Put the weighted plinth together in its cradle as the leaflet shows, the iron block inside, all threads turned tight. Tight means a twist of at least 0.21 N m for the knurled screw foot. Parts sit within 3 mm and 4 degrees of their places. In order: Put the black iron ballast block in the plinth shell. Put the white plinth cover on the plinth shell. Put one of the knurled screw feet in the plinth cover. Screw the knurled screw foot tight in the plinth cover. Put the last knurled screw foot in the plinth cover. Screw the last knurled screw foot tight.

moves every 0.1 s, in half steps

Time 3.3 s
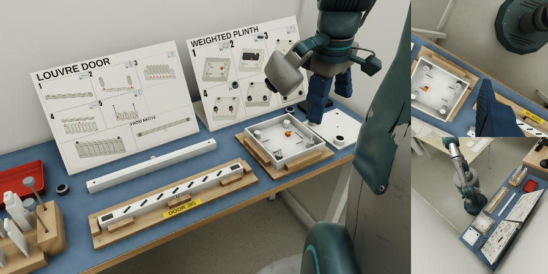C540 R553601375500600500424500435090e541472306

R500498497
E510504
E535513
E567525
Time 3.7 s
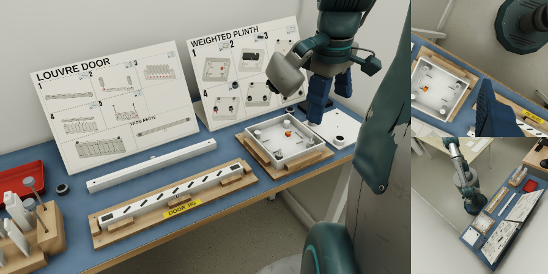C540 R553601375500600500424500435090e541472306

E591534
E597536
E580530
E549519
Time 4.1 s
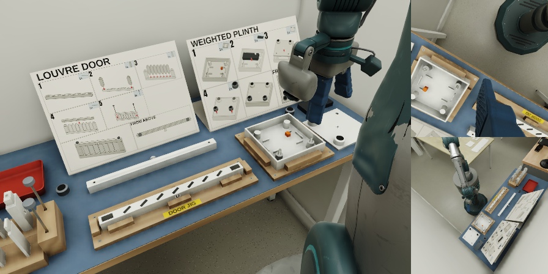C540 R553601375500600500424500435090e541472306

hold
hold
hold
hold
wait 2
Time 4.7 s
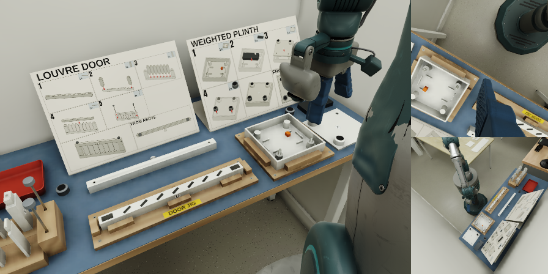C540 R553601375500600500424500435090e541472306

B501498500
B508491500
B519480500
B528470500
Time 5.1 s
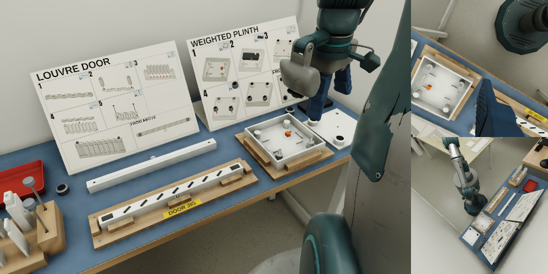C540 R554601378500600500424500435090e541472312

B531466500
B527470500
B518480500
hold
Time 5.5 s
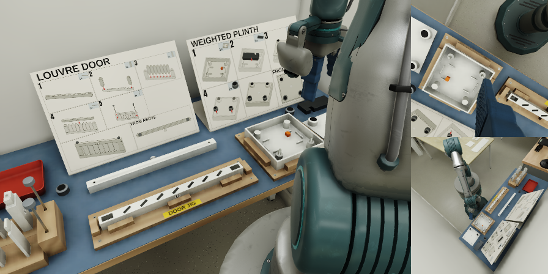C540 R556601398500600499424499435090e543472328

hold
hold
hold
hold
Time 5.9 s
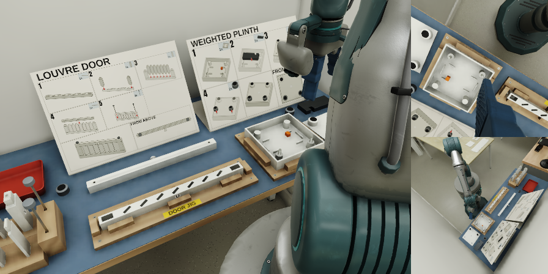C540 R556601397500600500424500435090e544472328

hold
hold
R503504503
R508514515504498498500
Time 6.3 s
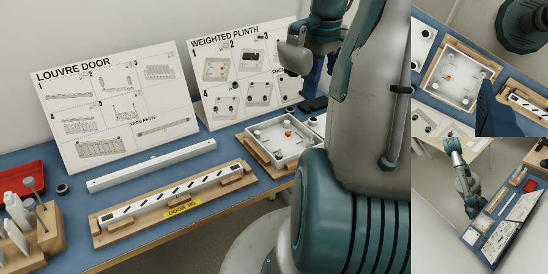C540 R557601398500600500424500435090e544473329

R518524534517492496500
R526530546531486492467
R533532556546478485500
R531528560556472479500
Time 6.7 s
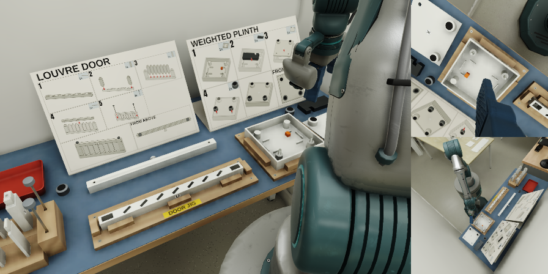C540 R562608408505598520431518430084e546474333

R523518545547476480500
R510508528531484487500
R509504518522490489500
R513504515519492489500
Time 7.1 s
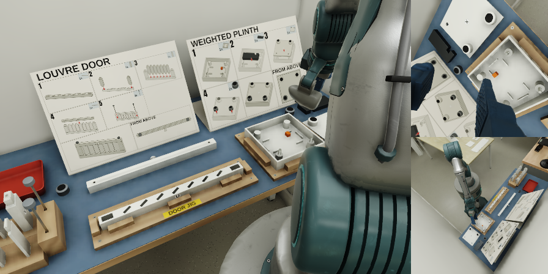C540 R565612416511588546444544429057e547476335

R514506515518494488500
R511506517519492488500
R509506518519490489500
R523520540514480480500
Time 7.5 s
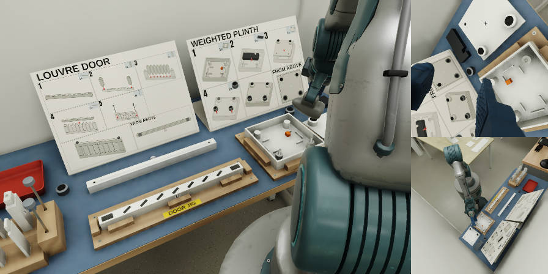C540 R568613420515581557452556433057e548478340

R539538570510468468500
R549550588504462461500
R552552587497460458500
R551550583489460462500
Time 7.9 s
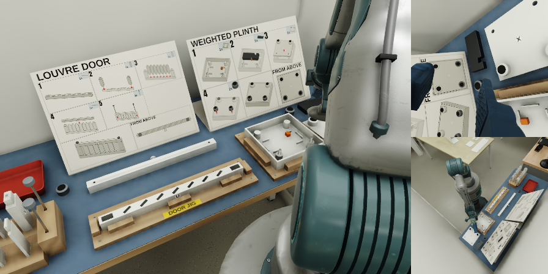C540 R578624438518574565489567427057e555491356

R547550580481462467500
R536540560475470477500
R522526535472478491500
R514516520472484498500
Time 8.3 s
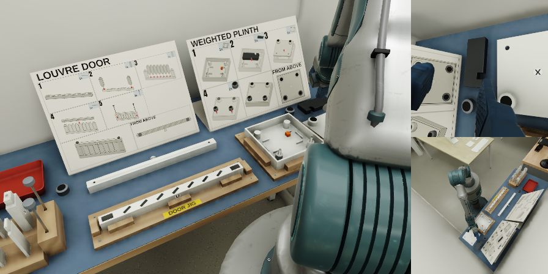C540 R585634452516582555518553417057e560501366

R517514515472488498500
R514518520470486499500
R518524529458480500500
R524530535445476500500
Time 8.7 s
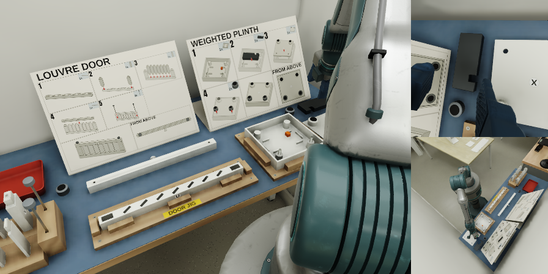C540 R589638457512593534529530409057e562509372

R528534538449478498500
R527538538461486496500
R521534528475492497500
R511526511
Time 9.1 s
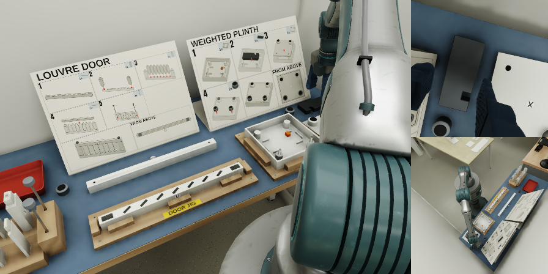C540 R594647465511599505541500409057e564533383

R503514499
hold
hold
hold
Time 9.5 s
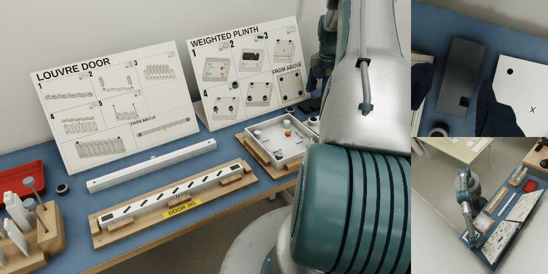C540 R594649466511599505541500409057e565535384

hold
hold
R500494496
R500492496
hold
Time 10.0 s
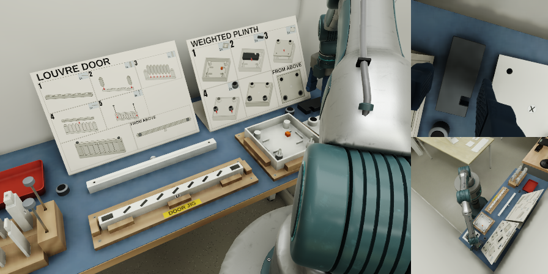C540 R595649466511599505541500409057e565534384

hold
R499500497
R498510499
R497520501
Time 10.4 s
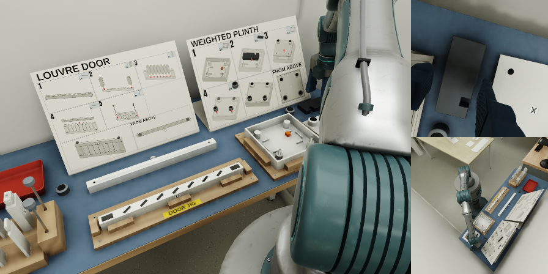C540 R594651466511599505541500409057e565535384

R499530502
R499532502
R498530499
R499522497501500498497
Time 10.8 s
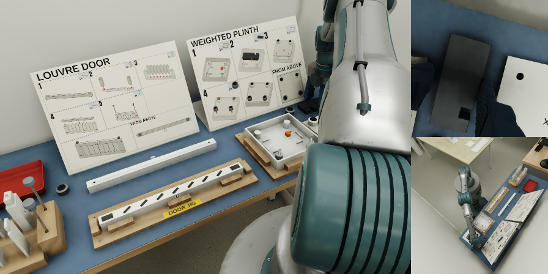C540 R594658466511599505541500409057e565541386

R499510497
R498500499
R500496500
hold
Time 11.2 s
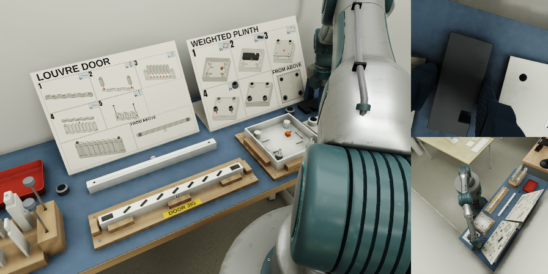C540 R594659467512599505541500409054e565543386

hold
R499496497500500500460
R499496497500500500460
R499496497500500500490
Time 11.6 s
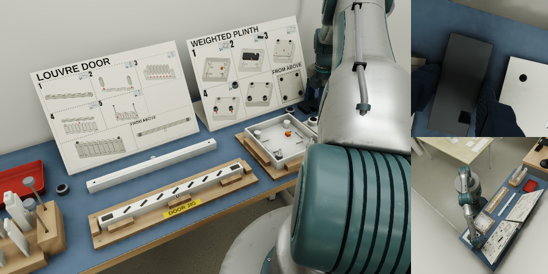C540 R594659467512599505541500409050e565543386

R499496497500500500490
R499496497500500500490
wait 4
R499484497
R497470497500502500500
R493444492502510501500
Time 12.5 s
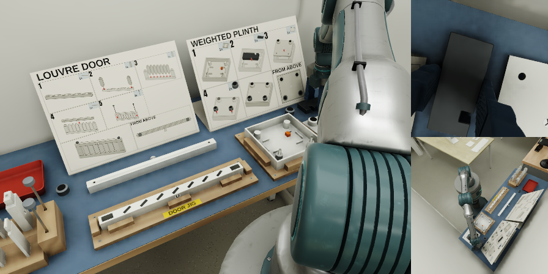C540 R594658467512599504541499409050e564541386

R487428485504520502500
R478432476502538501500
R472450471500558500500
R469466469500566500500
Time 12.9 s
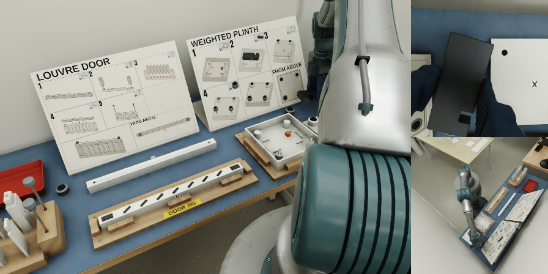C540 R590645462513599501513499401050e561530383

R468474470502568500500
R468476468502568500500
R467478466502568502500
R466480466502570501500
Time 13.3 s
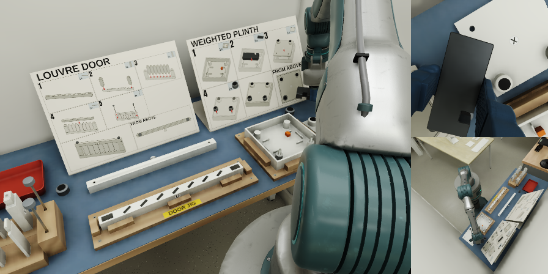C540 R584642457512599496468500405050e558524381

R467482466500570500500
R465484467500568500500
R464486467502568499500
R464484468503568500500
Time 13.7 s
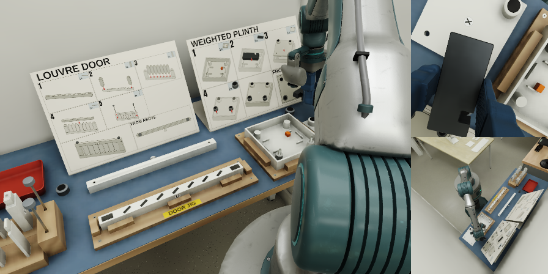C540 R575640449508599490420500440050e555519380

R464486465502568501500
R466488467500568500500
R464492466500568500500
R465492466500568498500
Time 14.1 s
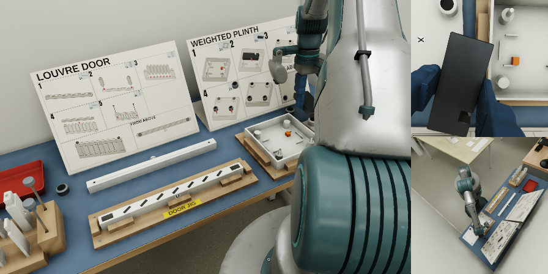C540 R568639443502599487402499481050e553514377

R466492466500570498500
R464494466500570500500
R465496467500568500500
R465498466500568500500
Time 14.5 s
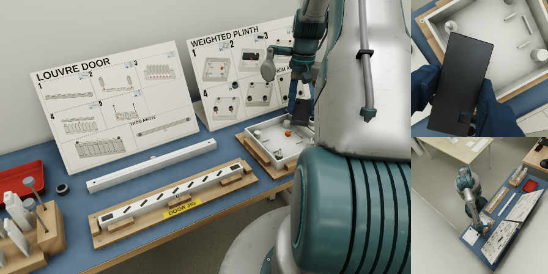C540 R560639435494599489408499540050e552509374

R464500468499568498500
R464504468499568498500
R465508469500564500500
R470518468500554500500
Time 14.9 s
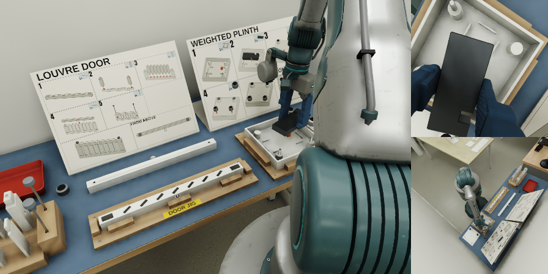C540 R552642429489599493440499580050e550505371

R474526471498540499500
R483526482498522499500
R493520492
R500508496
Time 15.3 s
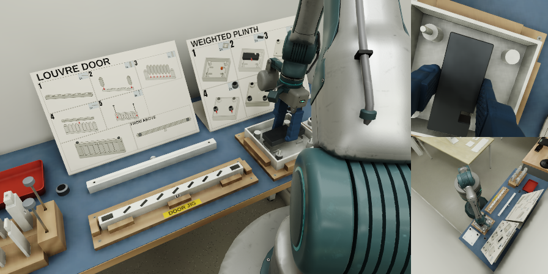C540 R548648425488599496457499590050e548507373

hold
hold
hold
R499494497498500499500
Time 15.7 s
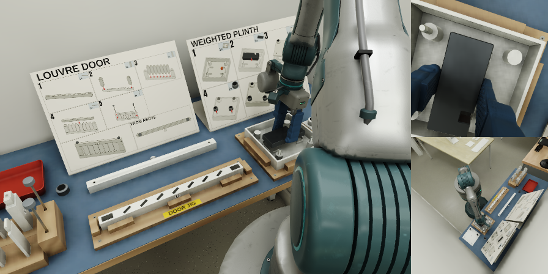C540 R548649425488599495456499590050e548507373

R500496500
R501500503
R502502501498502499500
R501502498
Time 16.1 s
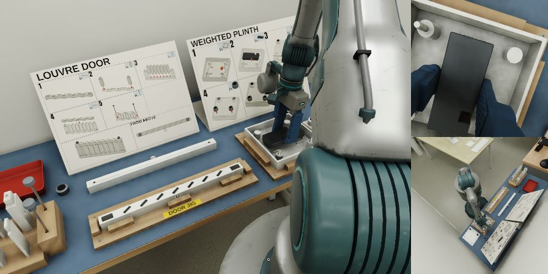C540 R548651426489599495457500590050e548509374

R500500496
R500498496
R500498496
R501498498
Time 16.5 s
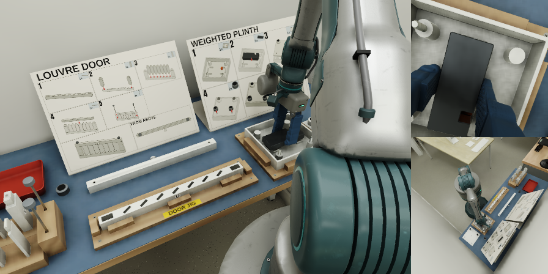C540 R548652426489599495457500590050e549509375

R501498498
R499498497
R499498497
R499498497
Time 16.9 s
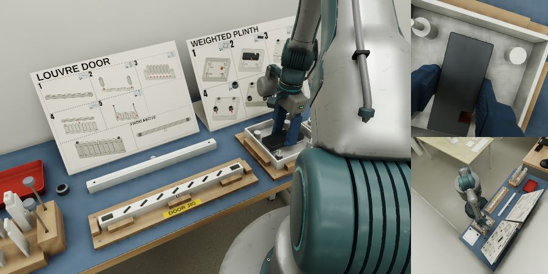C540 R548653426489599495457500590050e549510375

hold
hold
hold
R502496496
R502500496
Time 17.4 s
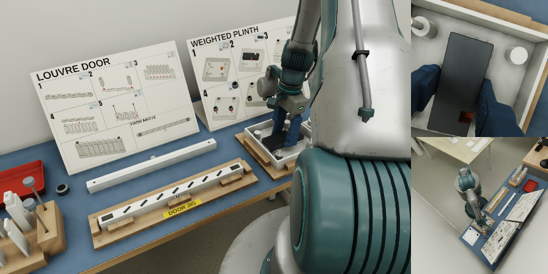C540 R548654426489599495457500590050e549511376

R500502496
R499504497500500500511
R499502497
hold
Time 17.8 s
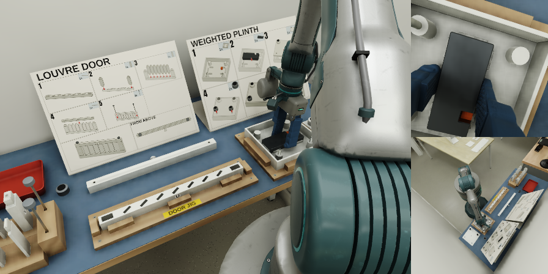C540 R548655426488599495457500590054e549512376

hold
hold
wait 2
R499496497
R498492499
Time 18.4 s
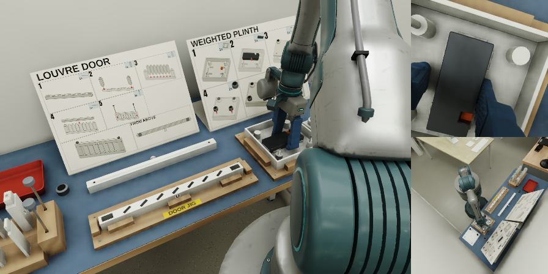C540 R548655426489599495457500590061e549512376

R498482499
R501472498502498501500
R507458499509494495500
R516446499519490487486
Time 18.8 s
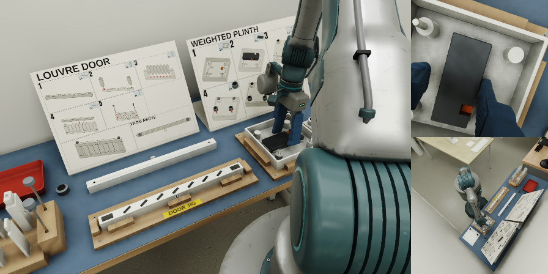C540 R549650426490599497455498589061e548507373

R521452499539478479500
R527464501555464473500
R531472502562458470500
R534474504564454469500
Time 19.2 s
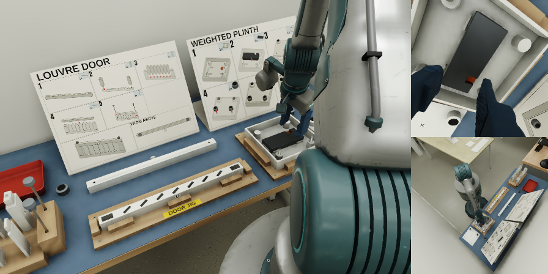C540 R554642427503596527438481576047e546496363

R538474500562452465500
R545474496556450462500
R552476488536440462500
R556482485519432461500
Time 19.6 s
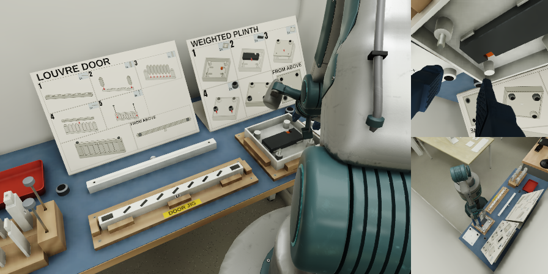C540 R564637427505573568407479530047e556497362

R560486481515428465500
R559490482518428469500
R556496482514426476500
R550502480506426482500
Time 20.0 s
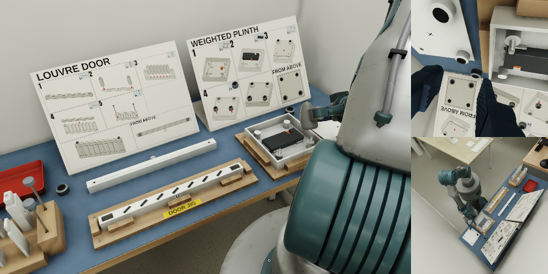C540 R576635424482566573403502474047e577500357

R543506479495434490500
R536510480488442497500
R532514480487446498500
R533524480487450500500
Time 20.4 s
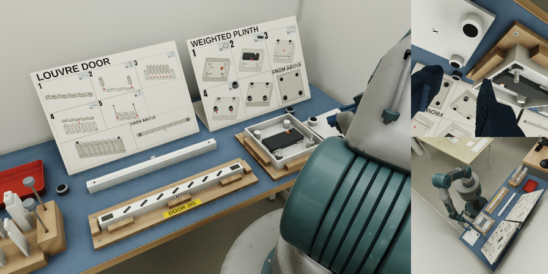C540 R585637420455571554425503434047e589505353

R529532484492458500500
R516532488494476500500
R504524492
R498512497
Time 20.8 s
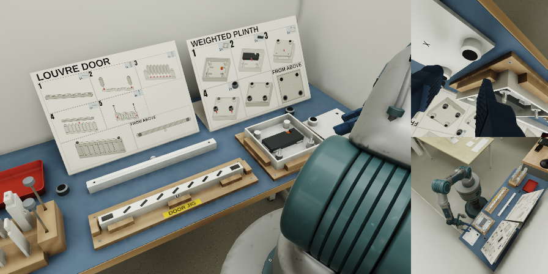C540 R589644418445573541440499420047e594514356

R499502498
hold
hold
R503506500
R505518504
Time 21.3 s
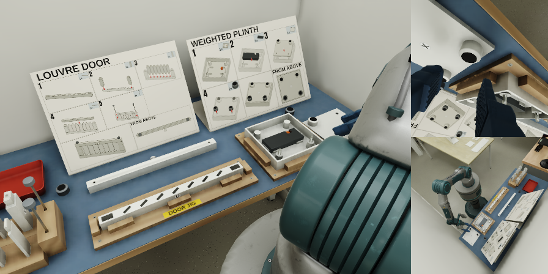C540 R589645418446573541440500420047e595515357

R505532504
R504538502503500500500
R502534499
R502522499502500499494
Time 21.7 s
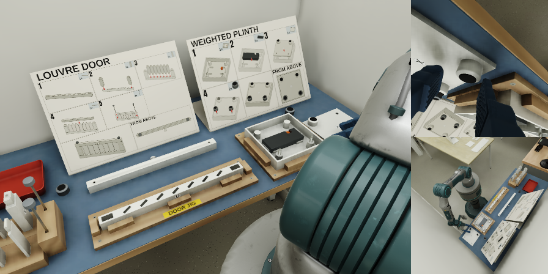C540 R590653419445573541440500420047e597522359

R501510502
R501502502
hold
hold
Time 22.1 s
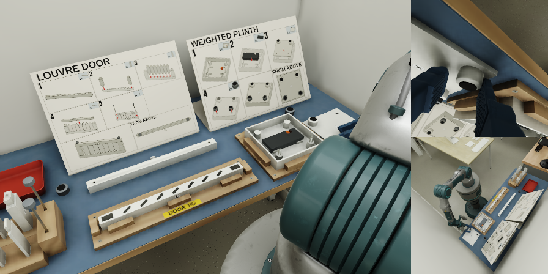C540 R591655420446573541440501420041e598523360

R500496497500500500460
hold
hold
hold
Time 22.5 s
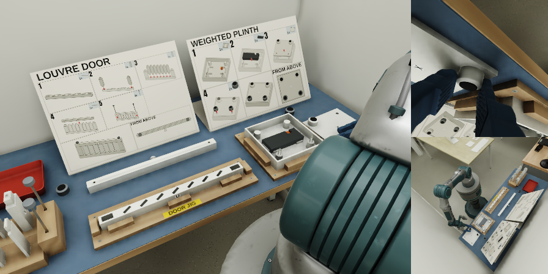C540 R591655420446573541440500420030e598523360

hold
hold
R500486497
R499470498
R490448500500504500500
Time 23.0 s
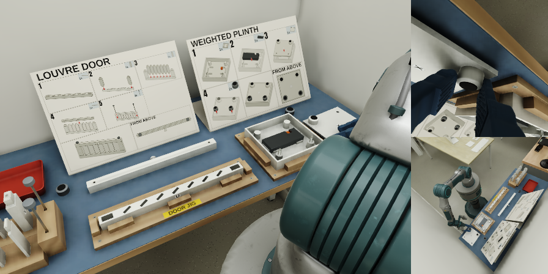C540 R591652420446573541440500420030e597521359

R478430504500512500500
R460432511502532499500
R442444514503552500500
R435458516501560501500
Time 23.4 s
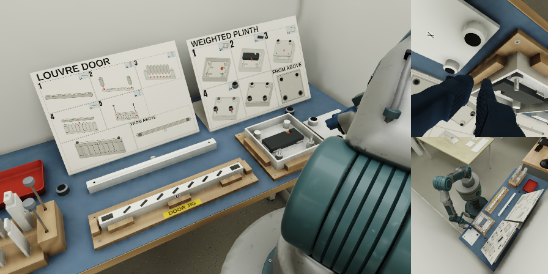C540 R583639422457573553423501436000e586506356

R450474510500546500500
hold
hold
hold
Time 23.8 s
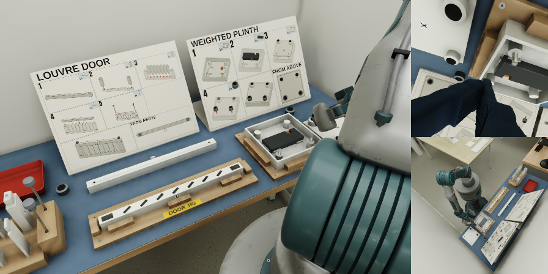C540 R576636424469573560411501454000e579500356

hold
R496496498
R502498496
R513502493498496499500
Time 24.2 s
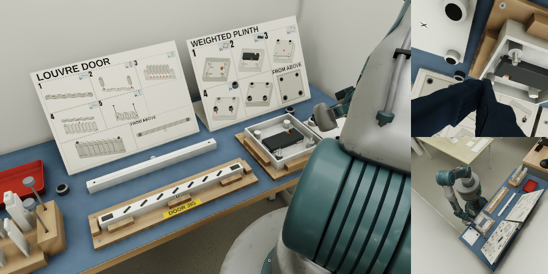C540 R576636424468573560412501453000e579500356

R525504488498484499500
R536508484498468499500
R547514477498458499540
R548520478500454503540
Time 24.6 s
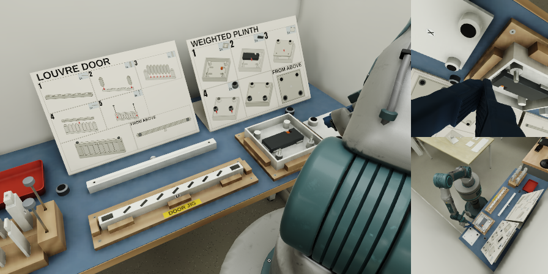C540 R584639421457574552423501436000e587505355

R538526480502460504540
R520528486501478501540
R505520493500494500528
R497508497
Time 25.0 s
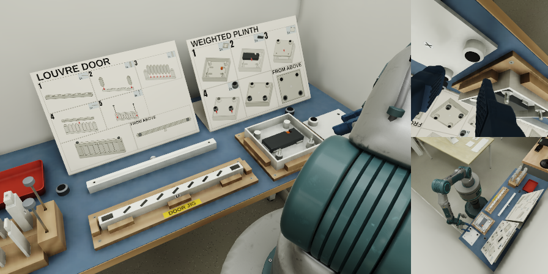C540 R589644418447573543437500422045e594513356

hold
hold
R502506499
R503518500
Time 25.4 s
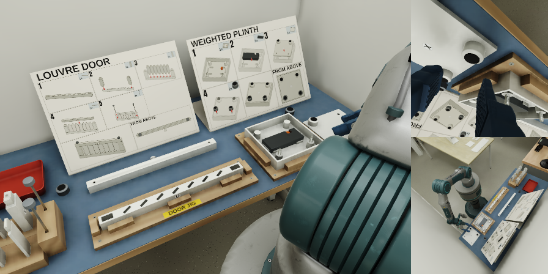C540 R589645418447573543437500423047e594514356

R503532500502500499500
R502538499
R502534499
R502524499500500500494
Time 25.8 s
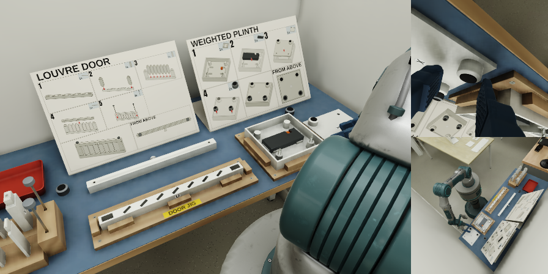C540 R590653419447573543437500422047e597520359

R502510499
R503500500
hold
hold
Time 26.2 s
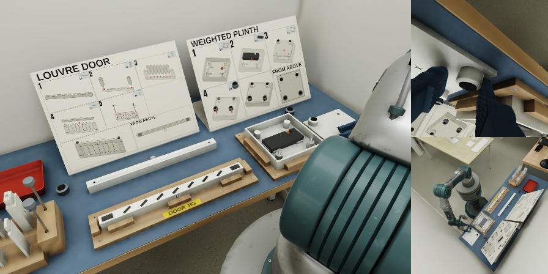C540 R590655419447573543437500422041e597522360

R499498498502500499460
hold
hold
hold
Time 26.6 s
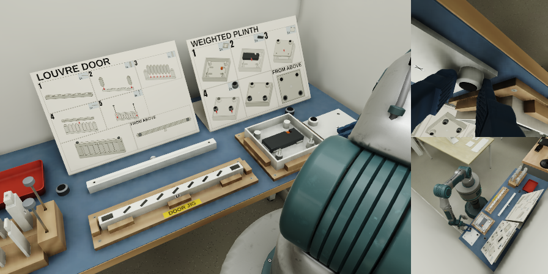C540 R590655419447573543437501422030e597522360

hold
R500496497500500500500
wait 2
R499486498
R499472498
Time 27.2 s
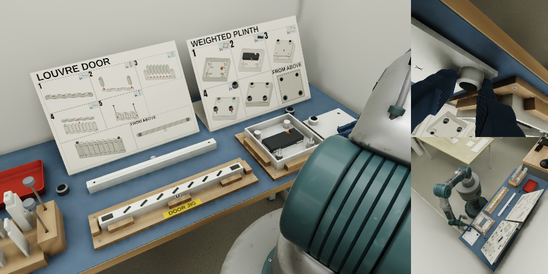C540 R590654419447573543437500423030e597521359

R492448499500504500500
R481432502500512500500
R461432509502530499500
R442442517503550500500
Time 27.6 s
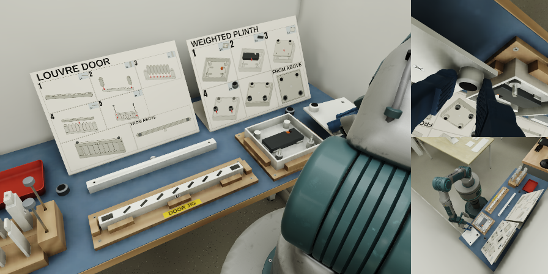C540 R586642421453574549428500431030e590509356

R435456518501558501500
R436468514502556501500
R438476514502554501500
R439480513502554501500
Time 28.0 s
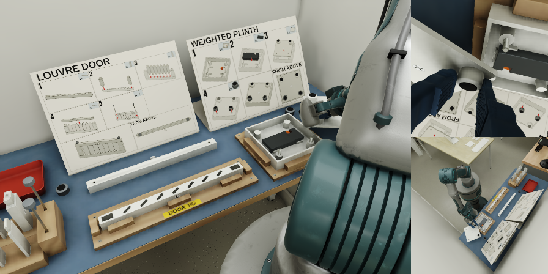C540 R570635425481573565404500472030e572497357

R438484513500554500500
R440486513500554498500
R438488512502552498500
R440492510502552500500
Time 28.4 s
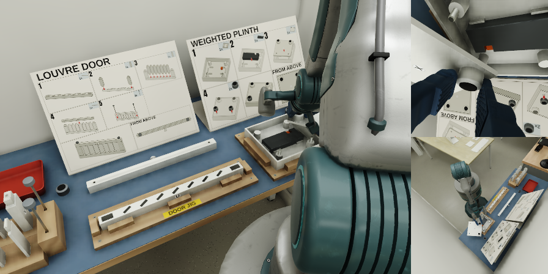C540 R556633428509573567401500512030e550493360

R441492512502552500500
R441494510502552500500
R440498508502552499500
R439502508500550500500
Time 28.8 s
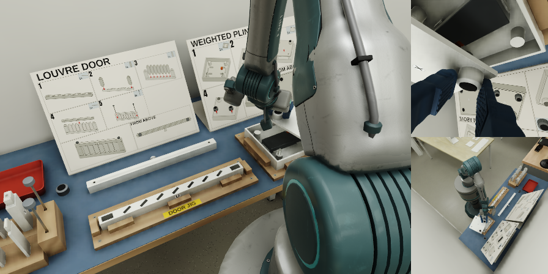C540 R543633430534573559413500549030e528494362

R437510507500540500500
R439516507500528500500
R464520504
R487520500
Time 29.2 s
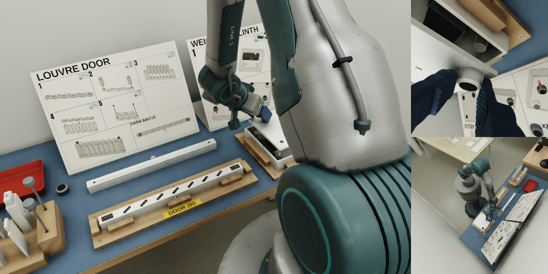C540 R532637432543574552423500563030e515500365

R500512497
hold
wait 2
R497498497
R495500494500502497500
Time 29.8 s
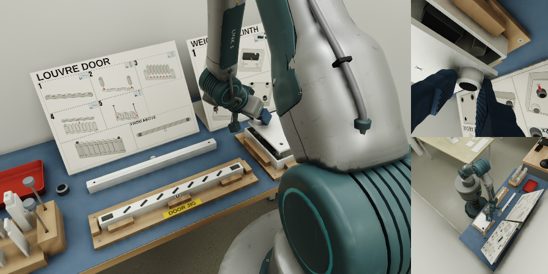C540 R532638432543574553422500563030e514501366

R495502494
hold
R500502497
R502504496
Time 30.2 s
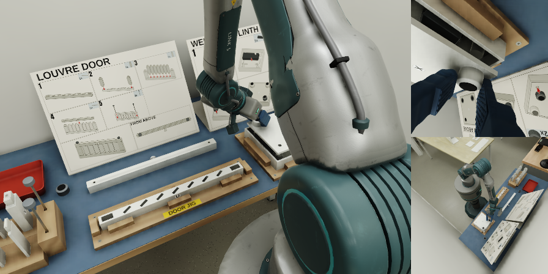C540 R531639431544573552423501564030e513502367

R500506497
R500506497
R500508497
R500508497
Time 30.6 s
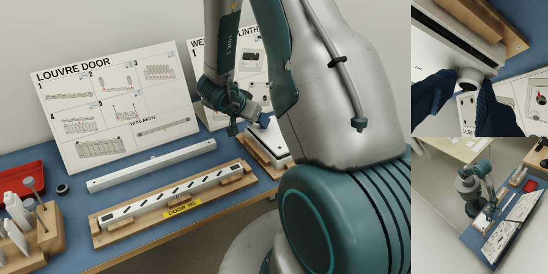C540 R531641431544573552423501564030e512504368

R499508496
R499506496
R500496497500500500500
R500492497501500502500
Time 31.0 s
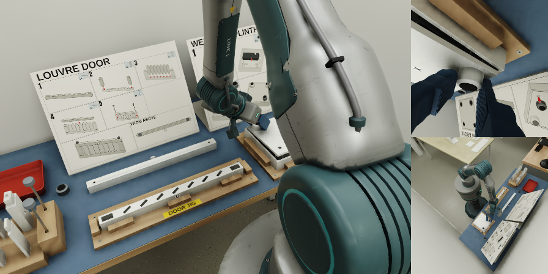C540 R531643431544573552422502563030e512505369

hold
hold
hold
hold
R500482497501500502500
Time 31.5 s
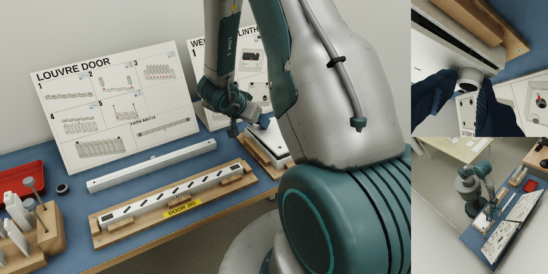C540 R531642431544573552422501563030e512505368

R500470497
R500476497506500501500
R500488497510498502500
R499496498508498504500
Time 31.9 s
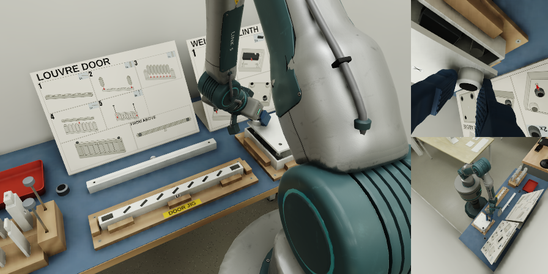C540 R531638431542572555422497563030e514502366

R500496497
hold
hold
hold
R499500496500500497500
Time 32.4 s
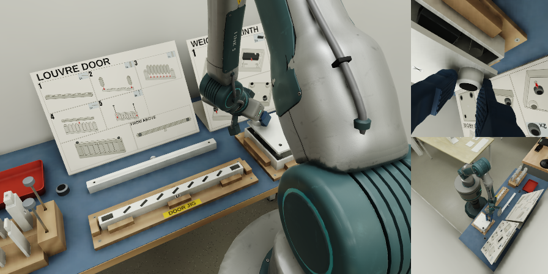C540 R531638431541572557422495562030e514501366

R499502496
R500504497
R502506499
R500506497
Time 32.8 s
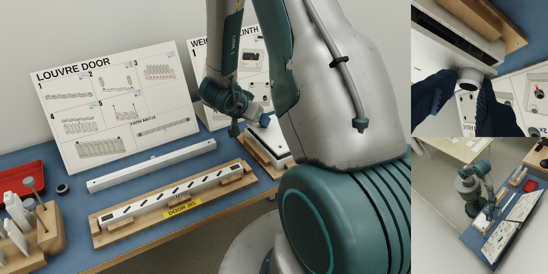C540 R531640431542571556422496563030e513503367

R500506497
R500508497
R500508497
R500506497
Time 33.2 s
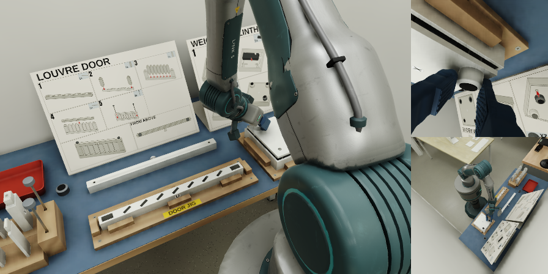C540 R531642431542571557422496562030e513505369

R500502497
R500502497
R500502497
R500502497
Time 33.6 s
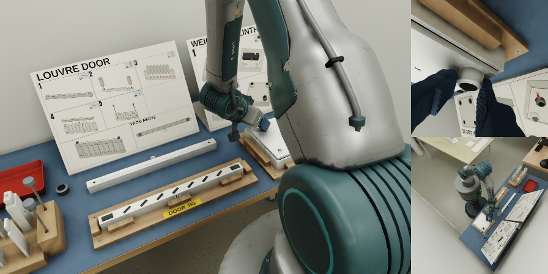C540 R531644431542571557422496563030e513506370

R499502496
hold
hold
hold
R500500497
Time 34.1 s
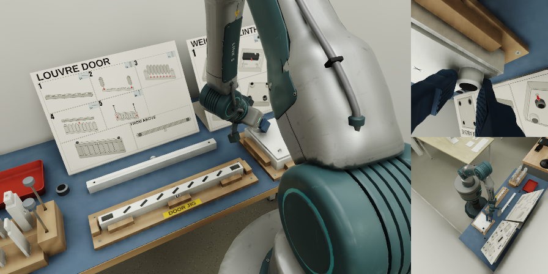C540 R531644431541571557422496562030e512506370

R500502497
R500502497
R500502497500500500513
hold
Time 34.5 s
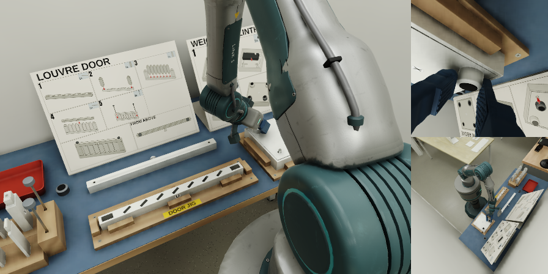C540 R531645431541571557422496562030e512507371

hold
hold
hold
R499496498
R497492500
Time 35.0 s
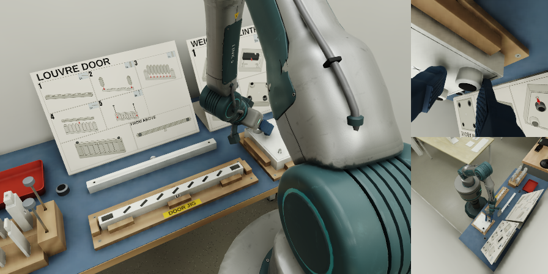C540 R531645431541571557422496562043e512507371

R496484498
R500472500
R512456508500496500500
R525446523499490498500
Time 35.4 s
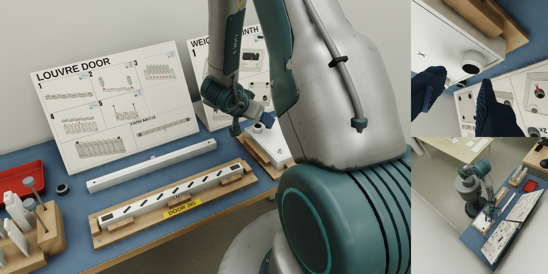C540 R533638433540571557420496560043e514503368

R544454547503472497500
R559470568509456495500
R566488576507446495500
R568502577499444498500
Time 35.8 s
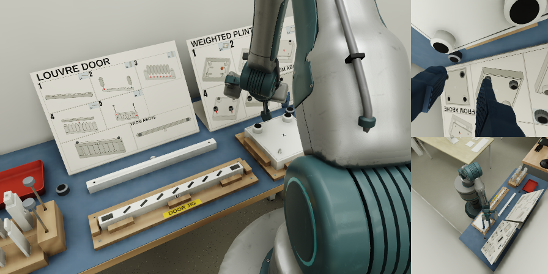C540 R545634448521568570405498531043e530500368

R566514570479446496500
R563526559455452490500
R553528540440462490500
R537524522432472495500
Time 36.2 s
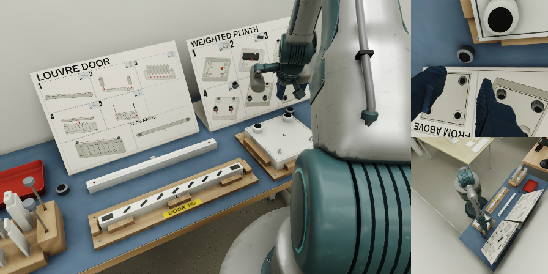C540 R557639460506589546400508498043e546505372

R526520511430480500500
R524528504434484503500
R520536502441486504500
R510534499463492503500
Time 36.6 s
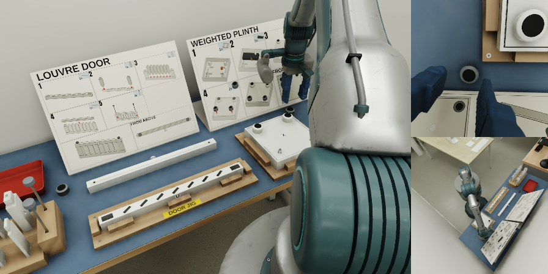C540 R562645462501600506401502484043e550523382

R503524496
R499510494
hold
R498500498500500500500
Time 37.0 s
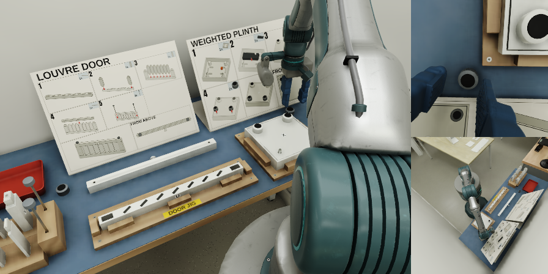C540 R562649462501600500401501483043e551528385

hold
hold
R500504500
R500514500
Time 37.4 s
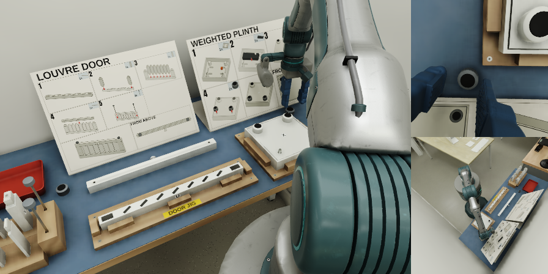C540 R562650462500600500401500483043e551529385

R498530500500498500500
R498538502
R498534500
R500520498502500500495
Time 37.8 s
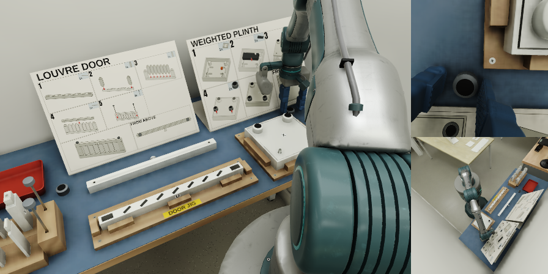C540 R562658463500600500402500482043e551535387

R503508496
R505500497
hold
hold
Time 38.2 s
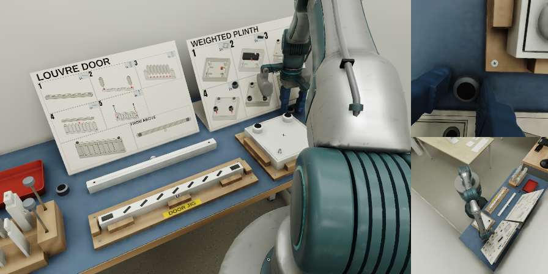C540 R562659463500600500402500482038e551536387

R500496498500500500462
hold
hold
hold
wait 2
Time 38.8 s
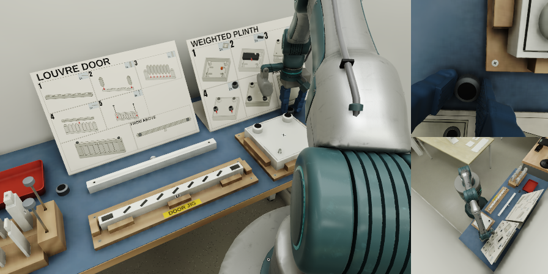C540 R563659463500600500402500482030e552536388

R500486498
R501472496502498500500
R502450490508490499500
R506438481517476495500
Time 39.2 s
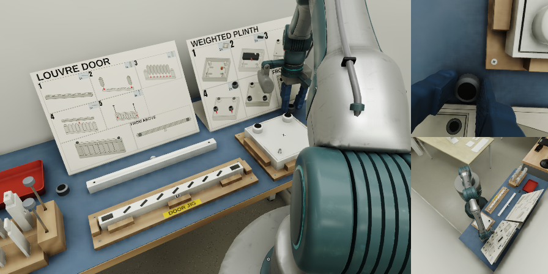C540 R563654462500600503402501479030e551530385

R508438471529450488500
R511448461539426480500
R515456452537416472500
R517462442530414467500
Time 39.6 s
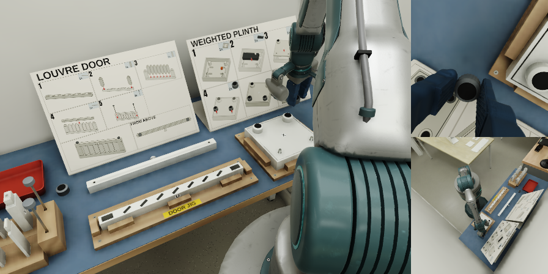C540 R565643455506595530425524438030e551509374

R515468436512410463500
R517474429495410461500
R516480427487410462500
R516484424486410462500
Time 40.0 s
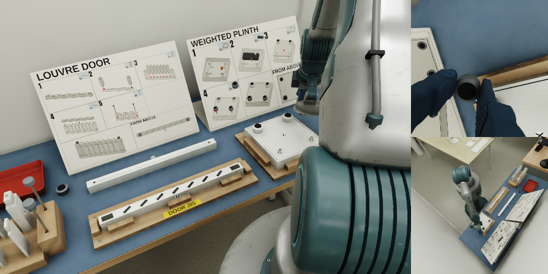C540 R569637440508592538489538408030e553498365

R513488432482420470500
R512492438477432479500
R511496443473436483500
R509500440466432489500
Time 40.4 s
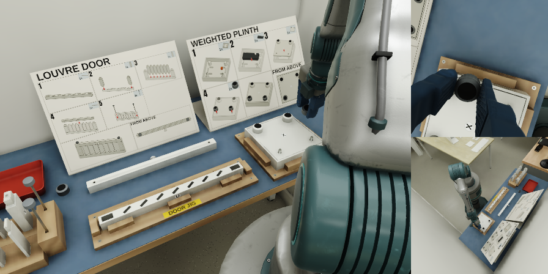C540 R571636427507596527546521414030e554493360

R509504435461428494500
R508510435463436501500
R505520439469450504500
R503524458481472503500
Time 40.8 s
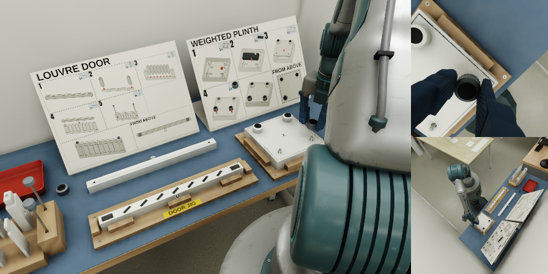C540 R573639413501600503582501442030e558495360

R502524482493490500500
R500514493
hold
hold
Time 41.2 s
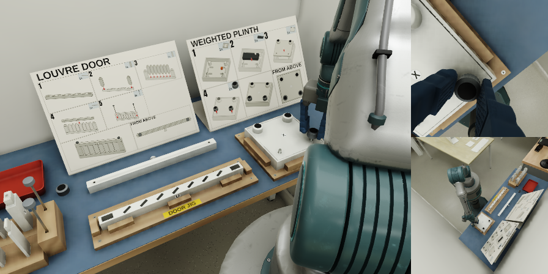C540 R573643411500600500584500446030e559497362

R500498500
R501500502
R502500503501500502500
R501500502
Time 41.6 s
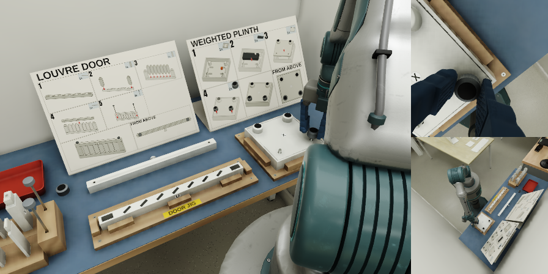C540 R574643412500600500584500446030e559498363

R499500498
R499502498502500499500
R501504497
R501506497
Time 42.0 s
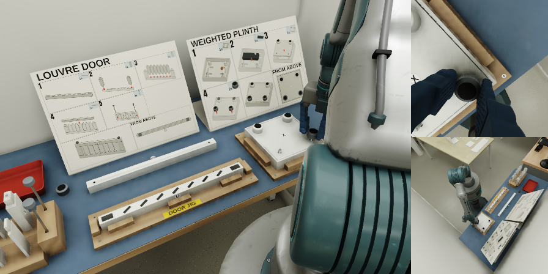C540 R574644412500600501584500446030e559498363

R500504496
R498504497
R499504498
R499504498
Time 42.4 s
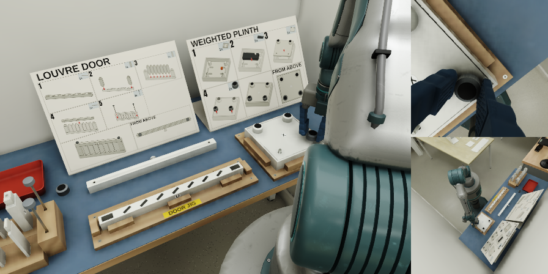C540 R574646412500600501584500446030e559499364

R501502497
R501500497
R499498498
hold
hold
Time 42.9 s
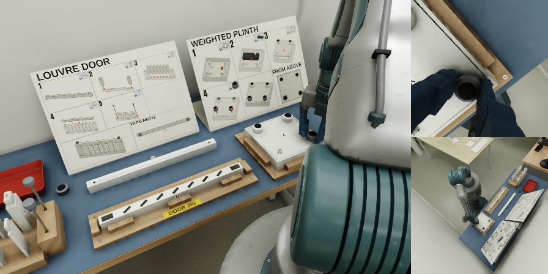C540 R574646412500600500584500446030e559500365

R496500493501548502500
R491502489501598502500
R486502491501616502500
R485502494500616503500
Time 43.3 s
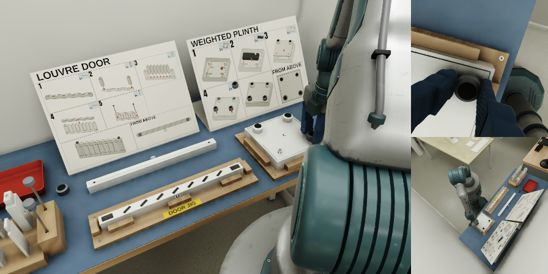C540 R572646410501600500541500409030e559499365

R484502497501616503500
R484502501502618502500
R484502504502618502500
R485502506502616501500
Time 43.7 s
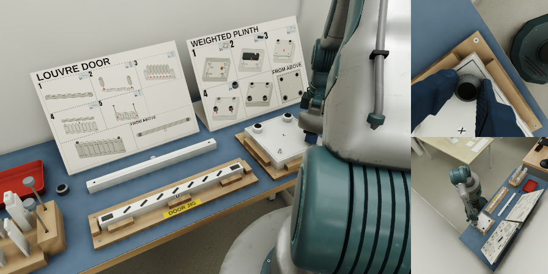C540 R569647411500600499446500416030e557499365

R487502509503616501500
R489502512503618500500
R492502514502618501500
R495502515502616501500
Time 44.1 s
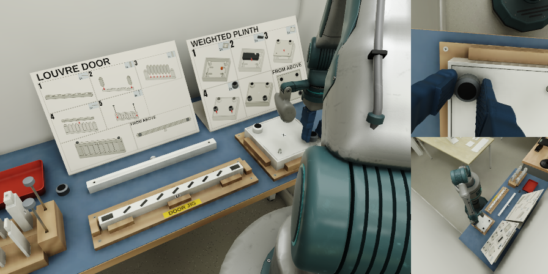C540 R567647413500600499401500488030e555500366

R500502516502616500500
R504502514502618500500
R507502513502618500500
R509502511502616499500
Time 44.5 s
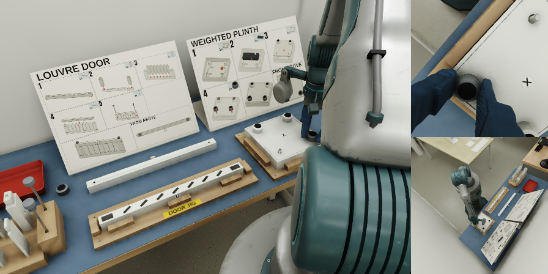C540 R568647417499600500427500569030e556501367

R512502509502616499500
R515502507501618498500
R516502504501618498500
R517502498501618498500
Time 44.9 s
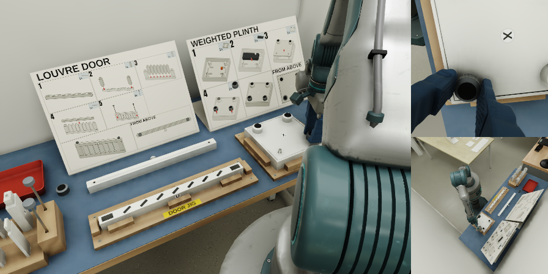C540 R571647418499600500507500600030e557502367

R516502495500618500500
R515502491500618500500
R512502488499616498500
R511502485500616500500
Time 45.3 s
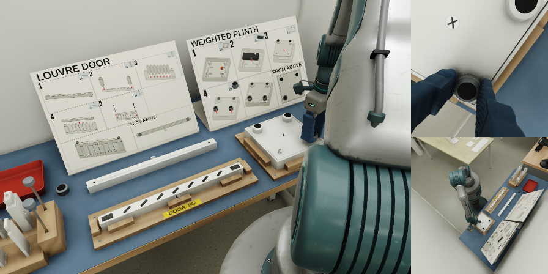C540 R573647417499600501574500567030e559502367

R508502483500618500500
R505502482498610499512
R502502488498568499500
R501502494498526500500
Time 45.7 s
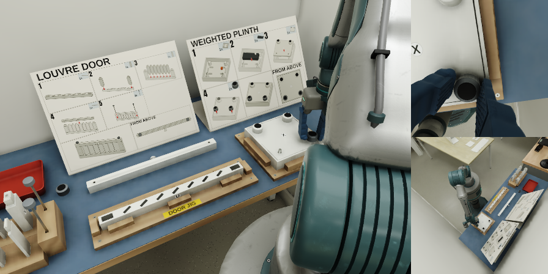C540 R574647414500600501600500499040e560501366

hold
R500498496500492500500
R500496504500450500500
R502496512500406500500
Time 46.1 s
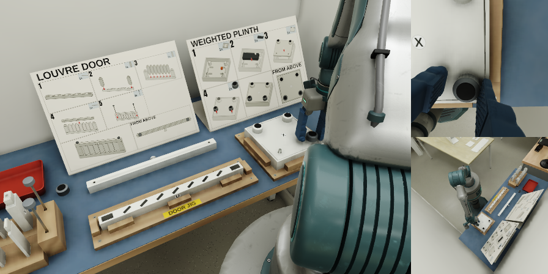C540 R574647415500600500597500524042e560502366

R498496516500386500500
R491496514502382501500
R485496509500382500500
R484496507500384500500
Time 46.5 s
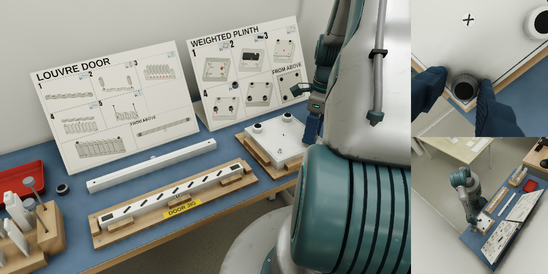C540 R572647418500600500543500590042e559503367

R483498503502384499500
R480498498502382499500
R481496494500382500500
R483496492500384500500
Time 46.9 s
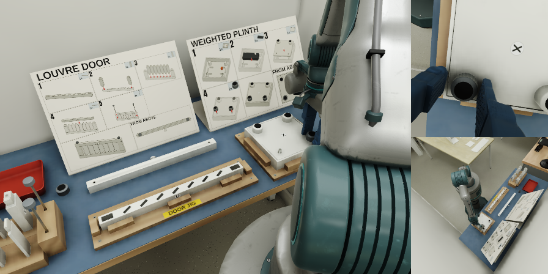C540 R569647419500600500467500594042e556502368

R486498487500384500500
R487498483500382500500
R490498482500382500500
R491498479500384500500
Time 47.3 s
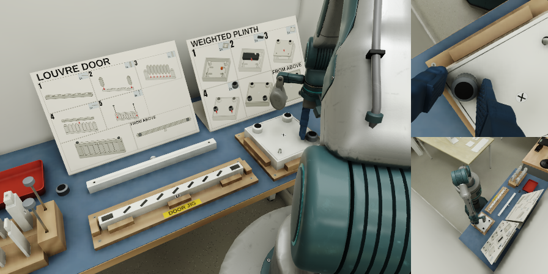C540 R566647415500600501403500524042e555501367

R497498480500384500500
R503496477500382500500
R508496479498382500500
R510496482498382499500
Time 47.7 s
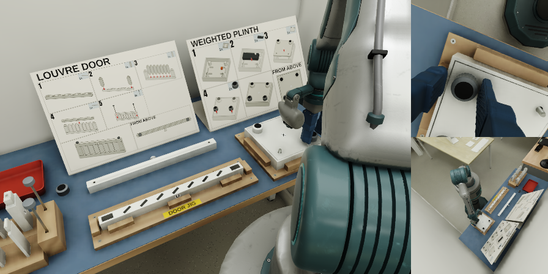C540 R567647411500600500421500439042e556499365

R512498484500384500500
R515498487500384500500
R519498492502382499500
R520498497502382499500
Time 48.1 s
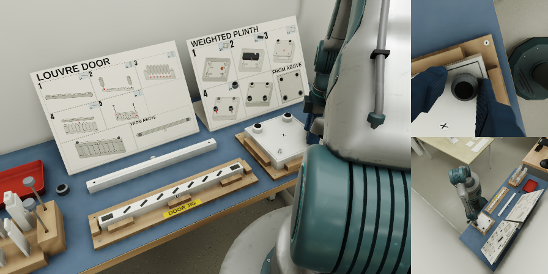C540 R570647410499600501486500401042e558499364

R518498499500382498500
R518498503500384498500
R515496507501384498500
R513496510501390498495
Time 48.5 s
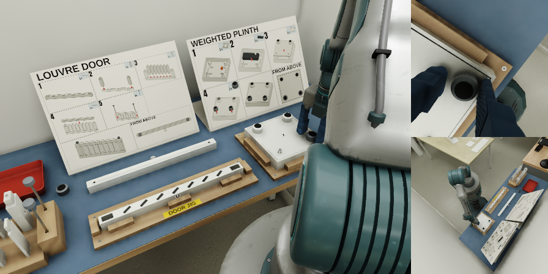C540 R574647411499600500568501426042e560500365

R505496507500432500500
R498498504500476500482
hold
hold
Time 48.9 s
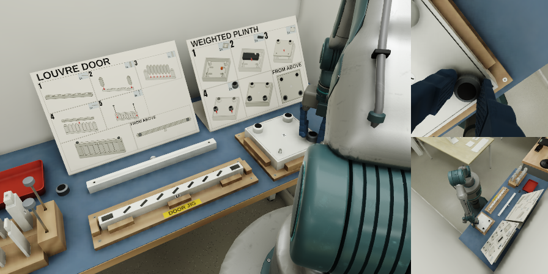C540 R574647412500600500587500451030e560501365

hold
R499498498500502500492
hold
hold
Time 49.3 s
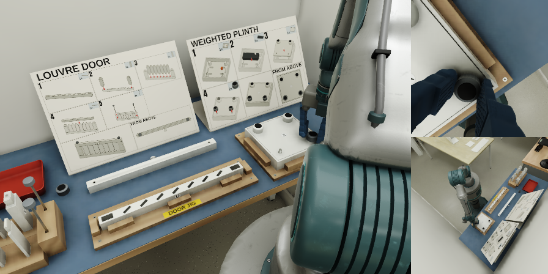C540 R574647412500600500587500450030e560501365

R493498492503550501500
R489498488503598501500
R486498488501616502500
R484498492500618503500
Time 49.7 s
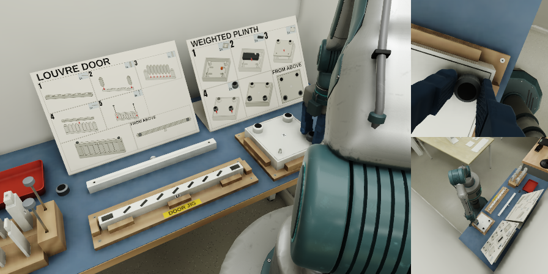C540 R572647411500600500545500411030e559500365

R482498495501618503500
R482498498501618502500
R482498502502618502500
R485498505502618502500
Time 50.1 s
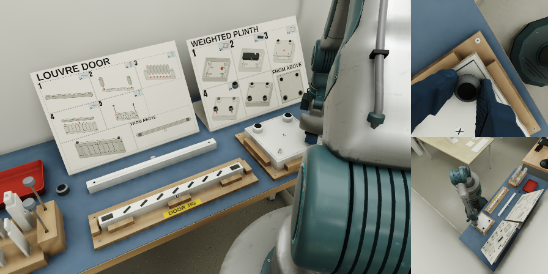C540 R569647411500600500449500414030e557499365

R486498508501618502500
R488498511501618502500
R491498513502618501500
R494498515502618501500
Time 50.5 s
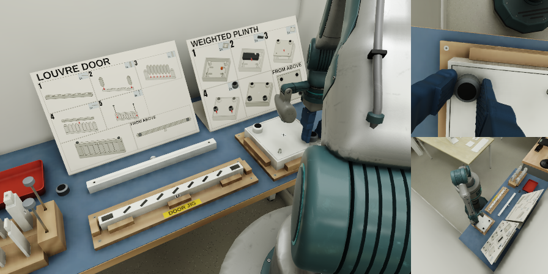C540 R567647413500600499401500485030e555500366

R498498514502618501500
R501498514502618500500
R507498513502618500500
R509498511502618499500
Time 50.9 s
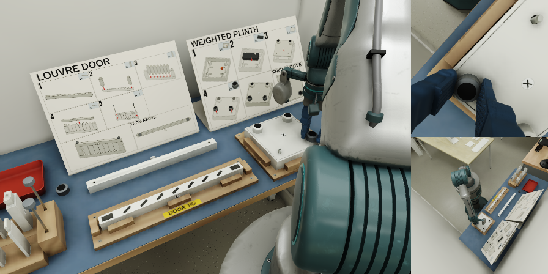C540 R567647416499600499419500559030e556502367

R511498509502618499500
R513498506501616498500
R515498501501616498500
R517498499500618500500
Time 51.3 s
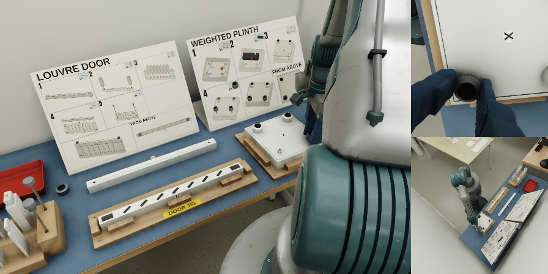C540 R570647418499600500506500600030e557503368

R516498495500618500500
R515498491500616498500
R512498488499616498500
R510498486500618500500
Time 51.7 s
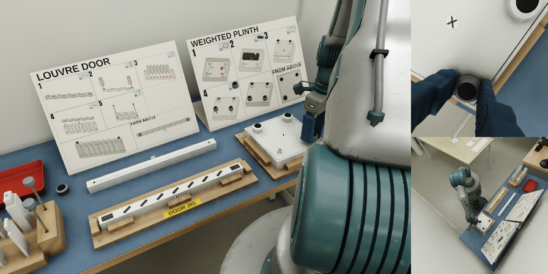C540 R573647416499600501581500558030e559502367

R506498484500618500500
R504498484498608499512
R501498488498568499500
hold
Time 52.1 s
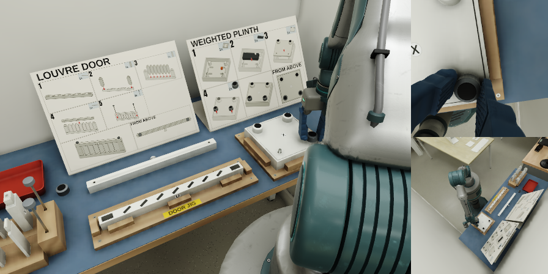C540 R574647414500600501600500498036e560501366

hold
hold
R500498496500500500500
R500498498500492500500
R502496506500450500500
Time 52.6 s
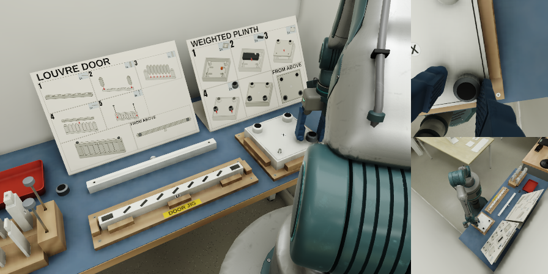C540 R574647414500600500600500501042e560502366

R502496514500406500500
R496498516502386500500
R491498514502384501500
R486496510500384500500
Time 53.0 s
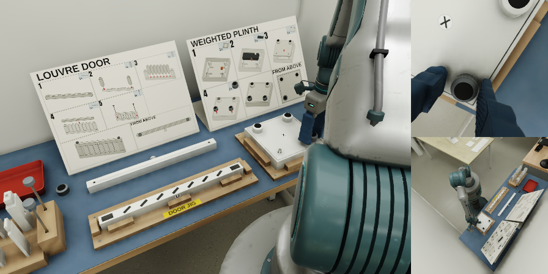C540 R574647418500600500570500571042e559503367

R484496507500382500500
R482496502502382499500
R480498498502382499500
R481498494500384500500
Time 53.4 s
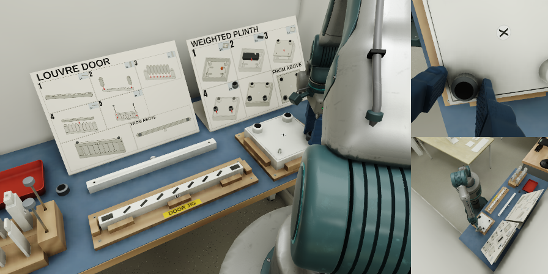C540 R570647419500600500489500599042e557503368

R483498492500384500500
R485496488500382500500
R486496484500382500500
R490496482500384500500
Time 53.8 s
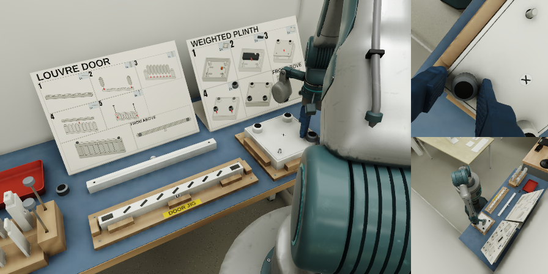C540 R566647417500600500416500554042e555502367

R493498478500384500500
R498498477500382500500
R503498477500382500500
R506496480500384500500
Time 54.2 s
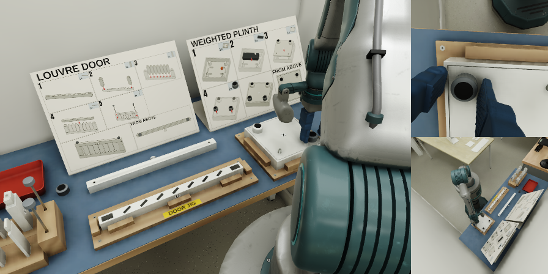C540 R566647413500600501405500469042e555500366

R510496482500384500500
R514498485498382499500
R517498488499382499500
R518498491500382500500
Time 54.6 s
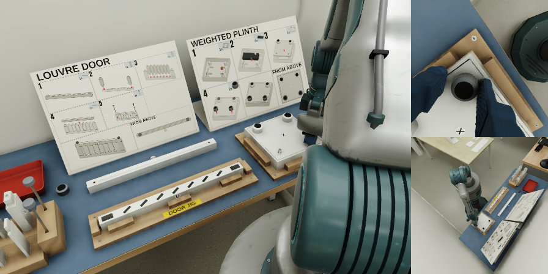C540 R569647410499600500464500407042e557499365

R519498495502384499500
R518498499502384498500
R518496503500382498500
R515496507501382498500
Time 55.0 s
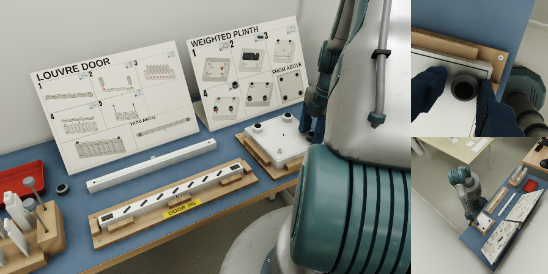C540 R572647410500600501540501408042e560500365

R513498510500392500495
R505498507500432500500
R498498504502476499482
hold
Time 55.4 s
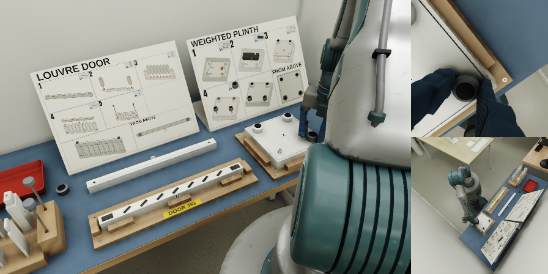C540 R574647412500600500587501451031e560501365

hold
hold
R499496498500500500493
hold
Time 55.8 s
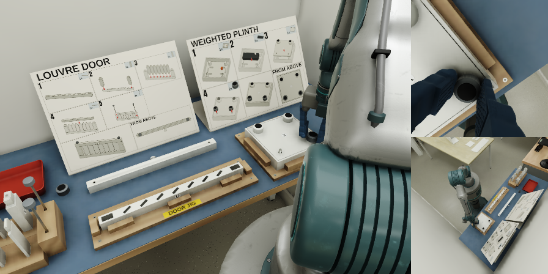C540 R574647412500600500587500450030e560501365

hold
R493496492501550502500
R489496488501600502500
R484496490500616500500
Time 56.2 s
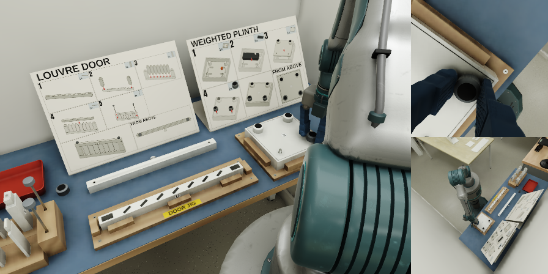C540 R573647411500600500563500423030e559500365

R484496492502618501500
R482496495501618503500
R484496498501618502500
R484496502502618502500
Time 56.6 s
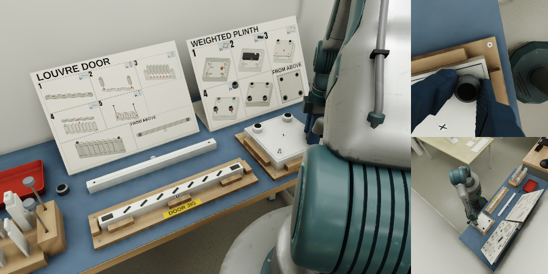C540 R570648410500600500491500400030e557500365

R485496505500616502500
R488496508501616502500
R490496510501618502500
R492496512502618501500
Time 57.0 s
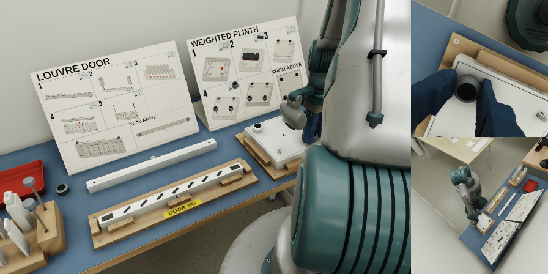C540 R567648412500600500417500444030e556500366

R495496513502616501500
R500496515502616501500
R503496514502618500500
R507496513502618500500
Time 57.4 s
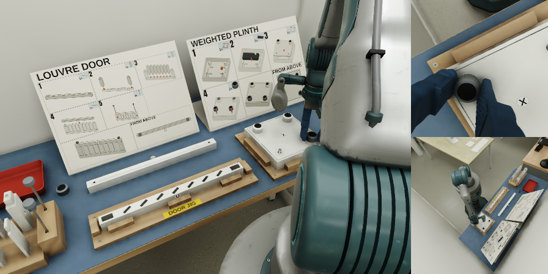C540 R567648416500600500408500540030e556502367

R509496511502616499500
R512496509502616499500
R513496506501618498500
R515496501500618500500
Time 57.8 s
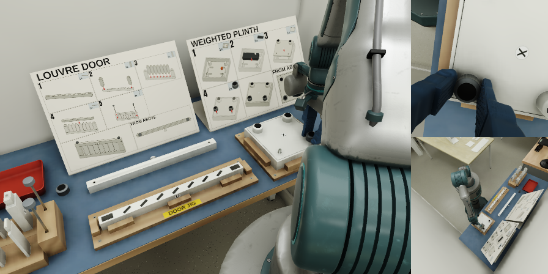C540 R569648418499600500473500596030e557503368

R517496498500616500500
R516496495500616500500
R515496491500616500500
R512496488500618500500
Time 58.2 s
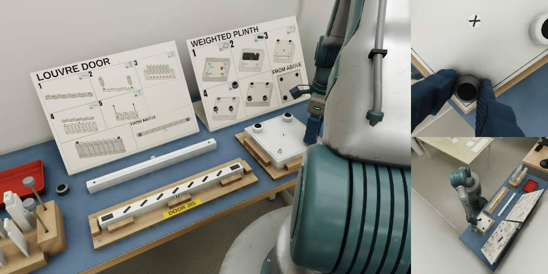C540 R572648417499600500558500582030e559503367

R510496486500618500500
R508496483500616500500
R504496484498608499512
R502496488498568499500
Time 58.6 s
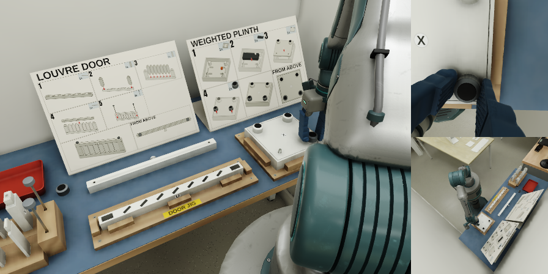C540 R574648415500600501600500509030e560502366

R501496494500524500500
R500496496
hold
hold
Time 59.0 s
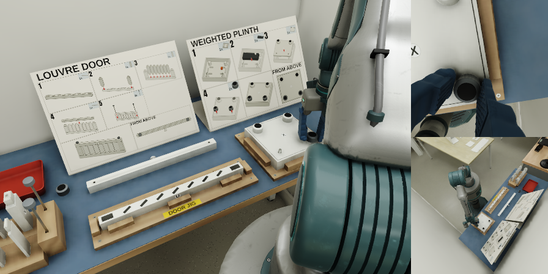C540 R574648414500600501600500498040e560502366

hold
hold
R500498498500492500500
R500498506500452500500
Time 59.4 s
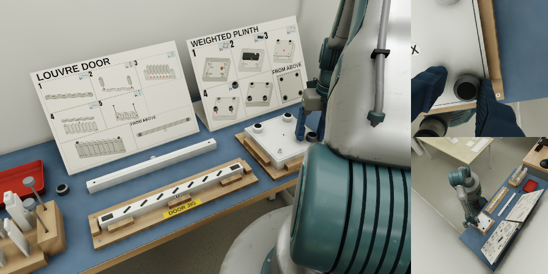C540 R574648414500600501600500501042e560502366

R502498512500406500500
R498498514500386500500
R491496514500384500500
R485496512500382500500
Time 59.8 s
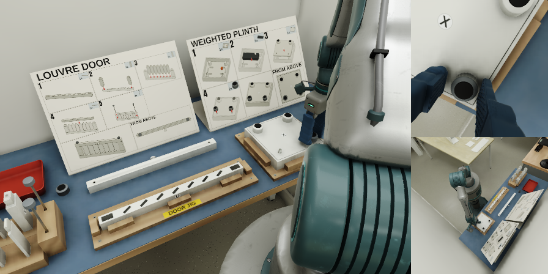C540 R574648417500600500570500571042e559503367

R483498508500382500500
R483498503502384499500
R480496498502384499500
R481496494500382500500
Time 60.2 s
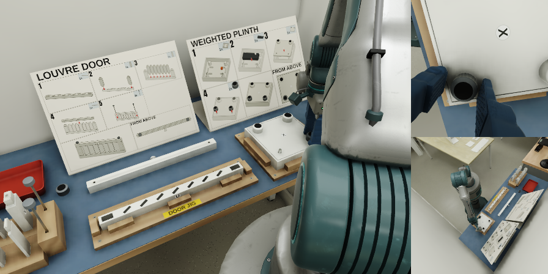C540 R570648419500600500489500599042e557503368

R483498490500382500500
R486498487499384502500
R486496484500384500500
R490496482500382500500
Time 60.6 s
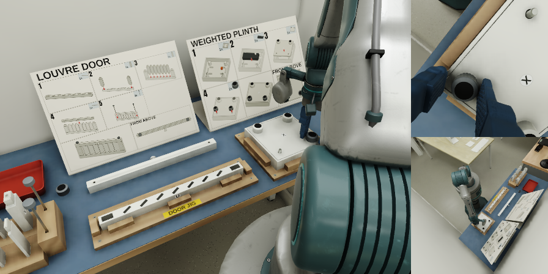C540 R567648417500600500416500554042e555502368

R493496478500382500500
R499498479500384500500
R501498480500384500500
R506498478500382500500
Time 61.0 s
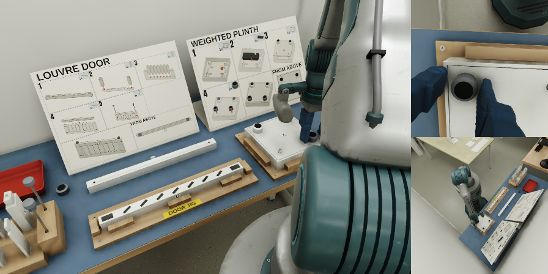C540 R566648413500600501405500469042e555500366

R511496480500382500500
R514496485500382500500
R517498488499382499500
R518498491499384498500
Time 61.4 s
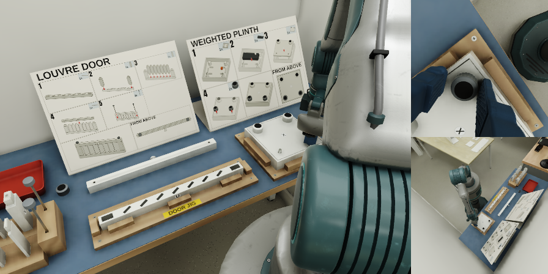C540 R569648410499600500465500406042e557500365

R518498495502384499500
R518496501502382500500
R518498503500382498500
R517498507501384498500
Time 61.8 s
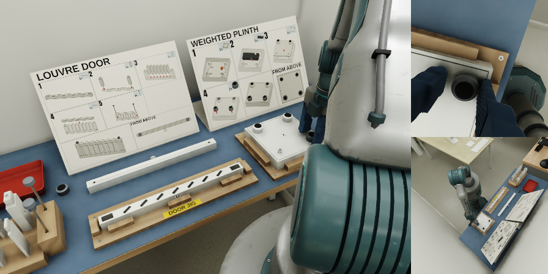C540 R573648410499600500550501413042e560500365

R513498510501392498495
R505496507500432500500
R497496502500476500482
hold
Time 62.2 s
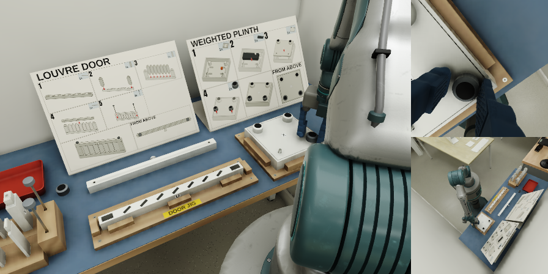C540 R574648412499600500587501450038e560501365

hold
hold
R499498498500500500493
hold
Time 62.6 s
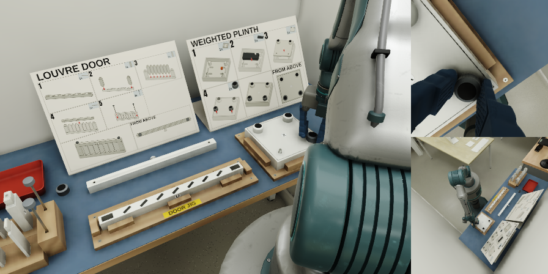C540 R574648412500600500587500450030e560501365

hold
R493498492500550500500
R489498488500600500500
R486498488501616502500
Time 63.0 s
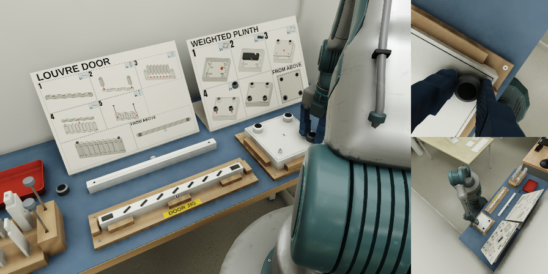C540 R573648411500600500555500416030e559500365

R484498492502618501500
R482498495502618501500
R482498498502618500500
R484498502500618502500
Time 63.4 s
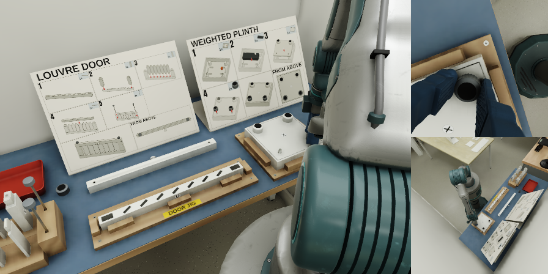C540 R569648410500600500469500405030e557500365

R485498505500618502500
R486498508501618502500
R488498511501618502500
R492498512502618501500
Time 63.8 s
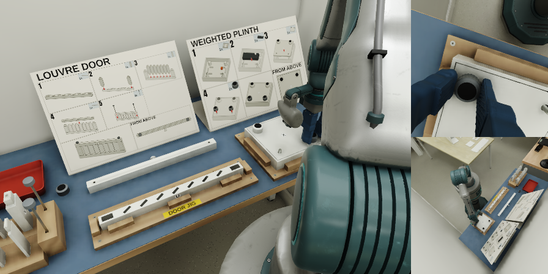C540 R567648412500600500411500454030e556500366

R495498513502618501500
R498498514502616501500
R502498514502616500500
R507498513502618500500
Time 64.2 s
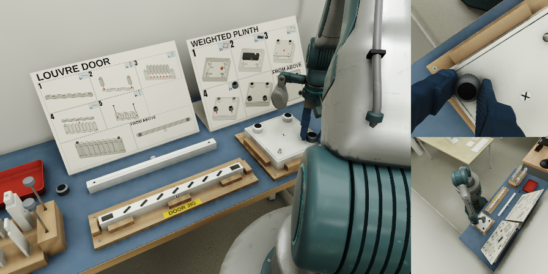C540 R567648416500600500413500550030e556502367

R509498511502618499500
R512498509502616499500
R513498506502616501500
R515498501502618501500
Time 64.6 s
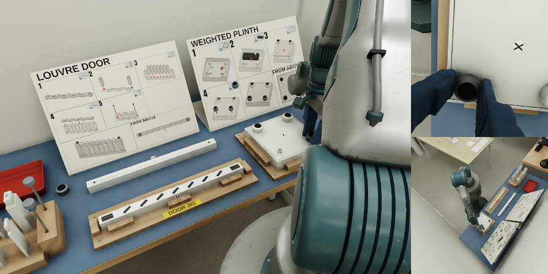C540 R570648418499600500484500599030e557503368

R515498498501618498500
R516498495500616498500
R515498491500616498500
R512498488500616500500
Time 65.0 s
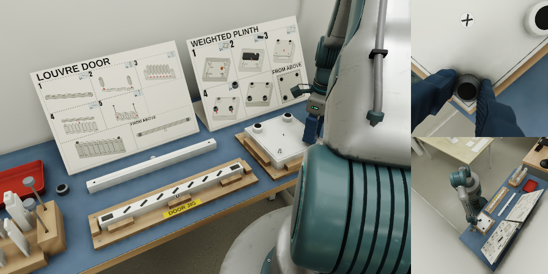C540 R573648417499600501566500575030e559503367

R510498486500618500500
R506498484499618499500
R504498484498608499512
R501498488498568499500
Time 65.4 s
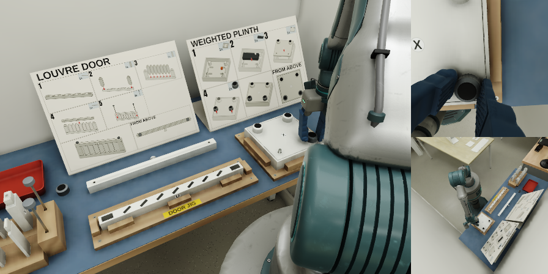C540 R574648414500600501600500503030e560502366

hold
hold
R500498498500492500500
R502498504500452500500
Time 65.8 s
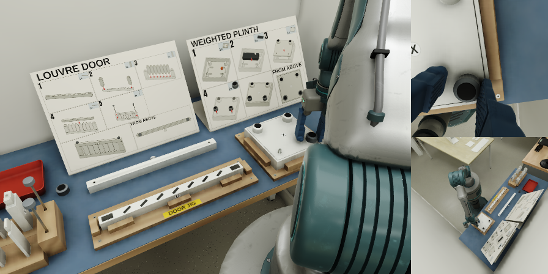C540 R574648414500600500600500505042e560502366

R502496512500408500500
R498496516500388500500
R491496514500384500500
R485498509500384500500
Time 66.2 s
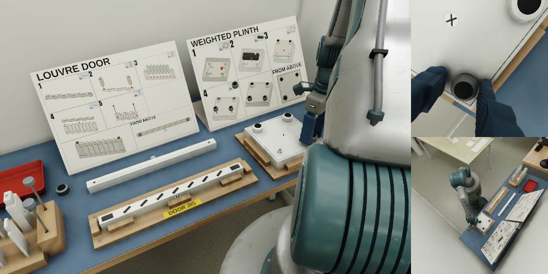C540 R573648418500600500563500578042e559503367

R484498507500384500500
R483498504501384502500
R481496501503384501500
R481496494502384500500
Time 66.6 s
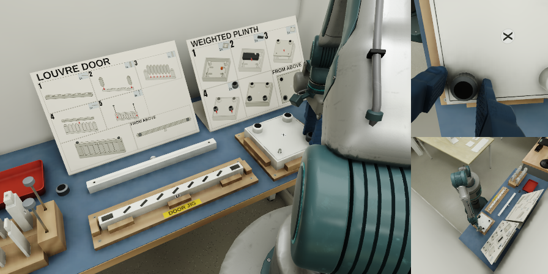C540 R569648419500600500480499598042e557503368

R483498490500384500500
R485498487500386500500
R486496485500386500500
R489496482500384500500
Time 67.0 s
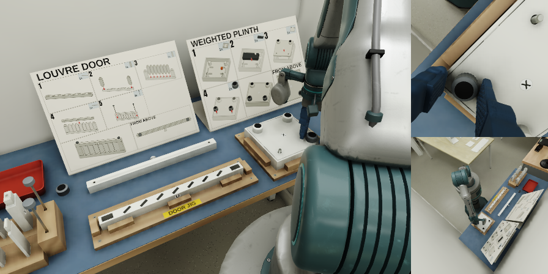C540 R566648416500600500412500548042e555502368

R493498480500384500500
R498498479500384500500
R501498480500384500500
R505498478500384500500
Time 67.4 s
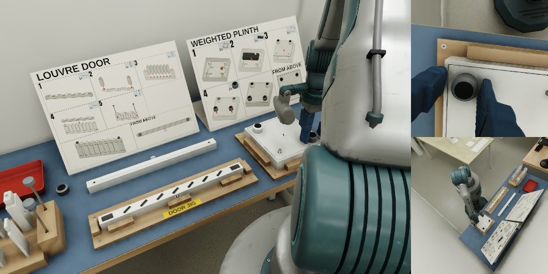C540 R566648412500600500407500463042e555501366

R509496482500386500500
R513496484500386500500
R514498486501384498500
R517498490502384499500
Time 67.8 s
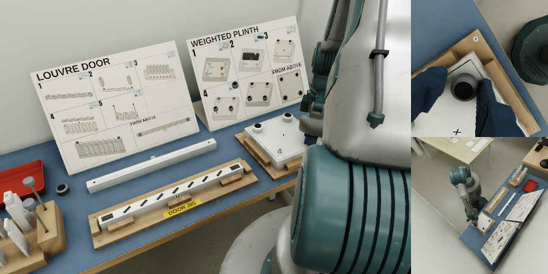C540 R569648410499600501469501405042e557500365

R517496494499392498495
R510496500500432498500
R502498504500476500482
R500498502
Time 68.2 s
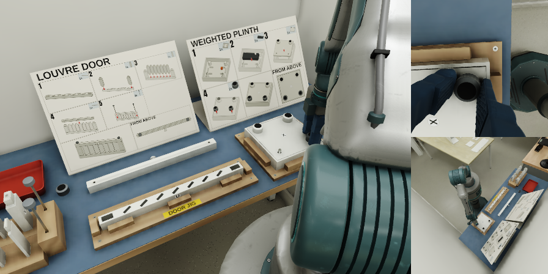C540 R571648410499600500510500401031e558500365

hold
hold
R500498498500502500492
hold
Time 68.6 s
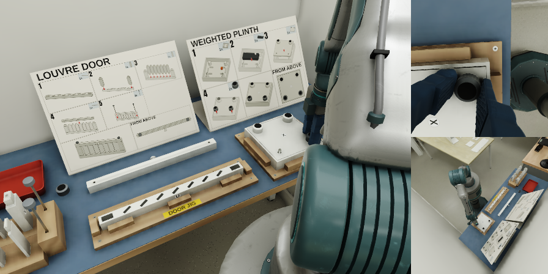C540 R571648410499600500509500400030e558500365

hold
R494498499502544500500
R488498501502588500500
R486498503500604500500
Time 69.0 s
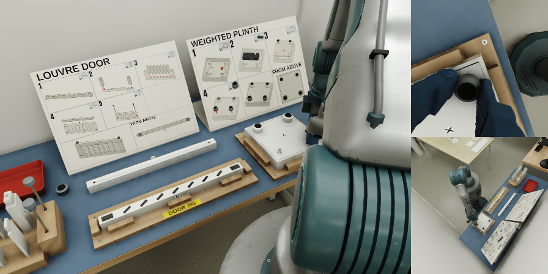C540 R569648410500600500468500405030e558500365

R487498505500604500500
R488498508501604502500
R490498510501604502500
R492498512501606501500
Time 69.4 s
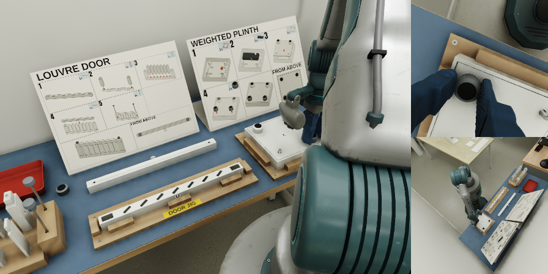C540 R567648412500600500410500457030e556501366

R494498513502606501500
R498498512502604501500
R500498512502604500500
R503498512502606500500
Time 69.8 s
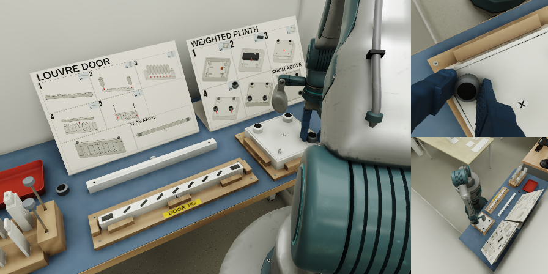C540 R567648415499600500406500534030e556502367

R505498511502602500500
R506498508502580499500
R505498506502558499500
R506498506501548499500
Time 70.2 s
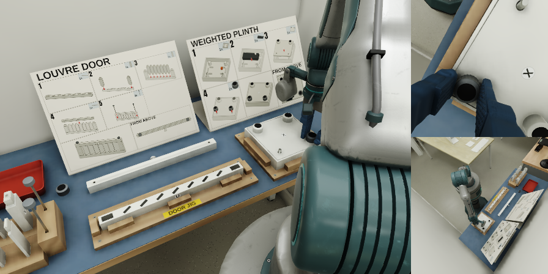C540 R568648417499600500437500578031e556502368

R507498504501546498500
R506498502500546500500
R504498500500544500500
R503498499500534500500
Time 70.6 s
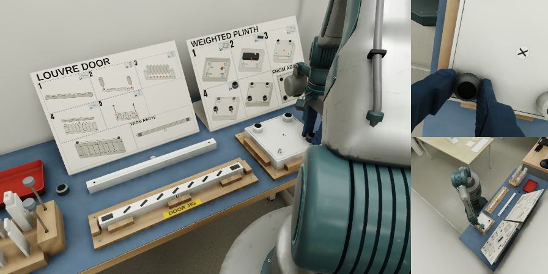C540 R569648418499600500465500594031e557503368

R501498498501522498500
R501498498501510498500
hold
hold
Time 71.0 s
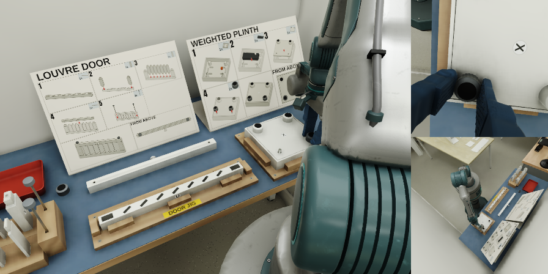C540 R569648418500600500471500596030e557503368

R500498500500512500500
R502498501500526500500
R504498499500530500500
R506498499500532500500
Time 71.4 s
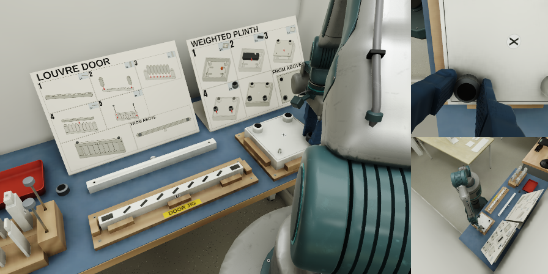C540 R570648418499600500485500599031e557503368

R506498499500532500500
R504498498500532500500
R502498498500532498500
R502498498500532498500
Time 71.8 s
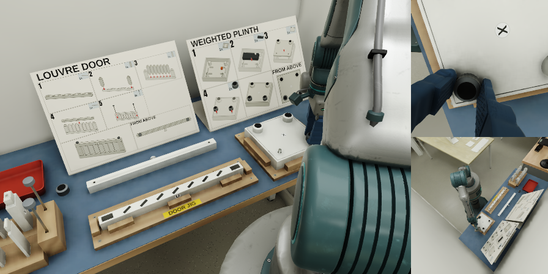C540 R571648418500600500511500599031e558503368

R502498498500530500500
R504498497500530500500
R506496497500530500500
R503496497500528500500
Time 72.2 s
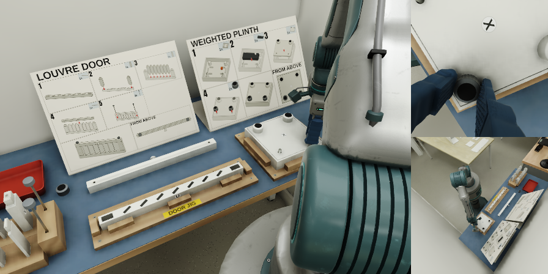C540 R571648418499600501532500595030e558503368

R503496497500526500500
R505496496500520500500
R503496497500512500500
hold
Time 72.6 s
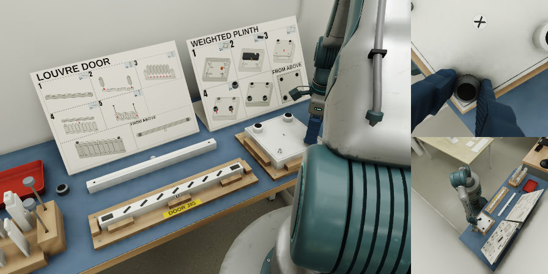C540 R572648418499600501542499591031e559503368

hold
R501498497499502498512
hold
hold
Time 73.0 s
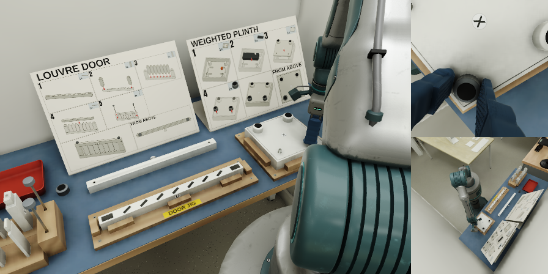C540 R572648418500600501542499591034e558503368

hold
R499496498
R500494500
R501492502
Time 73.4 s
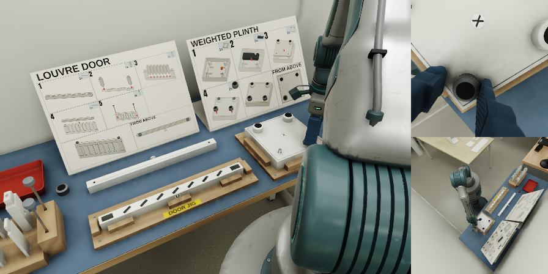C540 R572648418500600500543500590043e558503368

R501484502
R499472498
R484454494501496502500
R464442490504488500497
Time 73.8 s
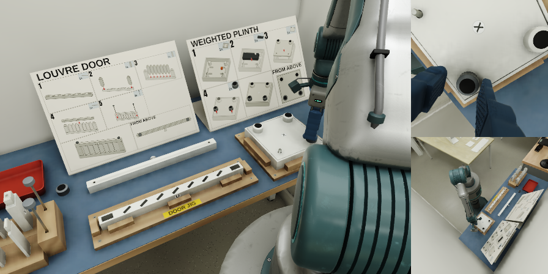C540 R571642418500600501542500591043e557499365

R434444486515468495500
R410456482525448492500
R399466483532434487500
R401474484536424484500
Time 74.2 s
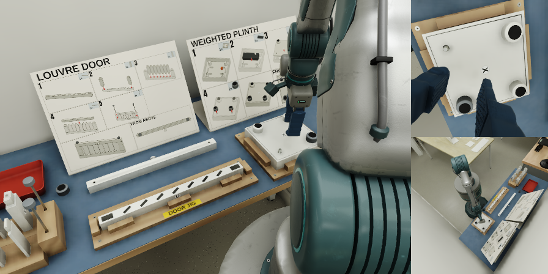C540 R551632415503598522500478598040e545487355

R403480486535418481500
R403482485536418479500
R397484484536420476500
R391486481534422475500
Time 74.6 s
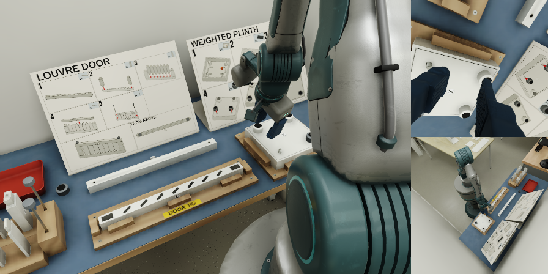C540 R530629412498588547440461570040e534483349

R393488481529420473500
R396490481525420471500
R396492478520420469500
R394494476516420467500
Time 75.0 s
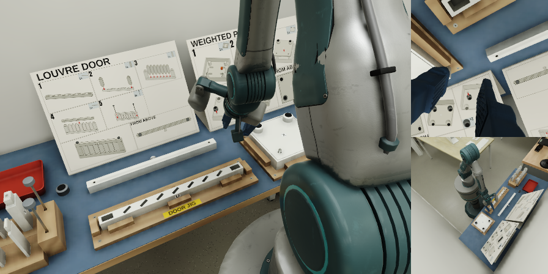C540 R507627407486581558405472516040e524483347

R392496477513420465500
R391498476514422465500
R392498476518422467500
R392500477523422467500
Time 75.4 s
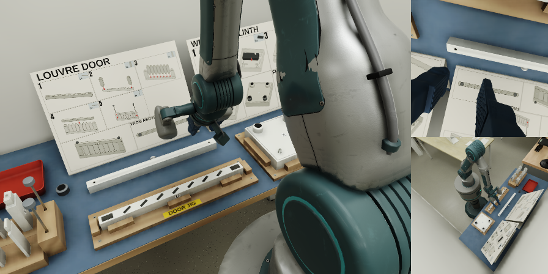C540 R484627402474579556409500458040e512484345

R392500477528424468500
R391502479532426470500
R392502478532426472500
R391504476529426468500
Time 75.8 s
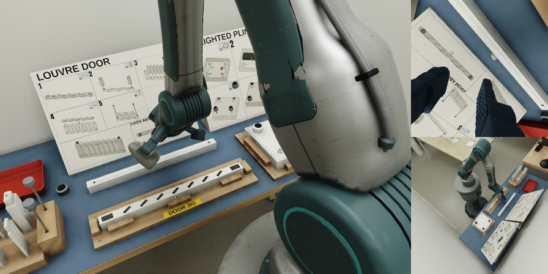C540 R463627398462574556442529424040e500487344

R391506475523428464500
R394510474518428459500
R399514473508428454500
R402514474499428448500
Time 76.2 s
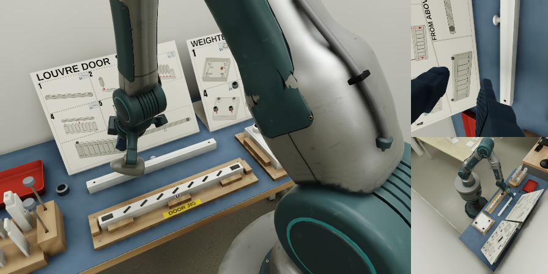C540 R439630393459580544502549413040e491490340

R406516473494428447500
R408518472492428448500
R410520473488428449500
R409522470484428452500
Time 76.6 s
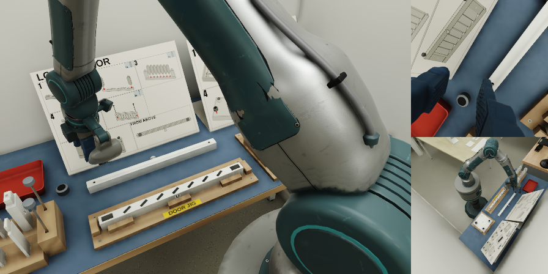C540 R416635386480596517570527433040e479497338

R408530470481432458500
R412536472481440464500
R428544480486458478500
R449548487493478490500
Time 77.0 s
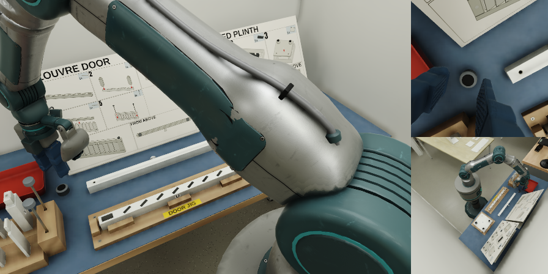C540 R400643381499600502593502462040e463516340

R475540493497490497500
R493526498
R503512501
hold
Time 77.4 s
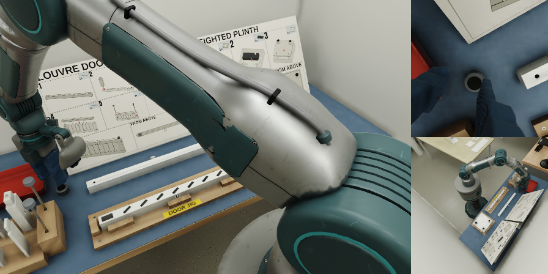C540 R396650380501600500594500467040e459524341

hold
hold
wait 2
R503496503
hold
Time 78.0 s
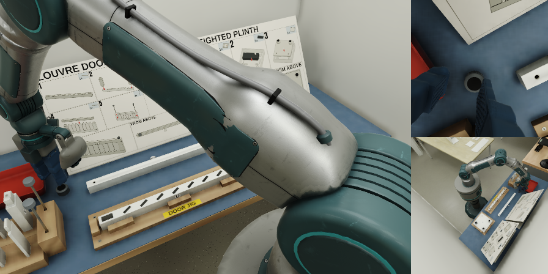C540 R396650381500600500594500466040e459524342

hold
R504498499
hold
R504498499
R511506496
R518516491
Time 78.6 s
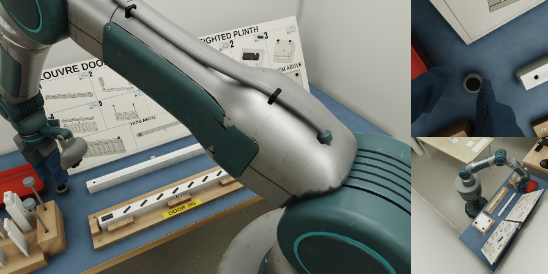C540 R397650381500600500594500466040e459524342

R515526495
R509532497
R506532498
R504526499500502500497
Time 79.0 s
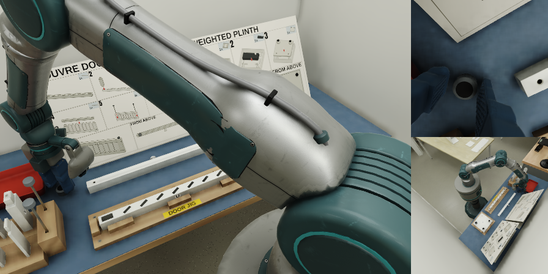C540 R399657380500600500594500466040e458527343

R500512500
R498502501
hold
hold
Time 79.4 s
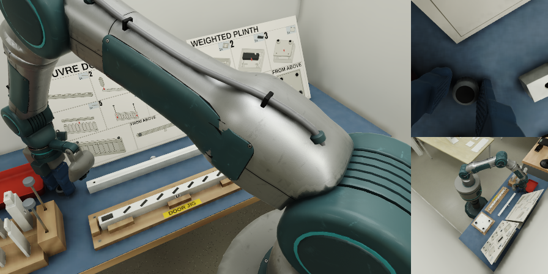C540 R398659380500600500594500465037e457529343

R503496501500500500464
hold
hold
hold
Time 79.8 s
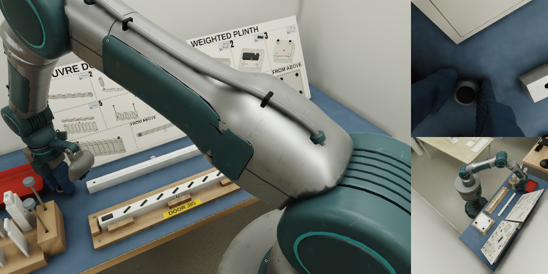C540 R399659380500600500594500465030e457529343

hold
hold
R504486499
R504472500501500502500
R512450504501500504500
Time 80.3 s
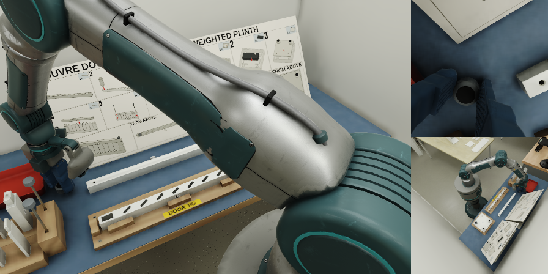C540 R399656380500600501594501466030e458527342

R526434512505500507500
R555430527513500519500
R573436537523500528500
R571452536526500529500
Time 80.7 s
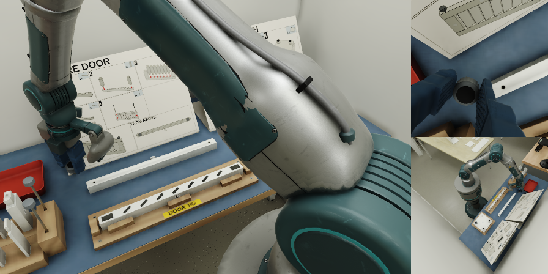C540 R411642387483598513592520467030e469508341

R555470526523498521500
R545480522522496517500
R543480518520496520500
R558478523528498524500
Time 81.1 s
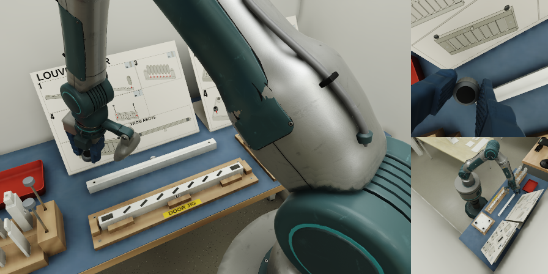C540 R420638391468590528588540474030e479499341

R587472538540500528500
R611468545545500523500
R619470538538500513500
R621476536528502499500
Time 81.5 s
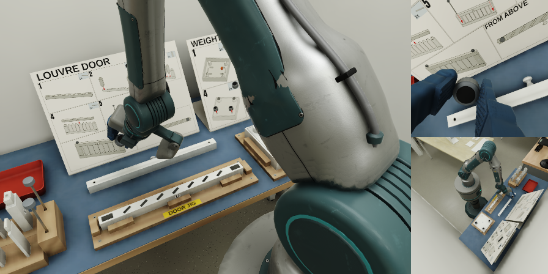C540 R444632400456574551582557489030e490494345

R625484531518504490500
R628488526512506484500
R629488524509508481500
R627492520506508480500
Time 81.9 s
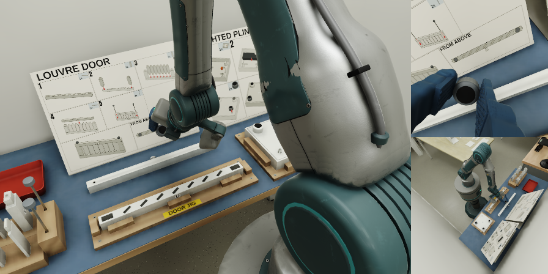C540 R468630405464573558586550491030e502490349

R627494516502508479500
R629498511494508476500
R631500506484510474500
R632504499471510473500
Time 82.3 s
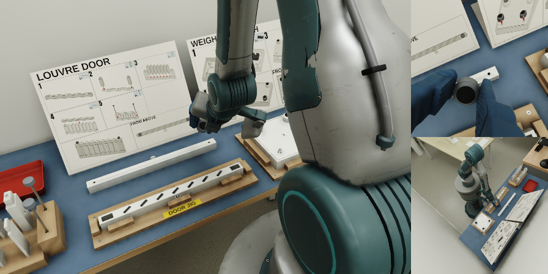C540 R499630408482582555593532483030e517486350

R631506493458508471500
R629508490450506474500
R626510486447506480500
R626514480448506488500
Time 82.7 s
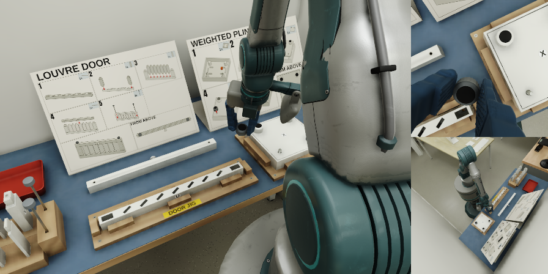C540 R526632406498597523596508472030e530483349

R631518478454510493500
R613524479465512496500
R587532482478512499500
R553534488489510500500
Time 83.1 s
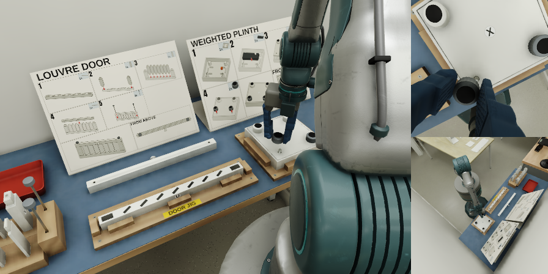C540 R548639402499600501593501464030e543489356

R523530493
R506518498
R501506497
hold
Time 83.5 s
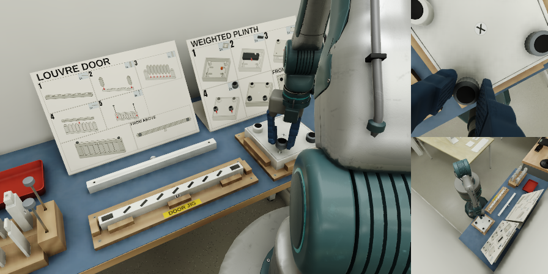C540 R550642402500600500593500463030e545492360

R499498498
hold
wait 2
R498498496
hold
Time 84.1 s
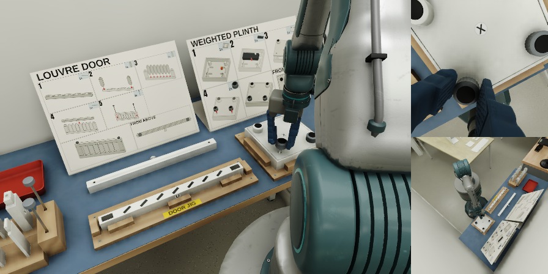C540 R550642402500600500593500462030e545492360

R498498496
hold
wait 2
R498502496
R498506496
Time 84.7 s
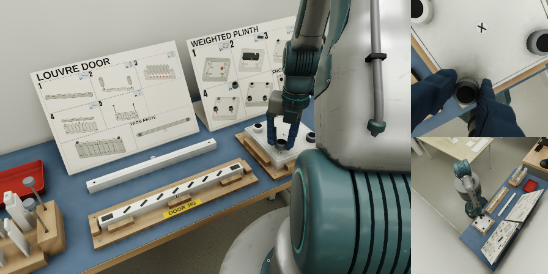C540 R549643401500600500593500462030e545492360

R499508498
R499506498
R499504498
R499504498
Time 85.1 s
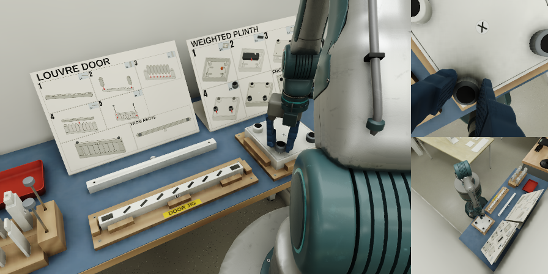C540 R549645401500600500593500462030e545494362

R501504497
R501504497
R498502496
R498502496
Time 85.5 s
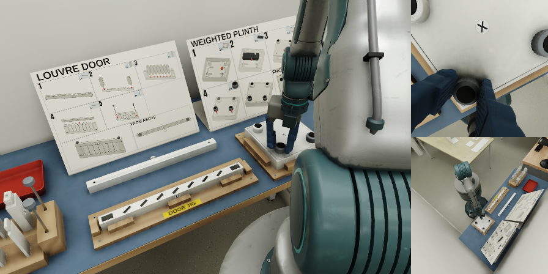C540 R549646401500600500593500462030e545495363

hold
R501500497
hold
hold
R497498493502550499500
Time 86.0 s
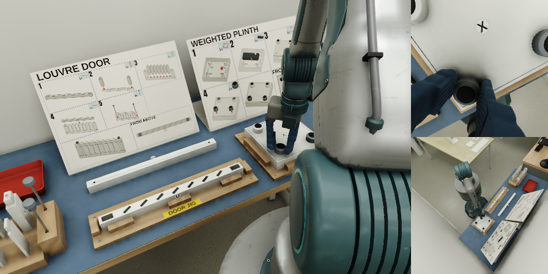C540 R549647401500600500593500462030e545495363

R494500485502598499500
R489500485501616502500
R488500487500618503500
R485500490500618503500
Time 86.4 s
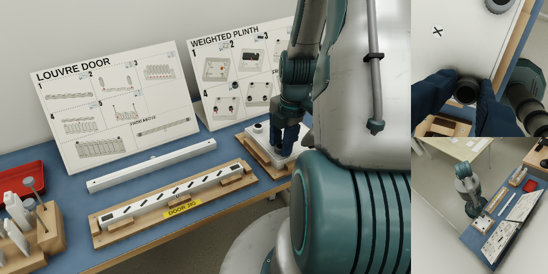C540 R548647399501600500538500407030e544494362

R483500493501616503500
R482500497502616502500
R482500501502618502500
R483500505502618501500
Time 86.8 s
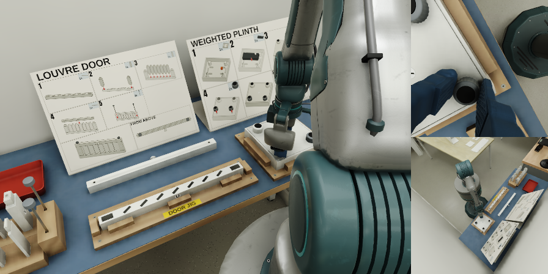C540 R545647398500600499453500412030e542494362

R483500507503618501500
R485500510503616500500
R489500512503616500500
R494500515503618499500
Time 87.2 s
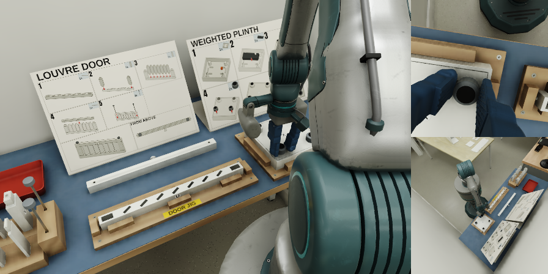C540 R542647400500600499402500480030e540495363

R497500516502618498500
R500500516502616500500
R504500516502616500500
R507500514502618499500
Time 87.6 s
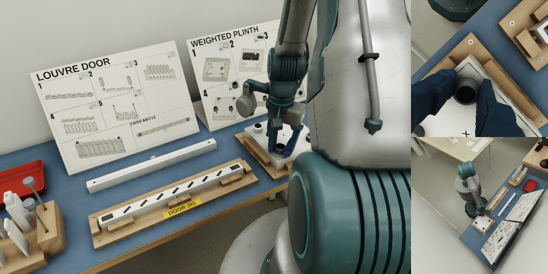C540 R542647403499600500422500563030e540496364

R510500512502618499500
R513500510501616498500
R514500507501616498500
R518500502500618498500
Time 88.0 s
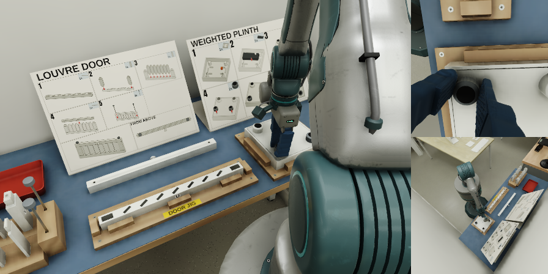C540 R544647405499600500488500599030e542496365

R518500498500618498500
R517500494500618498500
R515500491500618500500
R513500487500616500500
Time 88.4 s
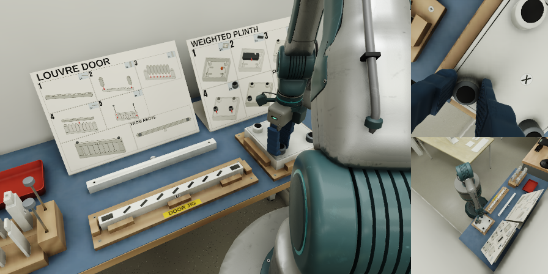C540 R547647405500600500577500564030e544496364

R511500486500608500512
R507500490500568500500
R504500495498526499500
hold
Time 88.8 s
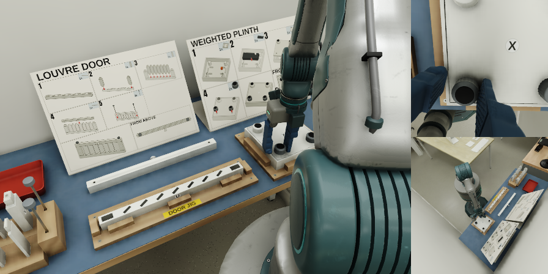C540 R549647404500600500599500517042e545496364

R498496498500492498500
R497496504500450500500
R496496509500406500500
R492498512500386500500
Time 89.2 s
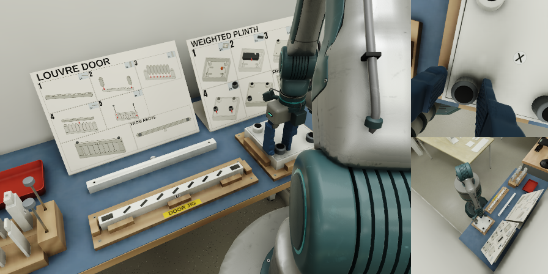C540 R549647405500600500586500551042e545496365

R486498508500382500500
R482496505500382500500
R481496501500382500500
R481498496500384500500
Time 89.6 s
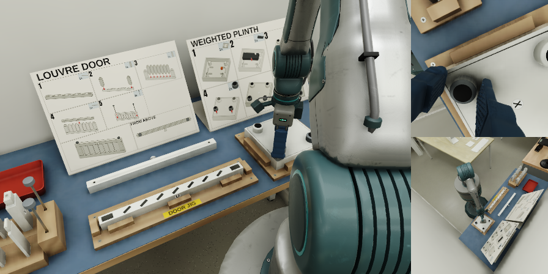C540 R545647407501600500515500599042e542497365

R483498492500384500500
R485496489500384500500
R485496487500382500500
R487498483499382502500
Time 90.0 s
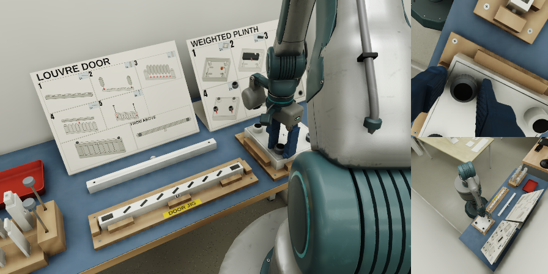C540 R542647405501600500441500581042e540496365

R491498481499384501500
R498498480500384500500
R500498478500382500500
R505498479500382500500
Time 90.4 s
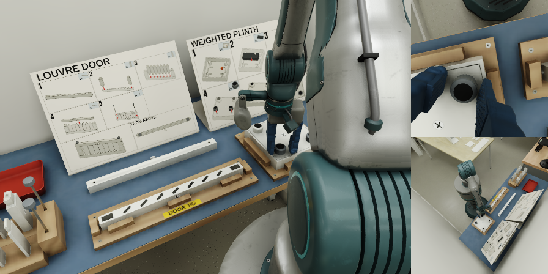C540 R540647401500600501400500494042e539495364

R507496480498384500500
R511496482498384499500
R512498486500382500500
R515498489500382500500
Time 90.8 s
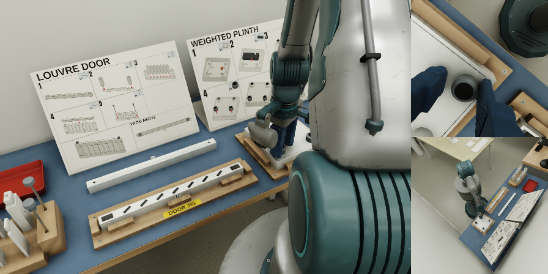C540 R542647398500600500433500426042e541494363

R519498492499382498500
R519498494499382498500
R518498499500384500500
R516498505500384500500
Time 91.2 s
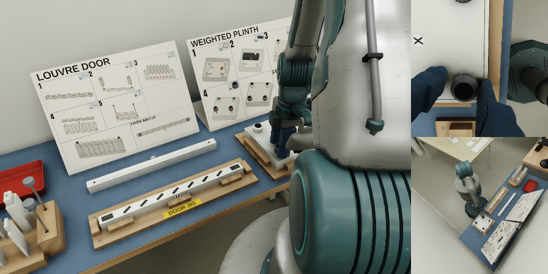C540 R547647397500600500526500403042e544494362

R514498508501382498500
R513496509501382498500
R509496511500392500495
R503498508500432500500
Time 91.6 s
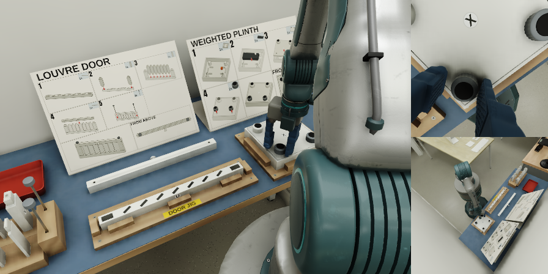C540 R549647400500600500590500457042e545495363

R497498504502476499482
R496496499
hold
hold
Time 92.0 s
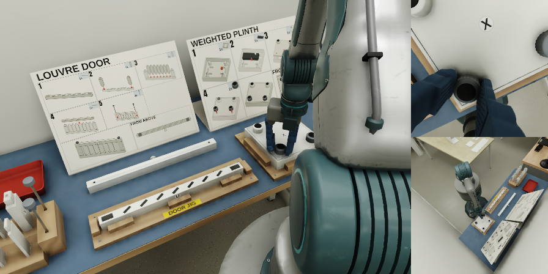C540 R549647401501600500594500467031e545495363

R499496498500500500492
hold
hold
R495496493501550502500
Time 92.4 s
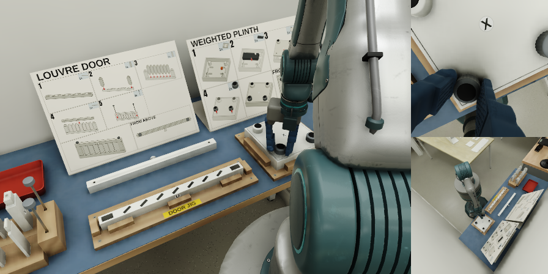C540 R549647401501600500595499467031e545495363

R491496486501600502500
R486496487501616502500
R485496489501616502500
R486496492502618501500
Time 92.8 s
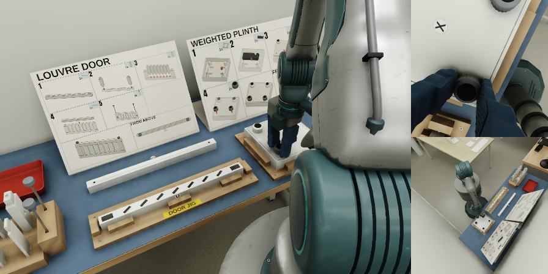C540 R547647398501600500542500409031e543494363

R485496495502618501500
R484496501502618500500
R484496502502618502500
R485496508502616501500
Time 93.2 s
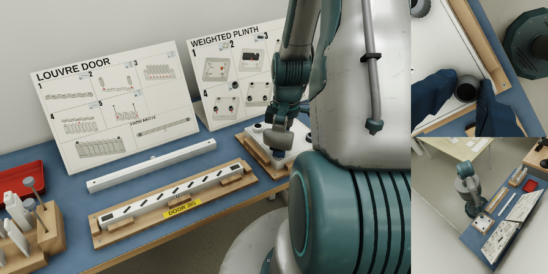C540 R544647398501600499465499406031e541495363

R487496509503616501500
R490496513503618500500
R493496515503618500500
R497496516503616499500
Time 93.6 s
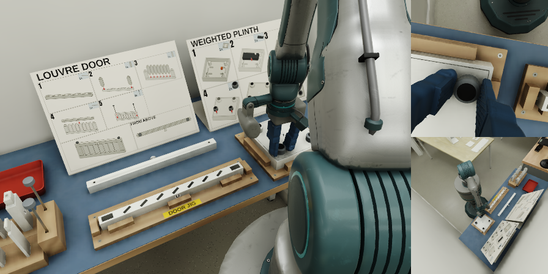C540 R541647401500600499402500479031e540495364

R500496516504616499500
R504496516504616498500
R507496515502616498500
R511496513502618499500
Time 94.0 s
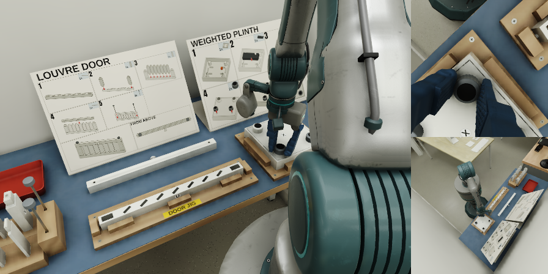C540 R542647404499600500421500562031e541496365

R513496510502618499500
R516496505501616498500
R517496502501616498500
R517496498500618498500
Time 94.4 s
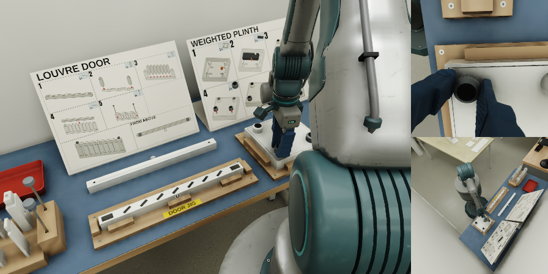C540 R545648406499600500499500600031e543497365

R516496494500618498500
R514496491500616498500
R512496488499616498500
R511496484500618500500
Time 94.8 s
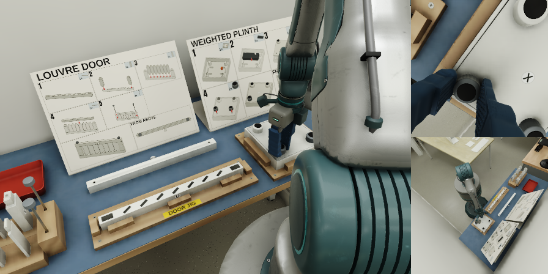C540 R548648404500600500577500564031e544496365

R507496485500610500512
R504496488498568499500
hold
R499496496500502500500
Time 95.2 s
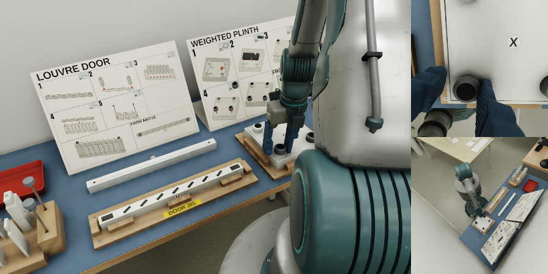C540 R549647403500600500599500517043e545496364

R498498498500492500500
R499498506500450500500
R500498512500406500500
R496498513500386500500
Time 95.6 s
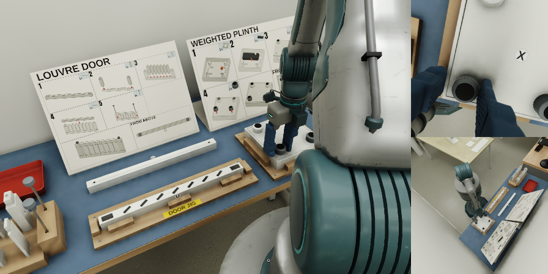C540 R549647404500600500586500551043e545496364

R488496512500382500500
R482496508500382500500
R482498505500384500500
R483498500500384500500
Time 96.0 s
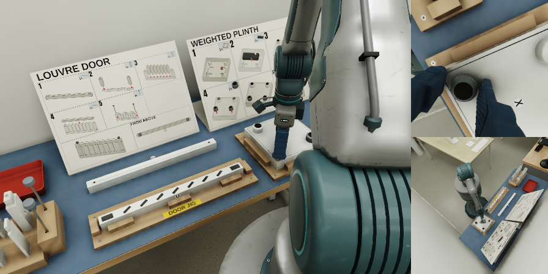C540 R546647407500600500515500599043e543497365

R481498495500382500500
R481496491500382500500
R483496488500384500500
R487498486500384500500
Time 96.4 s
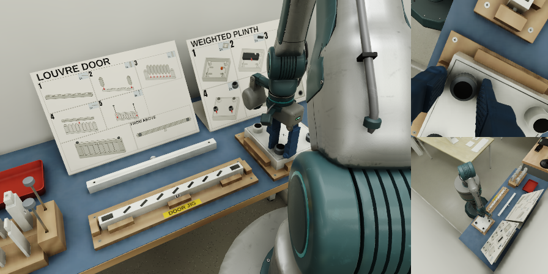C540 R542647405501600500433500574043e540496365

R491498481500382500500
R494498477500382500500
R497496477498384501500
R501498480498384500500
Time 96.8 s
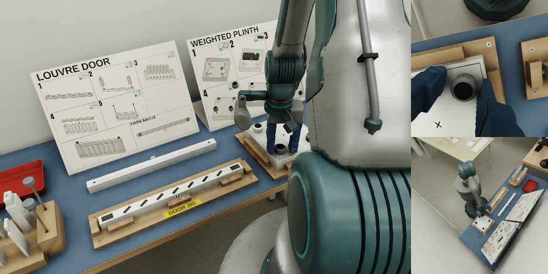C540 R540647401500600500400500494043e539495364

R505498482500384500500
R509498482500382500500
R514496483498382499500
R516496488499382499500
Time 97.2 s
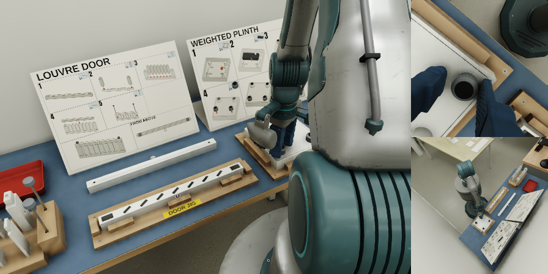C540 R542647398500600500442500419043e541494363

R517498490500384500500
R519498494500384500500
R518498499500382498500
R516498503500382498500
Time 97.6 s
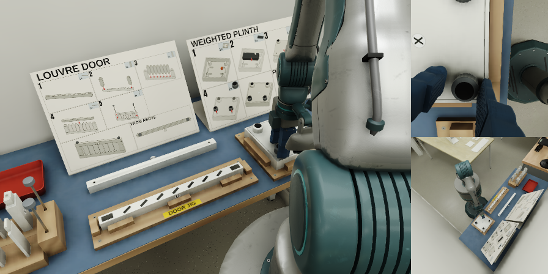C540 R546647398500600500526500403043e543494362

R517498507500384500500
R515496510500384500500
R511496512501390498494
R503498508500430497500
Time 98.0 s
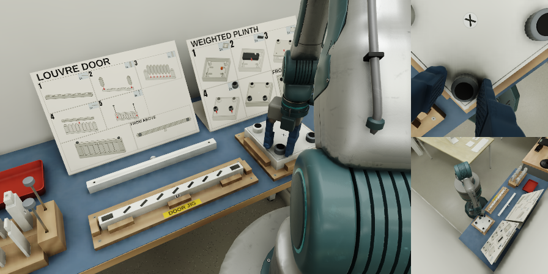C540 R549647400500600500590500457043e545495363

R496498502500476500482
R496496499500498500500
hold
hold
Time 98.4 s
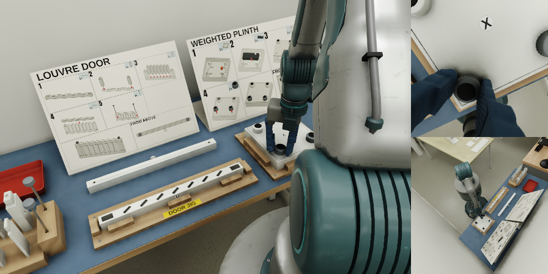C540 R549648400500600500595499467031e545495363

R499496498502500499492
hold
hold
R495496493501550502500
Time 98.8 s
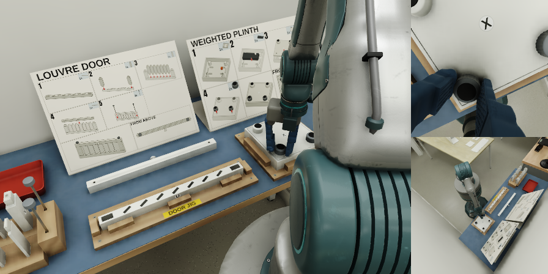C540 R549648400501600500595499467031e545495363

R492496488501600502500
R487496489501616502500
R485496489501616502500
R483496492502618501500
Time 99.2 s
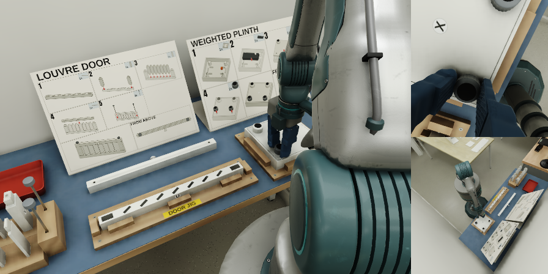C540 R547648398501600500542499409031e543495363

R483496494502618501500
R484496499502618500500
R484496502504618502500
R485496506504616501500
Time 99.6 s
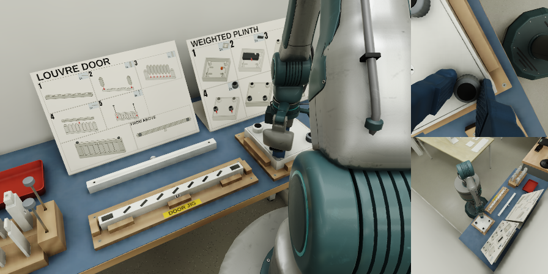C540 R544648398501600499455500411031e541495363

R487496509503616501500
R492496512503616500500
R495496513503616500500
R498496514503618499500
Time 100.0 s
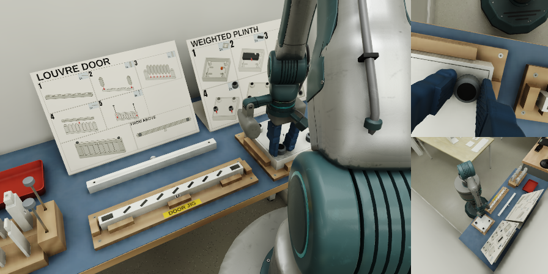C540 R541648401500600499402500478031e540495364

R501496515502618498500
R504496514502616498500
R507496513501616498500
R510496511503616496500
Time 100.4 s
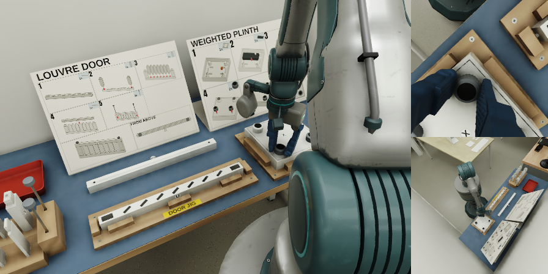C540 R542648404499600499422500562031e541496365

R512496508503616498500
R515496504501616498500
R517496502500618500500
R517496498500618500500
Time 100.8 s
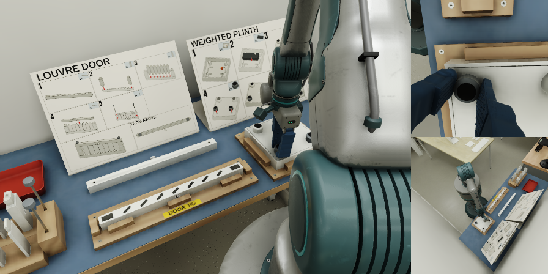C540 R545648406500600500499500600031e543497365

R516496494500616498500
R514496491500616498500
R512496488500618500500
R509496486500618500500
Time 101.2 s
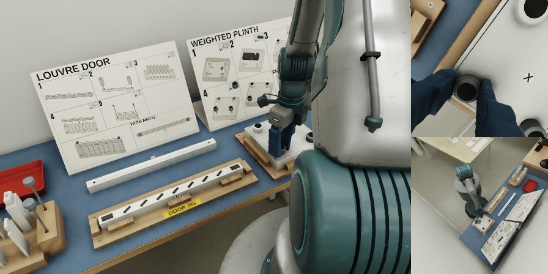C540 R548648404500600500577500564031e545496365

R507496485500608500512
R504496488500568500500
hold
hold
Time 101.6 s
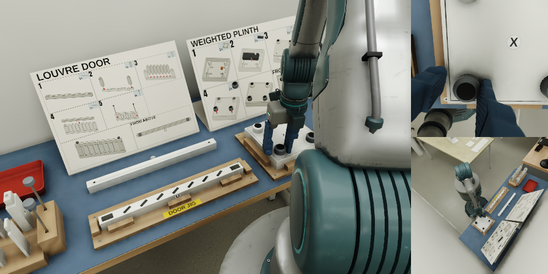C540 R549648403500600501599500517043e545496364

R498498498500492500500
R499498506500450500500
R497498514498406498500
R493498515499386497500
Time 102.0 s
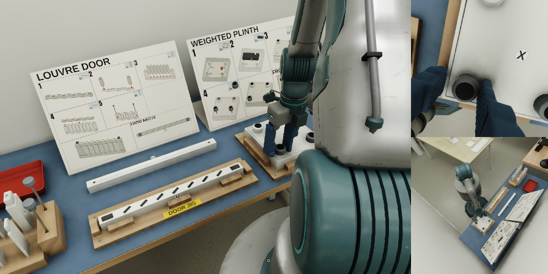C540 R549648404500600500586500551043e545496365

R489498510500382500500
R486496506500382500500
R483496504500384500500
R481498501500384500500
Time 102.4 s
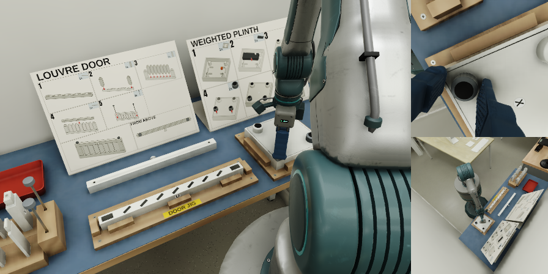C540 R546648406501600500515500599043e543497365

R479498497500382500500
R481498491500382500500
R485496487499384502500
R488496484499384502500
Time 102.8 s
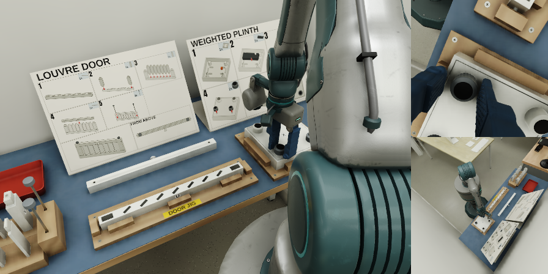C540 R542648406501600500441500581043e540497365

R489498482500382500500
R491498480499382498500
R495498478499384498500
R503498479500384500500
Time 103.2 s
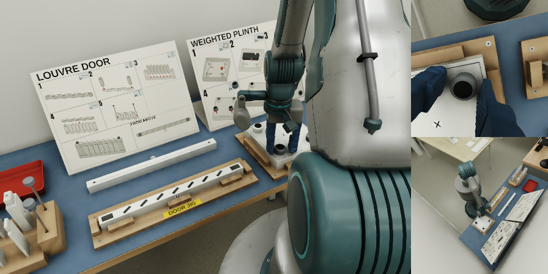C540 R540648402501600500400501494043e539495364

R507496480498384500500
R512496480498382499500
R512498482500382500500
R515498486500382500500
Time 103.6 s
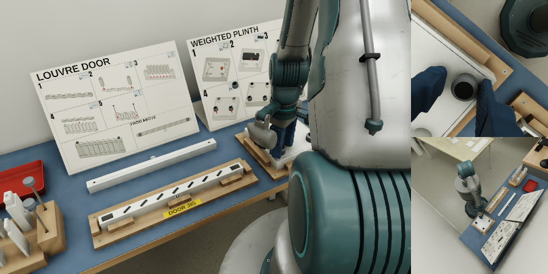C540 R543648398500600501442501419043e541494363

R517498490499382498500
R519498494499384498500
R518498499500384498500
R518498505500382500500
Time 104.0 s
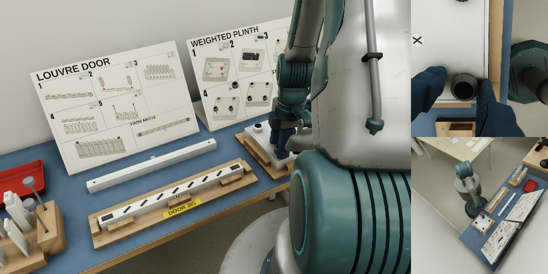C540 R546648397500600501526501403043e543494363

R517498507498382499500
R515496510499384497500
R510496513501392498494
R502496509500432500500
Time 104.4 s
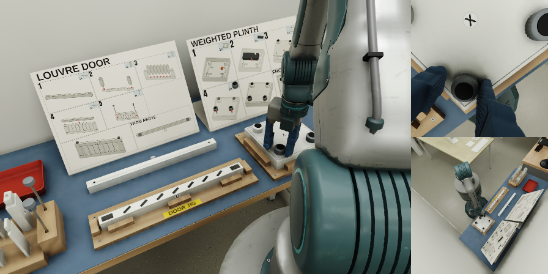C540 R549648400500600500586500449043e545495363

R496498502500476500484
hold
hold
hold
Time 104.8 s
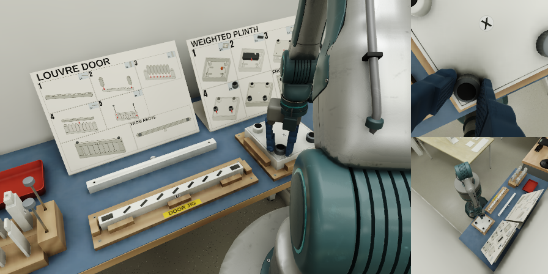C540 R549648401500600500594499467031e545495363

R499498498500500500492
hold
hold
R495498491503550501500
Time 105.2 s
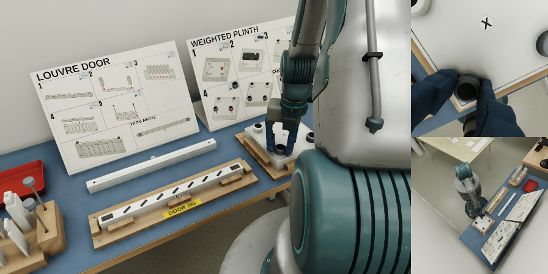C540 R549648401501600500594499467031e545495364

R491498486503600501500
R486498487501616502500
R485498489500616503500
R483498492500618503500
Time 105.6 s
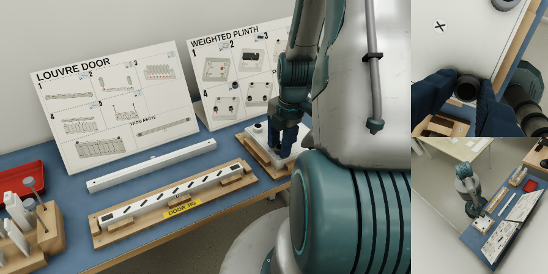C540 R547648398501600500542500409031e543495363

R482498496501618503500
R482498500502618502500
R484498502502618502500
R485498506502618501500
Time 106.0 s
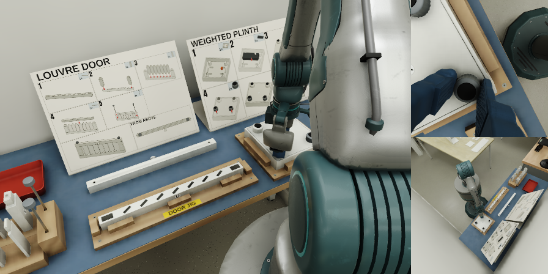C540 R544648398501600499455500411031e541495363

R487498509503616501500
R489498512503616500500
R492498514503616500500
R498498514503616499500
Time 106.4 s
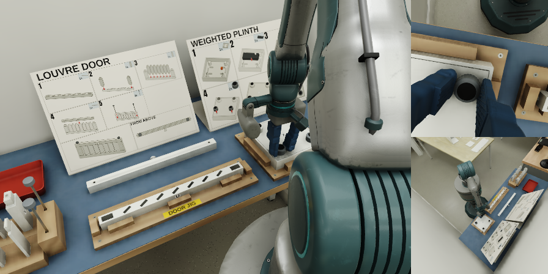C540 R541648401500600499402500478031e540496364

R501498515504618499500
R504498514504618498500
R507498513501616498500
R510498511502616499500
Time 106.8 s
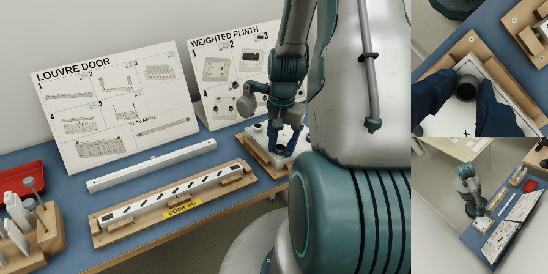C540 R542648404499600500422500562031e541496365

R512498508502616499500
R515498504501616498500
R517498502501618498500
R517498498500618498500
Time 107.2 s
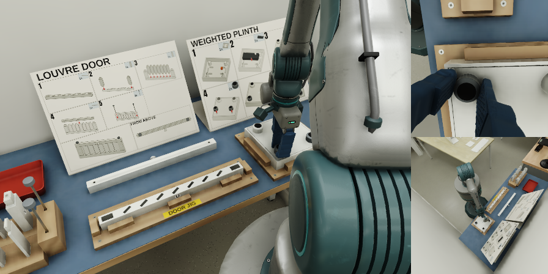C540 R545648406499600500487500599031e543497365

R516498494500616498500
R514498491500616498500
R512498488500618500500
R509498486500618500500
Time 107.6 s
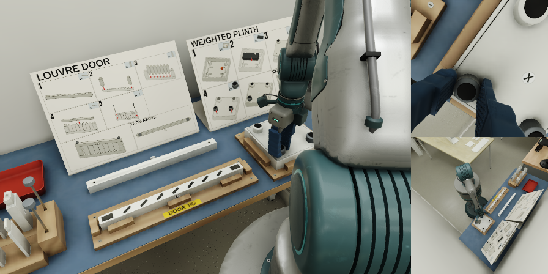C540 R548648405500600500569500572031e545497365

R507498485500610500512
R504498488498568499500
R502498494498524499500
hold
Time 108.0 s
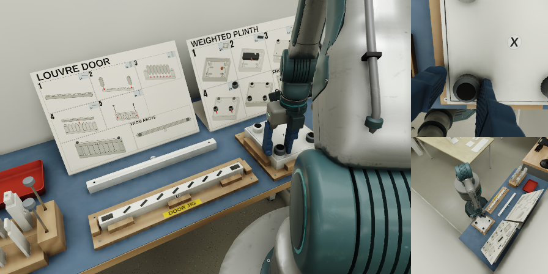C540 R549648403500600500599500517043e545496364

R500496498500490500500
R499496506500450500500
R500498512500408500500
R494498513500388500500
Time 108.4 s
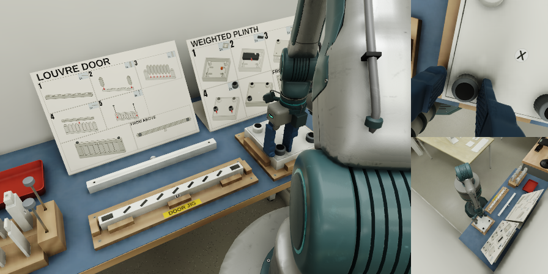C540 R549648404500600500591500541043e545497365

R489498512500384500500
R483496509500384500500
R482496505500384500500
R482498499502384499500
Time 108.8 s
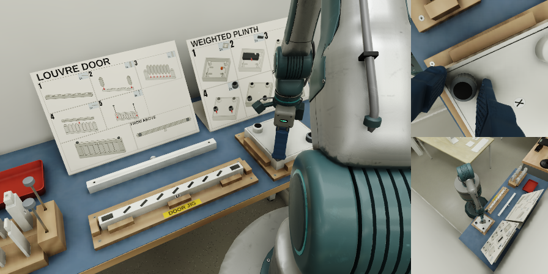C540 R546648407500600500527500596043e543497366

R481498495500384500500
R482496491500384500500
R484496489500386500500
R485498485499386502500
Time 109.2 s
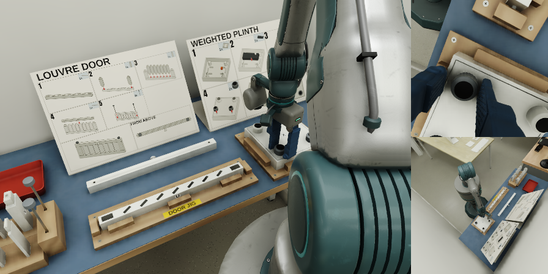C540 R543648406501600500443500582043e540497365

R489498482499384502500
R493498480500384500500
R497498479500384500500
R501498477500384500500
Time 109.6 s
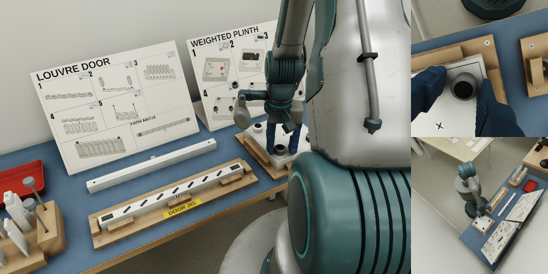C540 R540648402500600501400500509043e539496364

R506498478500386500500
R509496482498386500500
R510496485498384499500
R514498488500384500500
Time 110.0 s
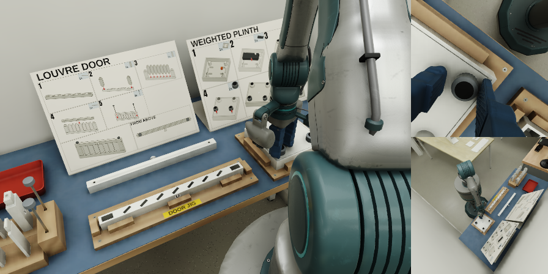C540 R542648399500600500429500430043e541495363

R517498489500384500500
R519498493499384498500
R517498496500392498494
R510498500500432500500
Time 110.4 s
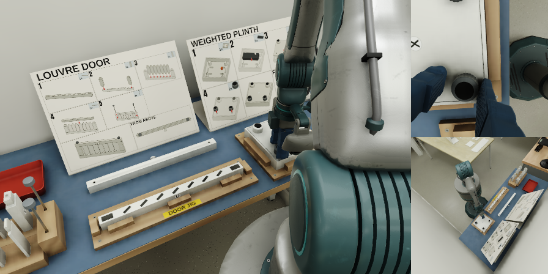C540 R546648397500600500518500402043e543495363

R502496502500476500482
R499496502
hold
hold
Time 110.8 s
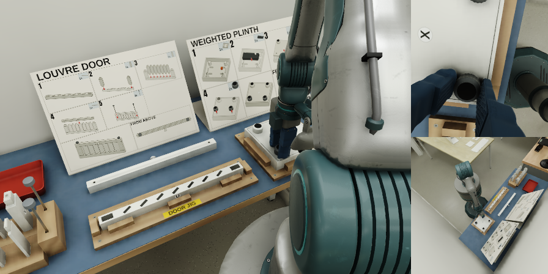C540 R546648398500600500528500404031e544495363

R500498500502502499492
hold
hold
R494498500502544501500
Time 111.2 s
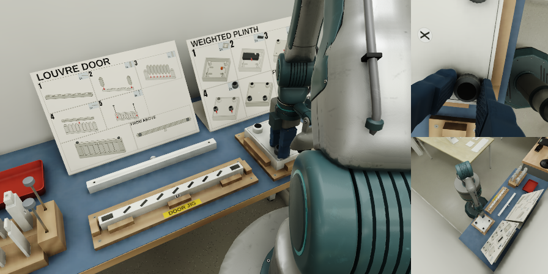C540 R546648398500600500528500404031e543495363

R487498501502588501500
R486498502502604500500
R486498503502606500500
R487498505502606501500
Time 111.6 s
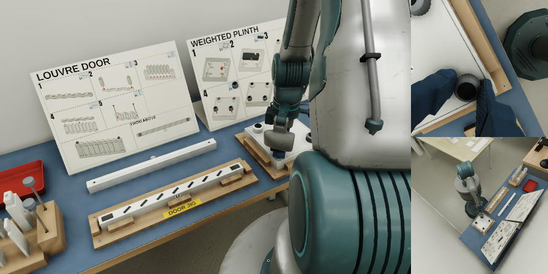C540 R544648398501600499467500406031e541495363

R488498508503606501500
R490498510503604500500
R492498512503604500500
R495498513503606499500
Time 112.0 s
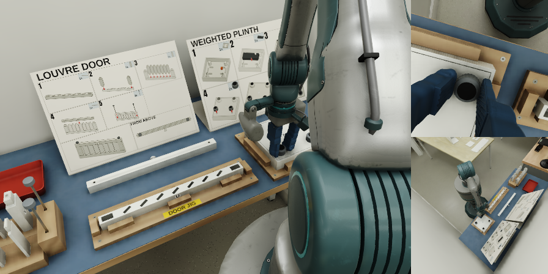C540 R542648401500600499406500467031e540496364

R497498514503606499500
R500498512502604498500
R503498512502600498500
R504498507501578498500
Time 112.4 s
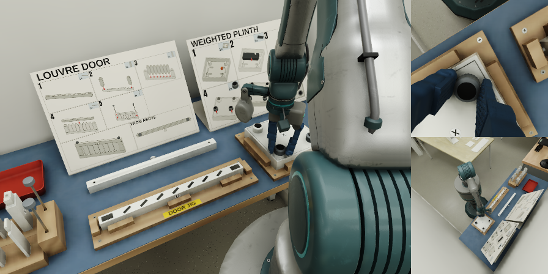C540 R542648404499600499410500544031e541497365

R504496505502556499500
R502496503502546499500
R504496502502544499500
R504498502501544499500
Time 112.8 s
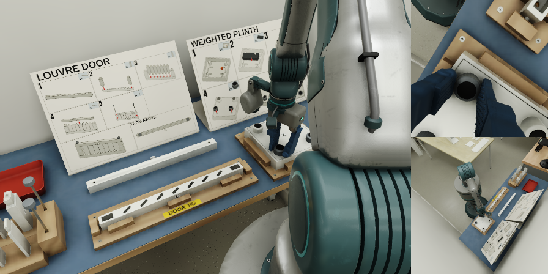C540 R543648405500600500433500574031e541497365

R504498501501544499500
R503498500498534499500
R502498501500522500500
hold
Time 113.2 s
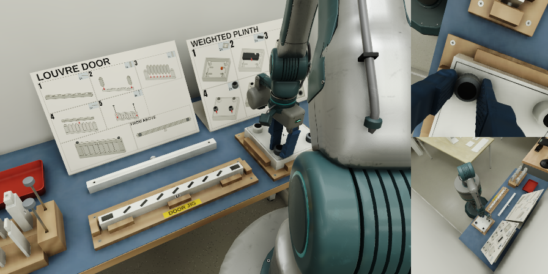C540 R543648405500600500452500588030e541497365

hold
R499498497500500500500
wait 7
R499498497500500500512
hold
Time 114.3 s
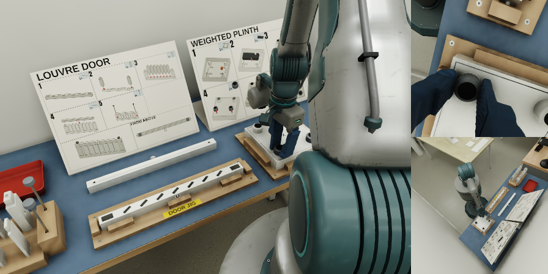C540 R543648405500600500453500588030e541497365

hold
hold
hold
R500496500
R498494504501502498500
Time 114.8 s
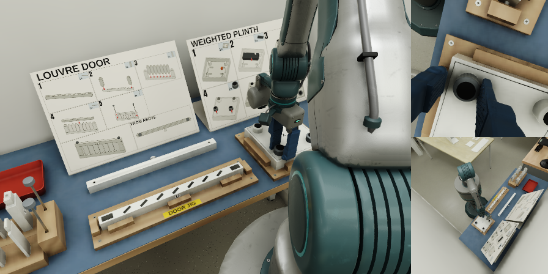C540 R543648406500600500453500588042e541497365

R498486504
R500476500
R500456500506498501500
R501436503514494498512
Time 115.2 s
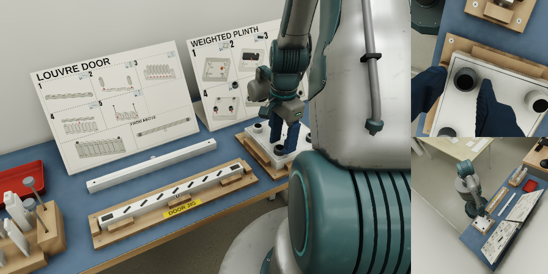C540 R543641407500600503453497588042e541493362

R501416512531486496500
R501406528551478494500
R500410535558476492500
R503426537551480490500
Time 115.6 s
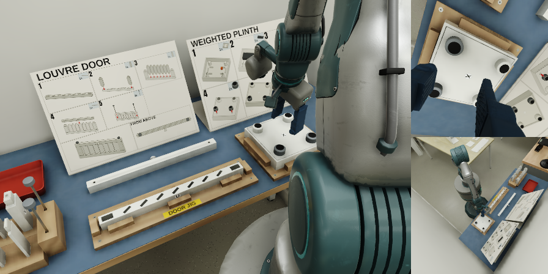C540 R543623413502592539439470574054e540480344

R505438539545482487500
R506440541544484487500
R504438542544486487500
R503448537536490489500
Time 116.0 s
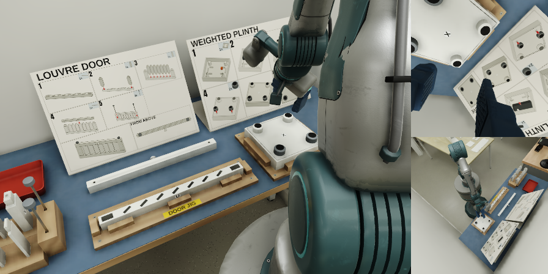C540 R544610422504575566428456554054e539476338

R502462527520494493500
R502478514508498496500
hold
hold
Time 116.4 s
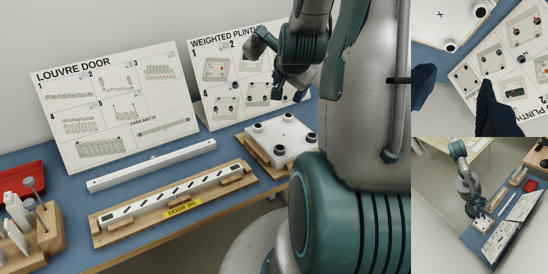C540 R545606425505571570426455550054e539476337

R500498497
hold
hold
hold
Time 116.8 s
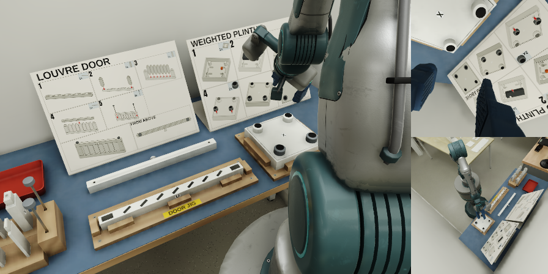C540 R545606425505571570426455551054e539476337

hold
hold
hold
hold
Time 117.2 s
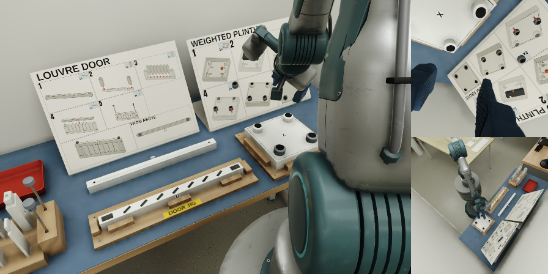C540 R545606425505571570426455551054e539476337

done
